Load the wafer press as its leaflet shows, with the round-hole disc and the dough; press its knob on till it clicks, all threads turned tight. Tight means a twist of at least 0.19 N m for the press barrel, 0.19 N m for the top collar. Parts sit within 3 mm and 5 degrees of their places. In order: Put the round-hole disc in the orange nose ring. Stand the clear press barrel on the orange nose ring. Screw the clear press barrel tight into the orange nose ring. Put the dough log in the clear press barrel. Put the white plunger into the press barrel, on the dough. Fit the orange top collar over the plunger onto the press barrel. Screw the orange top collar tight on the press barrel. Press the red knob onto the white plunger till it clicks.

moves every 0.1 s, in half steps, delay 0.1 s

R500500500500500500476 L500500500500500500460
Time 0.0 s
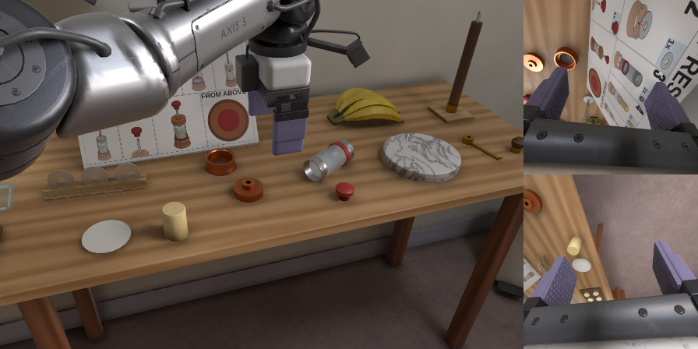C536 R504579381500600500529500404094e453535317 L438589490500600500471500596094e357543487

R493510493500490500500 L497504489500498500460
R480526483500476500500 L493510470500494500460
R462548470500458500500 L488520440500488500500
R449566457500440500500 L483526414500482500460
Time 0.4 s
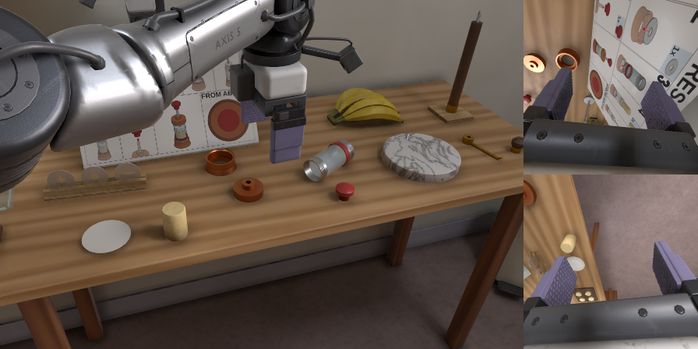C536 R501583379500600500540500408092e452536315 L438591487500600500468500595081e356544486

R439580450500426500500 L481532399500478500460
R437584447500424500500 L478534395500476500463
R443572455500434500500 L478532395500476500500
R457554464500448500500 L480532396500476500500
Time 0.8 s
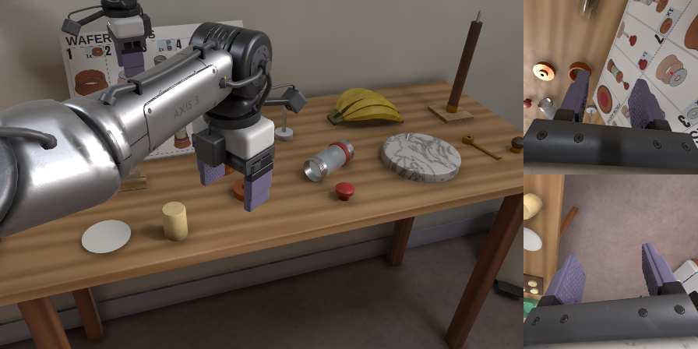C536 R489599369501600500579500439070e447543301 L433597466500600501453500588045e353552479

R475532480500468500500 L482532397500478500500
L480532396499478502500
L479532397497478501500
L480532396498478499500
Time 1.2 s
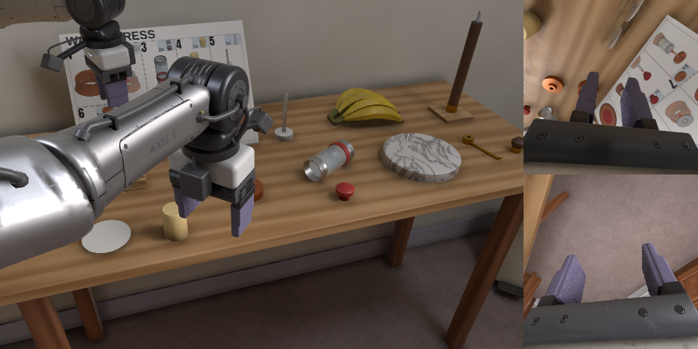C536 R484605365501600500589499455070e444546295 L429604445500600500440500580030e351561468

R500500500 L480532396500476500500
L478532395500476500500
L482528411500480500500
L486522432500486500500
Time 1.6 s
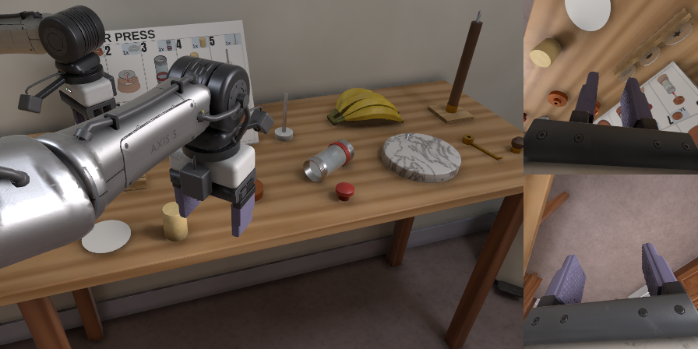C536 R484604365501600500589499455070e444546295 L425610423500600500427500569030e349568453

L493512462500492500500
L496504483
hold
hold
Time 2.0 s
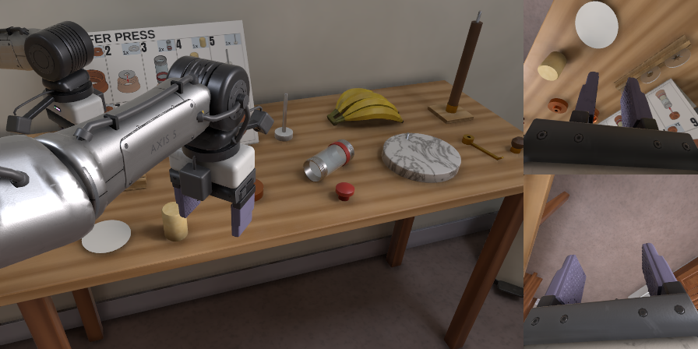C536 R484604365501600500589499455070e444546295 L424612416500600500424500565030e348571446

hold
B502500502
B508500507
B517500515
B527500522
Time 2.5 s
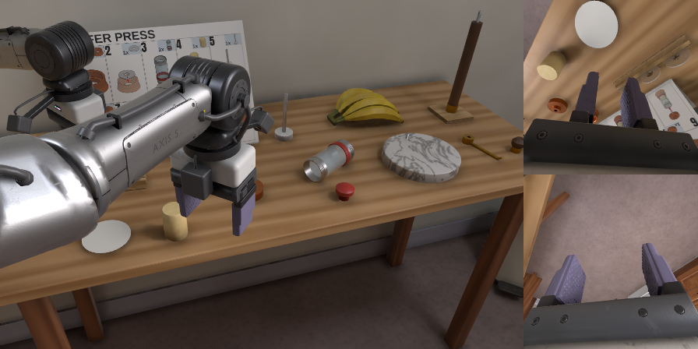C536 R485605366500600500590500456070e446546296 L424613417500600500423500564030e348571447

B536500530
B543499536
B550497542
B557495548
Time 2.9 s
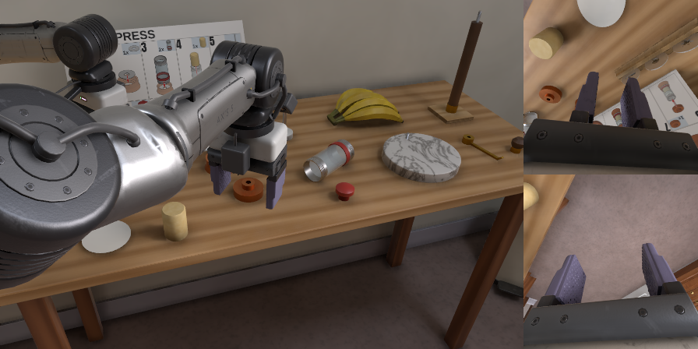C536 R497605381501600500593499463070e463546308 L432612427500600500419500558030e354571450

B563493552
B567491556
B570487558
B571483560
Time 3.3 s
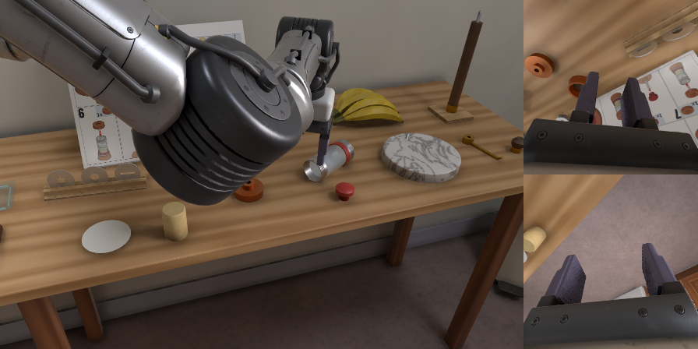C536 R517605408501600500597499477070e494546330 L446612444500600500411500546030e365571455

B571480560
B570478559
B567476558
B563474556
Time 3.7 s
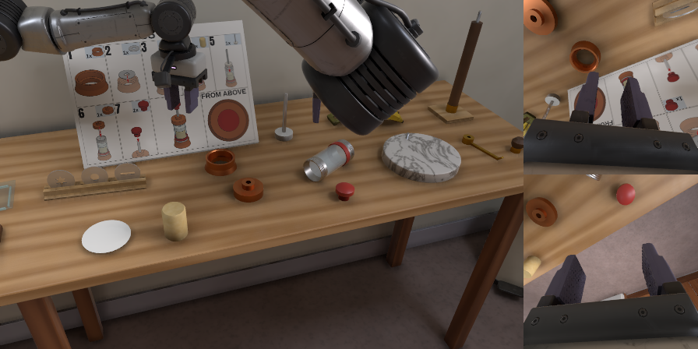C536 R538604439501600500600499494070e529546358 L462612462500600500405500530030e380571459

B557473553
B551474548
B544475543
B537477537
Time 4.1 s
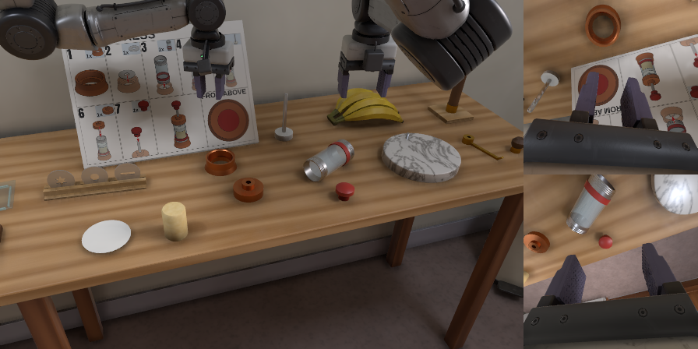C536 R553604464501600500600499509070e556546384 L474612476500600500401500515030e394571461

B530480530
B523484523
B515489516
B508495509
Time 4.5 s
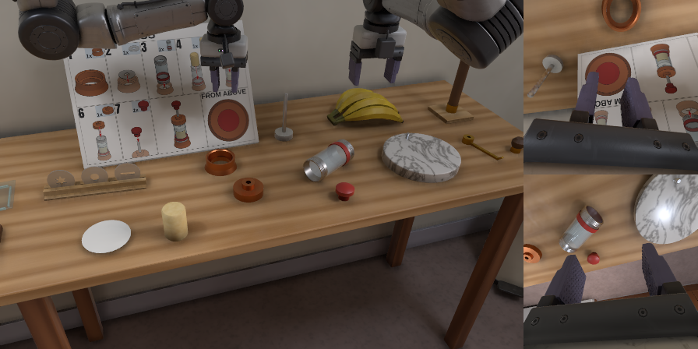C536 R561604479501600500598499518070e571546399 L481612483500600500400500506030e402571461

hold
hold
hold
hold
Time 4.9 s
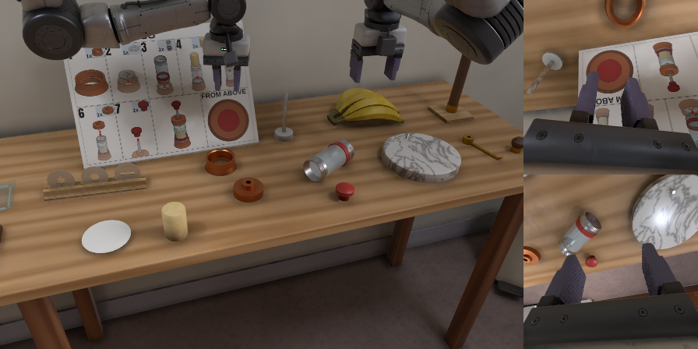C536 R561604481500600500598500519070e573546401 L482612484500600500400500504030e403571461

hold
hold
R500502500 L500502500
R500512500e500512500 L500512500e500512500
R500528500e500528500 L500528500e500528500
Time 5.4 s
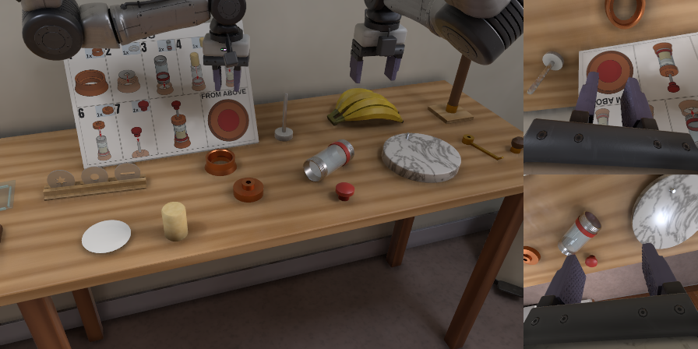C536 R561605481500600500598499519070e573546401 L482613484500600500400500504030e403571461

R499538498e500540500 L499538498e500540500
R500536500e500538500 L500536500e500538500
R500522500e502524499 L500522500e500526500
hold
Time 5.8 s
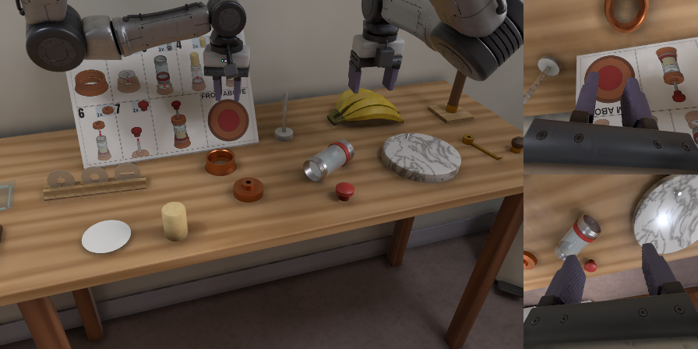C536 R561611481500600500598500519070e573552401 L482619484500600500400500504030e403578461

hold
hold
hold
R500502500 L482504492500486500500
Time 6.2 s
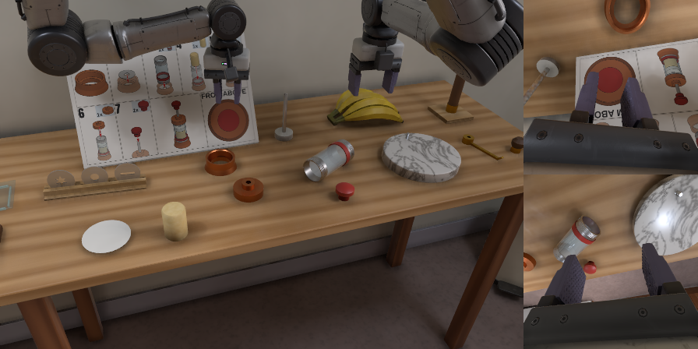C536 R561612481501600500598499519070e573553401 L482620484500600500400500504030e403579461

L462508484500472500500
L433516469500452500500
L415518461500436500500
L403520457500426500500
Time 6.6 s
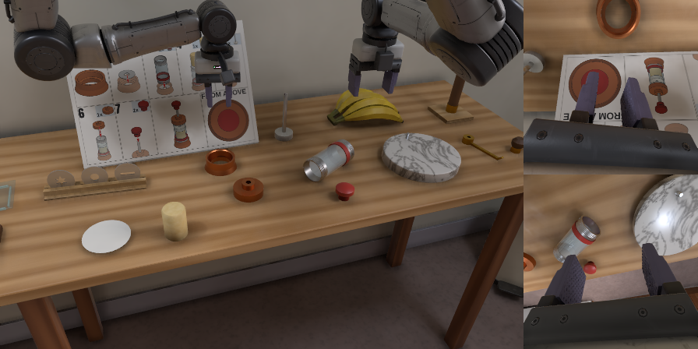C536 R561612481500600500598500519070e573554401 L475622481500600500401500486030e397579454

L403520457500426500500
L403520457501426502500e433480399
L405520456501426502500e439472399
L403520457500426500500
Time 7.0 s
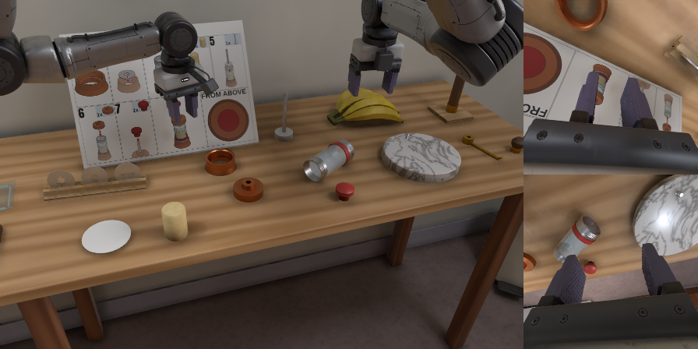C536 R561612481500600500598500519070e573554401 L455626472500600500422500438030e383577433

L405520456500426500500
L403520455501426502500
L404520454501426502500
L403520457500428500500e483450400
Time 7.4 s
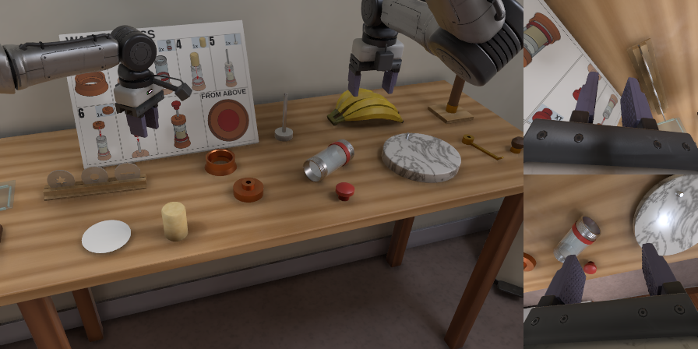C536 R561612481500600500598500519070e573553401 L435630463500600500464500407030e374569411

L408520459500430500500e490452410
L424516468501444502500e498462430
L448512474501460502500
L474506488500478500500
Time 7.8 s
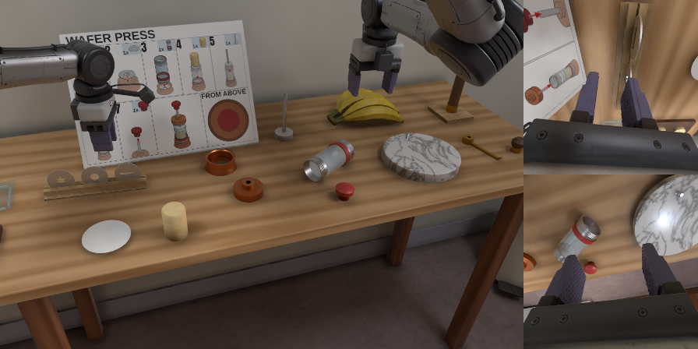C536 R561612481500600500598500519070e573554401 L416634455500600500512500401030e372560392

hold
hold
hold
L497508486
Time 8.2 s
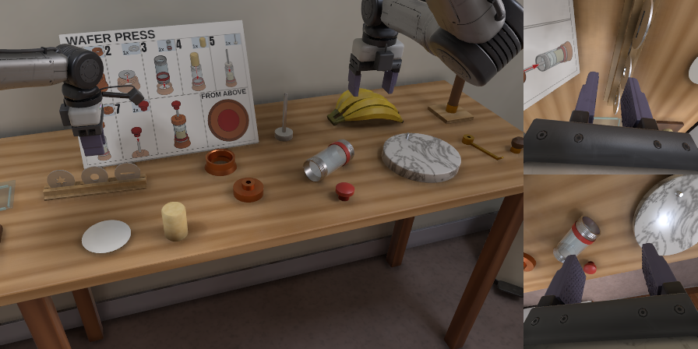C536 R561612481500600500598499519070e573554401 L413634453500600500522500402030e372558389

L494518472
L493532464500502500500
L495542468
L497538480
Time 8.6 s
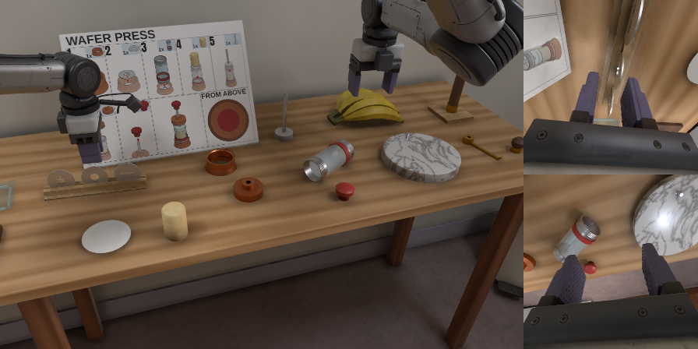C536 R561612481500600500598500519070e573554401 L412638448500600500521500402030e373557386

L499526492e501504504
L500512500
hold
hold
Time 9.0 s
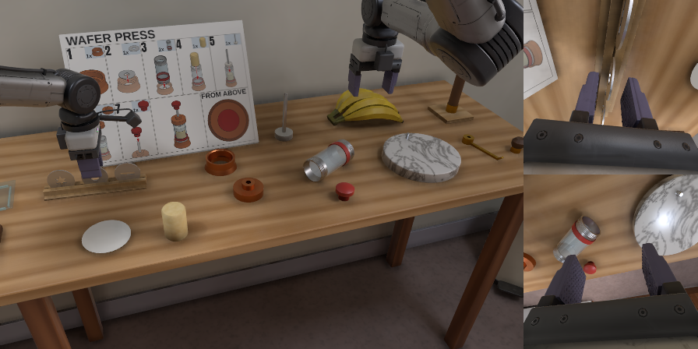C536 R561612481500600500598499519070e573554401 L412644446500600500520500402030e373557386

R500500500 L500500500500500500470
hold
hold
hold
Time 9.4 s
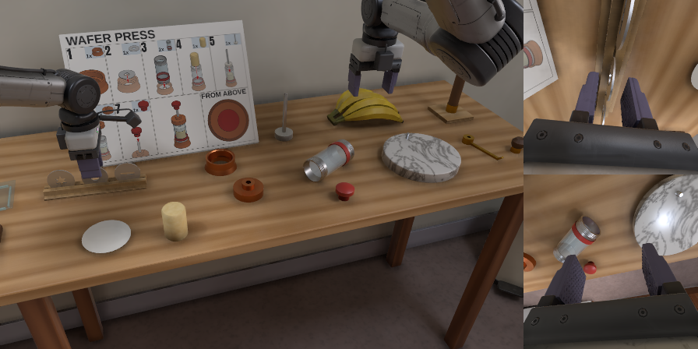C536 R561612481500600500598499519070e573554401 L412644446500600500520500402029e373557386

hold
hold
hold
hold
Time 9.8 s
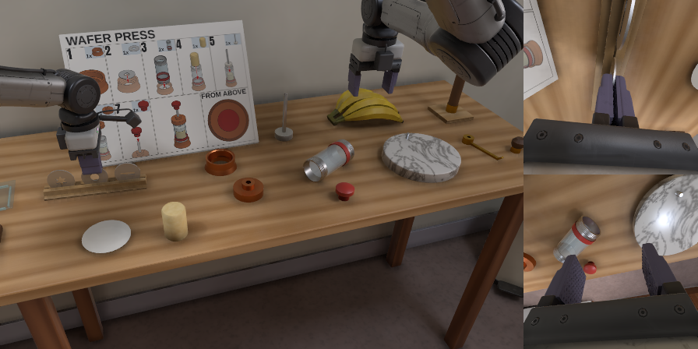C536 R561612481500600500598499519070e573554401 L412644446500600500521500402002e373557386

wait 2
L500488500
L502472499503502501500
L506442504511516502500
L516420509522534503500e467464485
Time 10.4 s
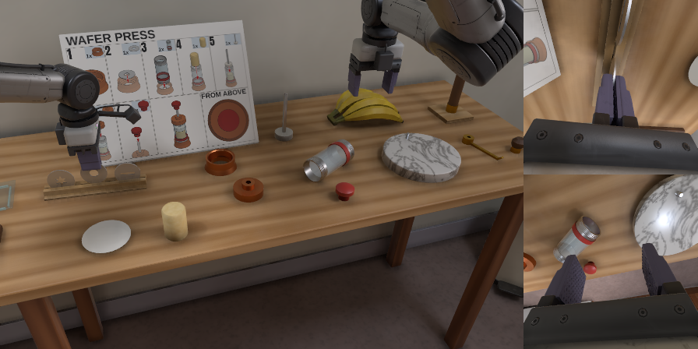C536 R561612481500600500598499519070e573554401 L412640446500600501519502402002e373556385

L545418520532550501500e466472495
L577436531538560499500
L606464540538562494500
L617490540535556491500e514540539
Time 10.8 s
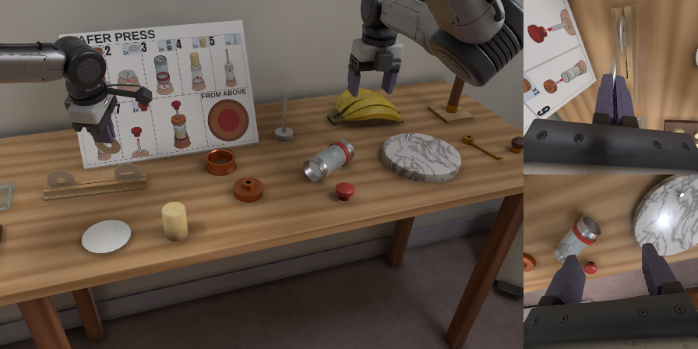C536 R561612481500600500598499519070e573554401 L423625451504597524483524404002e368552384

L620506541532552488500e519550553
L621514539531552485500e518550561
L618520538529552481500e516550573
L617528536527552480500e516550584
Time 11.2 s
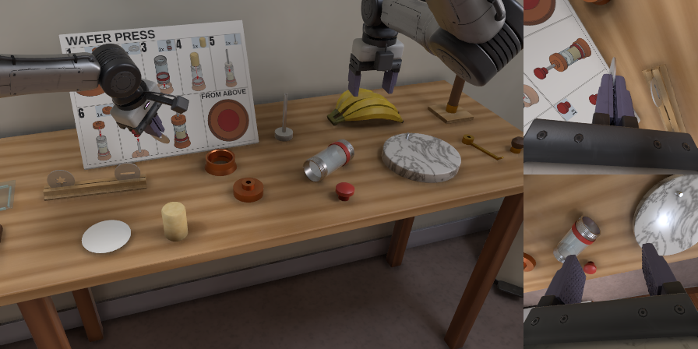C536 R561612481501600500598499519070e573554401 L448626459524588540454547425002e372561394

L615536535524552478500e518550596
L610542532521552477500e521546603
L588538525516542479500e519536593
L562530518511530483500
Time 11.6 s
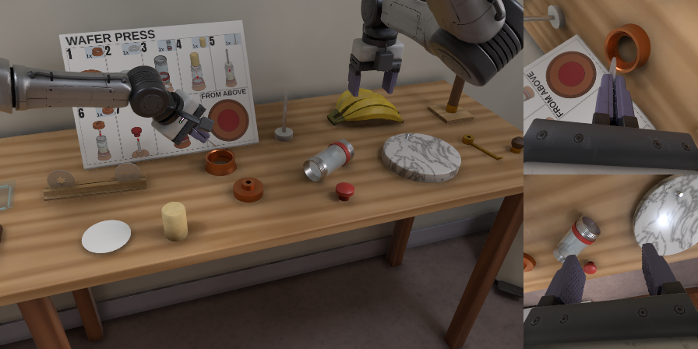C536 R561612481501600500598499519070e573554401 L471634466552575541440566455002e376571412

L531518508505516490500
L510508503
hold
L500500500
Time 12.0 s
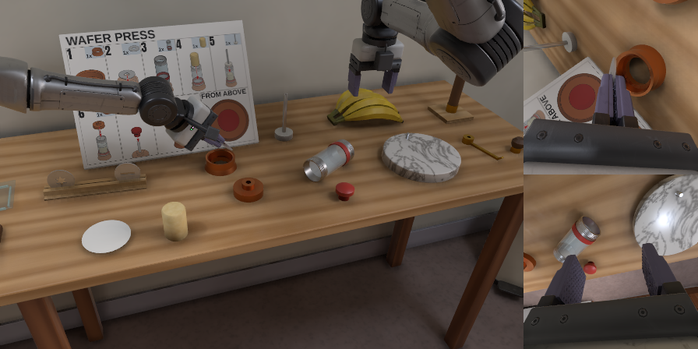C536 R561612481500600500598499519070e573554401 L477637467560571538440571463002e378574421

hold
L499506503
L499514503
L497522503
L497526503
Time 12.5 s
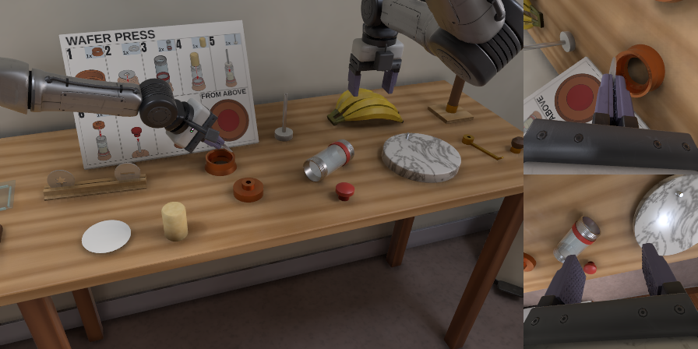C536 R561612481500600500598499519070e573554401 L477638468560571538440571463002e379574421

L499526503
L500522500
L499516498
L497512499500500500511
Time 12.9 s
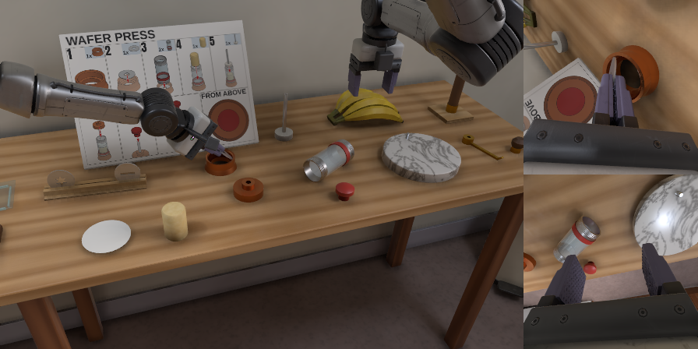C536 R561612481500600500598499519070e573554401 L477643468560571538440571463002e381575421

hold
hold
hold
hold
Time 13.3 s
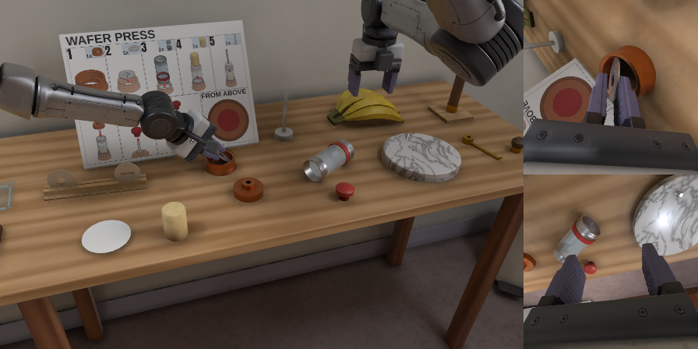C536 R561612481500600500598499519070e573554401 L476644468560571538440571463013e381575421

L497498499
L497496497
L492492496
L490488495
L489488493
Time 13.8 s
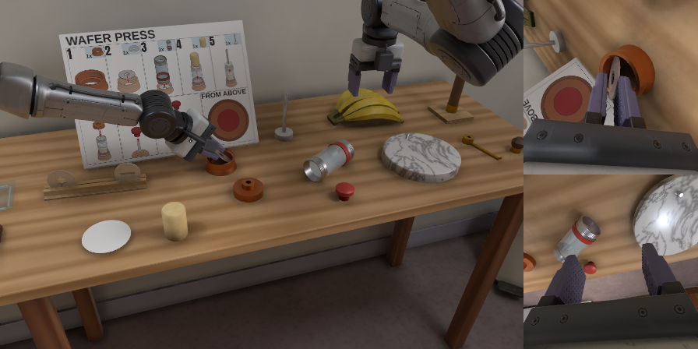C536 R561612481500600500598499519070e573554401 L476644467560571538440571463013e380575421

L491488493
L492490495
L492492496
hold
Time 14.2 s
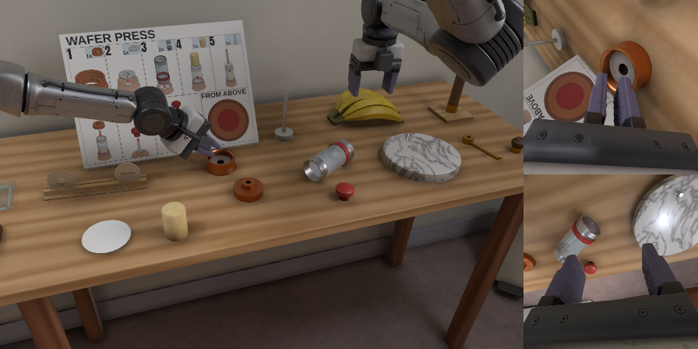C536 R561612481500600500598499519070e573554401 L473641466560571538440571463013e378574419

hold
hold
L500488500
L504474501499502503540
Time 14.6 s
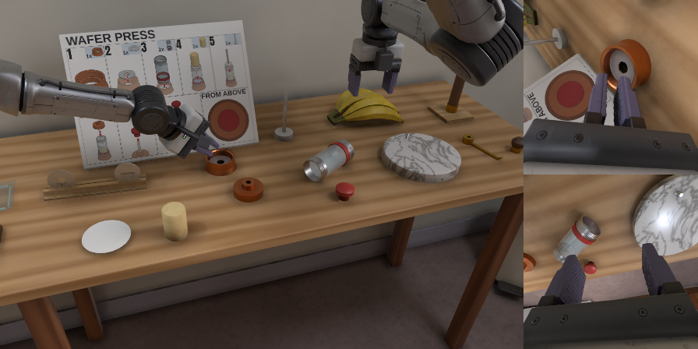C536 R561612481500600500598499519070e573554401 L473641466560571538440571463013e377573419

L515450499498518511540e475496567
L533438498496538523540e482502619
L563458498496552531540e526516642
L595490493496558536540e585532633
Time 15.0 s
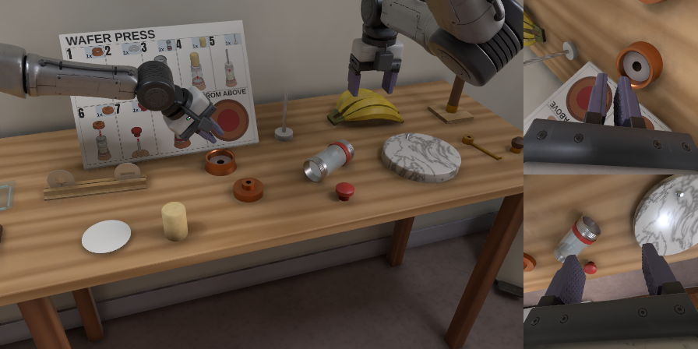C536 R561612481500600500598500519070e573553401 L477631466557577527427563473014e374573431

L614510492501558538540e624534617
L616514496505558537540
L614516499509556535540
L613516499510556534534
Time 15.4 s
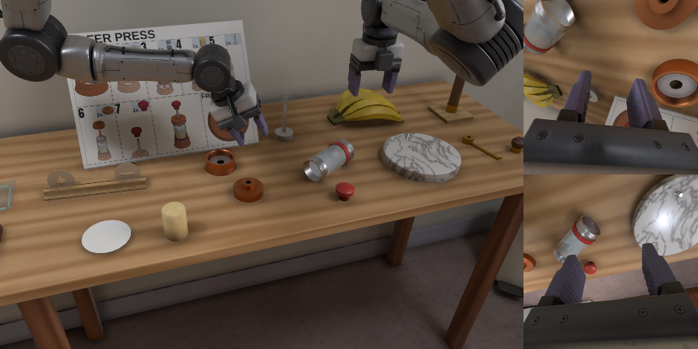C536 R561612481501600500598499519070e573554401 L499633465542590508409542507050e395579454

L613514499514556531500
L611512502517556530500
L612512504523556528500
L610512503523554523500
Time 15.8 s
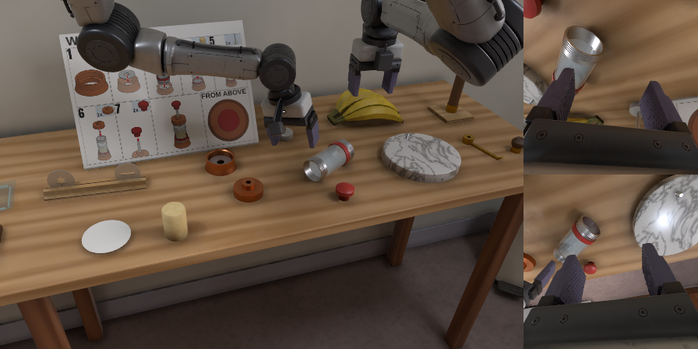C536 R561612481501600500598499519070e573554401 L523636465523597505413518547080e427578464

L591510503520544518500
L565506502516530513500
L532504501509516507500
hold
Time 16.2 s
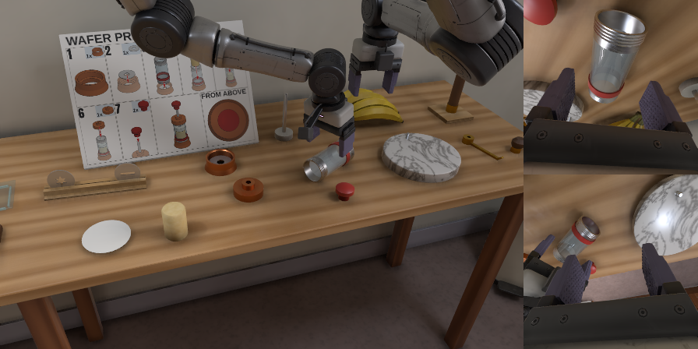C536 R561612481501600500598499519070e573554401 L540637466513598514429500570080e453571465

hold
L499500503
hold
L503506508501500497500
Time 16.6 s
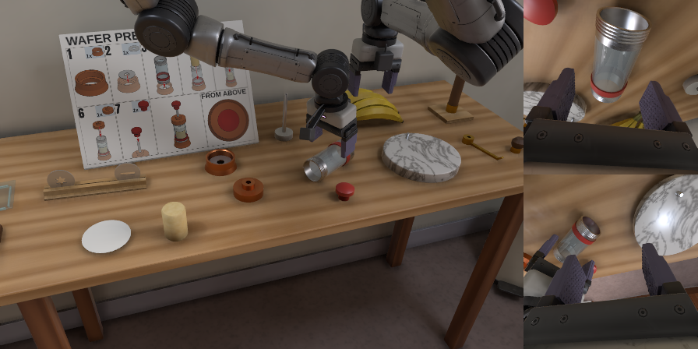C536 R561612481500600500598499519070e573554401 L540638466513598514430500571080e455570464

L505516513
L507530512
L507540508e521492492
L503548501e523492487
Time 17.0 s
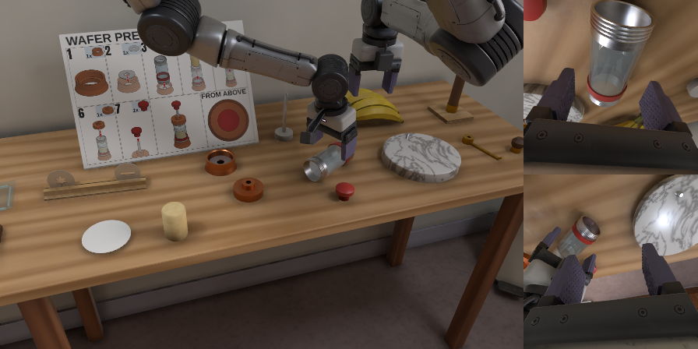C536 R561612481500600500598499519070e573554401 L541642468514598514430500571080e457569464

L498550501
L499540498
L500526500
L500512500
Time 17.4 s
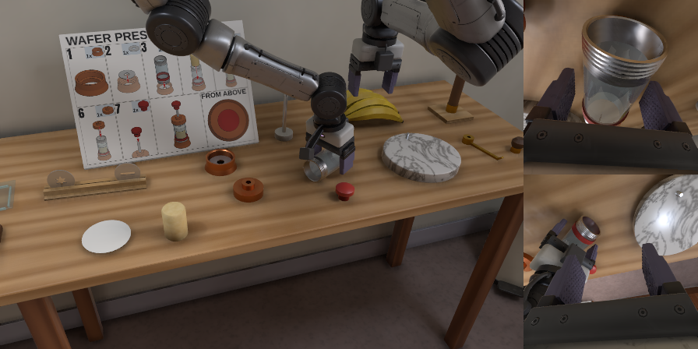C536 R561612481500600500598499519070e573554401 L541651468514598514430500571080e462568461

hold
hold
L500500500500500500472
hold
hold
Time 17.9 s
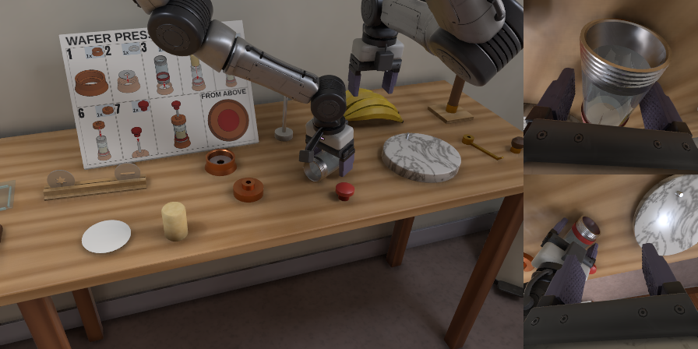C536 R561612481500600500598499519070e573554401 L541652468514598514430500571080e463568460

hold
hold
hold
hold
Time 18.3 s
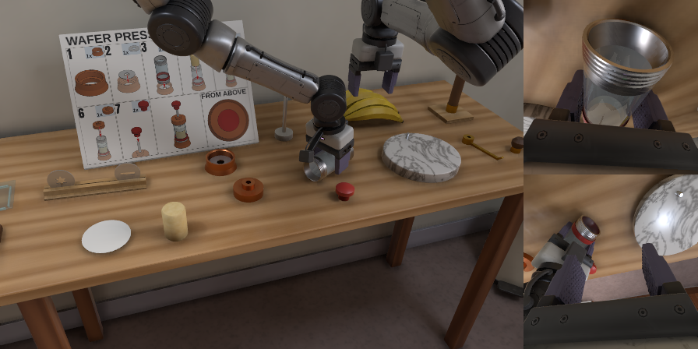C536 R561612481500600500598499519070e573554401 L541652468514598514430500571055e463568460

hold
L500500500500500500496
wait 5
L500490500
L498478501498496501500
L493458498490474508500
L484442497480448514500
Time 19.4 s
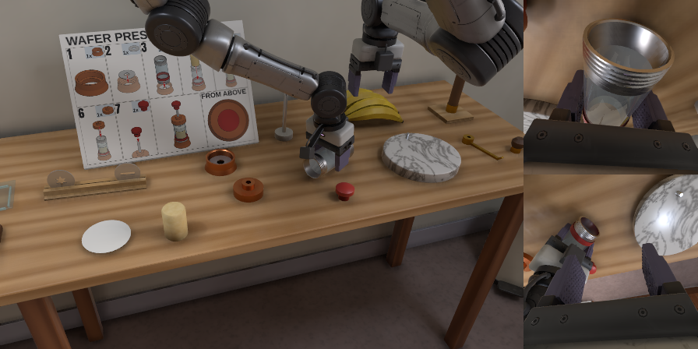C536 R561612481500600500598499519070e573554401 L541649468513598514428500569055e461568461

L473434495472436517500
L458440496469432515500
L449444495469432514500e450520510
L446446492467432510500
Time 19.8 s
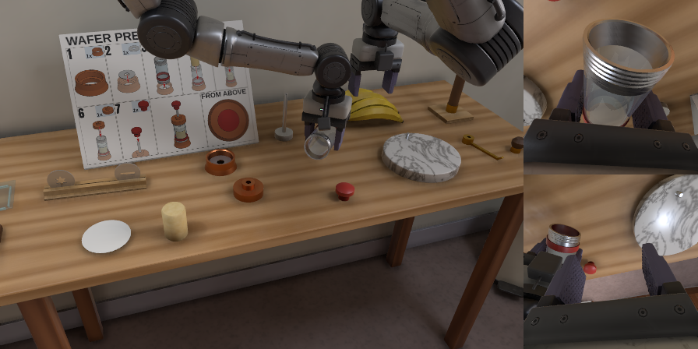C536 R561612481500600500598500519070e573554401 L534636467500600497405501531055e456570462

L445446495465432504500
L444446493466432500500
L447446494466432495500
L449446495467432491500
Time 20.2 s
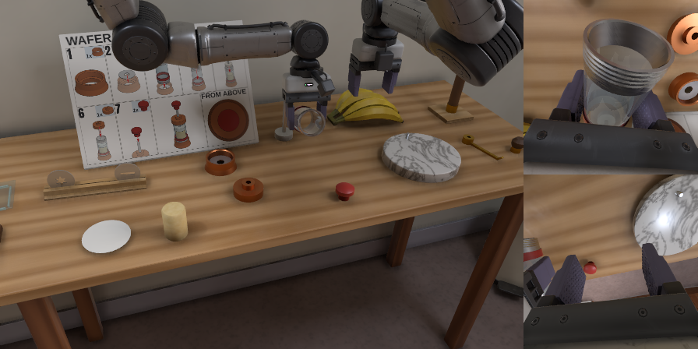C536 R561612481500600500598500519070e573554401 L523625466505597474401501483055e443576461

L452446496468432488500
L452450496469432486500
L454456498472432481500e422518426
L455464499475430477500e422514416
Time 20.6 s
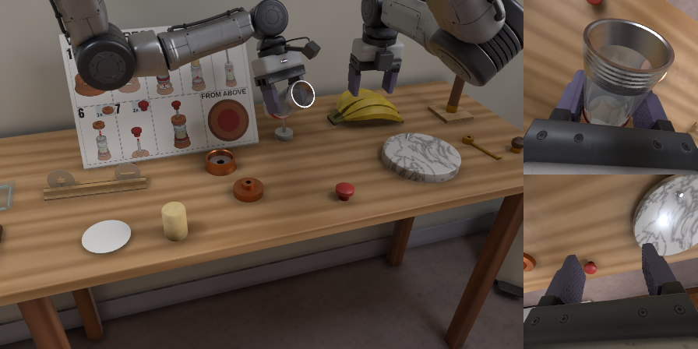C536 R561612481500600500598500519070e573554401 L513614465530587462421501439055e427582450

L456474501478432474500
L458484502481432471500
L459494504486432469500
L460504506491432469500
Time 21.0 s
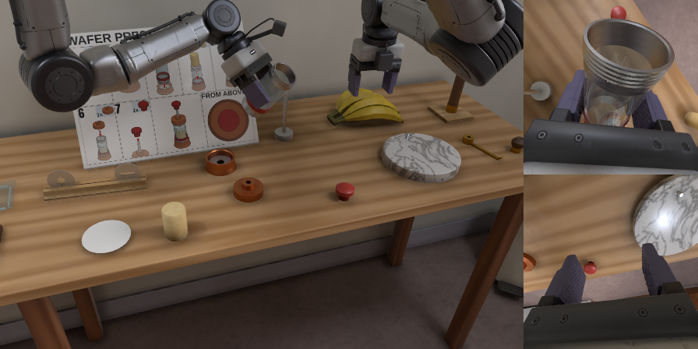C536 R561612481500600500598500519070e573554401 L504609466562573472459500409055e413583431

L460516508493432469500
L461524510497432467500
L459534511502432465500
L461542510505434468500
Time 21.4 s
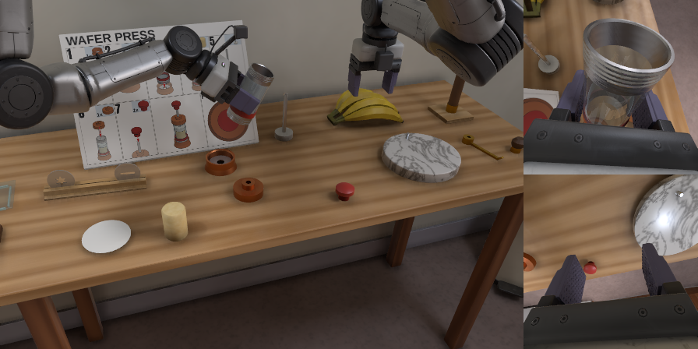C536 R561612481500600500598500519070e573554401 L496612467583555505506500400055e405578406

L465544509507444474500
L473538508508456480500
L479532508508462482500e453498517
L482532509508464486500e422508567
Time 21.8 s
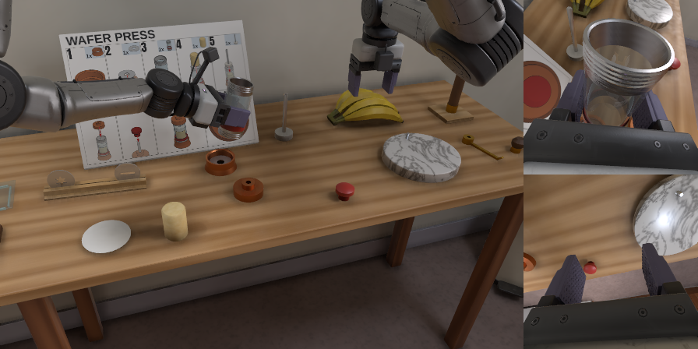C536 R561612481500600500598500519070e573554401 L489620469583539539543500409055e401573394

L477532506507468491500e401514615
L475528507507472491500e424512611
L477522506509474488500e465508568
L482522502509474488500e500508528
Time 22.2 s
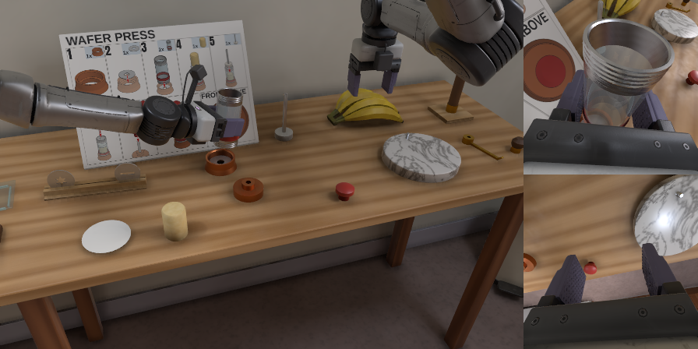C536 R561612481500600500598500519070e573553401 L485627471575530559561500421055e385575412

L482522502509472490500e512508510
L479524506511470490500e522508503
L481522505509472490500e527508499
L490514502506482493500
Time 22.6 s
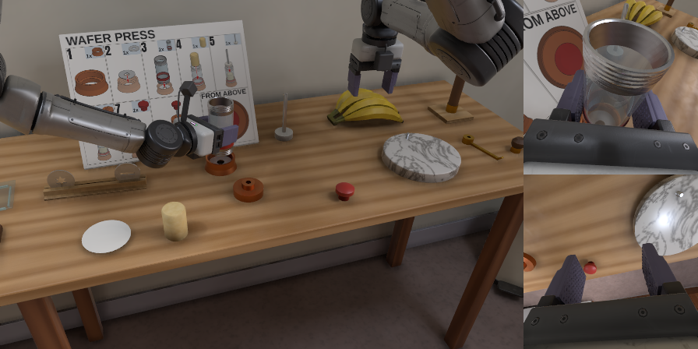C536 R561612481500600500598499519070e573554401 L480631471564520574576500435055e386576416

hold
hold
hold
L498504501
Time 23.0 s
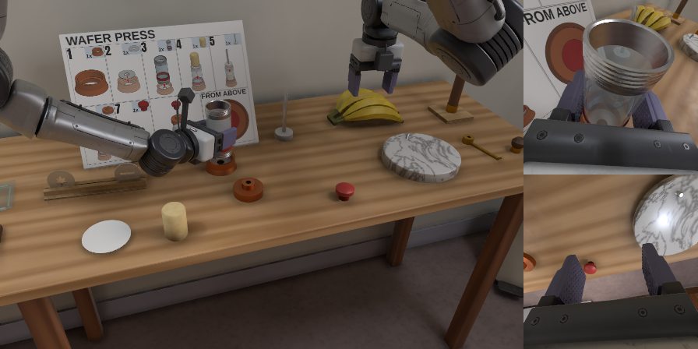C536 R561612481500600500598499519070e573553401 L480633471560517578579500439055e389577415

L498510501
L499516503
L501518502501500502500
L500518500
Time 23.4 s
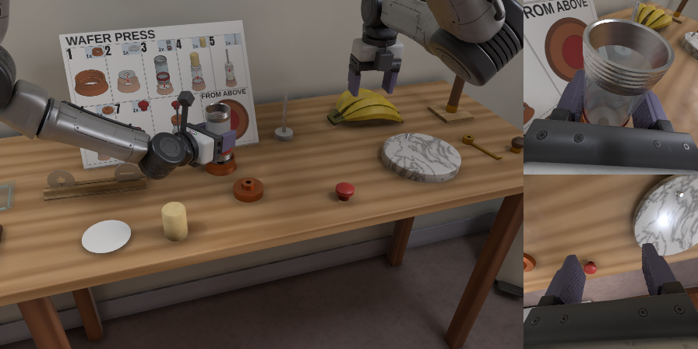C536 R561612481500600500598499519070e573553401 L479635472560517578579500439055e389577417

L499516498
L500514500
L500510500
hold
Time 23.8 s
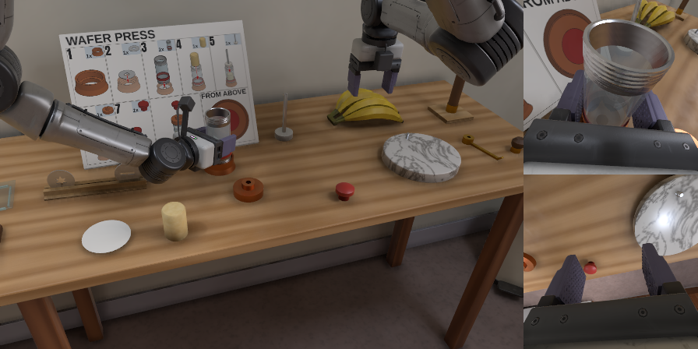C536 R561612481500600500598500519070e573553401 L479637472560517578579500439055e391578418

hold
hold
R486500497500482500500 L501508497498500501531
R471500496500460500500
R452502492500436500500
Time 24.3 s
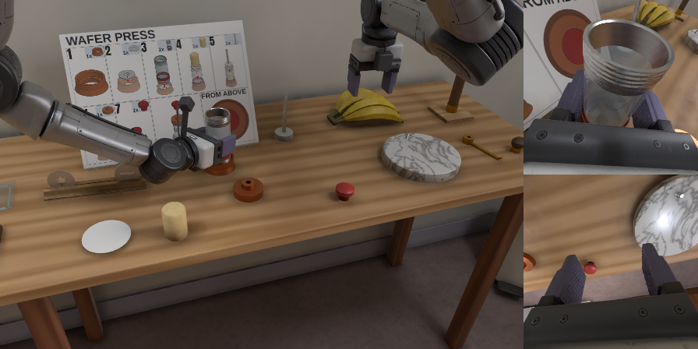C536 R560612481500600500597500523070e573553401 L479637472560517578580500439055e391578418

R440502492500418500500
R431502491500408500500
R429502492500406500500
R430504489500408500500 L499506498
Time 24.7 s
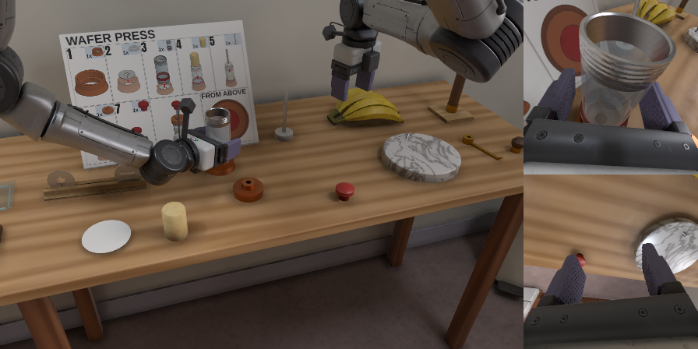C536 R548613480500600501571499570070e573553403 L479639472560518578579500439083e391578418

R429504492500408500500 L499514498
R429502492500408500500 L497524497
R431502491498408501500 L495530498502500499500
R430502489498408501500 L496530495
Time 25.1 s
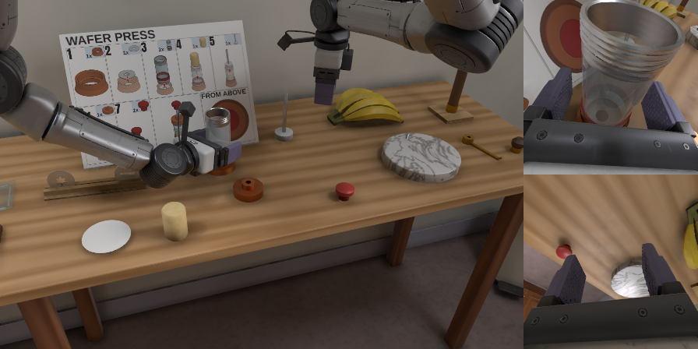C536 R534614478500600501514499599070e572551407 L479641471560518578580500439086e392579420

R431504491500408500500 L499522498500502500460
R429504492500408500500 L497510499500500500460
R429504492500406500500 L498504501500500500460
R429502492500406500500
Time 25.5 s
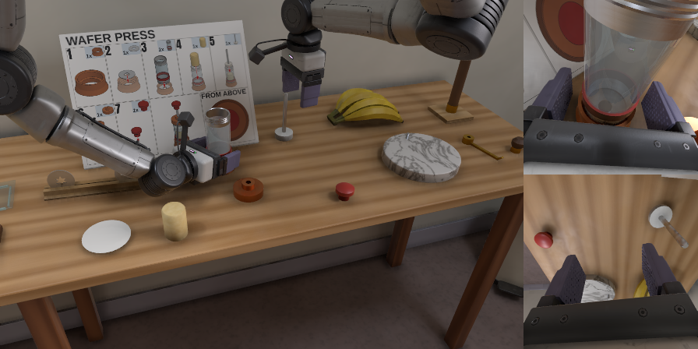C536 R520614476500600500450500587070e569549414 L478646471560517578579500439086e394580422

R431502491501408502500 L500500500500500500460
R431502491498408501500 L500500500500500500460
R431502491500408500500 L500500500500500500490
R428502490500408500500 L500500500500500500490
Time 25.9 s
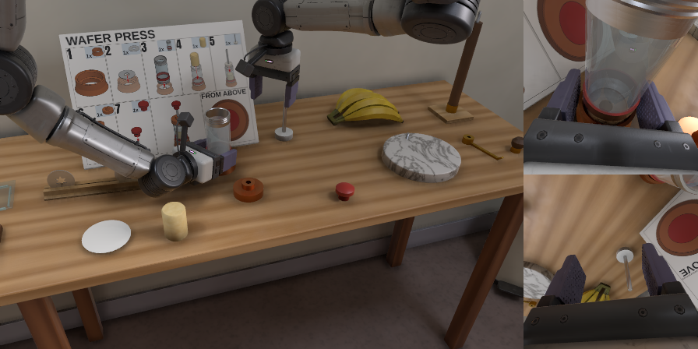C536 R505615474500600500407500537070e564547422 L478646471560517578579500439067e395580422

R430504489500408500500 L500500500500500500490
R431504491500408500500
R431502491500408500500
R431502491498408501500
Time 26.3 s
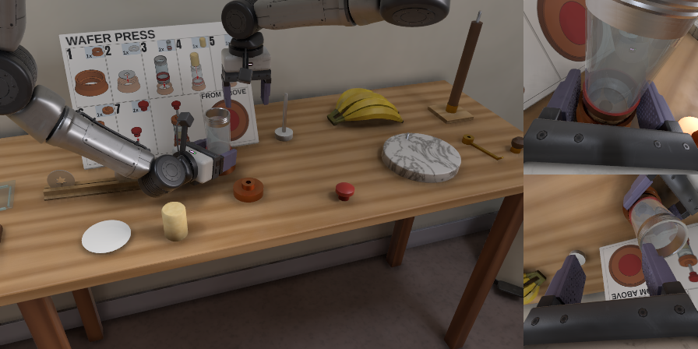C536 R491616472500600500404500473070e556544431 L478646471560517578579500439067e395580422

R433502492500410500500
R444502493500426500500
R459502494501446502500
R480502497500470500500
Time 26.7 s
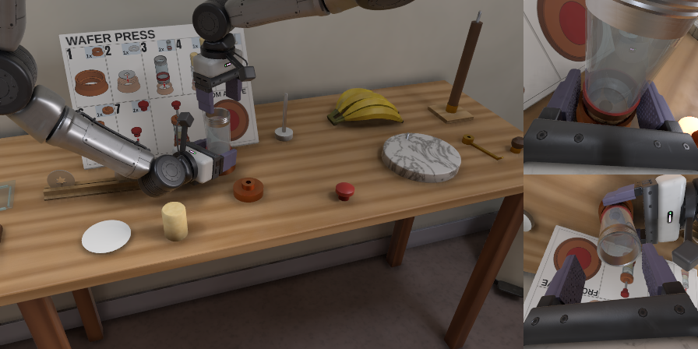C536 R477616470500600500437500422070e546540439 L478646471560517578579500439067e395580422

hold
hold
hold
R507508495
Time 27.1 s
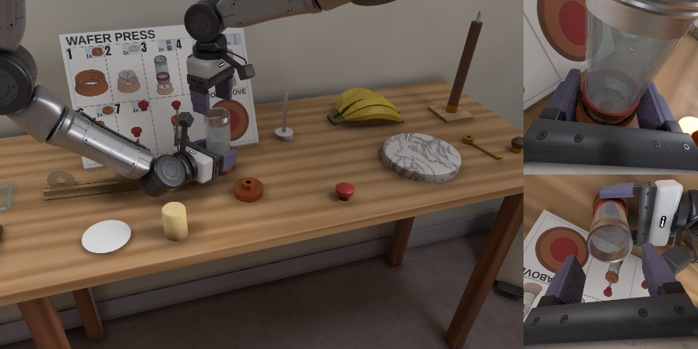C536 R475616470501600500448501414070e544539441 L478646471560517578579500439067e395580422

R512518491499500503500
R512530491
R508536497
R504532499
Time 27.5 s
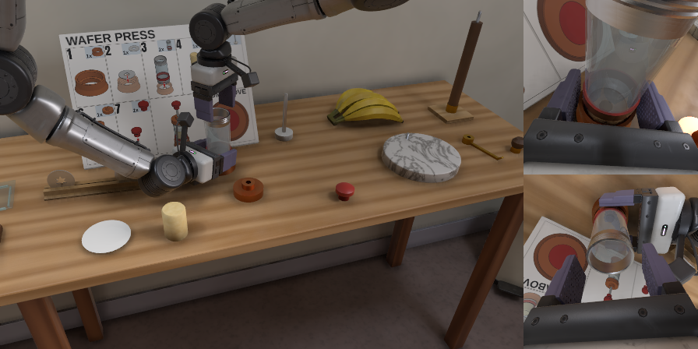C536 R476621469499600500448499414070e545541439 L478646471560517578579500439067e394580422

R500524500
R500512500
hold
hold
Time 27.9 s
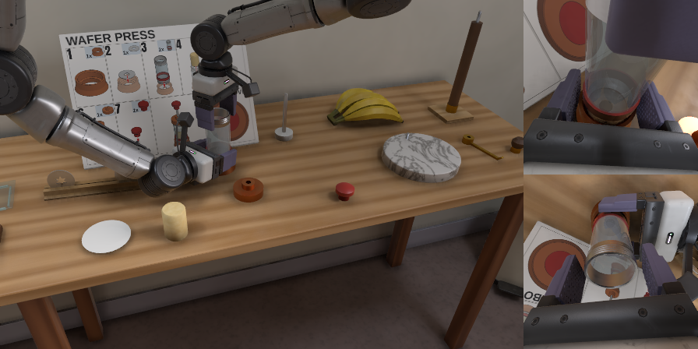C536 R477625469499600500448499414070e544543438 L478646471560517578579500439067e395580422

R500500500500500500482
hold
hold
hold
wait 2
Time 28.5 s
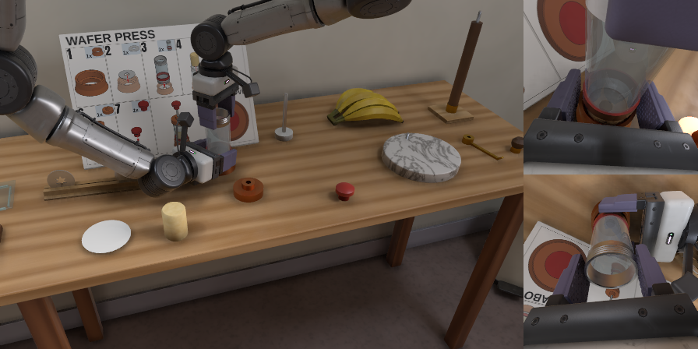C536 R477625469499600500448499414055e544543438 L478646471560517578579500439067e395580422

hold
hold
R500500500500544500496
R500500500500590500500
R500500500500612500500
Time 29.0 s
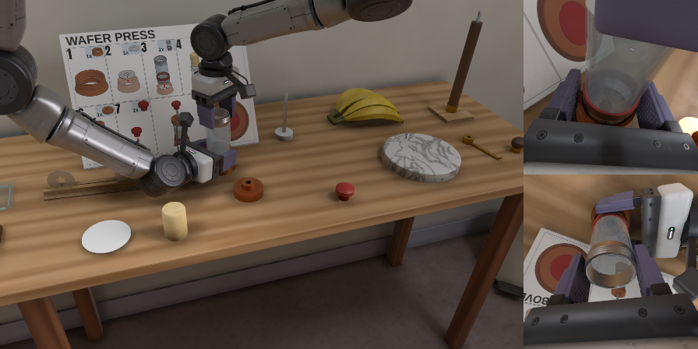C536 R477625469500600500432500426055e544544437 L478646471560517578579500439067e395580422

R500500500500612500500
R500500500498612501500
R500500500498612501500
R500500500500612500500
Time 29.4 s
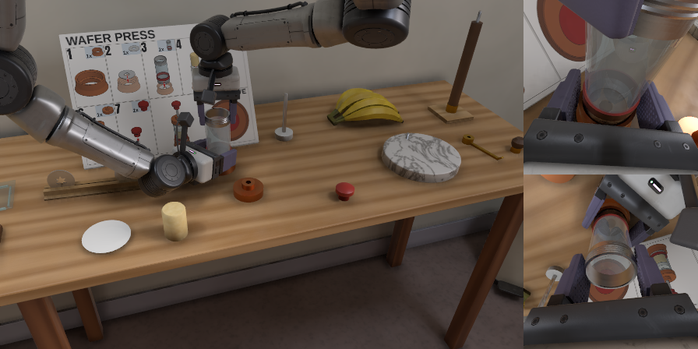C536 R477625469500600500400500497055e544553430 L478646471560517578579500439067e394580422

R498500501500610500500
R498500501500610500500
R498500501498612501500
R500500500498612501500
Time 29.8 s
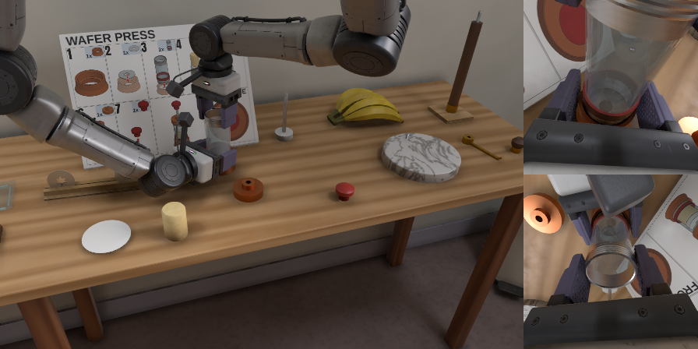C536 R477625469500600500427500569055e541561422 L478646471560517578579500439067e394580422

R500500500500612500500
R500500500500612500500
R498500501500612500500
R498500501500612500500
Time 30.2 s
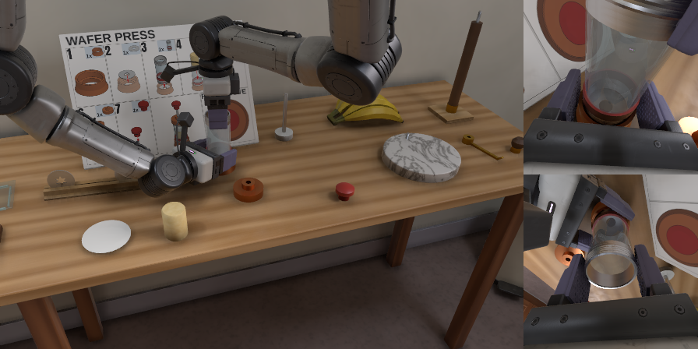C536 R477625469500600500498500600055e536568414 L478646471560517578579500439067e395580422

R498500501501612502500
R498500501501612502500
R498500501501610502500
R498500501498610501500
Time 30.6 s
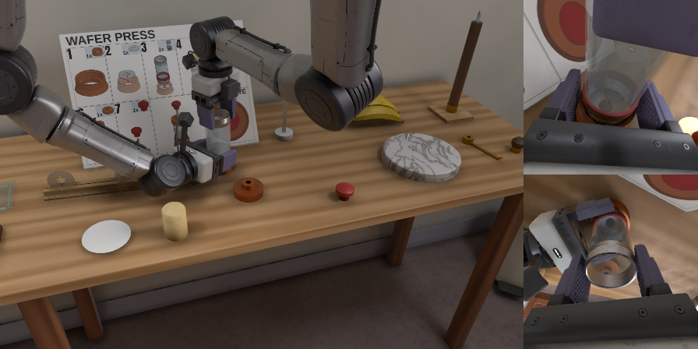C536 R477625469500600500570500571055e528574405 L478646471560517578579500439067e395580422

R498500501498610501500
R498500501500612500500e448516468
R500500500501604502500
R500500500501568502500
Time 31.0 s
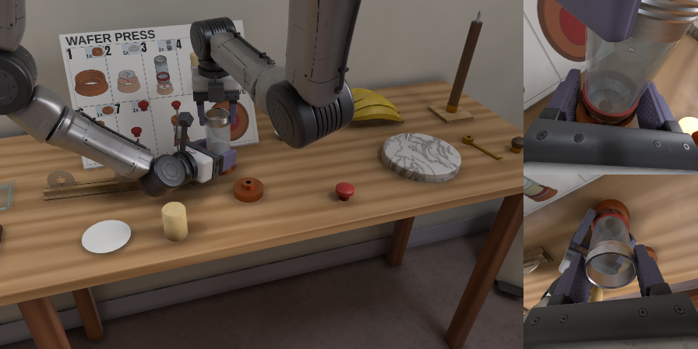C536 R477625469500600500600500500055e517578398 L478646471560517578579500439067e394580422

hold
hold
hold
R498500501500500500512
hold
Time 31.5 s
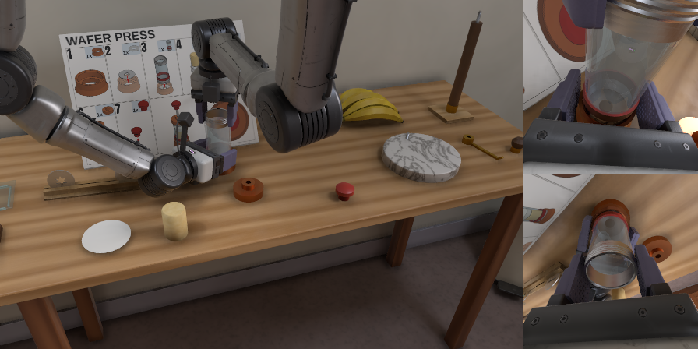C536 R477625469500600500598500480055e512579395 L478646471560517578579500439067e394580422

hold
hold
hold
hold
R500500500501476502500
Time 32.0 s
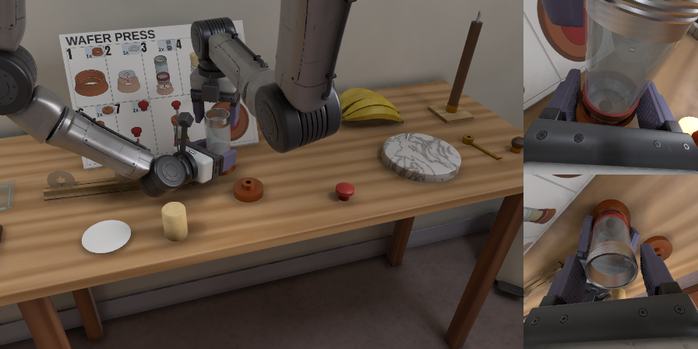C536 R477625469500600500598500480067e512579395 L478646471560517578579500439067e394580422

R500500500501434502500
R503500501500402500500
R502500499500390500500
R500500500500388500500
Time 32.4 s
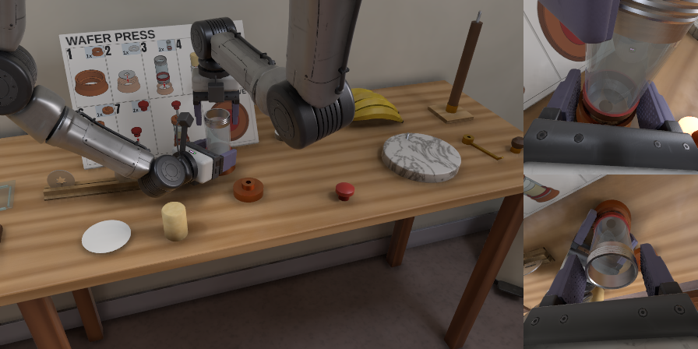C536 R477625469500600500598500519067e518578399 L478646471560517578579500439067e394580422

R500500500500388500500
R500500500500390500500
R500500500501390502500
R500500500501388502500
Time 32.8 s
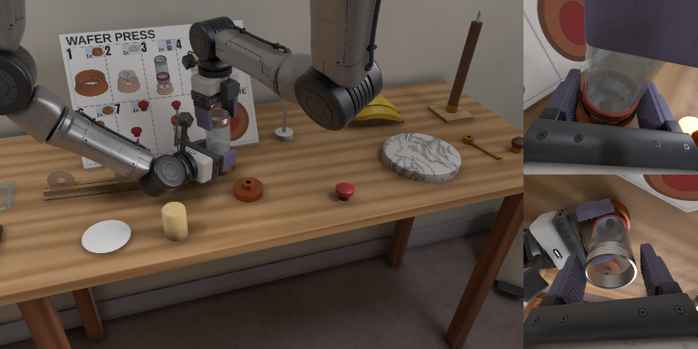C536 R477625469500600500555500583067e529574406 L478646471560517578579500439067e394580422

R500500500500388500500
R500500500500388500500
R500500500500390500500
R500500500500390500500
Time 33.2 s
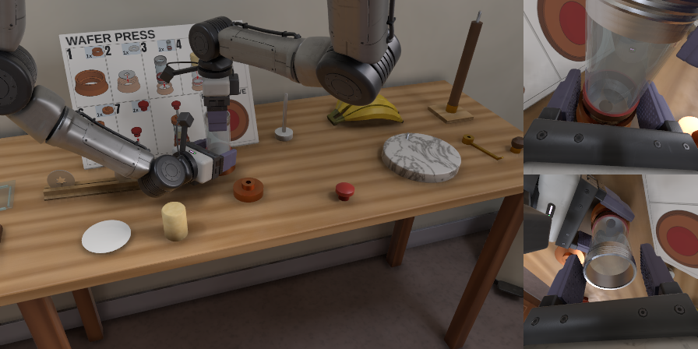C536 R477626469500600500479500598067e537567415 L478646471560517578579500439067e394580422

R500498500501388502500
R500498500501388502500
R500500500500390500500
R498500501500390500500
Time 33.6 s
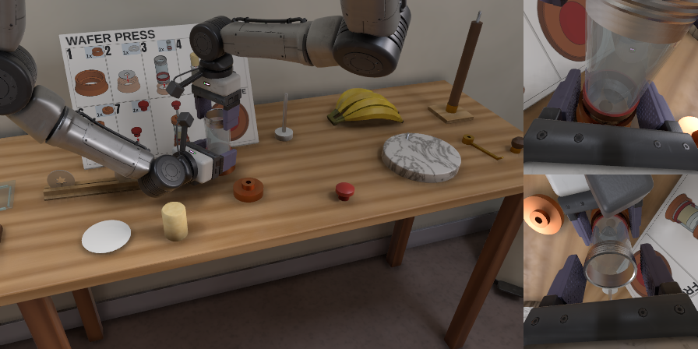C536 R477626469500600500416500554067e542560423 L478646471560517578579500439067e394580422

R500500500500388500500
R502500499500388500500
R500498500500388500500
R500498500501388502500
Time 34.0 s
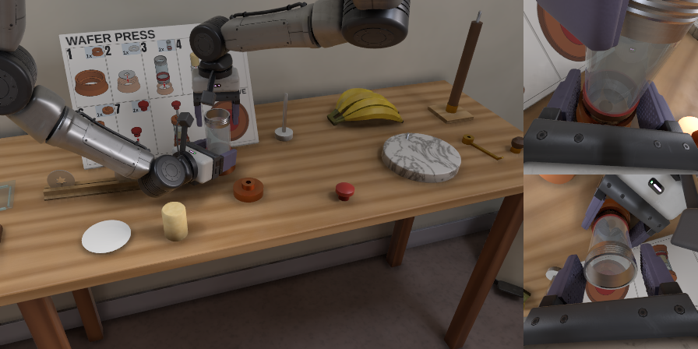C536 R477626469500600500403500478067e544552431 L478646471560517578579500439067e394580422

R500500500501388502500
R500500500500412500500
R498500501500456500500
R500500500500488500500
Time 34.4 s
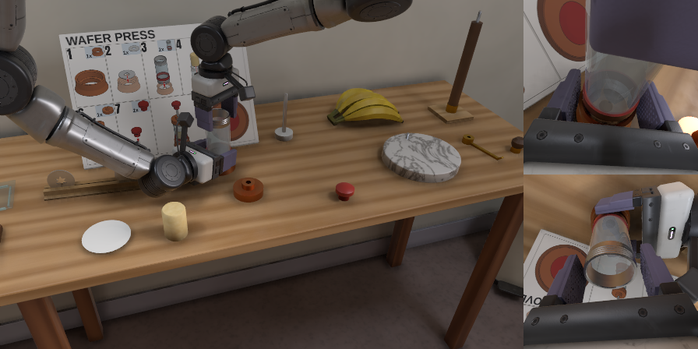C536 R477626469500600500443500418067e544544438 L478646471560517578579500439067e394580422

hold
R501500502500500500486
hold
R500500500
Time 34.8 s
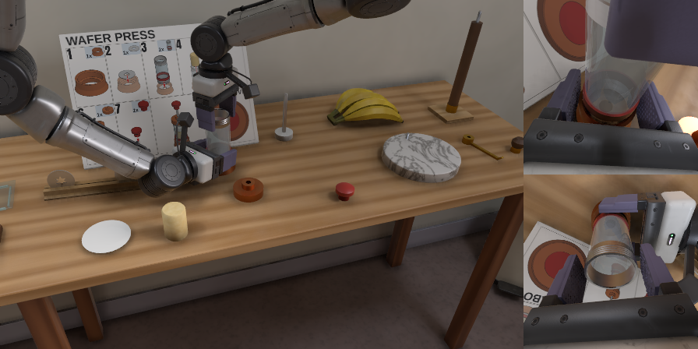C536 R477626469500600500448500414067e544543438 L478646471560517578579500439067e394580422

hold
hold
hold
R500500500500500500497
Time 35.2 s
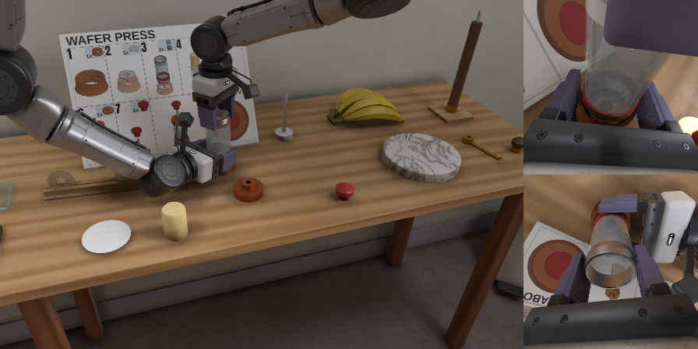C536 R477626469500600500448500415054e544543438 L478646471560517578579500439067e394580422

hold
R500500500500524500500
R500500500500566500500
R500500500498600501500
R500500500498612501500
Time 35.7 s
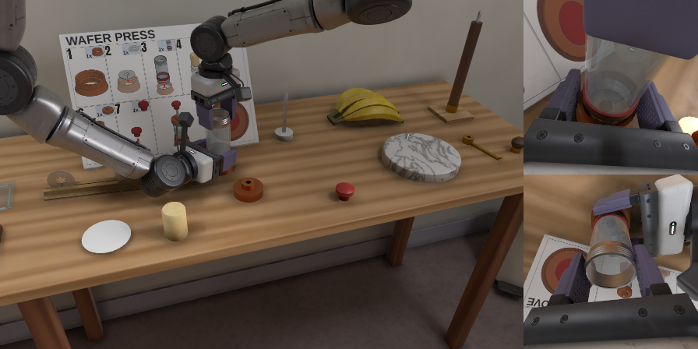C536 R477626469500600500425500433054e544545437 L478646471560517578579500439067e394580422

R500500500500612500500
R500500500500612500500
R500500500498612501500
R498500501498612501500
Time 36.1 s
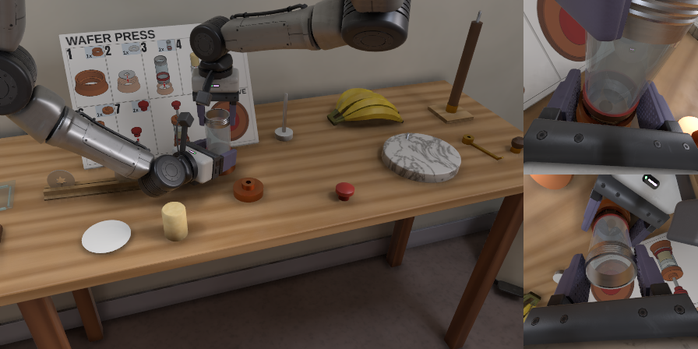C536 R477626469500600500400500507054e544553429 L478646471560517578579500439067e394580422

R498500501500612500500
R498500501500612500500
R500500500500612500500
R500500500500612500500
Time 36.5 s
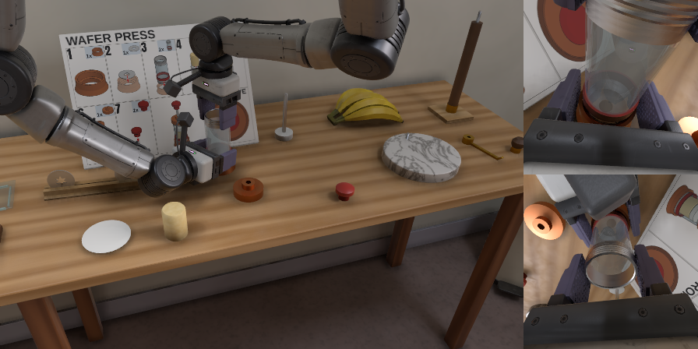C536 R477626469500600500435500576054e541561421 L478646471560517578579500439067e394580422

R498500501501612502500
R498500501501610502500
R498500501500610500500
R498500501498612501500
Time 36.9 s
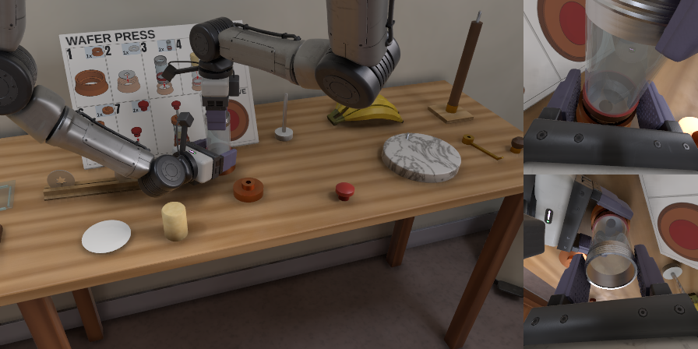C536 R477626469500600500508500600054e535569413 L478646471560517578579500439067e394580422

R498500501500612500500
R498500501500612500500
R498500501500612500500
R500500500501612502500
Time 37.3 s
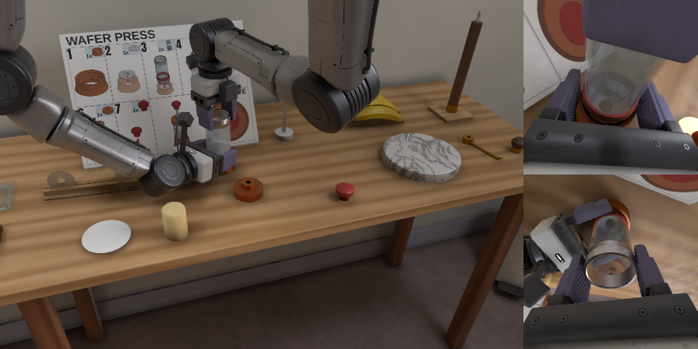C536 R477626469500600500577500564054e527575404 L478646471560517578579500439067e394580422

R500500500501610502500e450516467
R498500501501610502500
R499500503498588501500
R498500501498546501500
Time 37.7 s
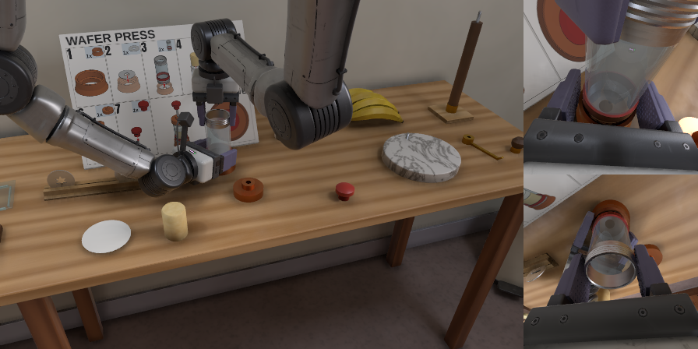C536 R477626469500600500600500491054e516579397 L478646471560517578579500439067e395580422

hold
hold
R500500500501500502512
hold
hold
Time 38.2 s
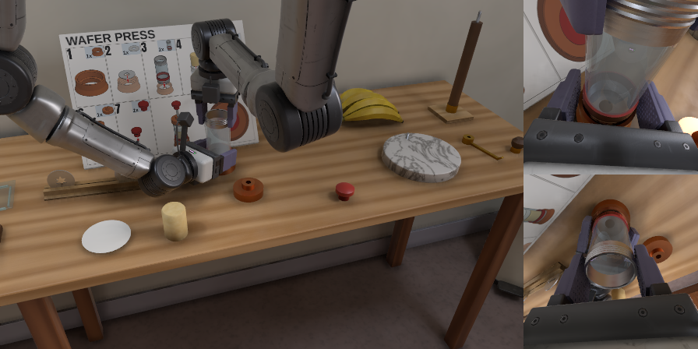C536 R477626469500600499598500480054e512579395 L478646471560517578579500439067e395580422

hold
hold
hold
R500500500500492500500
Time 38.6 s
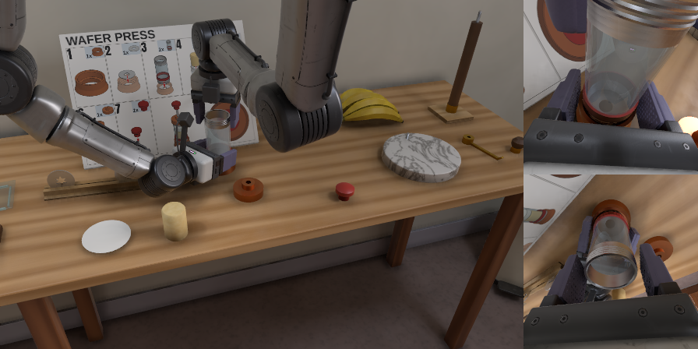C536 R477626469500600500598500480066e512579395 L478646471560517578579500439067e395580422

R500500500500456500500
R500500500502416499500
R500500500500394500500
R502500499500388500500
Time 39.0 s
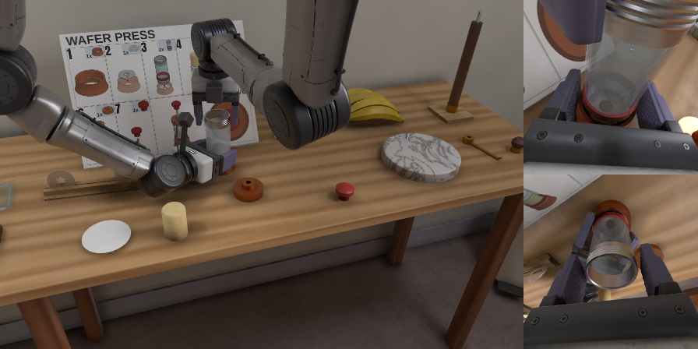C536 R477626469500600500600500509066e517578398 L478646471560517578579500439067e395580422

R500500500501388502500
R502500499500388500500
R498500501500388500500
R500500500500388500500
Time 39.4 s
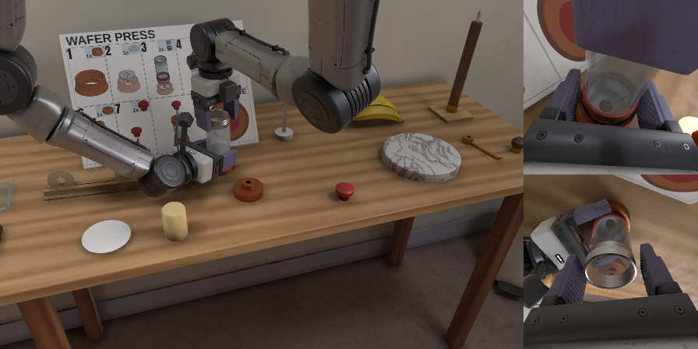C536 R477626469500600500563500578066e528574405 L478646471560517578579500439067e395580422

R500500500501390502500e544468546
R500500500500390500500
R500500500500388500500
R500500500500388500500
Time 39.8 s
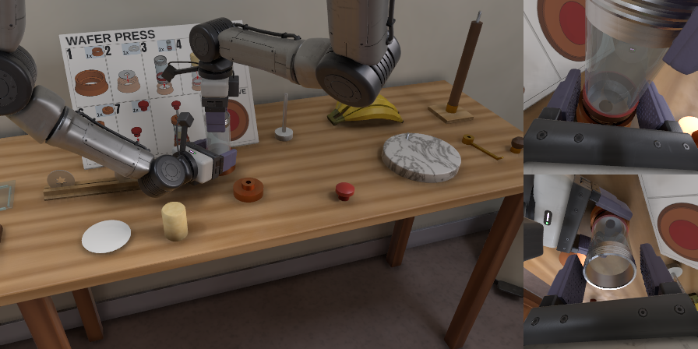C536 R477626469500600500489500599066e536568414 L478646471560517578579500439067e394580422

R500498500501390502500
R500498500500390500500
R500500500500388500500
R498500501500388500500
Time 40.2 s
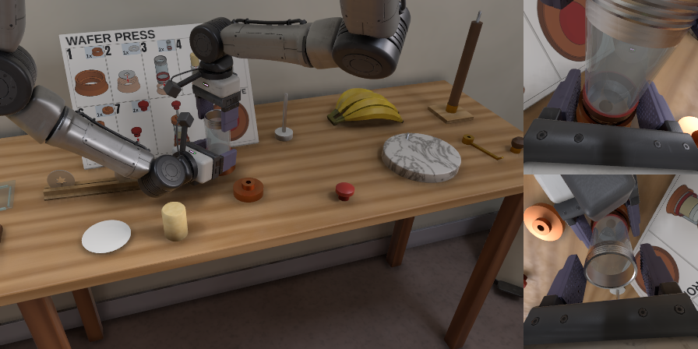C536 R477626469500600500422500562066e542560423 L478646471560517578579500439067e394580422

R500500500498388501500
R500498500500388500500
R501498502500390500500
R500500500500390500500
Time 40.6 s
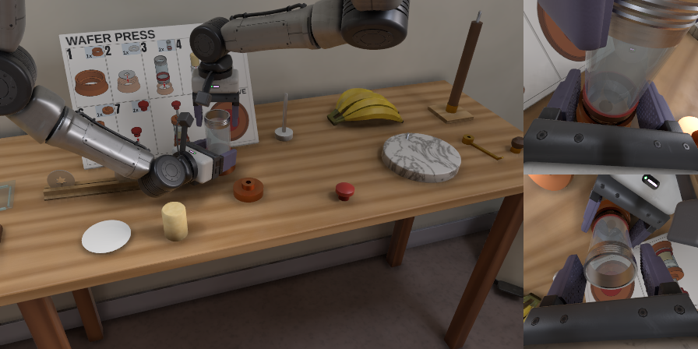C536 R477626469500600500401500487066e544552431 L478646471560517578579500439067e394580422

R500500500500388500500
R500500500501396502500
R500500500498432501500
hold
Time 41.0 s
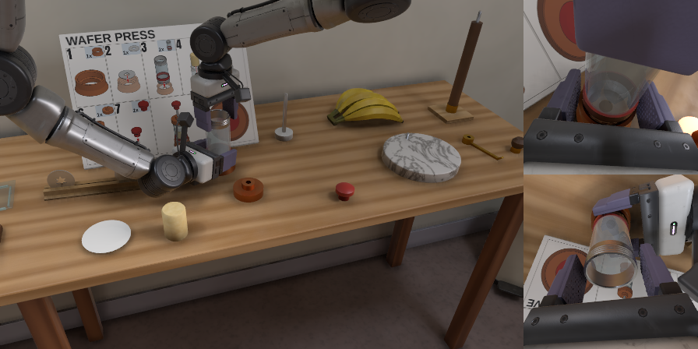C536 R477626469500600500438500421066e543544438 L478646471560517578579500439067e394580422

R498498501500496500500
R500500500500500500486
R500500500
hold
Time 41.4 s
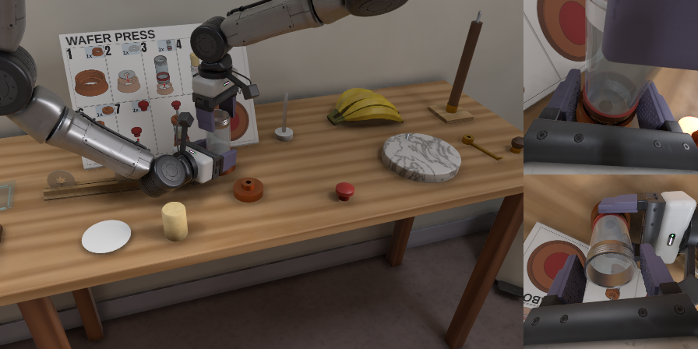C536 R477626469500600500448500415066e543543439 L478646471560517578579500439067e394580422

hold
hold
hold
R500500500501508502497
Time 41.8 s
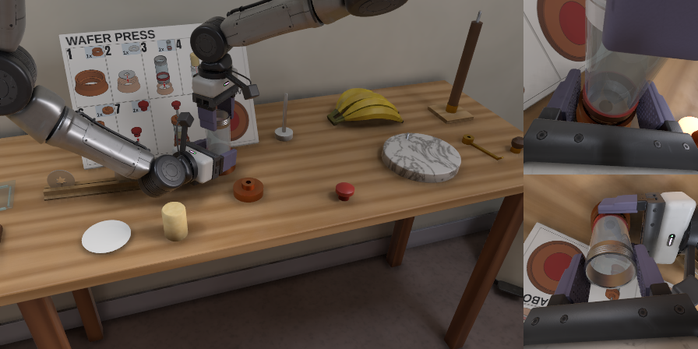C536 R477626469500600499448499415054e543543439 L478646471560517578579500439067e394580422

R500500500500544500500
R500500500500584500500
R500500500500608500500
R500500500500612500500
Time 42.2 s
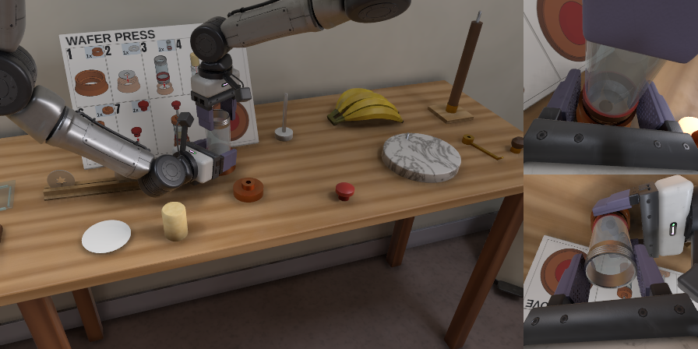C536 R477626469500600500426500433054e544546437 L478646471560517578579500439067e394580422

R500500500500612500500
R500500500500612500500
R500500500500612500500
R500500500498612501500
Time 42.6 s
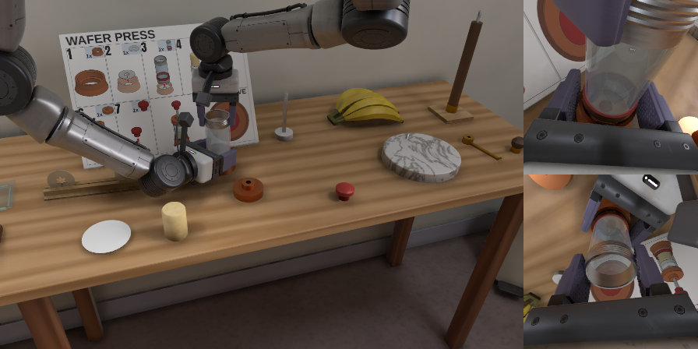C536 R477626469500600500400500507054e543554429 L478646471560517578579500439067e394580422

R498500501498612501500
R498500501500612500500
R498500501500612500500
R500500500500612500500
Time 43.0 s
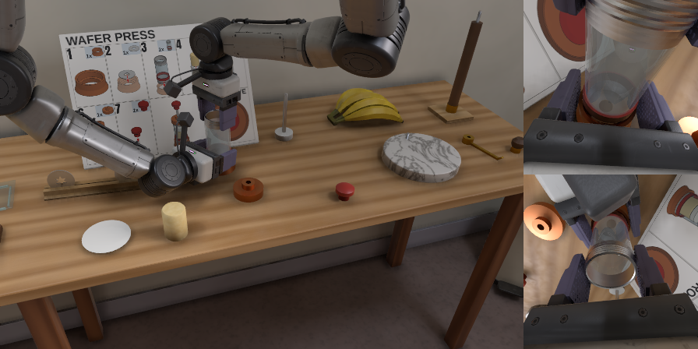C536 R477626469500600500435500576054e540562421 L478646471560517578579500439067e394580422

R500500500501610502500
R498500501500610500500
R498500501498612501500
R498500501500612500500
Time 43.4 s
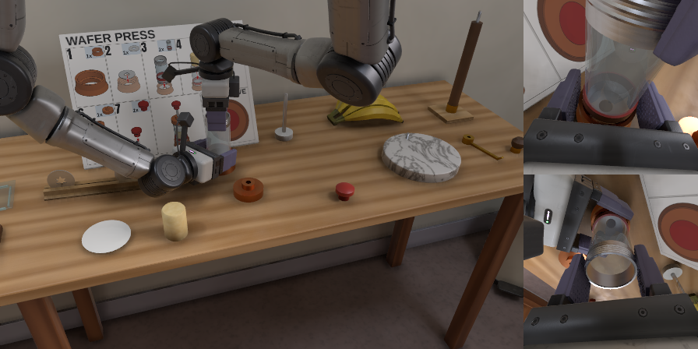C536 R477626469500600500508500600054e535569412 L478646471560517578579500439067e394580422

R498500501501612502500
R498500501500612500500
R498500501500612500500
R498500501500612500500
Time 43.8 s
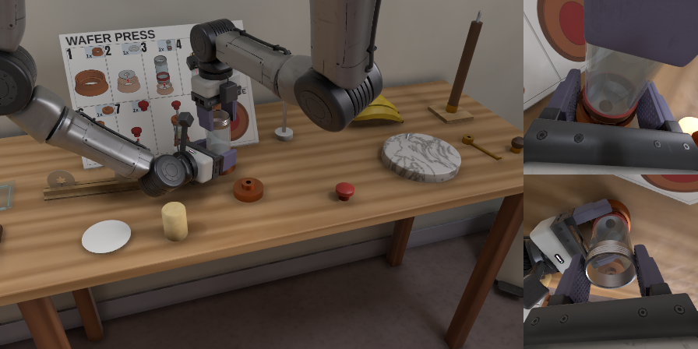C536 R477626469500600500577500564054e526575404 L478646471560517578579500439067e394580422

R498500501501612502500
R501500502501606502500
R500502500500570500507
R499502498498530501506
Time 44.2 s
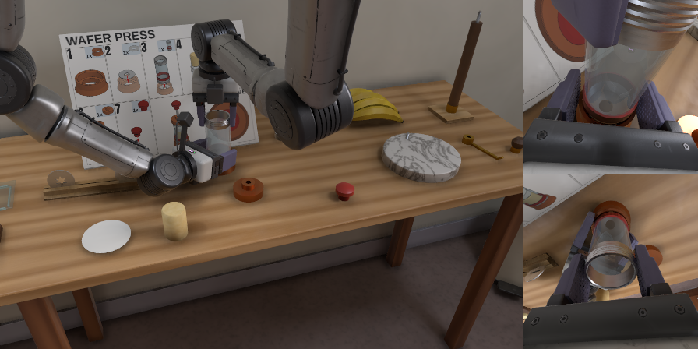C536 R477626469500600500600500493054e515579396 L478646471561517577578500438067e394580422

hold
hold
hold
hold
hold
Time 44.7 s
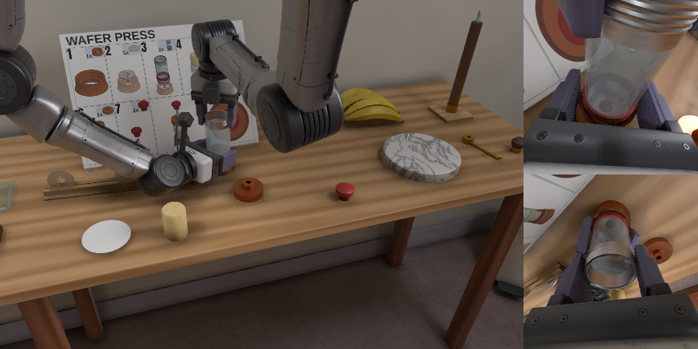C536 R477626469500600500598500481055e513579396 L478646471561517578579500438067e394580422

R500502500500502500512
hold
hold
hold
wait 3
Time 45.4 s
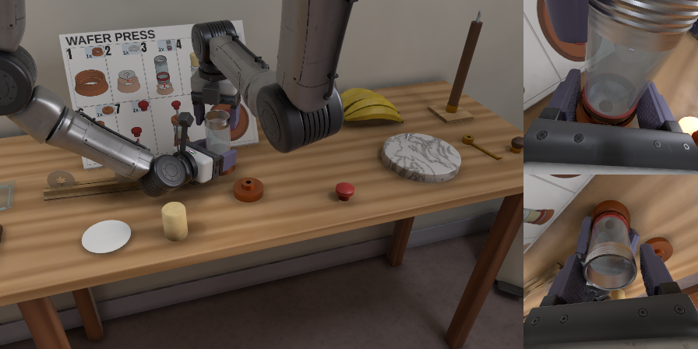C536 R477627469500600500598500480067e513579396 L478646471560517578579500439067e394580422

hold
R500492500
R500478500
R500460500500492500500
R500442500500476500500
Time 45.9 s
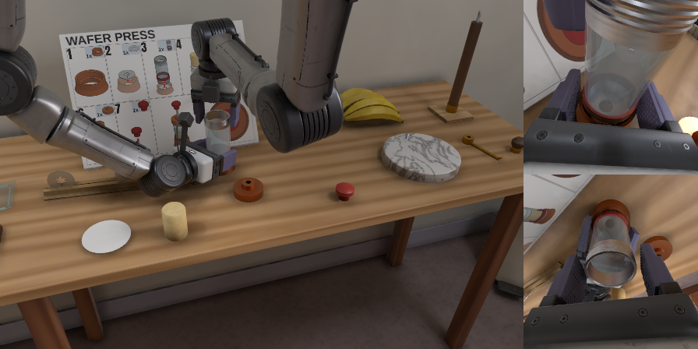C536 R477625469500600500598500480067e513579395 L478646471560517578579500439067e394580422

R498434494500454500500
R495438487501432502500
R493450475500418500500e555488522
R491464465500412500500
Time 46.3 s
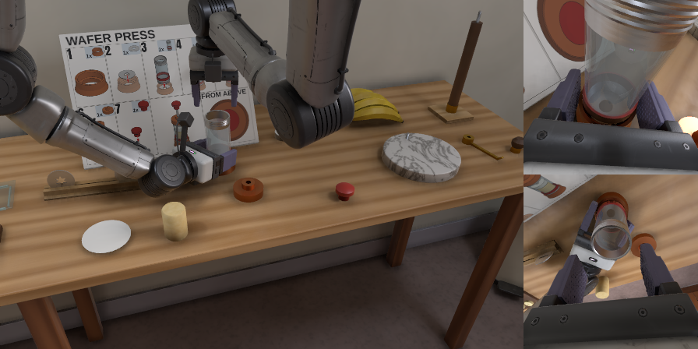C536 R476612467500600500600500510067e518578398 L478646471560517578579500439067e394580422

R487482454500410500500
R482498440498410501500
R479510431498412501500
R477518425500412500500
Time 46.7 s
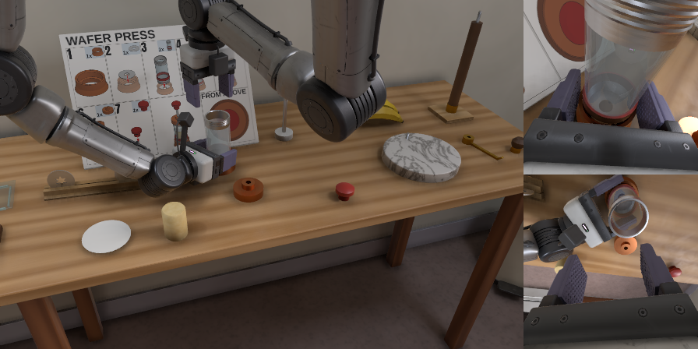C536 R474608458500600500574500567067e529576400 L478646471560517578579500439067e394580422

R476524422500412500500
R476524422500412500500
R476524422498412501500
R476522422500412500500
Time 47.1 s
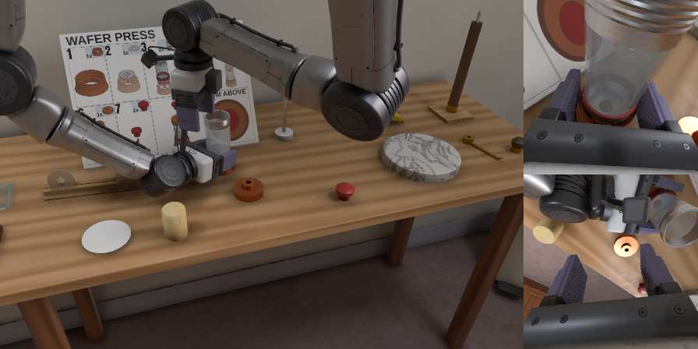C536 R469612442500600500520500598067e537575399 L478646471560517578579500439067e394580422

R476524422500412500500
R476524423501410502500
R478528429498410501500
R481534437498412501500
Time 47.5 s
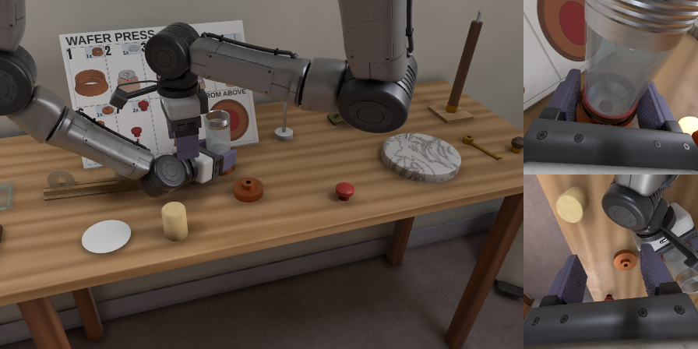C536 R464617426500600500458500591067e542572402 L478646471560517578579500439067e394580422

R484544450500412500500
R488554462500412500500
R491556476500422500500
R496548489498440501500
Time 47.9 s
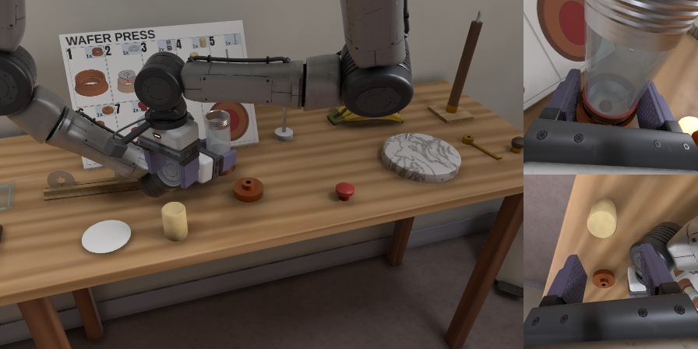C536 R460626415500600500412500548067e541570408 L478646471560517578579500439067e394580422

R499532496498462501500
R500514500500482500500
hold
hold
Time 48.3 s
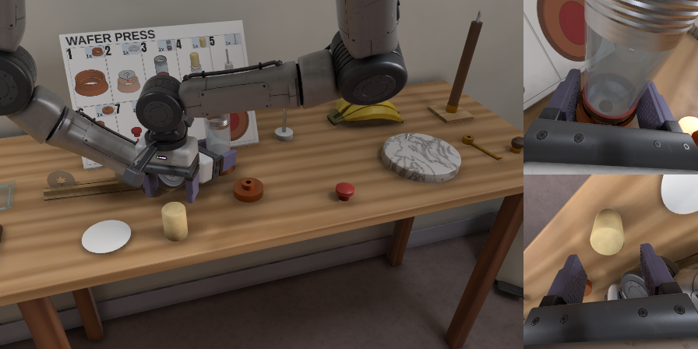C536 R460633414500600500402500519067e539568413 L478646471560517578579500439067e394580422

hold
R501514496
R501530491501500502497
R502540487
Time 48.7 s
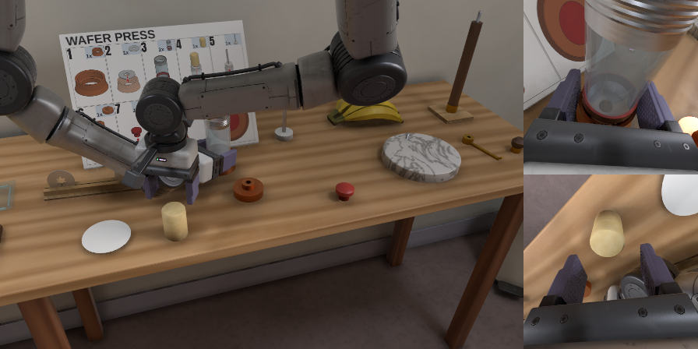C536 R460635413500600500402500519067e539568413 L478646471560517578579500439067e394580422

R500538489
R499532492500502500497
R499522496
R499510498500500500497
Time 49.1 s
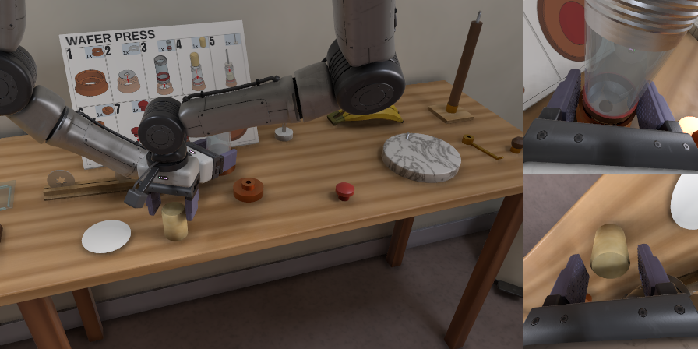C536 R460642411499600500402499519061e538570410 L478646471560517578579500439067e394580422

R500504500
R500500500500500500497
hold
R500500500500500500497
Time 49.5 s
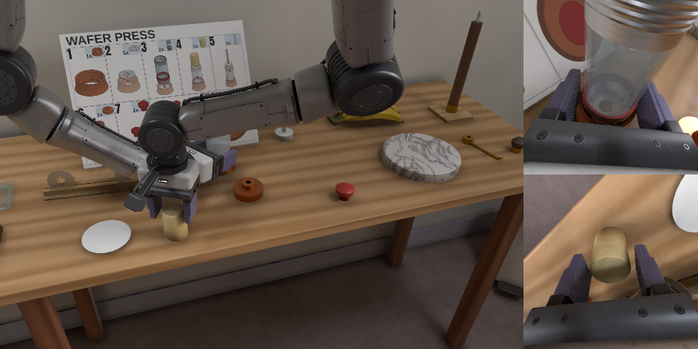C536 R460643411499600500402499519055e537570409 L478646471560517578579500439067e394580422

hold
R500500500500500500497
hold
R500500500500500500497
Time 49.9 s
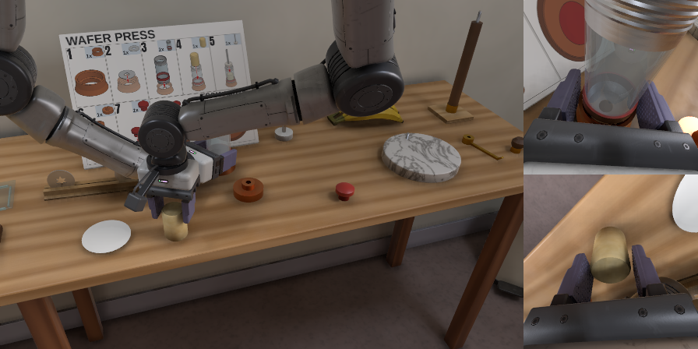C536 R460643411499600500402499519049e537570409 L478646471560517578579500439067e394580422

hold
R500500500500500500497
hold
hold
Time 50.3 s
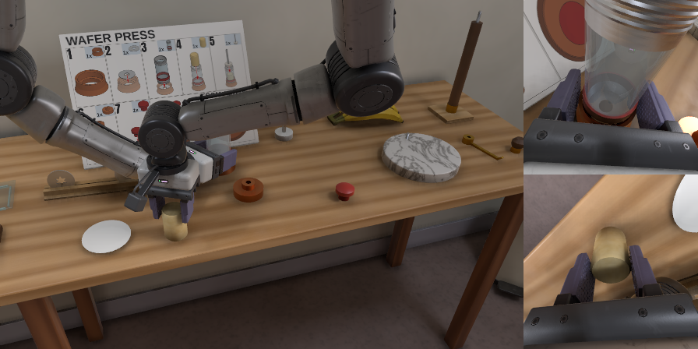C536 R460643411499600500402499519044e537570409 L478646471560517578579500439067e394580422

R500500500500500500497
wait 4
R500500500500500500497
R500500500500500500496
R500500500500500500509
R500500500500500500497
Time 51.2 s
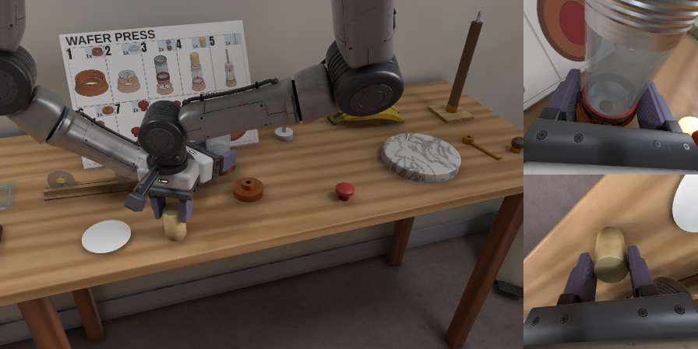C536 R460643411499600500402499519039e537570409 L478646471560517578579500439067e394580422

R500496500
R500488500
R501464502500500500509
R501428504500498500497
R503400509500498500496
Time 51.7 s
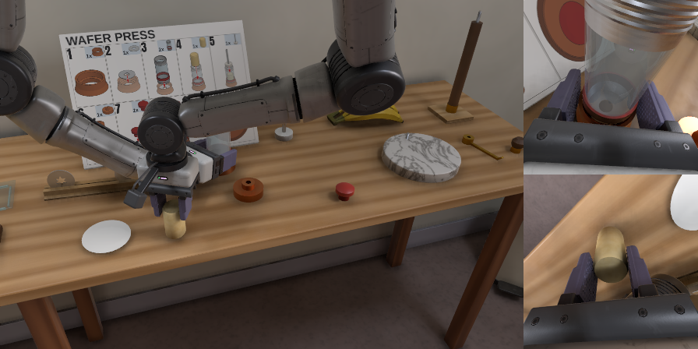C536 R460640411499600500402500519038e538570410 L478646471560517578579500439067e394580422

R506392521500498500509
R511396536499498498500
R515404554500496500509
R521416569500496500497
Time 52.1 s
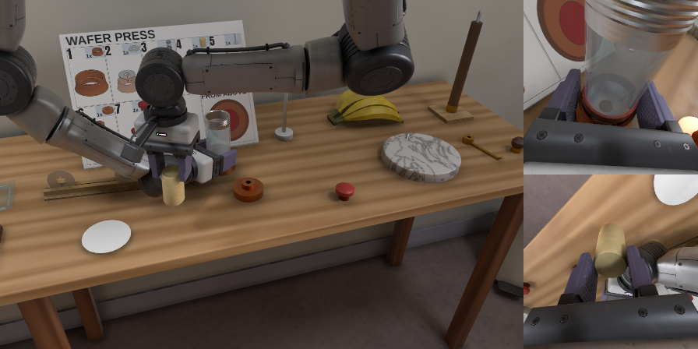C536 R461619415500600500402500518037e543564417 L478646471560517578579500439067e394580422

R526430582
R527442592
R529454598500498500500
R531468602500496500497
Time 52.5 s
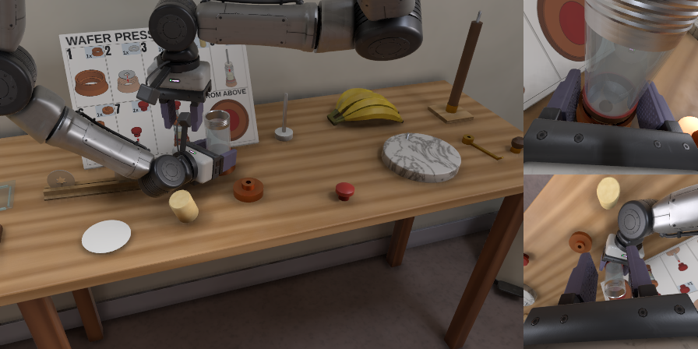C536 R466604431499600500401499516035e548554426 L478646471560517578579500439067e394580422

R532484605
R529500602500498500497
R519506563
R506504523500500500497
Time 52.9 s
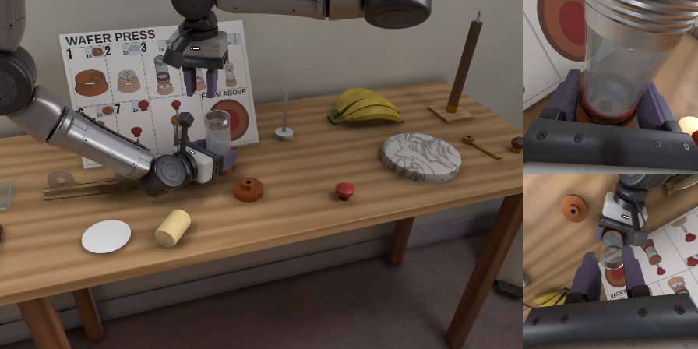C536 R472600452499600500401499514029e551545433 L478646471560517578579500439067e394580422

hold
R499500498500500500497
hold
R500500500500500500497
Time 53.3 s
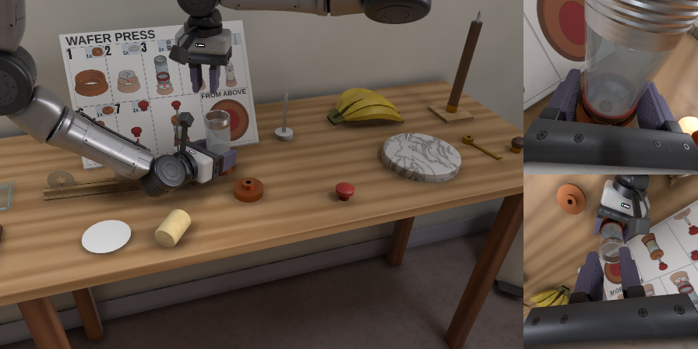C536 R473600455499600499401499514023e552544434 L478646471560517578579500439067e394580422

hold
R500500500500500500497
R500500500
R500500500500500500497
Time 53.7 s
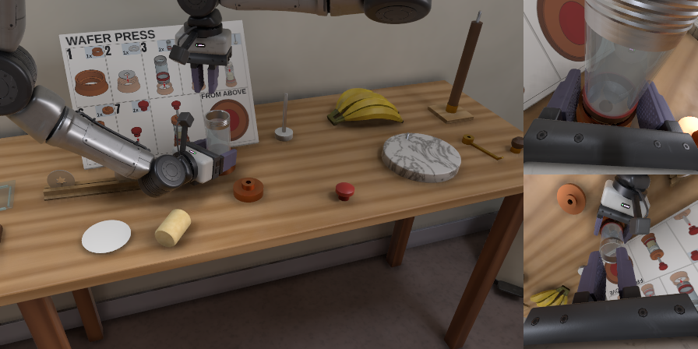C536 R473600455499600499401499514017e552544434 L478646471560517578579500439067e394580422

hold
R500500500500500500497
hold
R500500500500500500497
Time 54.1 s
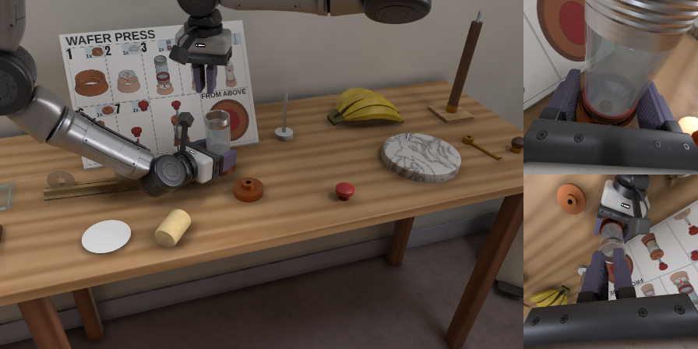C536 R473600455499600499401499514011e552544434 L478646471560517578579500439067e394580422

hold
R500500500500500500497
R503500501 L503500501 B499500501
R507500502500502500500 L509500501500502500500 B498501503
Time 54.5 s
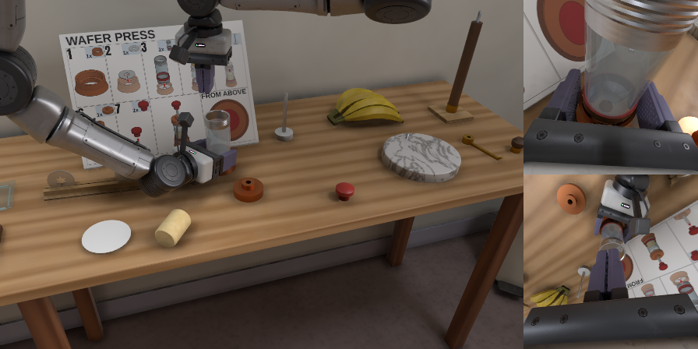C536 R473600455499600499401499514000e552544434 L478646471560517578579500439067e394580422

R513500500500504500500 L517500500500504500500 B497502507
R520500501500504500500 L523500500500504500500 B496503511
R526500501500506500500 L529500498500506500500 B495504514
R532500502500506500500 L535500498500506500500 B494506517
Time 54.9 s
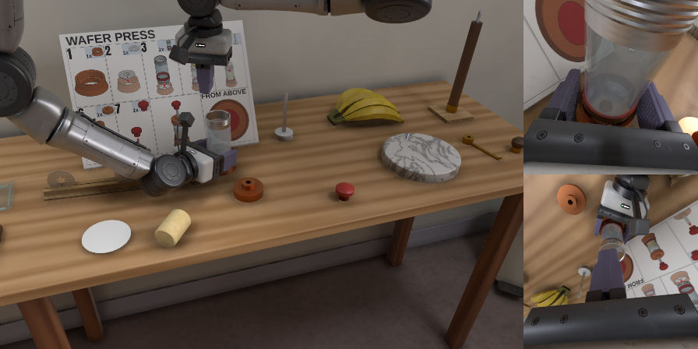C536 R473600455499600499401499514000e552544434 L479646471560517578579500439067e394580421

R536500501500508500500 L540500499500508500500 B492507519
R540500500500508500500 L542500499500508500500 B491507521
R541500498500510500500 L545500497500510500500 B491507523
R544500500500510500500 L549500496500510500500 B492508524
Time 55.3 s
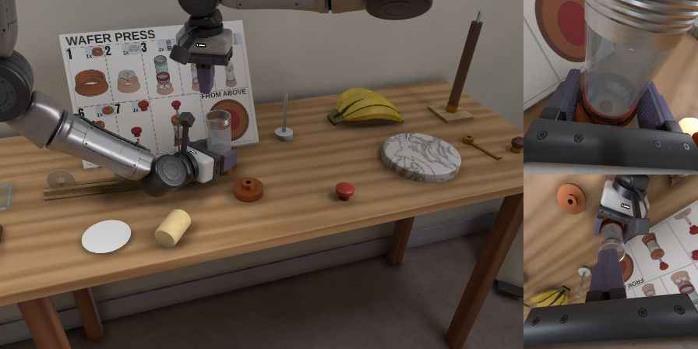C536 R473600455499600499401499514000e552543435 L479646471560517578579500439067e394582419

R544500501500510500500 L549500497500510500500 B492508523
R543500499500508500500 L547500499500508500500 B491508522
R540500497500508500500 L546500495500508500500 B492507522
R536500498500508500500 L542500495500508500500 B493507521
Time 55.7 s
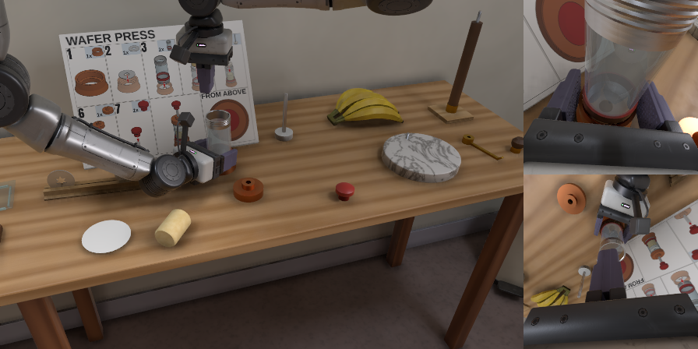C536 R474600455499600499401499514000e552541436 L479646471560517578579500439067e394583416

R533500500500508500500 L536500499500508500500 B494507518
R528500499500506500500 L530500498500506500500 B495506515
R522500498500504500500 L524500498500504500500 B496504512
R518500499 L518500497500504500500 B497503509
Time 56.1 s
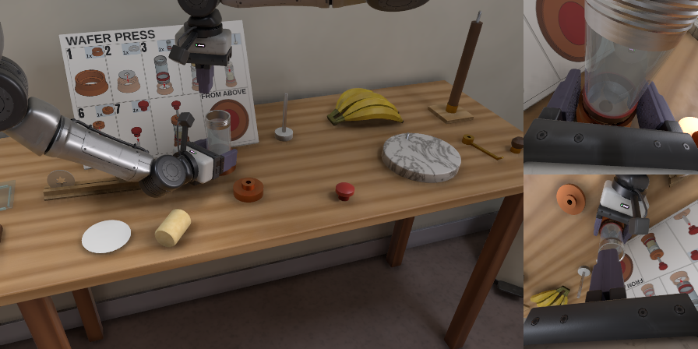C536 R473600455499600500401499514000e552540437 L478646471560517578579500439067e393583415

R510500498500502500500 L512500498 B498502505
hold
hold
hold
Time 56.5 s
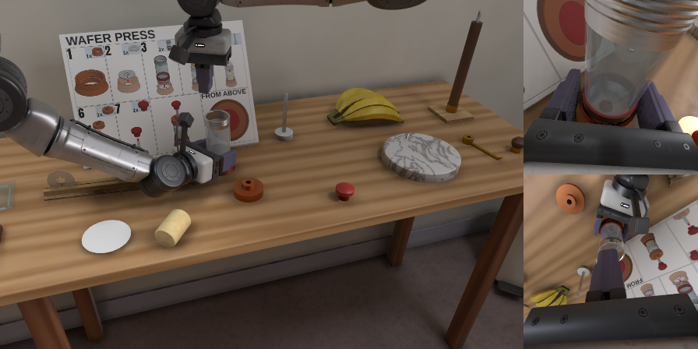C536 R473600455499600500401499514000e552540437 L478646471560517578579500439067e393583414

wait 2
R500502500 L500502500
Re497494496 Le509488509
Re495488495 Le518478516
Re495482493 Le527468522
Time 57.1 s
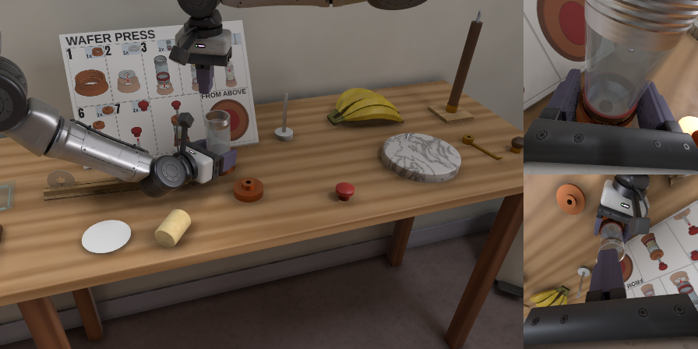C536 R473600455499600500401499514000e552539437 L478646471560517578579500439067e394583414

Re495480493 Le534466523
Re493478493 Le540460525
Re493478493 Le544460524
R500500500e493480493 Le544462522
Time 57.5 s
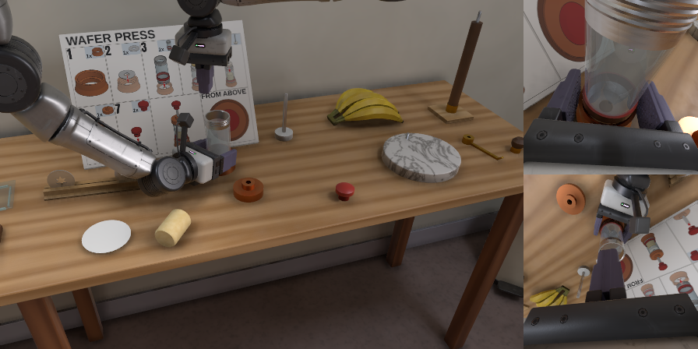C536 R473600455499600500401499514000e550535436 L478646471560516578579500439067e400576419

Re495484495 L500500500e539468519
R500498500 Le530476514
hold
hold
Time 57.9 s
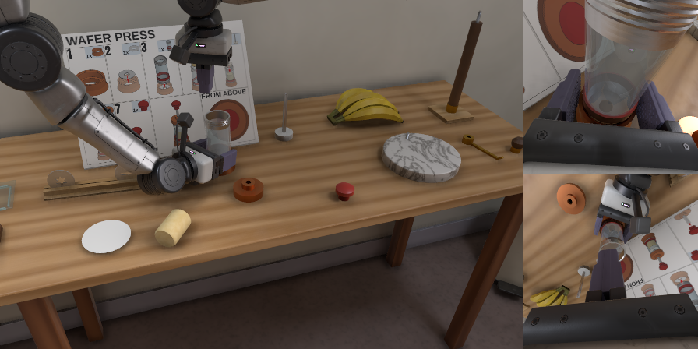C536 R473600455499600500401499514000e549532434 L478646471560516578579500439067e409569423

hold
R494506485508502499540
R487518464516504498540
R478532434524508497540
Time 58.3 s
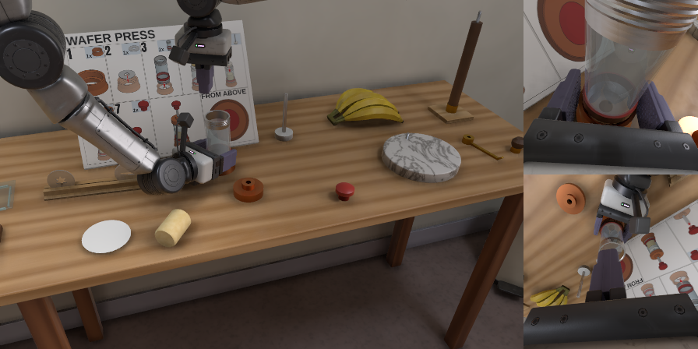C536 R473600455499600502401499514000e549532434 L478646471560516578579500439067e409569423

R474540421531510493540
R471546411535510493540
R469548412537510493540
R472552415537510491540
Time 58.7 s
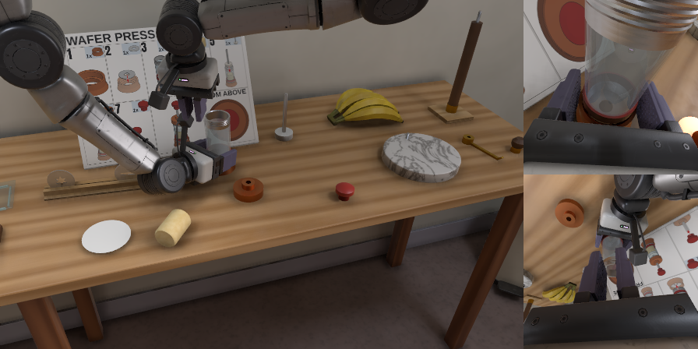C536 R468608439504598521402500520019e545543425 L478646471560516578579500439067e409569423

R472556417537510491538
R472562421537512491500
R475566425537512491500e437562412
R476572429537510489500e439560386
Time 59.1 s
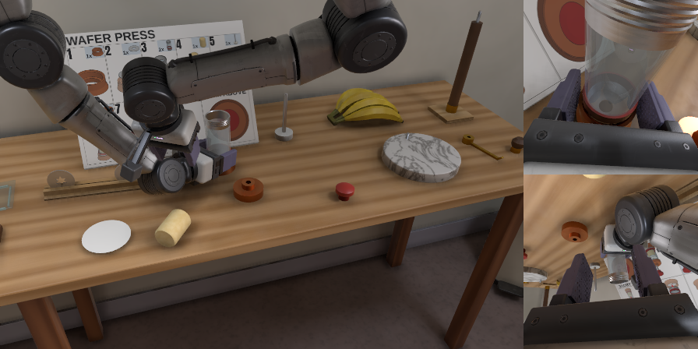C536 R462620422512588545404500527055e534556412 L478646471560516578579500439067e409569423

R480572432535510489500e439552371
R484560446527508490500e446536391
R491542465519506493500e458520431
R496522484510502497500
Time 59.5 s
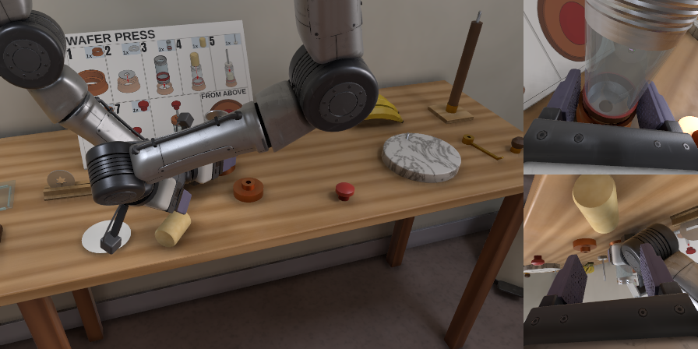C536 R458634409523574563406499534066e521567389 L478646471560517578579500439067e409569423

hold
hold
R500500500500500500500
hold
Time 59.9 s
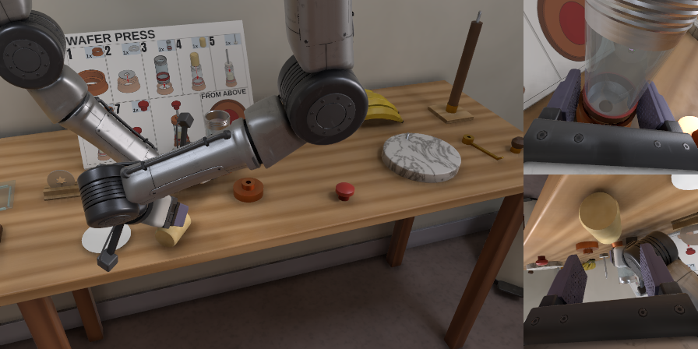C536 R457637406524571566406499535066e519568385 L478646471560517578579500439067e409569423

R500502500
R504516499500500498500
R506532499500500498497
R504548499
R502558500
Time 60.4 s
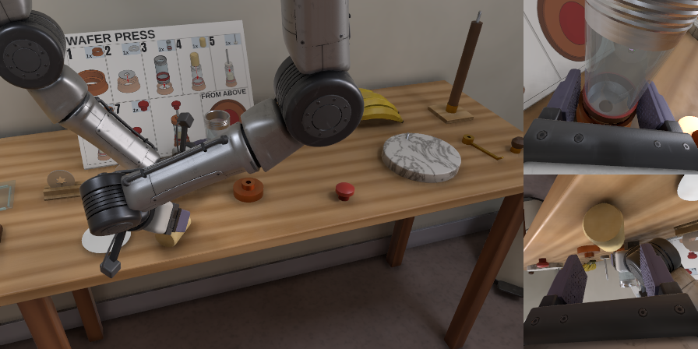C536 R458641406525570567406500535066e517568384 L478646471560517578579500439067e409569423

R500552498500498500497
R500538500
R500520500500500500497
hold
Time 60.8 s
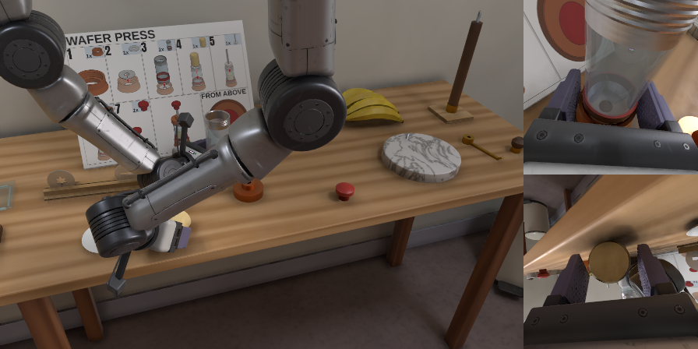C536 R458651406525570567406500534058e512569383 L478646471560517578579500439067e409569423

R500500498498500500497
R500500500
R500500502500500500497
hold
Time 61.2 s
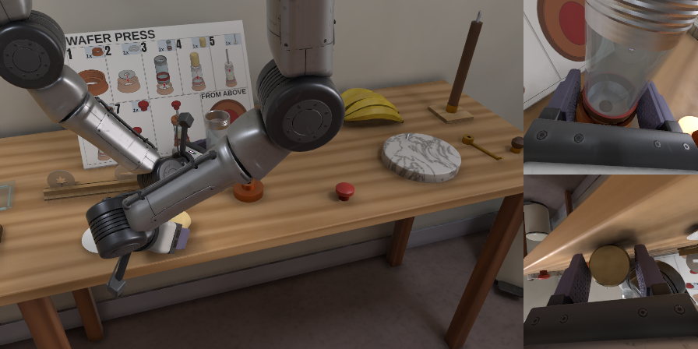C536 R458651406525571566406500535052e511569383 L478646471560517578579500439067e409569423

R500500500500500500497
hold
R500500500500500500497
hold
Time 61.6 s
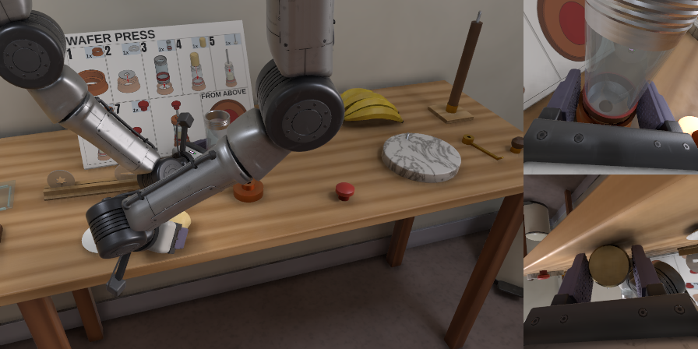C536 R458651406525570566406500535046e511569383 L478646471560517578579500439067e409569423

R500500500500500500497
hold
hold
R500500500500500500497
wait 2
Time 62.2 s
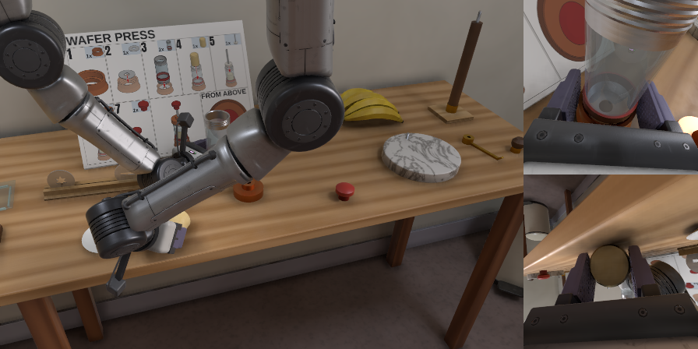C536 R458651406525570567406500535041e511569383 L478646471560517578579500439067e409569423

hold
R500500500500500500497
R500500500500500500496
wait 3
R500492500
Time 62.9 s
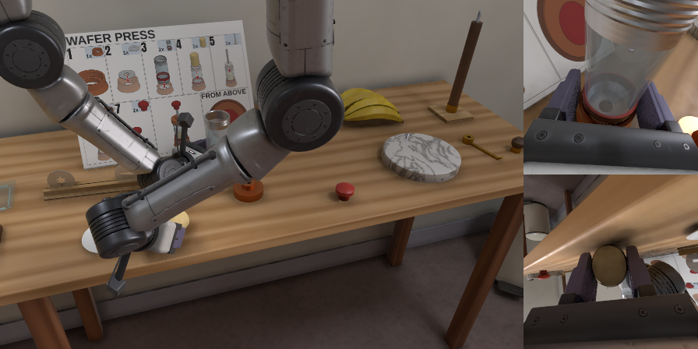C536 R458651406525570567406500535037e511569383 L478646471560517578579500439067e409569423

R500476500496500501500
R500444500483502507500e551492519
R500412500466502513500e579484529
R506394511456502516500e588478534
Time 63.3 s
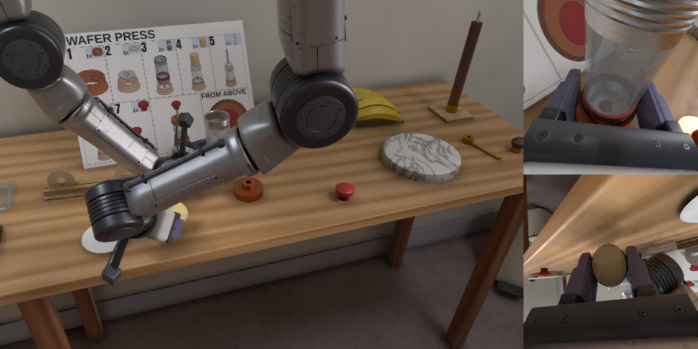C536 R457643406523576560406500535037e516568384 L478646471560517578579500439067e409569423

R507394523452502519500e580474537
R512402543450504519500
R516410558448504520500
R522422572450502519500
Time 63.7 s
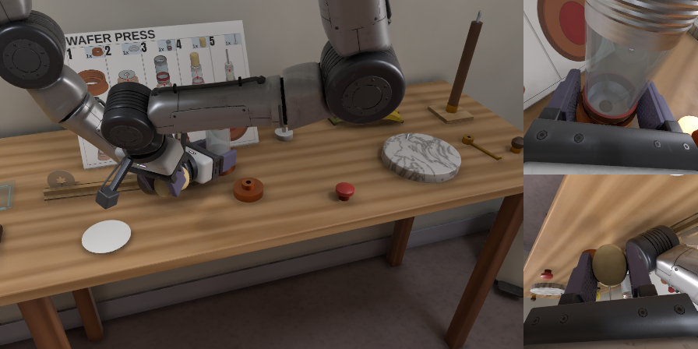C536 R459622412512595530407500537037e532563392 L478646471560517578579500439067e409569423

R524430579454502519500
R526436585456504518500
R525438587454504521500
R527448591453502521500
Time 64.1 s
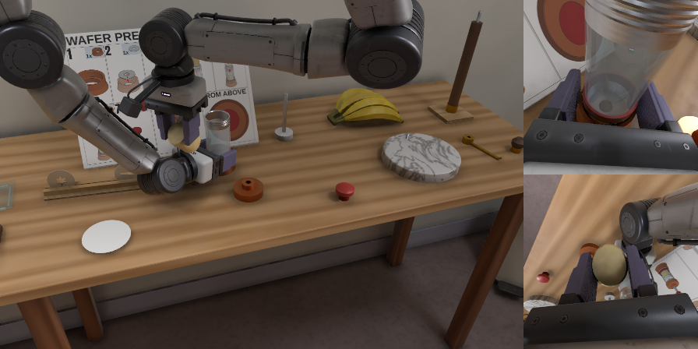C536 R464608428499600497408500539037e542556404 L478646471560517578579500439067e409569423

R528458593451502521500
R528474597451504521500
R528490599451504521500
R528508597453504521500
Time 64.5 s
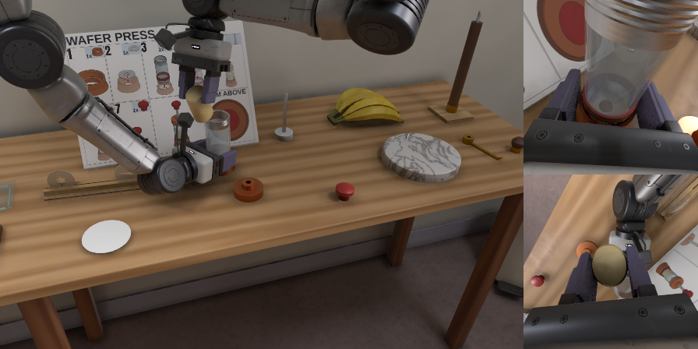C536 R470601448484592463409500541037e544549416 L478646471560517578579500439067e409569423

R526520593454502521500
R521526576464502517500
R516524556474502514500
R512516529487502506500
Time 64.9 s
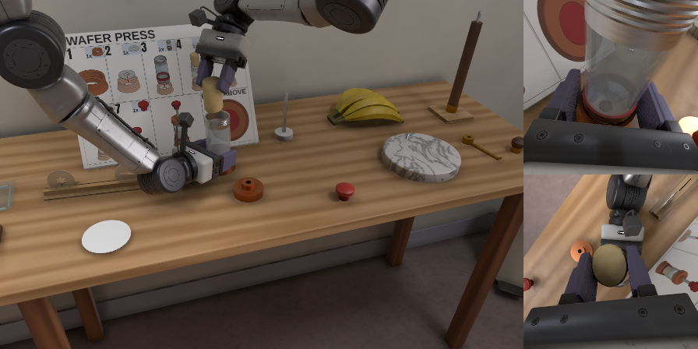C536 R475605465472574439409500542037e535546429 L478646471560517578579500439067e409569423

hold
hold
R500500498500500500500
hold
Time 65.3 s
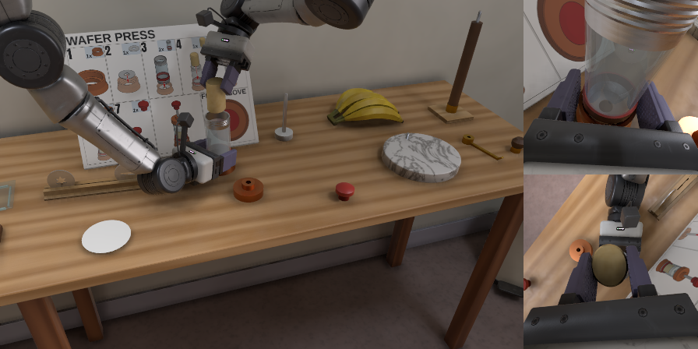C536 R476606467470571437410500543037e531545432 L478646471560517578579500439067e409569423

R500502500
R500506500
R500514500
R500524500
R500534500500498498500
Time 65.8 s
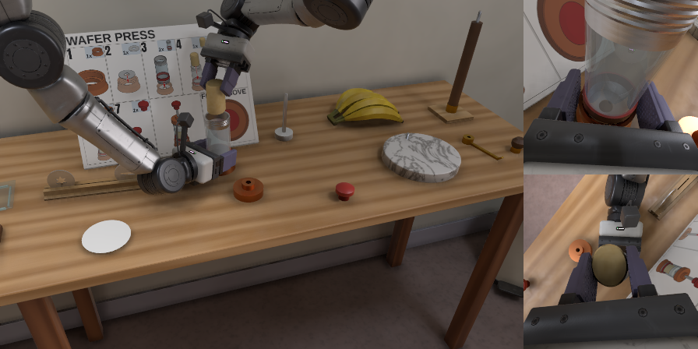C536 R476607467470571436410500543037e530545432 L478646471560517578579500439067e409569423

R500538500
R500536500
R502530500
R500524500500500500515
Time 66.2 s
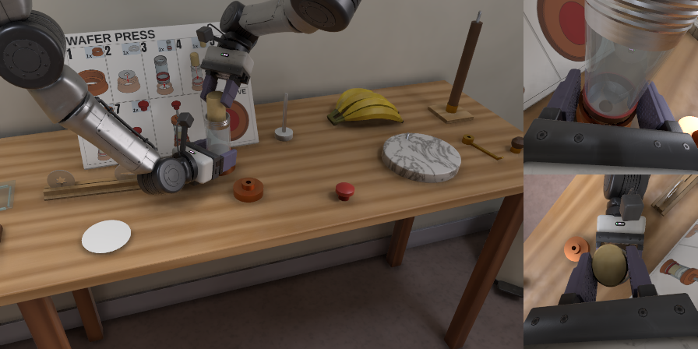C536 R476615467471571436409501542037e525546433 L478646471560517578579500439067e409569423

R500514500
hold
hold
hold
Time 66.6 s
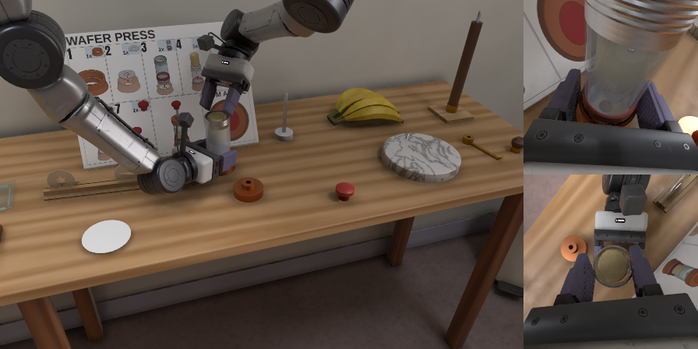C536 R476618467471571436409500542049e523547433 L478646471560517578579500439067e409569423

hold
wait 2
R500488500
R500472502502502500488
R507450509512504496500
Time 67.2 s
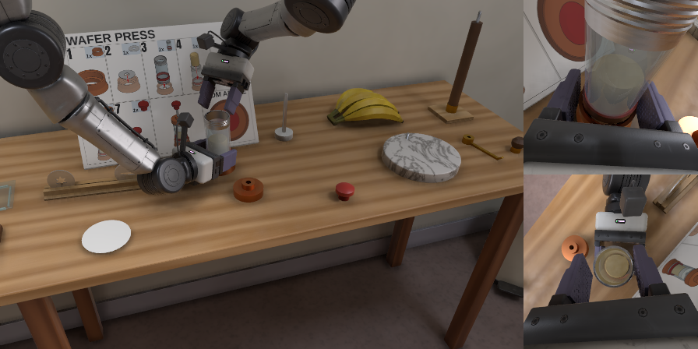C536 R476616467471571436409501542052e523547433 L478646471560517578579500439067e409569423

R519438518521508489500
R547460544532512483500
R570498567538514480500
R586524579538514480500
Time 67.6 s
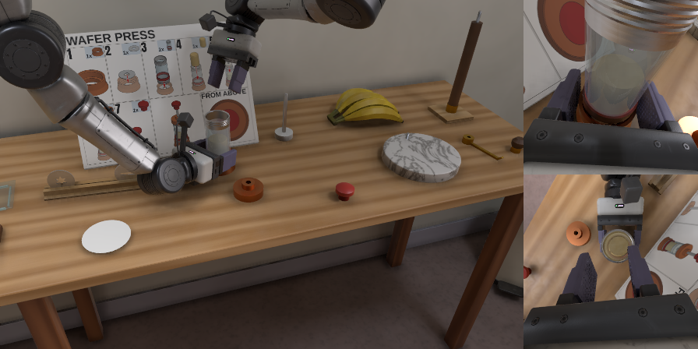C536 R482608473474583451412500548040e535544431 L478646471560517578579500439067e409569423

R588532580535514479500
R588534580535514479500
R588534580535514477500
R588532580535514477500
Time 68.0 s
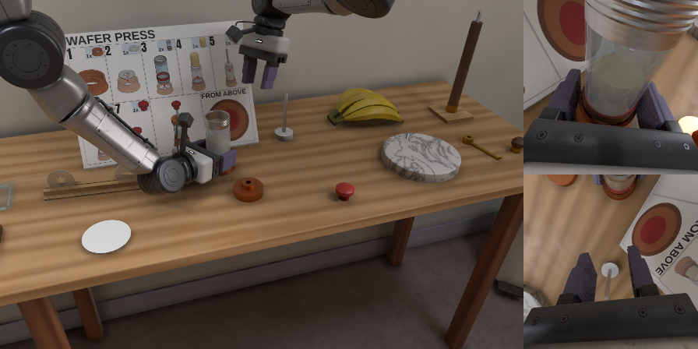C536 R500614490484596477417500556040e540540432 L478646471560517578579500439067e409569423

R584530577533512477500e497484521
R570526565527510480500
R551518547518508483500
R527512522511504490500
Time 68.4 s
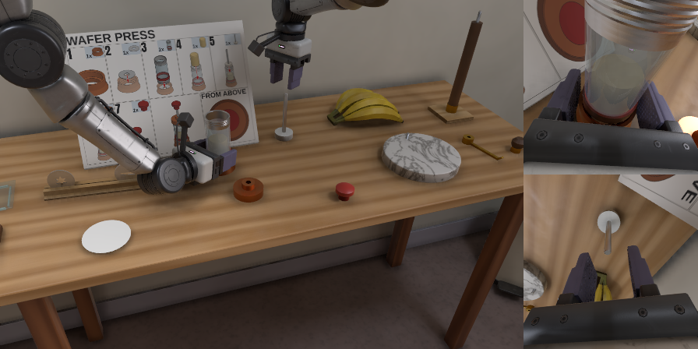C536 R516619504497600498422499563040e540537435 L478646471560517578579500439067e409568423

R509504509
hold
hold
R493510491
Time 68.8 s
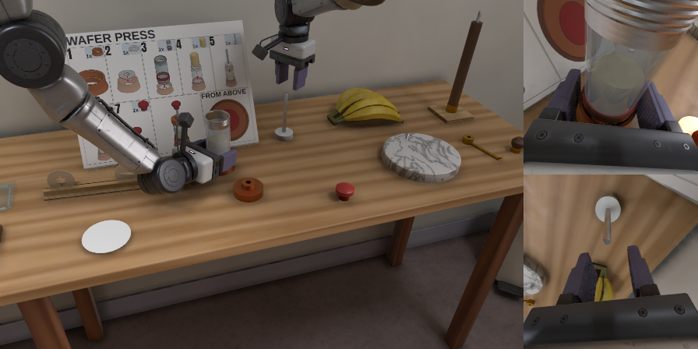C536 R519620506500600501423500564040e539537436 L478646471560517578579500439067e409568423

R488522484498502500500
R487540482
R490554489
R493562493
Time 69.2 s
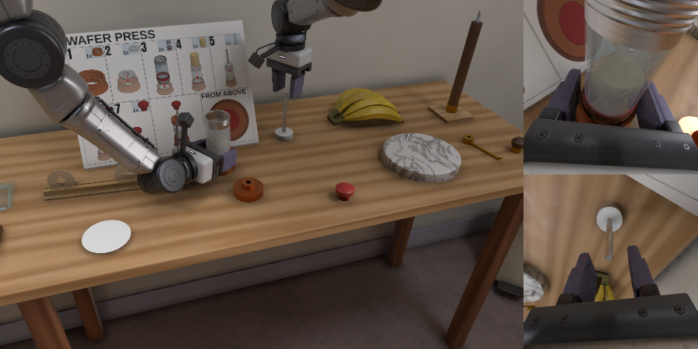C536 R517626504500600500423500564040e537539435 L478646471560517578579500439067e409568423

R495560497
R497550496
R499536496
R500518500
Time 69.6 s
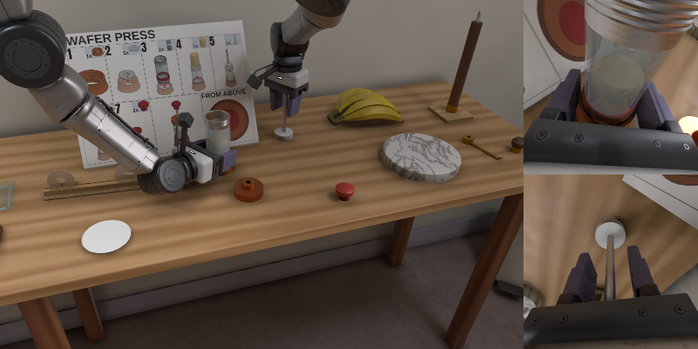C536 R516638502500600500423500564040e525542437 L478646471560517578579500439067e409568423

hold
hold
R500500500500500500460
hold
hold
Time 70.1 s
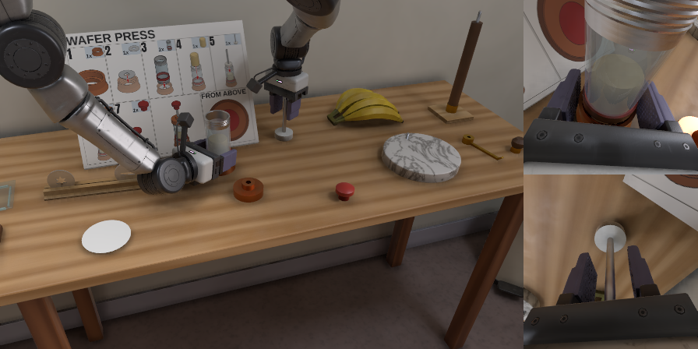C536 R516639503500600500423500564040e521542439 L478646471560517578579500439067e409568423

hold
hold
hold
hold
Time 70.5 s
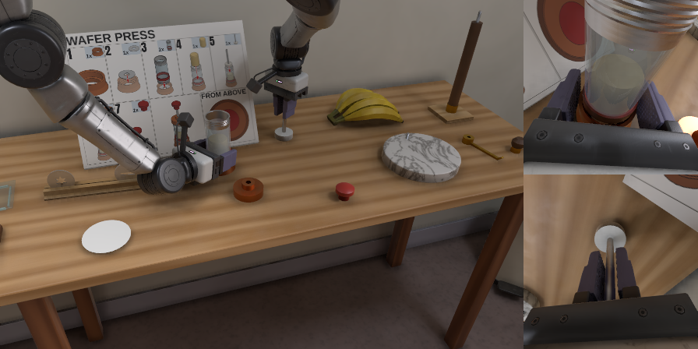C536 R516639502500600500423500564012e521542439 L478646471560517578579500439067e409568423

hold
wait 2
R500492500
R500480500
R495458497
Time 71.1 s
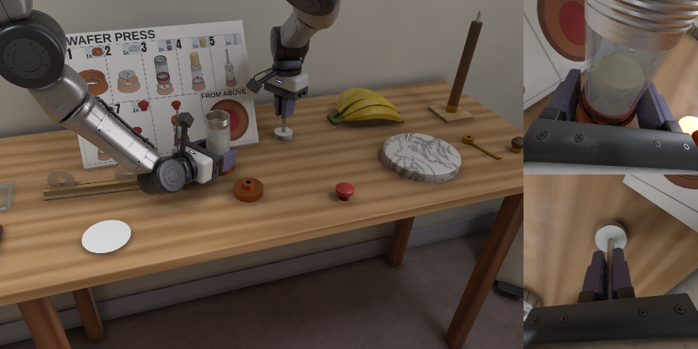C536 R515639502500600500423500564009e522542438 L478646471560517578579500439067e409568423

R489436492500502500500
R479424479
R463420465500504500500e576488469
R449422455
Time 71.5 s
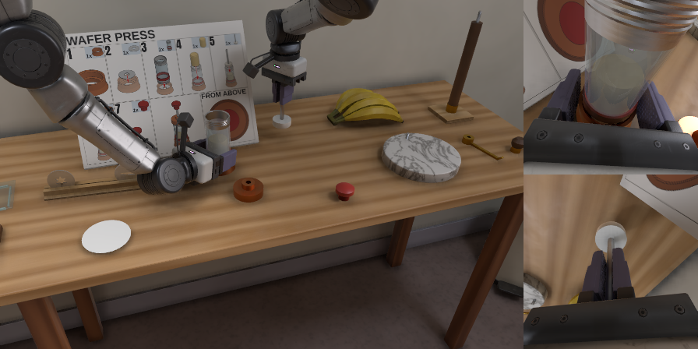C536 R513627501500600500424500565009e536541433 L478646471560517578579500439067e409568423

R443422452498504502500
R440426448498504502500
R438428448498504500500
R435436445498504500500
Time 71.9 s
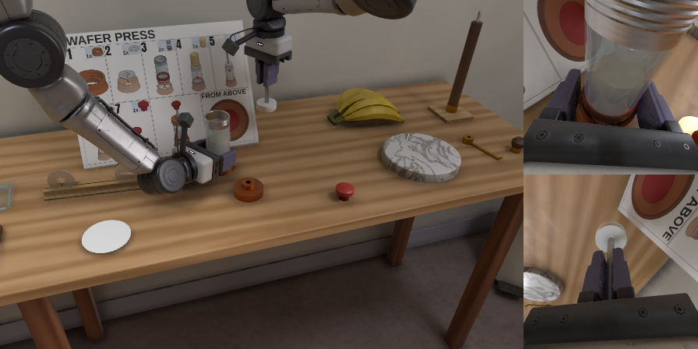C536 R502611491500600500426500567009e547540427 L478646471560517578579500439067e409568423

R429448440498504500500
R424468434500504500500
R420488433500504500500
R429502440498504500500
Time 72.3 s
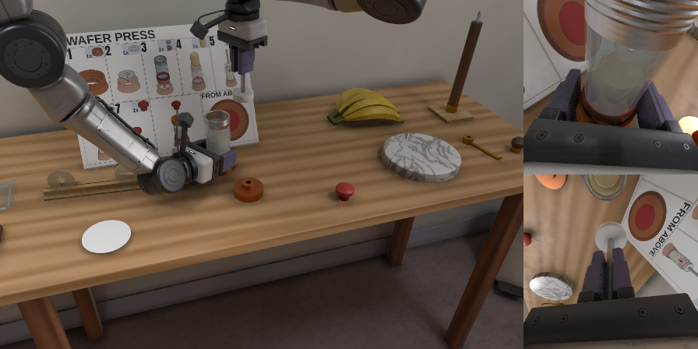C536 R488600479500600500428500569009e548541425 L478646471560517578579500439067e409568423

R445508453
R468508472500502502500
R486506488
hold
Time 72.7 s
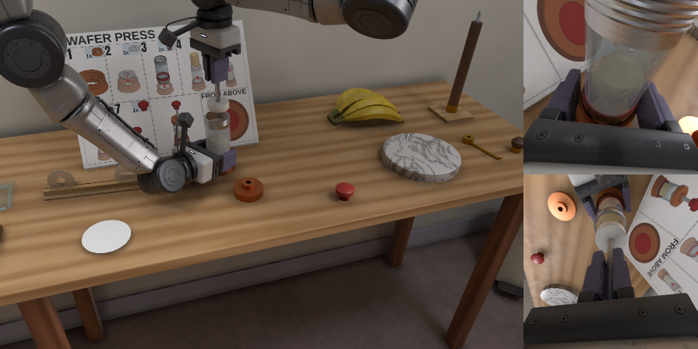C536 R477601469500600500429500571009e543546422 L478646471560517578579500439067e409568423

hold
hold
R502506500
R502514500500500498500
R502522500
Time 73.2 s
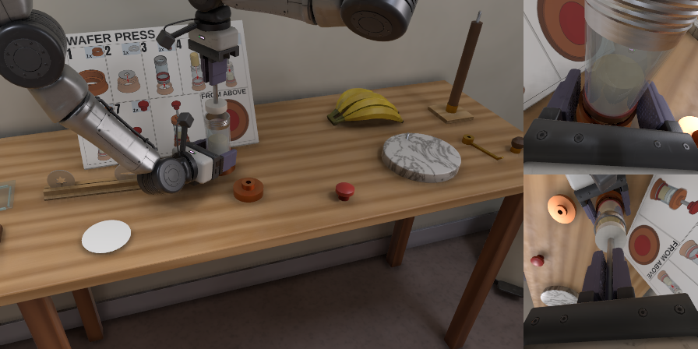C536 R476602468499600500430500571009e543546422 L478646471560517578579500439067e409568423

R500526500
R500528500
R500528500
R500530500
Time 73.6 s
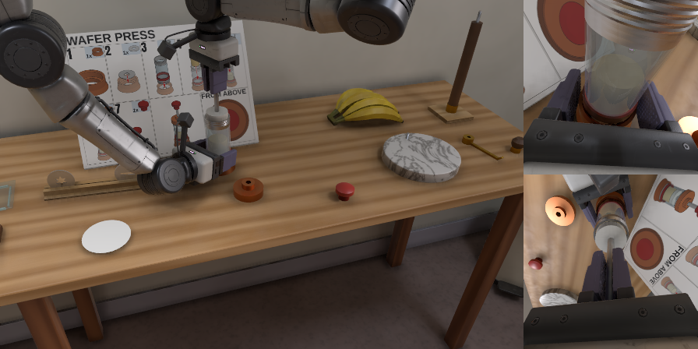C536 R476607468500600500430500571009e542547421 L478646471560517578579500439067e409568423

R502536498
R502540498
R502540498
R502540498
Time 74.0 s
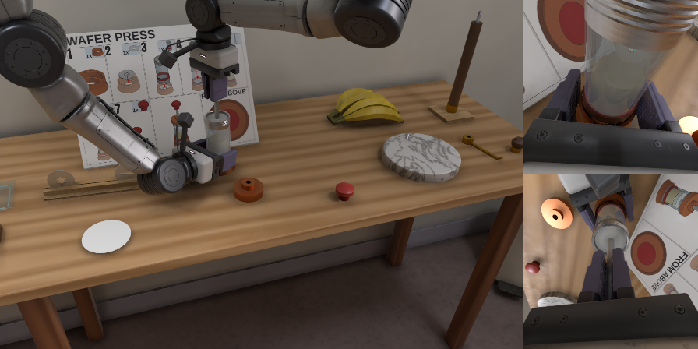C536 R476612468500600500429501571009e540548421 L478646471560517578579500439067e409568423

R502538500
R500534500
R500526500
R502518498
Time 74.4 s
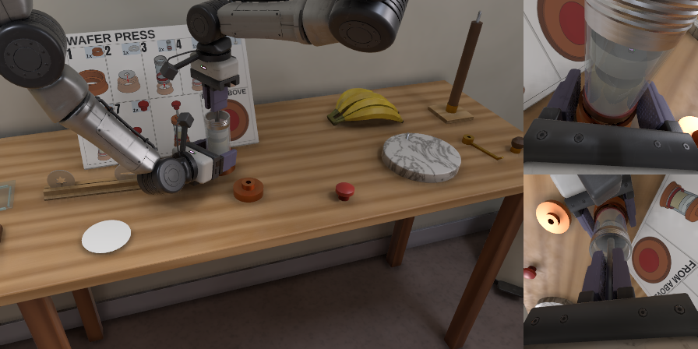C536 R476617468500600499430501571009e538550420 L478646471560517578579500439067e409568423

hold
hold
hold
R502512500
R502514500
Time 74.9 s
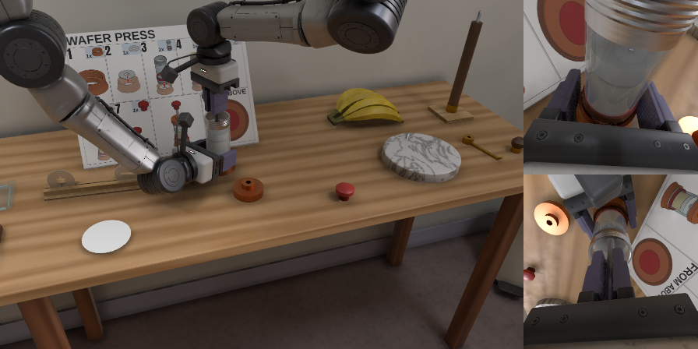C536 R476619468500600500429500571009e538550420 L478646471560517578579500439067e409568423

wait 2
R502506498
R502502498500500500521
R500500500
hold
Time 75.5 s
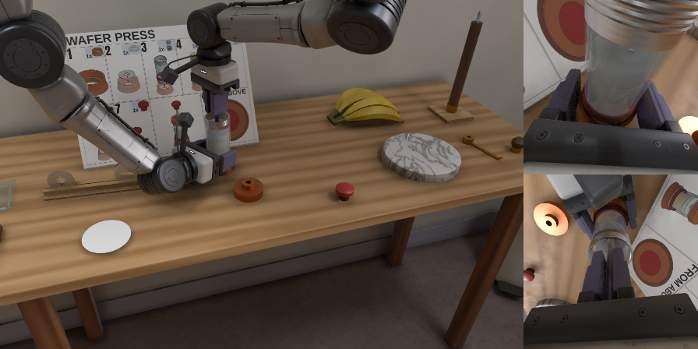C536 R476619468500600500429501571009e538550420 L478646471560517578579500439067e409568423

hold
hold
hold
hold
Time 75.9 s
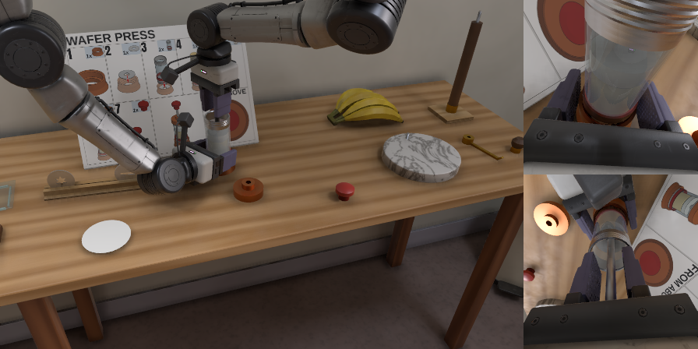C536 R476619468500600499429501571030e538550420 L478646471560517578579500439067e409568423

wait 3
R502480500
R502454498500500500520
R500424500
R502408498500494500500
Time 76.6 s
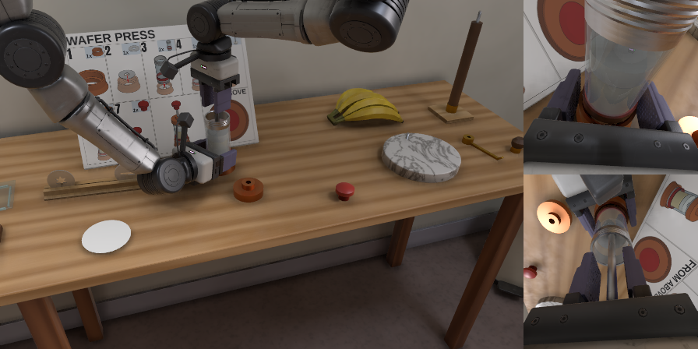C536 R477615468500600499430501571030e539549420 L478646471560517578579500439067e409568423

R521422477500474500500
R541452450500454500500
R554498428500448500500
R560532425500450500500
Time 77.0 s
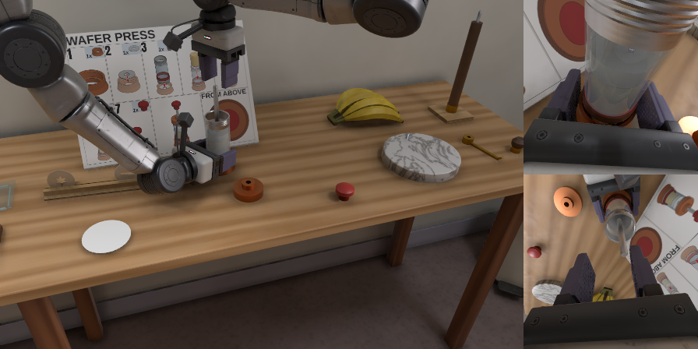C536 R480600463500600500419500558049e549543420 L478646471560517578579500439067e409568423

R556564427500450500500
R548580441500448500500
R530598459500448500500
R515608480500450500500
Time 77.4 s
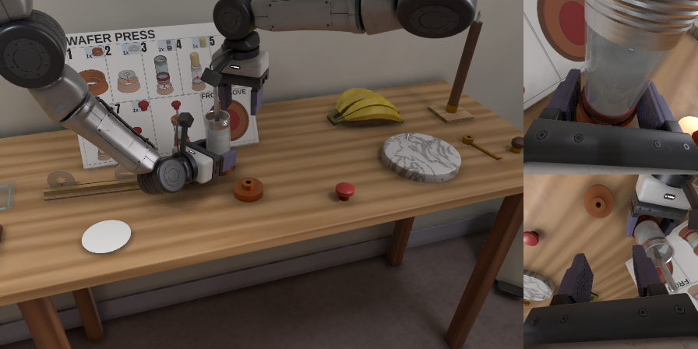C536 R491610449500600500403500526050e560541411 L478646471560517578579500439067e409568423

R505612493500454500500
R502608500500456500500
R500588500500464500500
R498562500500474500500
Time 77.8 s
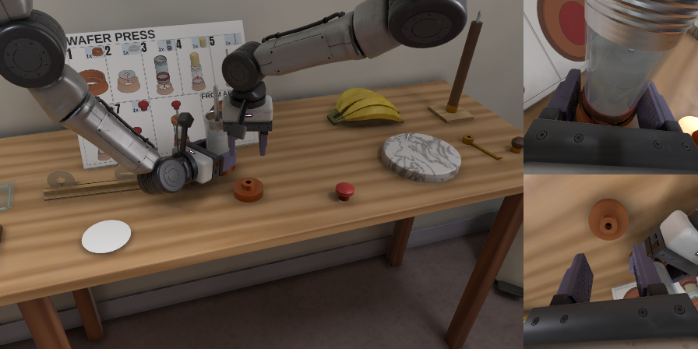C536 R494633446500600500400500492050e554545412 L478646471560517578579500439067e409568423

R500532500
R500512500500496500500
hold
hold
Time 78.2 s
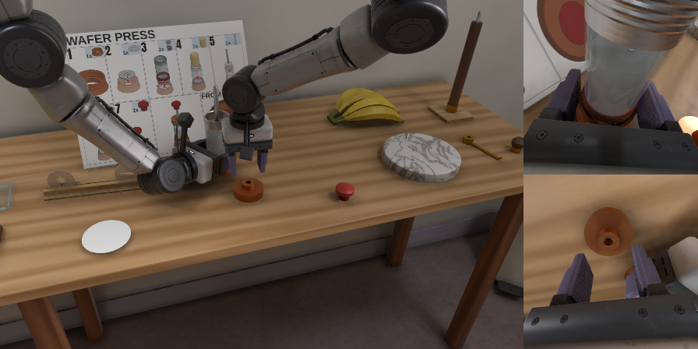C536 R493642446500600500402500480050e550547413 L478646471560517578579500439067e409568423

R502510498
R503524493
R503534490
R503534490
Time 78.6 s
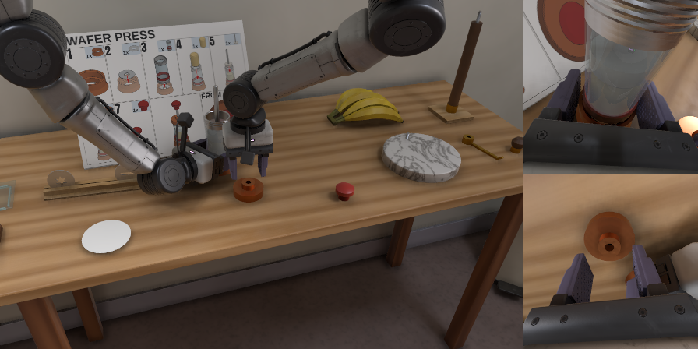C536 R494645446500600500402500480050e549548413 L478646471560517578579500439067e409568423

R503528492
R501518494
R501510496
hold
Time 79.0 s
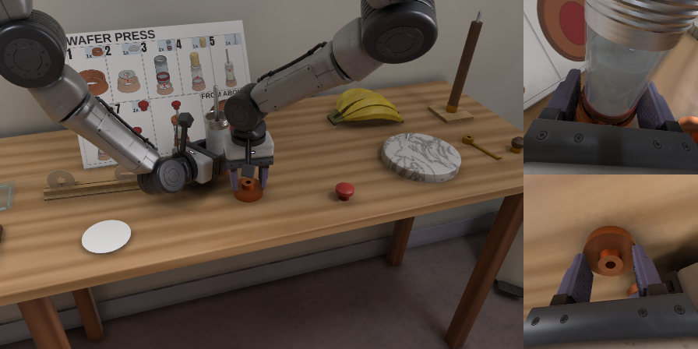C536 R494650444500600500402500480050e547550411 L478646471560517578579500439067e409568423

hold
R500498500500500500460
R500500500500500500460
R500500502500500500460
hold
R500500500500500500460
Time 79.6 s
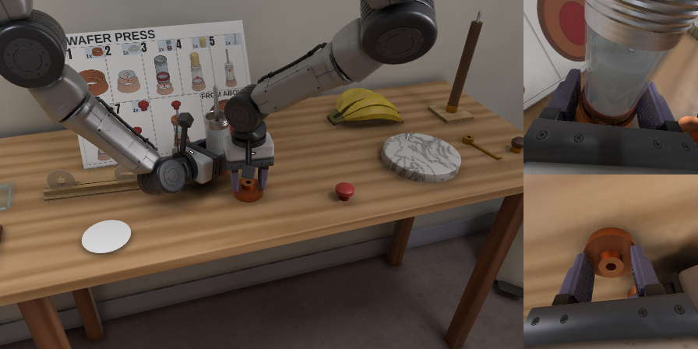C536 R494650444500600500402500480042e547550411 L478646471560517578579500439067e409568423

R500500500500500500462
hold
hold
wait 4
R500490500
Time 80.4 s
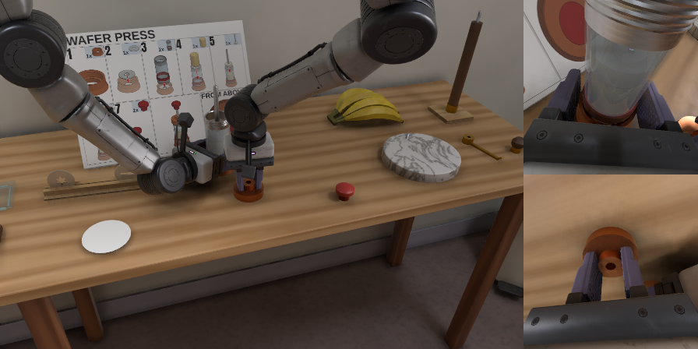C536 R494650444500600500402500480027e546550411 L478646471560517578579500439067e409568423

R500476500
R499444504500492500500
R493414509500482500500
R489396520500476500500
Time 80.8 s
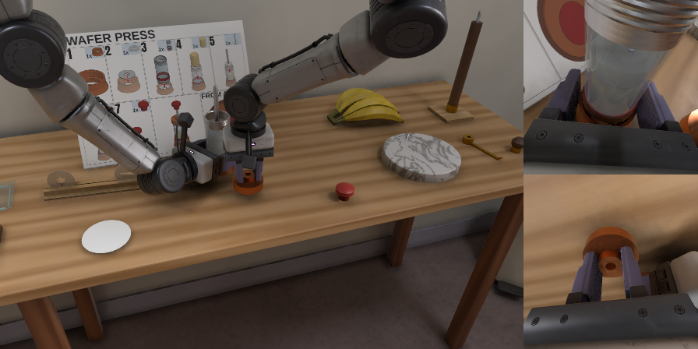C536 R494642444500600500403500476027e550548412 L478646471560517578579500439067e409568423

R483394525500474500500
R480394529500474500500
R478394527500474500500
R478394529500474500500
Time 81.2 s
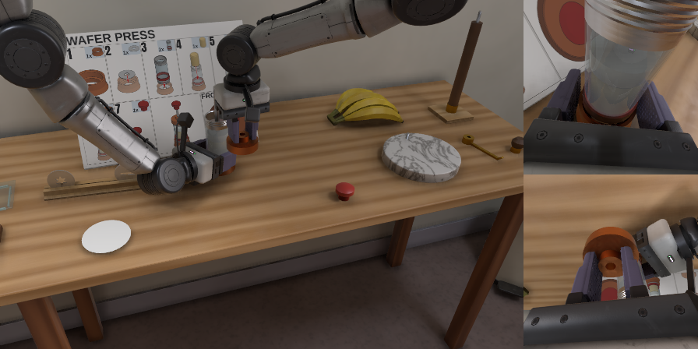C536 R490620449500600501409500459027e557539419 L478646471560517578579500439067e409568423

R478396529498474500500
R476396532498474500500
R473402536500472500500
R463432552500466500500
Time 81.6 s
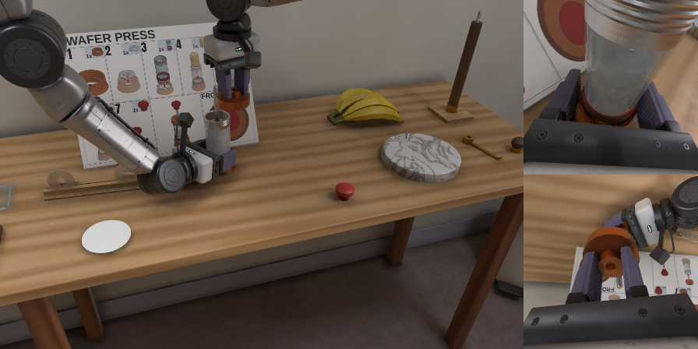C536 R486599455500600500418500443027e559528428 L478646471560517578579500439067e409568423

R455468565500462500500
R458504559500470500500
R471522539500482500500
R486522518500492500500
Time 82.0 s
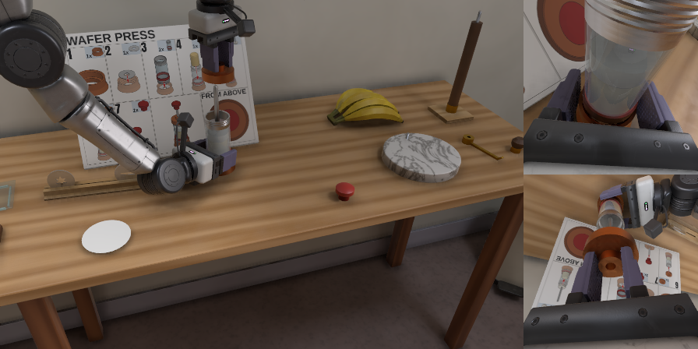C536 R478594467500600500433500426027e552522440 L478646471560517578579500439067e409568423

hold
hold
hold
R500506500
R500514500
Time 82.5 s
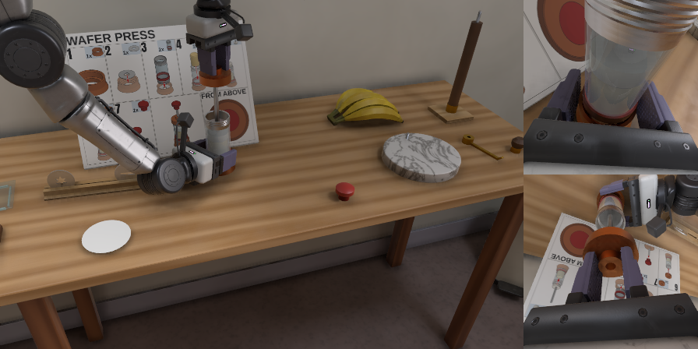C536 R477596468500600500434500424027e549523441 L478646471560517578579500439067e409568423

R502524500
R502532500
R500536500
R498536500
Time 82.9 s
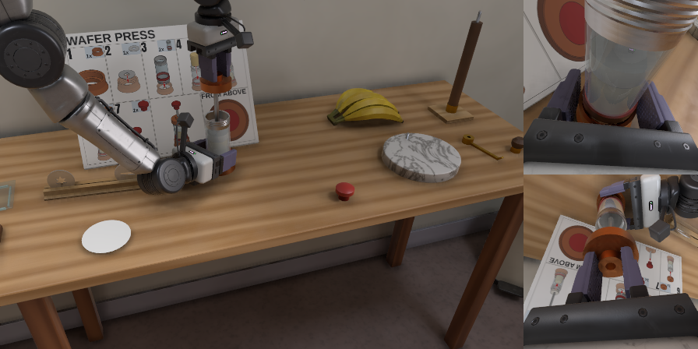C536 R477600468500600500434500424027e548525440 L478646471560517578579500439067e409568423

R500536500
R502538500
R500536500
R500536500
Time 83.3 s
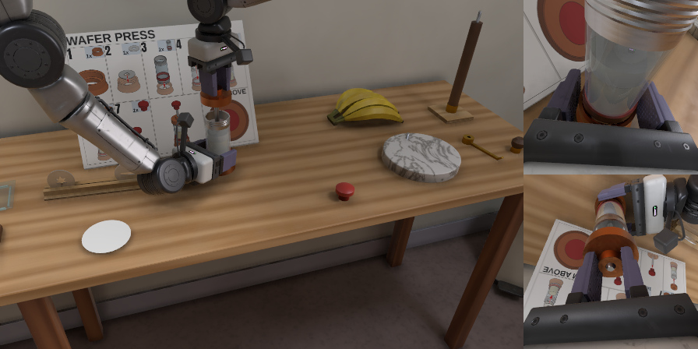C536 R477608468500600500434500424027e546529439 L478646471560517578579500439067e409568423

R500536500
R500536500
R500528502
R500520500
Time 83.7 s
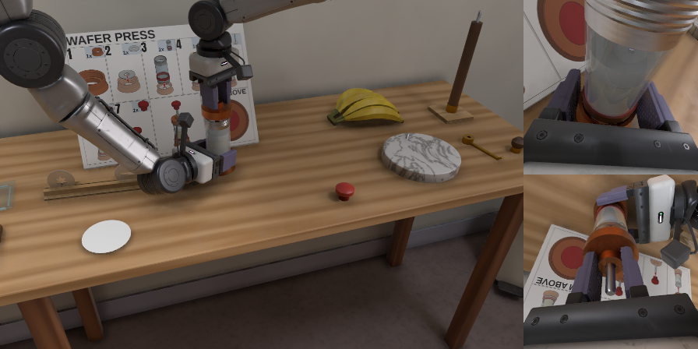C536 R477616468500600500434500424027e543532438 L478646471560517578579500439067e409568423

hold
hold
hold
R500500500500544500500
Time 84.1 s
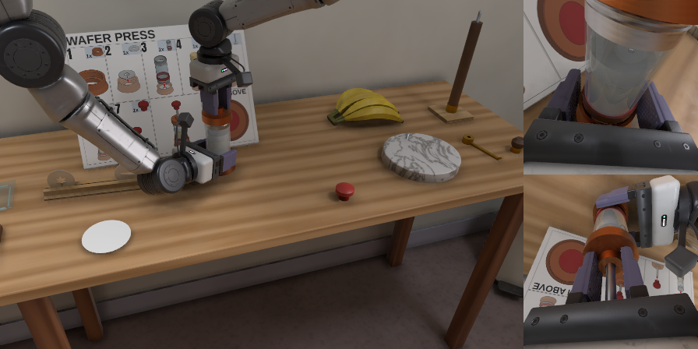C536 R477618468500600500434500425027e542533438 L478646471560517578579500439067e409568423

R500500500500590500500e503538463
R500502500500612500500
R500502500500612500500
R500502500500614500500
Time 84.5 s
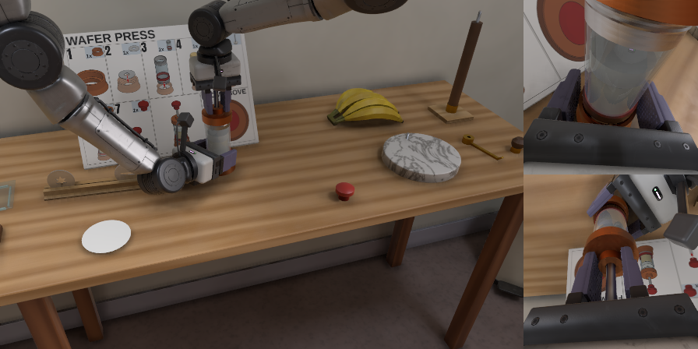C536 R477618468500600500403500474027e542539432 L478646471560517578579500439067e408569423

R500502500500614500500
R500502500500614500500
R500502500500614502500
R500500500500614502500
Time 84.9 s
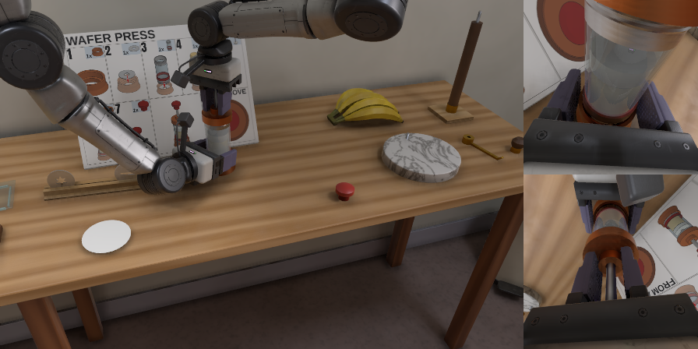C536 R477618468500600500415500552027e540547424 L478646471560517578579500439067e409569423

R500502500500614500500
R498502500500614500500
R498502500500614500500
R500500500500614502500
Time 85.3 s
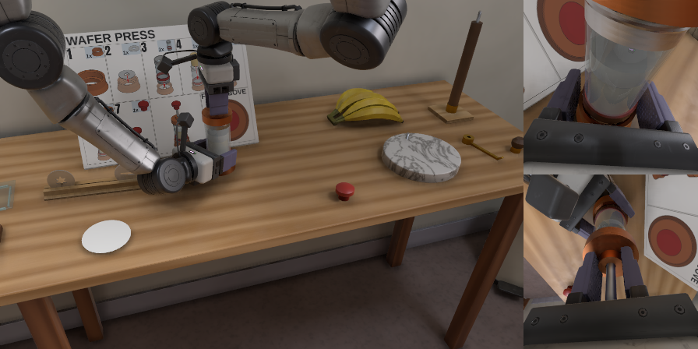C536 R477618468500600500479500598027e536554415 L478646471560516578579500439067e409569423

R500500500500614502500
R500502500500614500500
R498502500500614500500
R500502500500614500500
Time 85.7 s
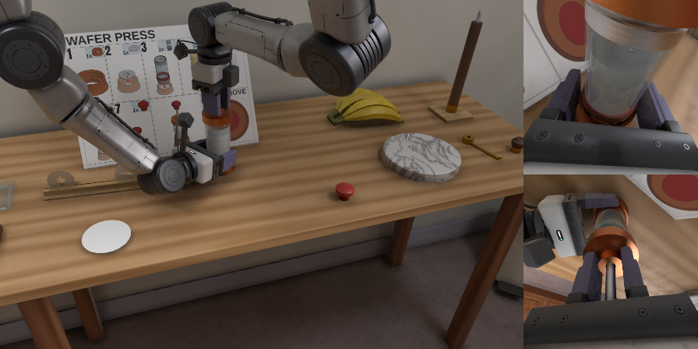C536 R477618468500600500556500583027e528561406 L478646471560516578579500439067e409569423

R500502500500614502500
R500502500500614502500
R500502500500614500500
R500502500500614500500
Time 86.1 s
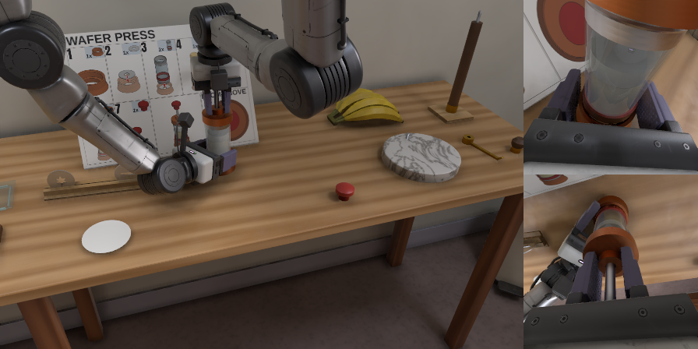C536 R477619468500600500599500516027e518566398 L478646471560516578579500439067e409569423

R500502500500606500500
R500502500500568500500
R500500500500528500500
hold
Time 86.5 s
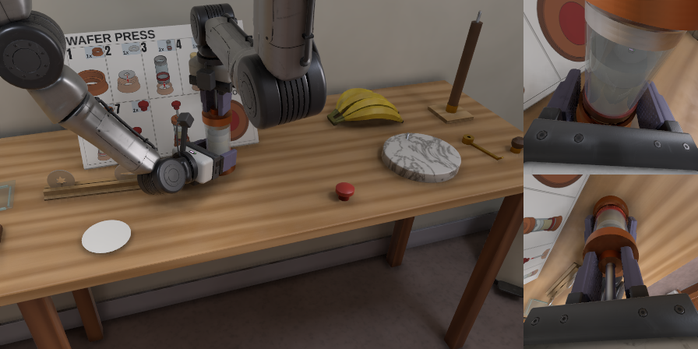C536 R477619468500600500590500457026e506568392 L478646471560516578579500439067e409569423

hold
R500502500500498500512
hold
hold
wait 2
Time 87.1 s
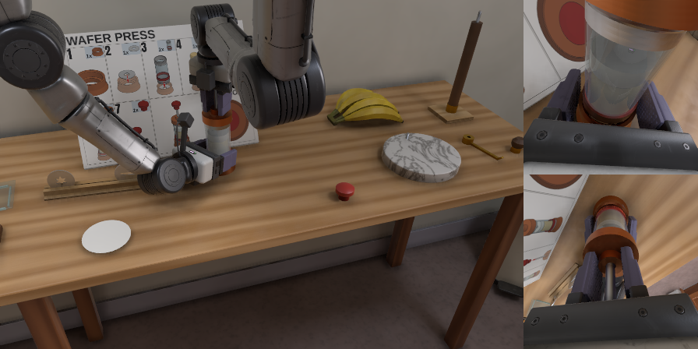C536 R477619468500600500590500456028e505568392 L478646471560516578579500439067e409569423

hold
R500500502500492500500
R500498502500456500500
R500498500500414500500
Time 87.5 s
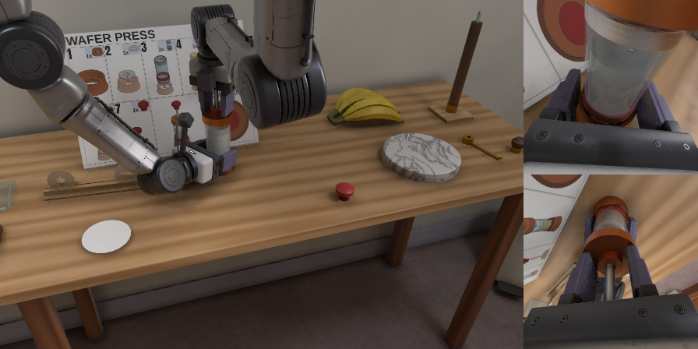C536 R477619468500600500592500461038e506568392 L478646471560517578579500439067e409569423

R500500500500390500500
R500500500500386500500
R500500500500386500500
R500500500500386500500
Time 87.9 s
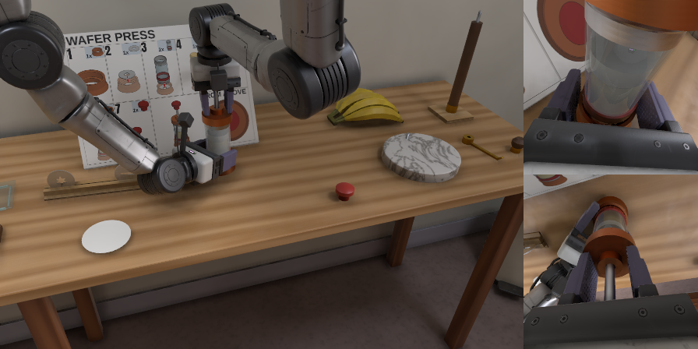C536 R477619468500600501594499535038e517566398 L478646471560517578579500439067e409569423

R500500500500386500500
R500500500500388500500
R500500500500388500500
R498500500500386500500
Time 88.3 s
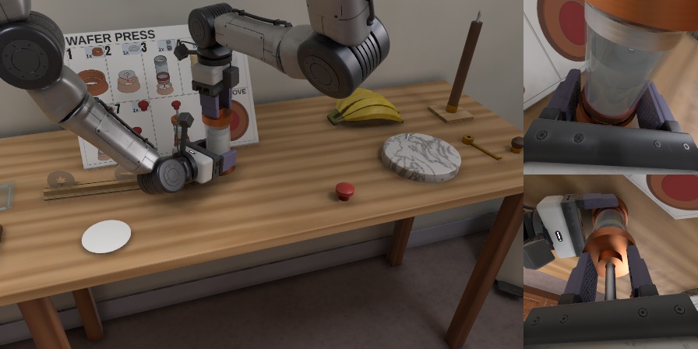C536 R477619468500600501540499592038e528561405 L478646471560517578579500439067e409569423

R500500500500386500500
R500500500500386500500
R500498500500386500500
R500498500500386498500
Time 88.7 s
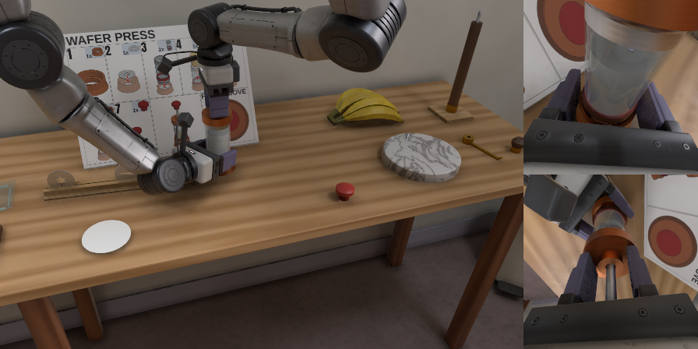C536 R477619468500600501461499592038e535555414 L478646471560517578579500439067e409569423

R500500500500386498500
R500500500500386500500
R500500500498386500500
R500498500498388500500
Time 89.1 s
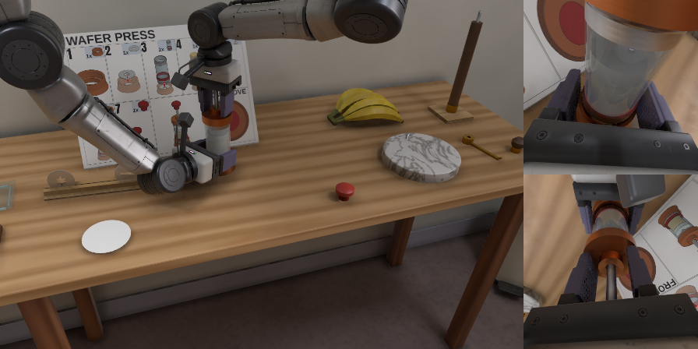C536 R477619468500600501406500535038e540547423 L478646471560517578579500439067e409569423

R498500500500388500500
R500500500500386500500
R500500500500386500500
R500498502500394500500
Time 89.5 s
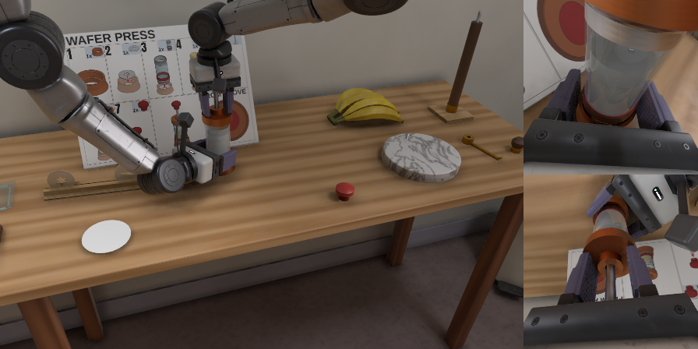C536 R477619468500600501410500456038e542540432 L478646471560517578579500439067e409569423

R500500500500432500500
R500500500500472500500
hold
R500500500500500500462
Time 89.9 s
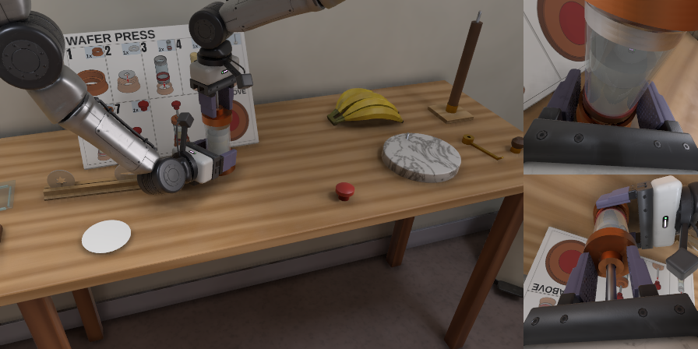C536 R477619468500600501435500424038e542534437 L478646471560517578579500439067e409569423

hold
hold
hold
hold
hold
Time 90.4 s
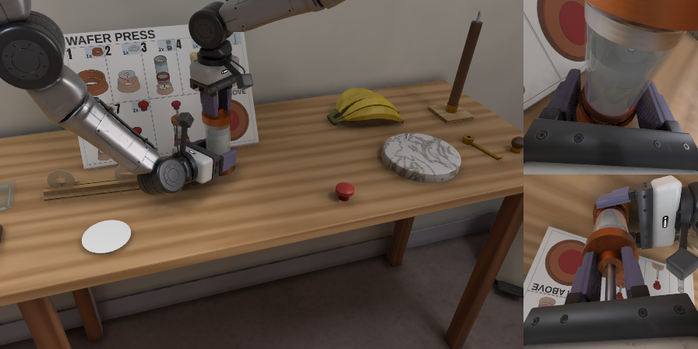C536 R477619468500600501435500424027e542534437 L478646471560517578579500439067e409569423

R500500500500508500500
R500500500500546500500
R500500500500586500500
R500500500500608500500
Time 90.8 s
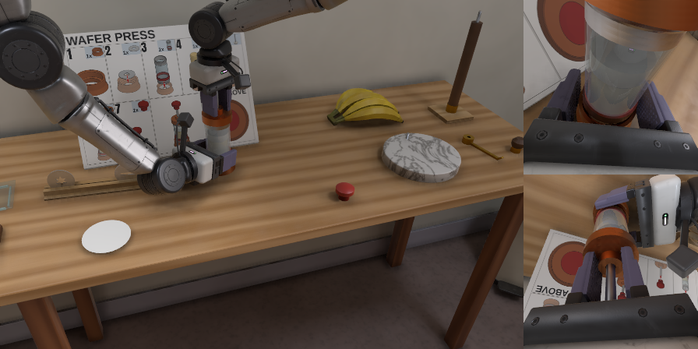C536 R477619468500600501426501432027e542536436 L478646471560517578579500439067e409569423

R500500500500614502500
R500500500500614502500
R500500500500614502500
R500500500500614502500
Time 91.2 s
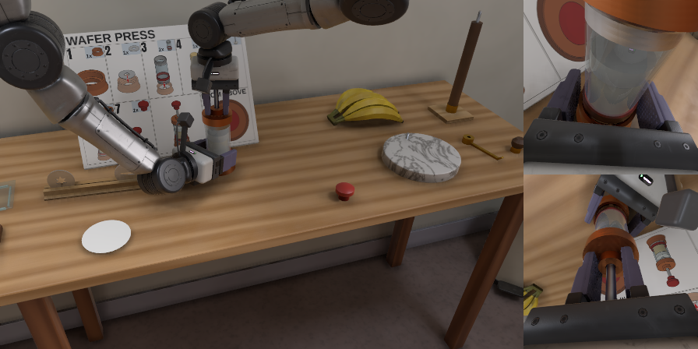C536 R477619468500600501400500505027e541543428 L478646471560517578579501439067e409569423

R500500500500614502500
R498500500500614502500
R498500500500614502500
R498500500500614502500
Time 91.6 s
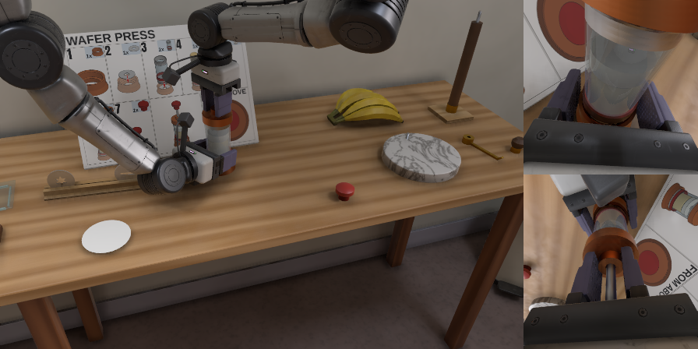C536 R477619468500600500434500575027e538551419 L478646471560517578579501439067e409569423

R500500500500614502500
R500500502500614502500
R500500500500614500500
R500500500500614500500
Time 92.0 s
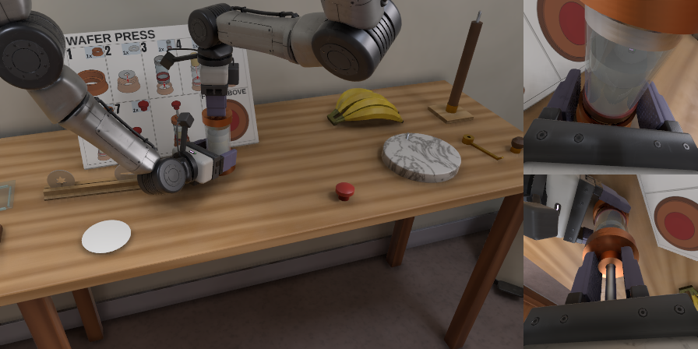C536 R477619468500600500509500600027e532558410 L478646471560517578579501439067e409569423

R500500500500614500500
R500500500500614500500
R500500500500614500500
R500500500500614500500
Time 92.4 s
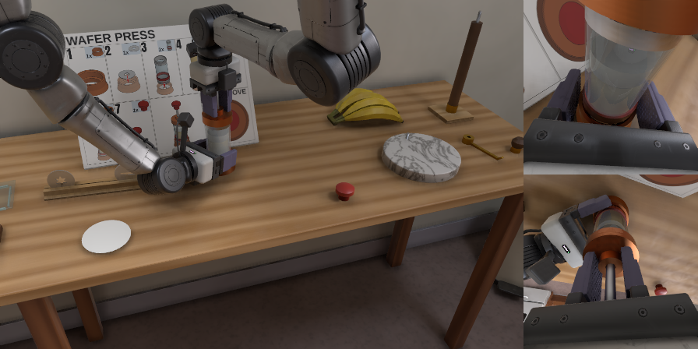C536 R477619468500600500579500562027e523564402 L478646471560517578579500439067e409569423

R500500500500612500500
R500500500500612500500
R500500500500606500500e443510472
R500500500500570500500
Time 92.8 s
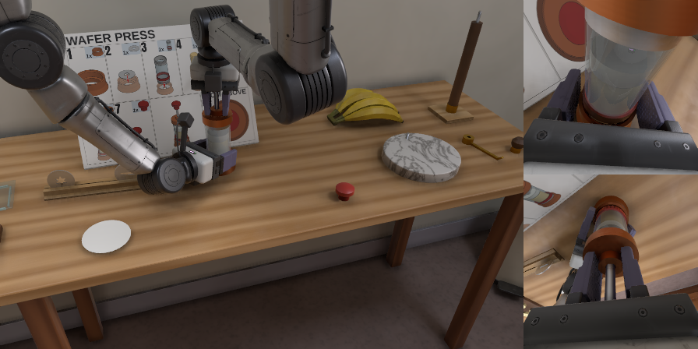C536 R477619468500600500599500486027e511567394 L478646471560517578579500439067e409569423

R500500500500528500500
hold
hold
R500500500500500500512
hold
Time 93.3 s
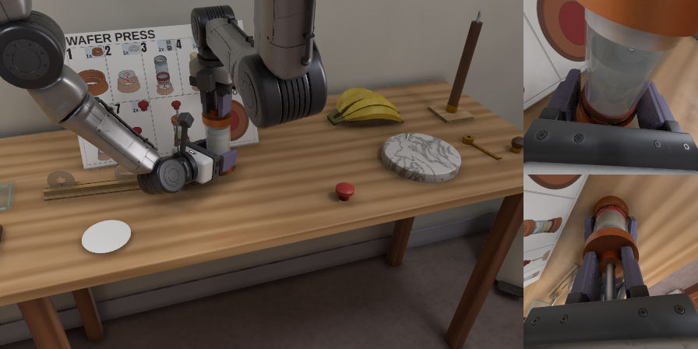C536 R477619468500600500590500456027e506568392 L478646471560517578579500439067e409569423

hold
hold
R500500500500492500500
R500500500500454500500
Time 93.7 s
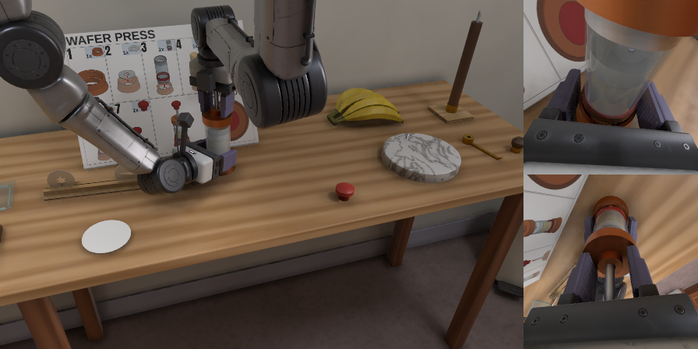C536 R477619468500600500590500456039e506568392 L478646471560517578579500439067e409569423

R500500502502414500500
R500498502502390500500
R500498500500386500500
R500500500498386500500
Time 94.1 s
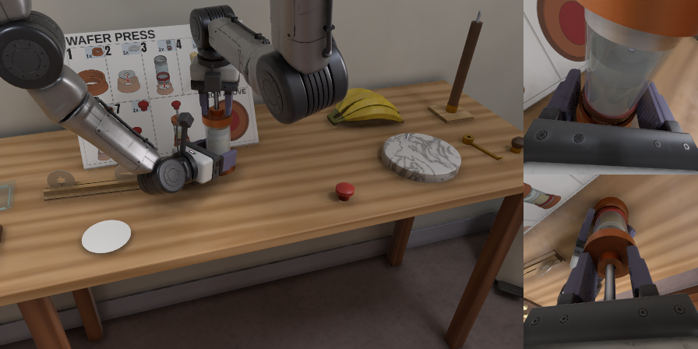C536 R477619468500600501600500505039e514567396 L478646471560517578579500439067e409569423

R500500500500386500500
R500500500500386500500
R500500500500386500500
R500500500500386500500
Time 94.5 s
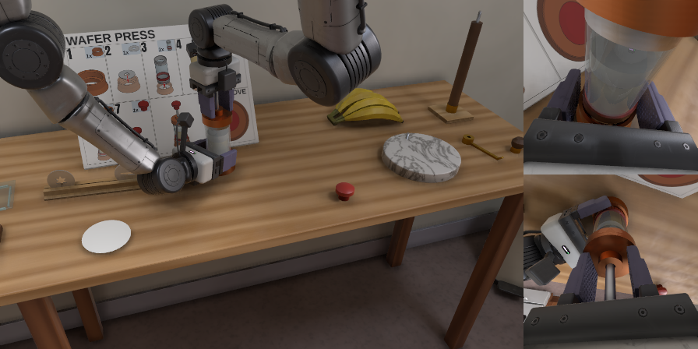C536 R477619468500600501565499576039e526562404 L478646471560517578579500439067e409569423

R500500500500386500500
R500500500500388500500
R500500500500388500500
R500500500500386500500
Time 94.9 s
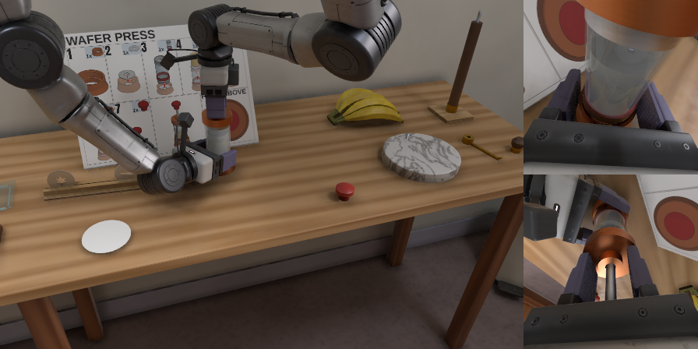C536 R477619468500600501490499599039e534556412 L478646471560517578579500439067e409569423

R500498500500386500500
R500498500500386500500
R500500500500386500500
R500500500500386500500
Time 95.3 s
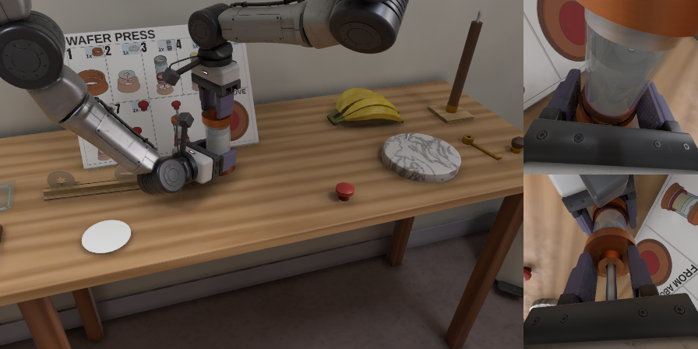C536 R477619468500600501421499561039e539549421 L478646471560517578579500439067e409569423

R498500500500386500500
R498498500500386500500
R500500500500388500500
R502500500500388500500
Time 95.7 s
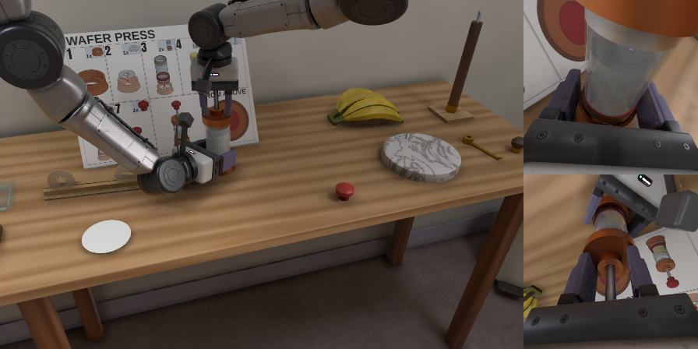C536 R477619468500600500401500485039e541541430 L478646471560517578579500439067e409569423

R500500500500394500500
R500498502500430500500
hold
R500500498500496500500
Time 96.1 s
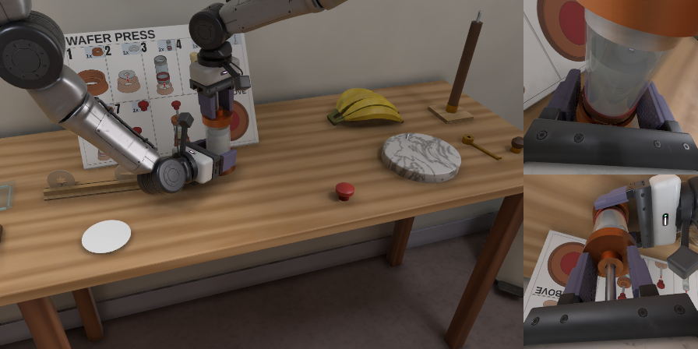C536 R477619469500600501433500425039e542534437 L478646471560517578579500439067e409569423

R500500500500500500461
R500500500
hold
hold
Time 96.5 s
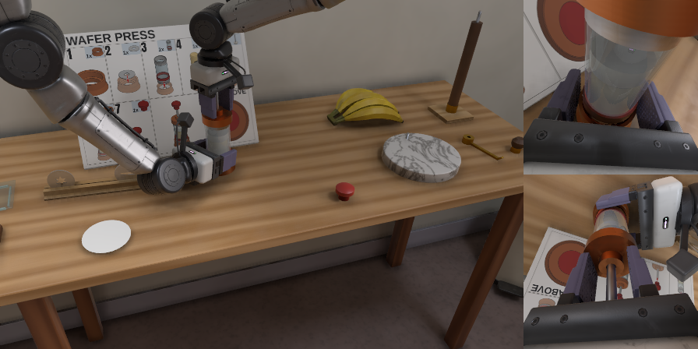C536 R477619468500600500435500424039e542534437 L478646471560517578579500439067e409569423

hold
hold
hold
hold
R500500500500508500500
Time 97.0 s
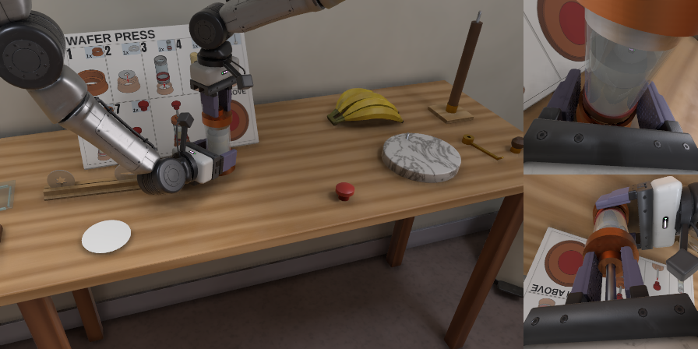C536 R477619468500600500435500424027e542534437 L478646471560517578579500439067e409569423

R500500500500546500500
R500500500500586500500
R500500500500608500500
R500500500500614500500
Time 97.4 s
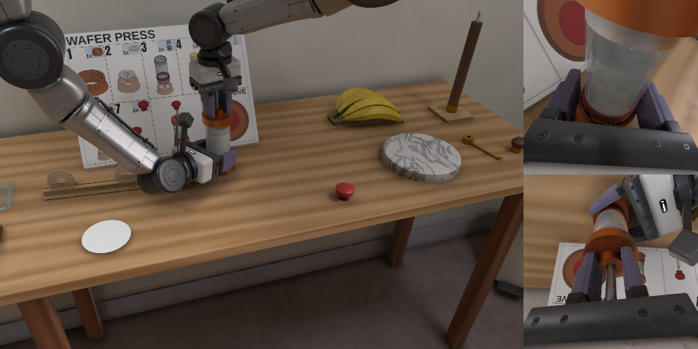C536 R477619468500600500410500456027e542537434 L478646471560517578579500439067e409569423

R500500500500614500500
R500500500500614502500
R500500500500614502500
R500500500500614502500
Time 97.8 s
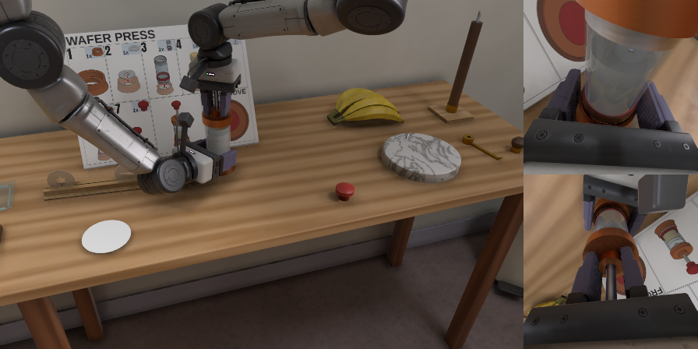C536 R477619468500600501406500534027e541545426 L478646471560517578579501439067e409569423

R498500500500614500500
R500500500500614500500
R500500500500614502500
R500500500500614502500
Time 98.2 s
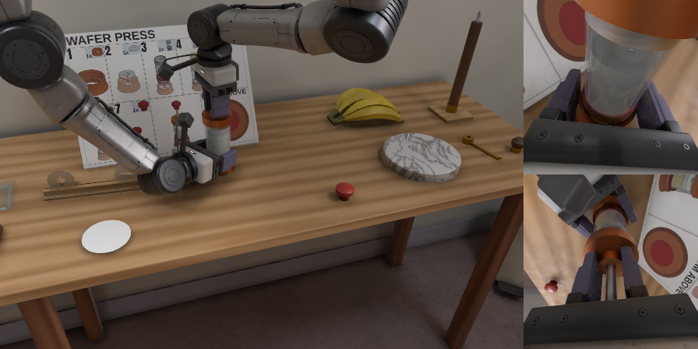C536 R477620468501600500460500592027e537552417 L478646471560517578579501439067e409569423

R500500500500614502500
R500500502500614500500
R500500500500614500500
R498500500500614500500
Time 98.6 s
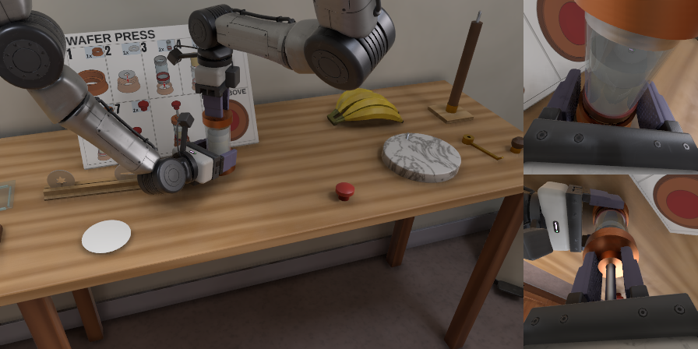C536 R477620468500600500539500592027e530559408 L478646471560517578579500439067e409569423

R500500500500614500500
R500500500500614502500
R500500500500614502500
R500500500500614500500
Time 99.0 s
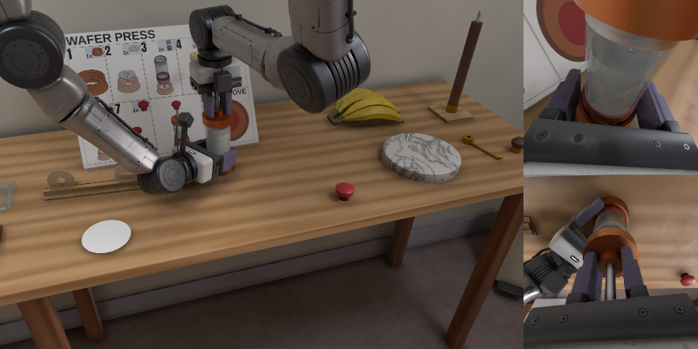C536 R477620468500600500593500536027e521565400 L478646471561517578579500439067e409569423

R500500500500616500500
R500502500500610500500e441510472
R500502498500572500500
R500502500500530500500
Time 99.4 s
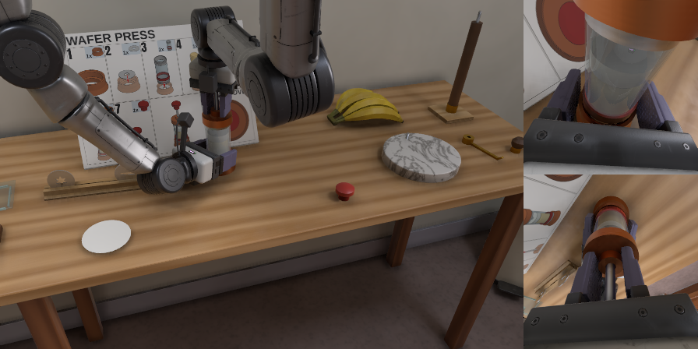C536 R477620468500600500593500462028e508568393 L478646471561517578579500438067e409569424

hold
hold
R500500500500502500512 L500500500500496500519
hold
hold
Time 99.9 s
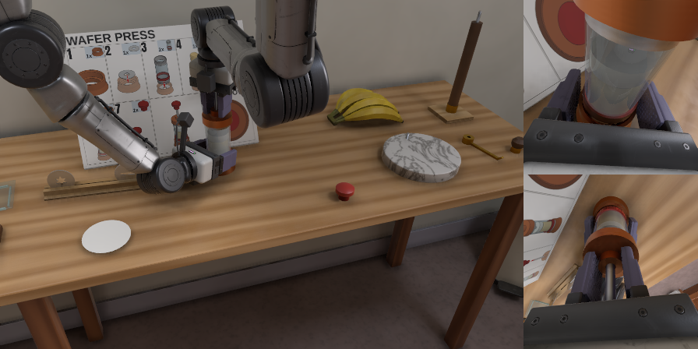C536 R477620468500600500590500457027e507568392 L478646471561517578579500438067e409569424

L500500500500498500500
hold
hold
R500498500
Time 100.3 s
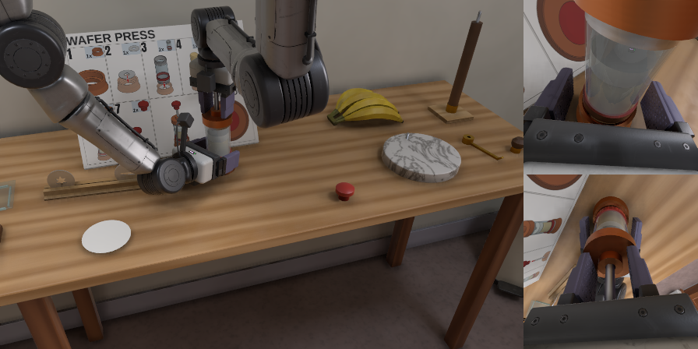C536 R477620468500600500590500456039e506568392 L478646471560517578579500439086e409568423

R500482500
R500460500
R500430500
R504410497500500500523 L500498500
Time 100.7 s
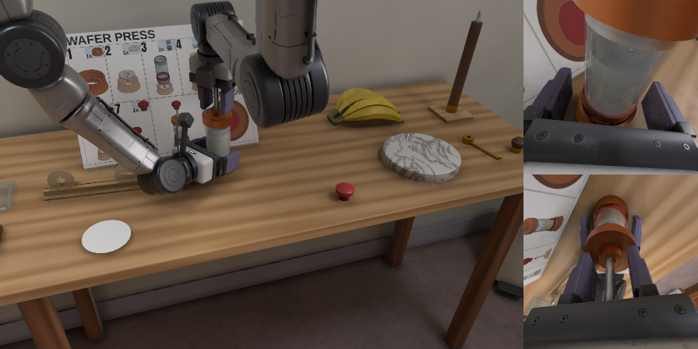C536 R477616468500600501590500456039e507568392 L478646471560517578579500439086e409568423

R523412491500498500500 L500486500502500500500
R547434479 L500468500504500497500
R576472467 L500444498505500495500
R591506459498498500500 L500424500507500493500
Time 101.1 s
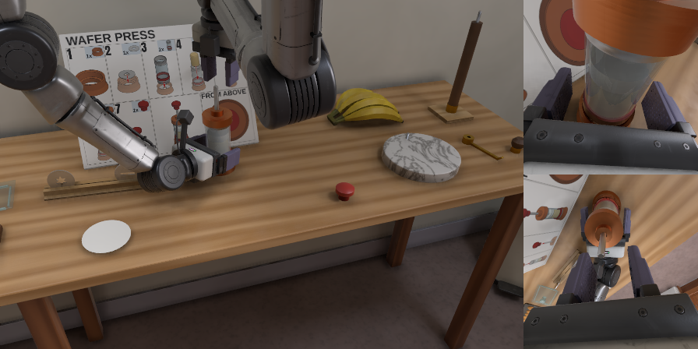C536 R481599466500600501590500457045e510568391 L478643471560515579579501439086e405569422

R599524455500496500500 L500414500509500493500
R599528457 L500410502511500492500
R599532457500498500500 L500412500511500492500
R595536458500498500500e565484448 L500416500511500492500
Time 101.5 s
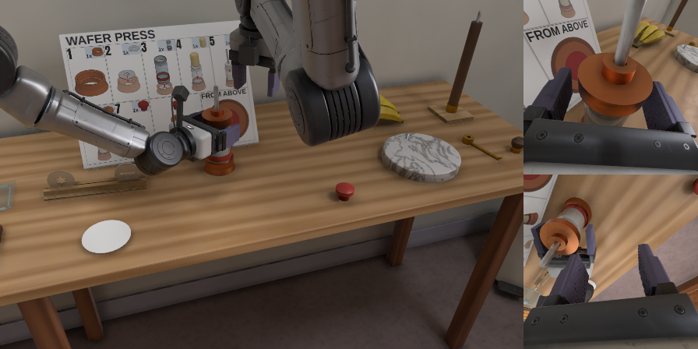C536 R500602458500600501591501459062e523567380 L478626471561508579579500439086e392569414

R591544461 L500432500509500493500
R588554463500498498500 L500452500507500495500
R580564464500496500500 L500474500
R576570467
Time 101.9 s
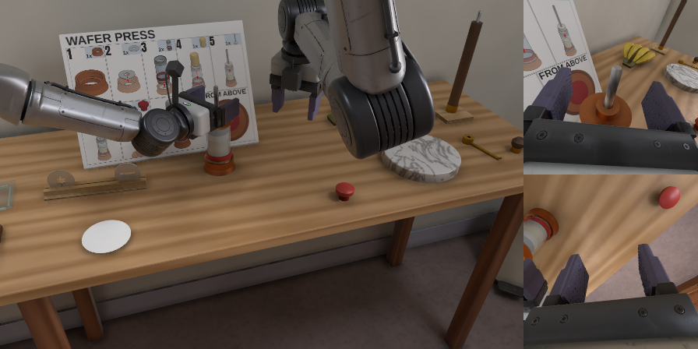C536 R519611450500600501592500460062e535564369 L478612471561501579579500439086e385569410

R570578468500498500500
R565582472
R561586473500498500500
R559584475
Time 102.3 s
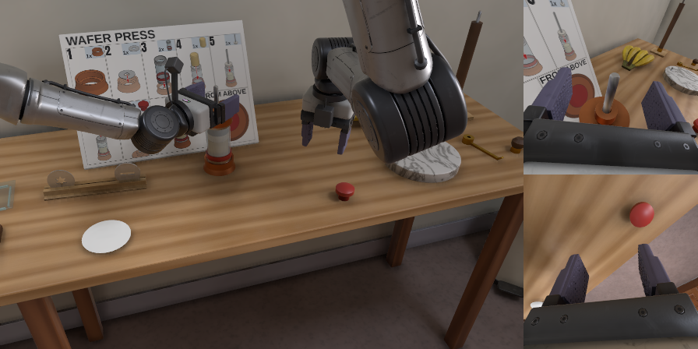C536 R534627443500600501592501462062e540561364 L478611471561500579579501439086e385568409

R546568479500498500500
R532548485
R517524493
hold
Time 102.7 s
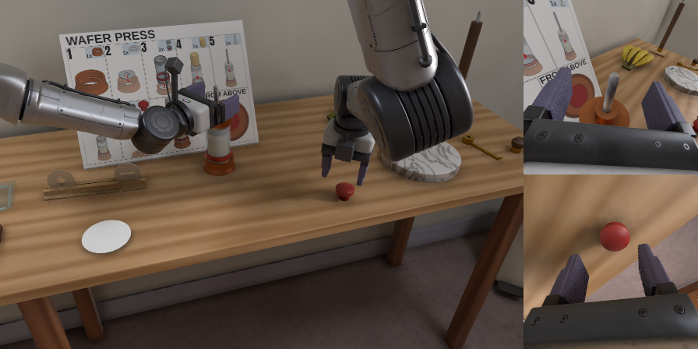C536 R544641439499600500593501463062e541561364 L478611471561500579579501439086e385569409

hold
hold
R500510502500500498500 L500500500500500498460
R503522506 L500500500500500500460
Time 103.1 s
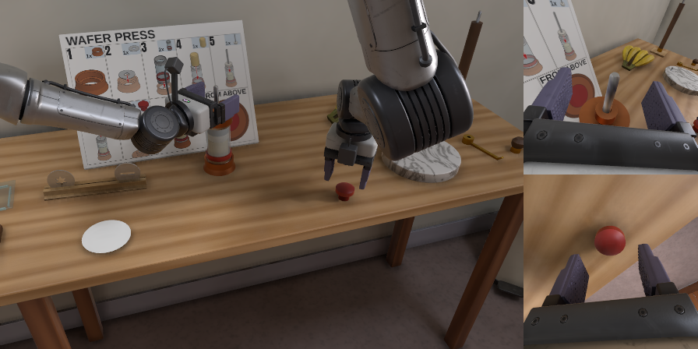C536 R545642439500600500593500463062e541561365 L478611471561500579579500439086e385569409

R501530508 L500500502500500500460
R503532508
R503534506 L500500500
R503532506 L500500498500500500460
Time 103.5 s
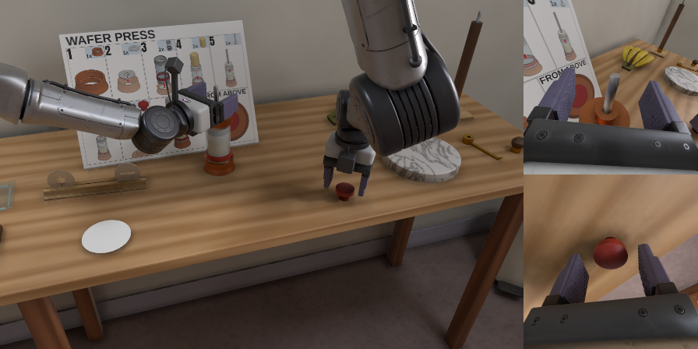C536 R545649440500600500593500463062e540562368 L478611471561500579579500439074e385569409

R501524504 L500500500500500500460
R502516502 L500500500500500500462
R502508502
hold
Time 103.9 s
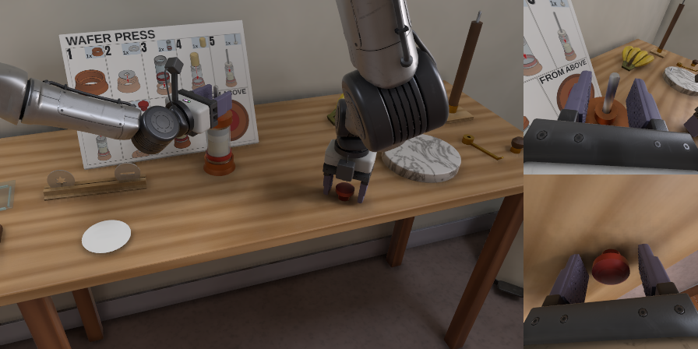C536 R546653441500600500593500463062e538563372 L478611471561500579579500439040e385569409

hold
R500500500500500500460
R500500500500500500460
R500500498500500500460
hold
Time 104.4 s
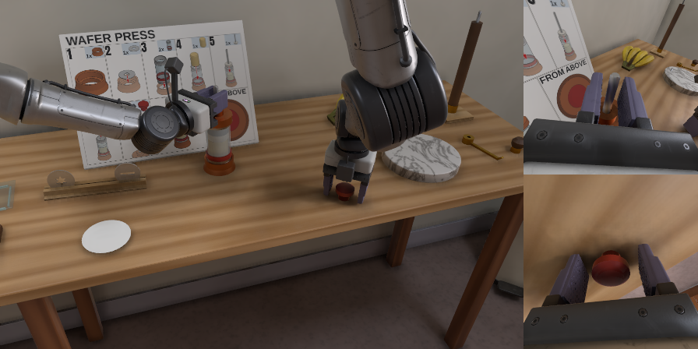C536 R546653441500600500593500463062e538563372 L478611471561500579579500439022e385569409

R500500500
R500500502500500500460
R500500500500500500460
R500500500500500500490
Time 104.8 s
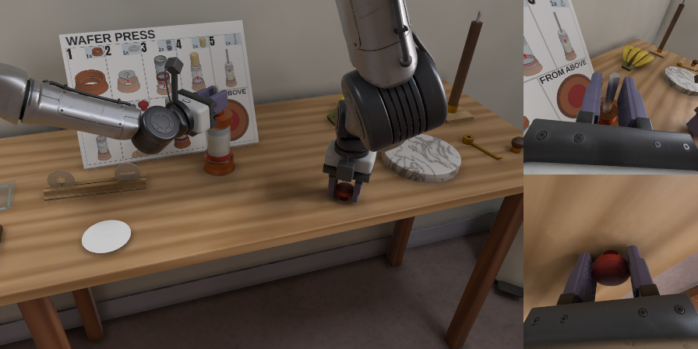C536 R546653441500600500593500463039e538563372 L478611471561500579579500439022e385569409

R500500500500500500490
R500500500500500500490
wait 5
R500490500
R498476500500498500500
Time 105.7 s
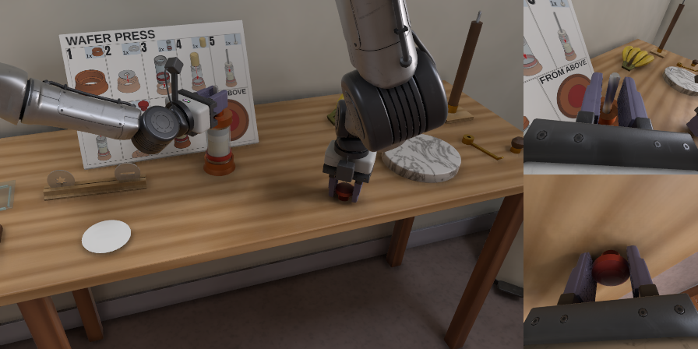C536 R546653441500600500593500463039e538563372 L478611471561500579579500439022e385569409

R489444506500494500500
R475416510500488500500
R454406519500486500500 L500504500
R437412523500484500500 L500508500
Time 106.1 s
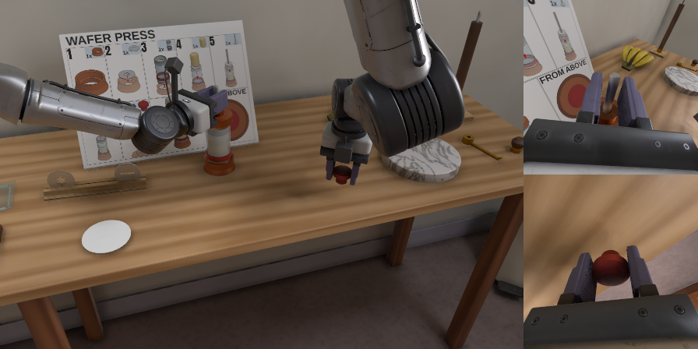C536 R542640442501600501595500468039e540562368 L478611471561500579579500439022e385569409

R425418529498484500500 L500510500
R423418529498484500500 L500508500500500500478
R424418531500486500500 L500506500
R424418531500486502500
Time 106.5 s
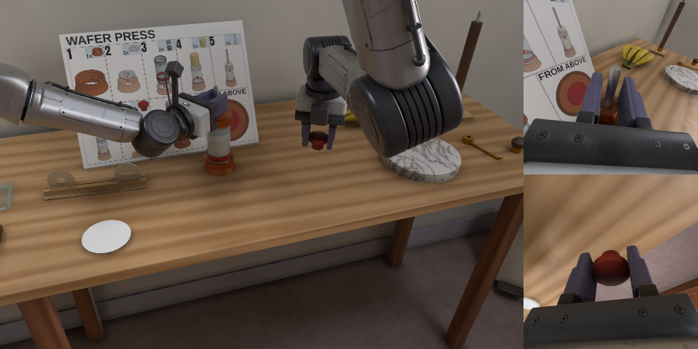C536 R528623448501600500598499479039e540562368 L479613471561500579579500439021e386569410

R424418531500484502500
R423420529500484500500
R420428532500484500500
R412438535498484500500
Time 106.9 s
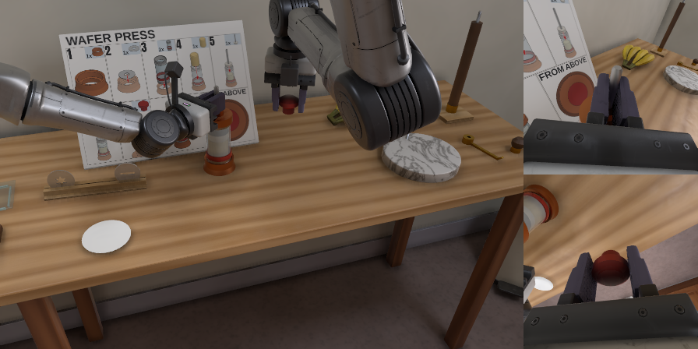C536 R512606454501600501599499489039e536563374 L478613471561499579579500439009e386569410

R406452538498484500500
R401468541500484500500
R397488541500482500500
R397500541500484500500
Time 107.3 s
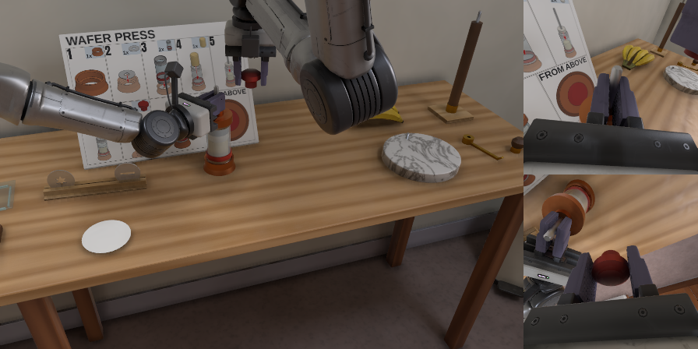C536 R492598462501600500600499501039e527566387 L478613471561499579579500439009e386569410

R416508532500488502500
R441510523500492502500
R471508512500494500500
hold
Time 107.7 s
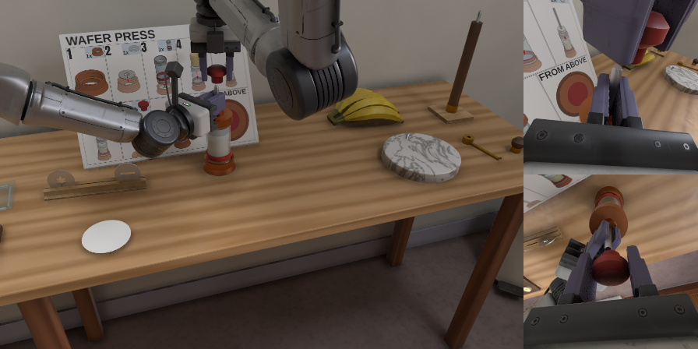C536 R477599468500600500600500509039e516566397 L478613471561499579579500439009e386569410

hold
hold
R502508500
R504514501502502502500
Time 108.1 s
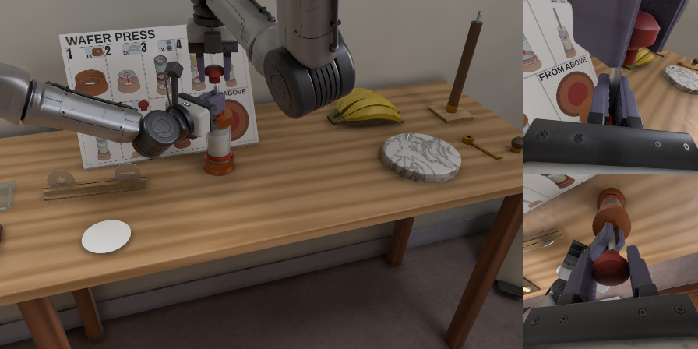C536 R476600468500600500600500510039e515566398 L478613471561499579579500439009e386569410

R504518501
R502518500
R500518500 L500502502
R500516500
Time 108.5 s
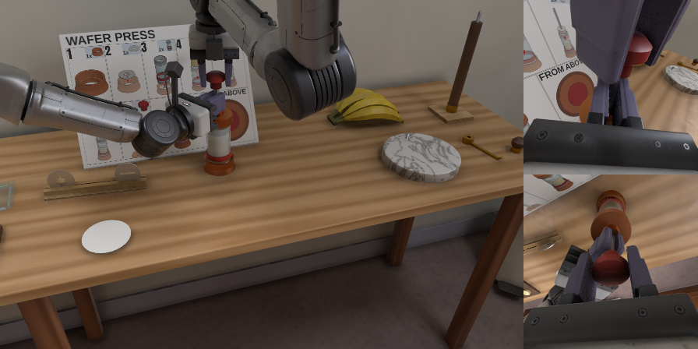C536 R477603468500600501600500509039e516566397 L478613471561499579579500439009e386569410

R500516500
R500516500
R500518500
R500524498
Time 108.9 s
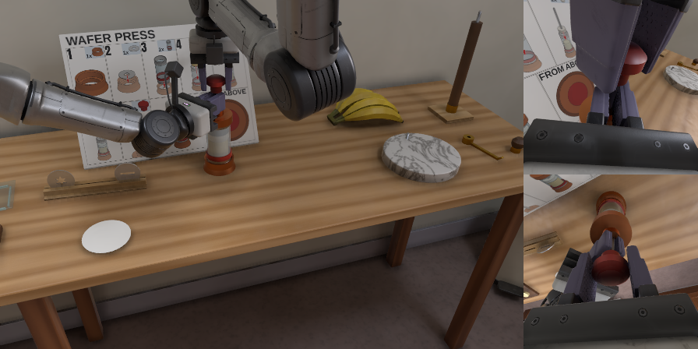C536 R477605469500600501600500509039e515566396 L478613471561500579579500439009e386569410

R500528498
R500528498
hold
R501530496
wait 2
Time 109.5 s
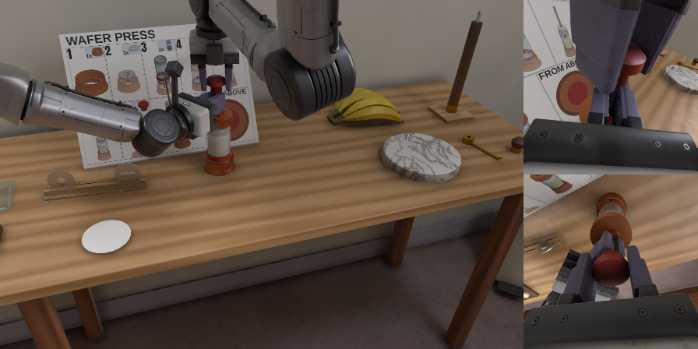C536 R477605469500600502600500509039e515566396 L478613471561500580580500439009e386569410

R499524496e506500501
R499518496
R501510496
R501502496
R501496496
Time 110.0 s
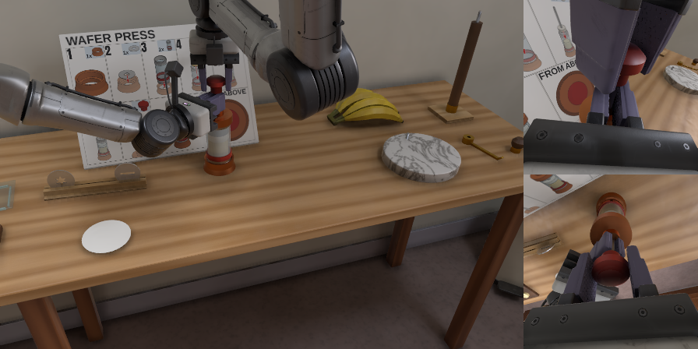C536 R477605469500600502600500509039e516566397 L478613471561500579579500439009e386569410

R499492496
R500492498
hold
hold
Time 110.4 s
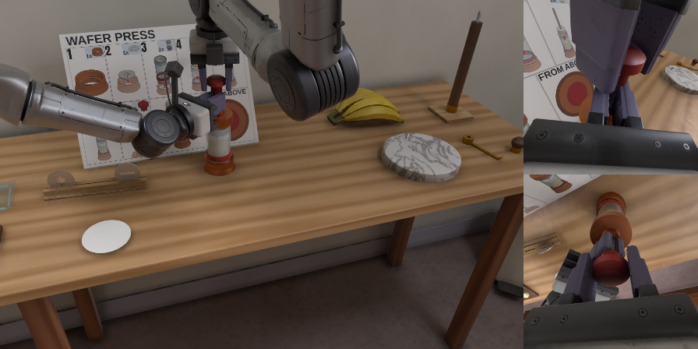C536 R477605468500600502600500509039e517566397 L478613471561499579579500439009e386569410

R500498498
R500502500498500500523 L501504504500500500526
R500502498
hold
L498504502
hold
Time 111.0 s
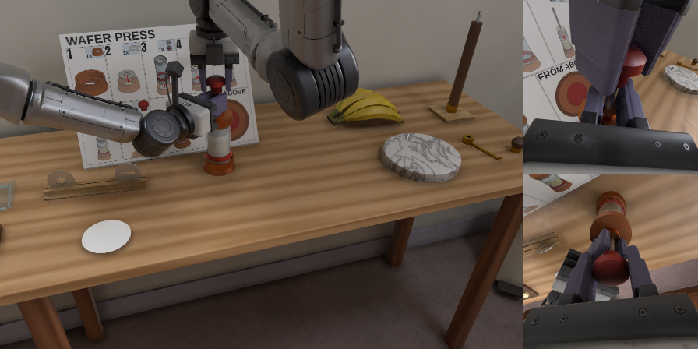C536 R477605468500600501600500509041e516566397 L479613471561500579579500439022e386569410

hold
hold
hold
R500498500 L500500498
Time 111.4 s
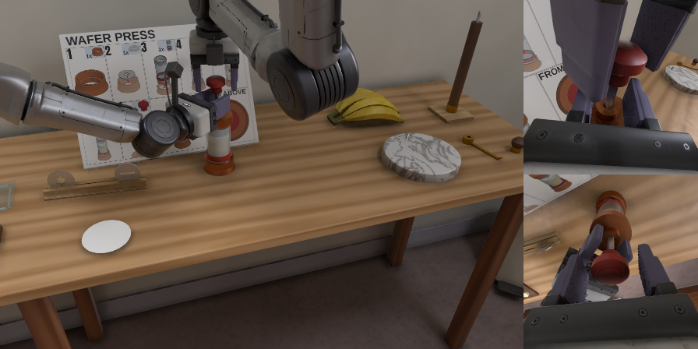C536 R477605468500600501600500509062e516566397 L478613471561499579579500439035e386569411

R500486500 L490498487
R500470500 L480494473
R500452500 L465492455
R500440500 L455490442
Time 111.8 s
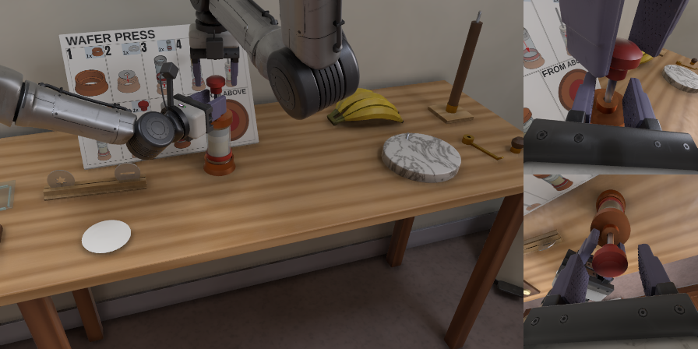C536 R477601468500600501600500509062e517566397 L476612467561499579579500439035e384568409

R500442500 L450490436
R500458500 L451490438
R500478500 L460490449500500500500
L472492462
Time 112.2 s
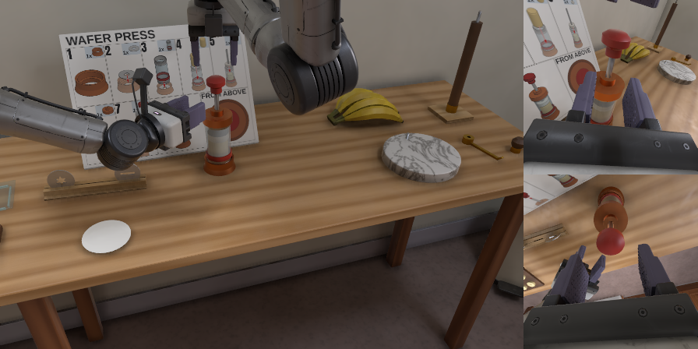C536 R477591468500600501600500509062e517565399 L466610455561500579579500439035e374565401

L487496480
hold
hold
hold
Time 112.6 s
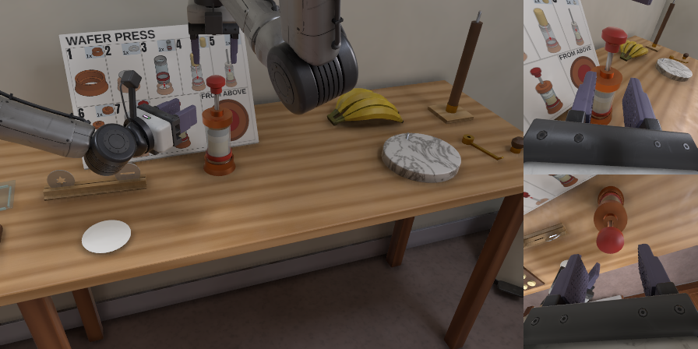C536 R477590468500600501600500509062e517565400 L463609451561500579579500439035e370563397

hold
hold
hold
hold
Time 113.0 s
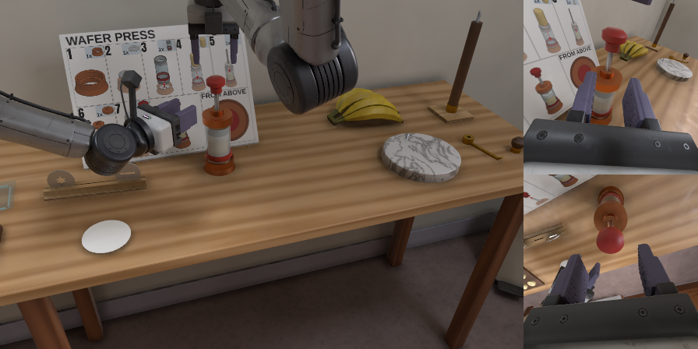C536 R477590468500600501600500509062e517565400 L463609451561500579579500439035e370563397

hold
hold
hold
hold
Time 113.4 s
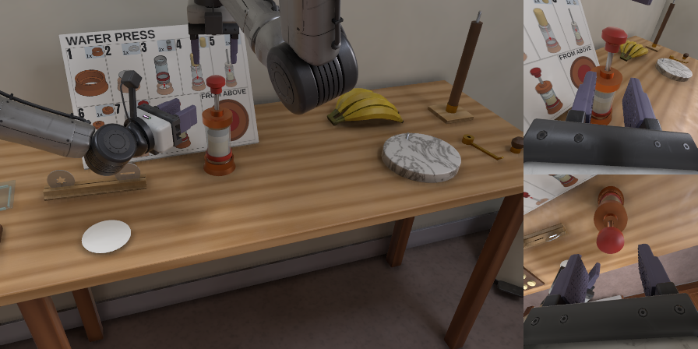C536 R477590468500600501600500509062e517565400 L463609451561500579579500439035e370563397

done
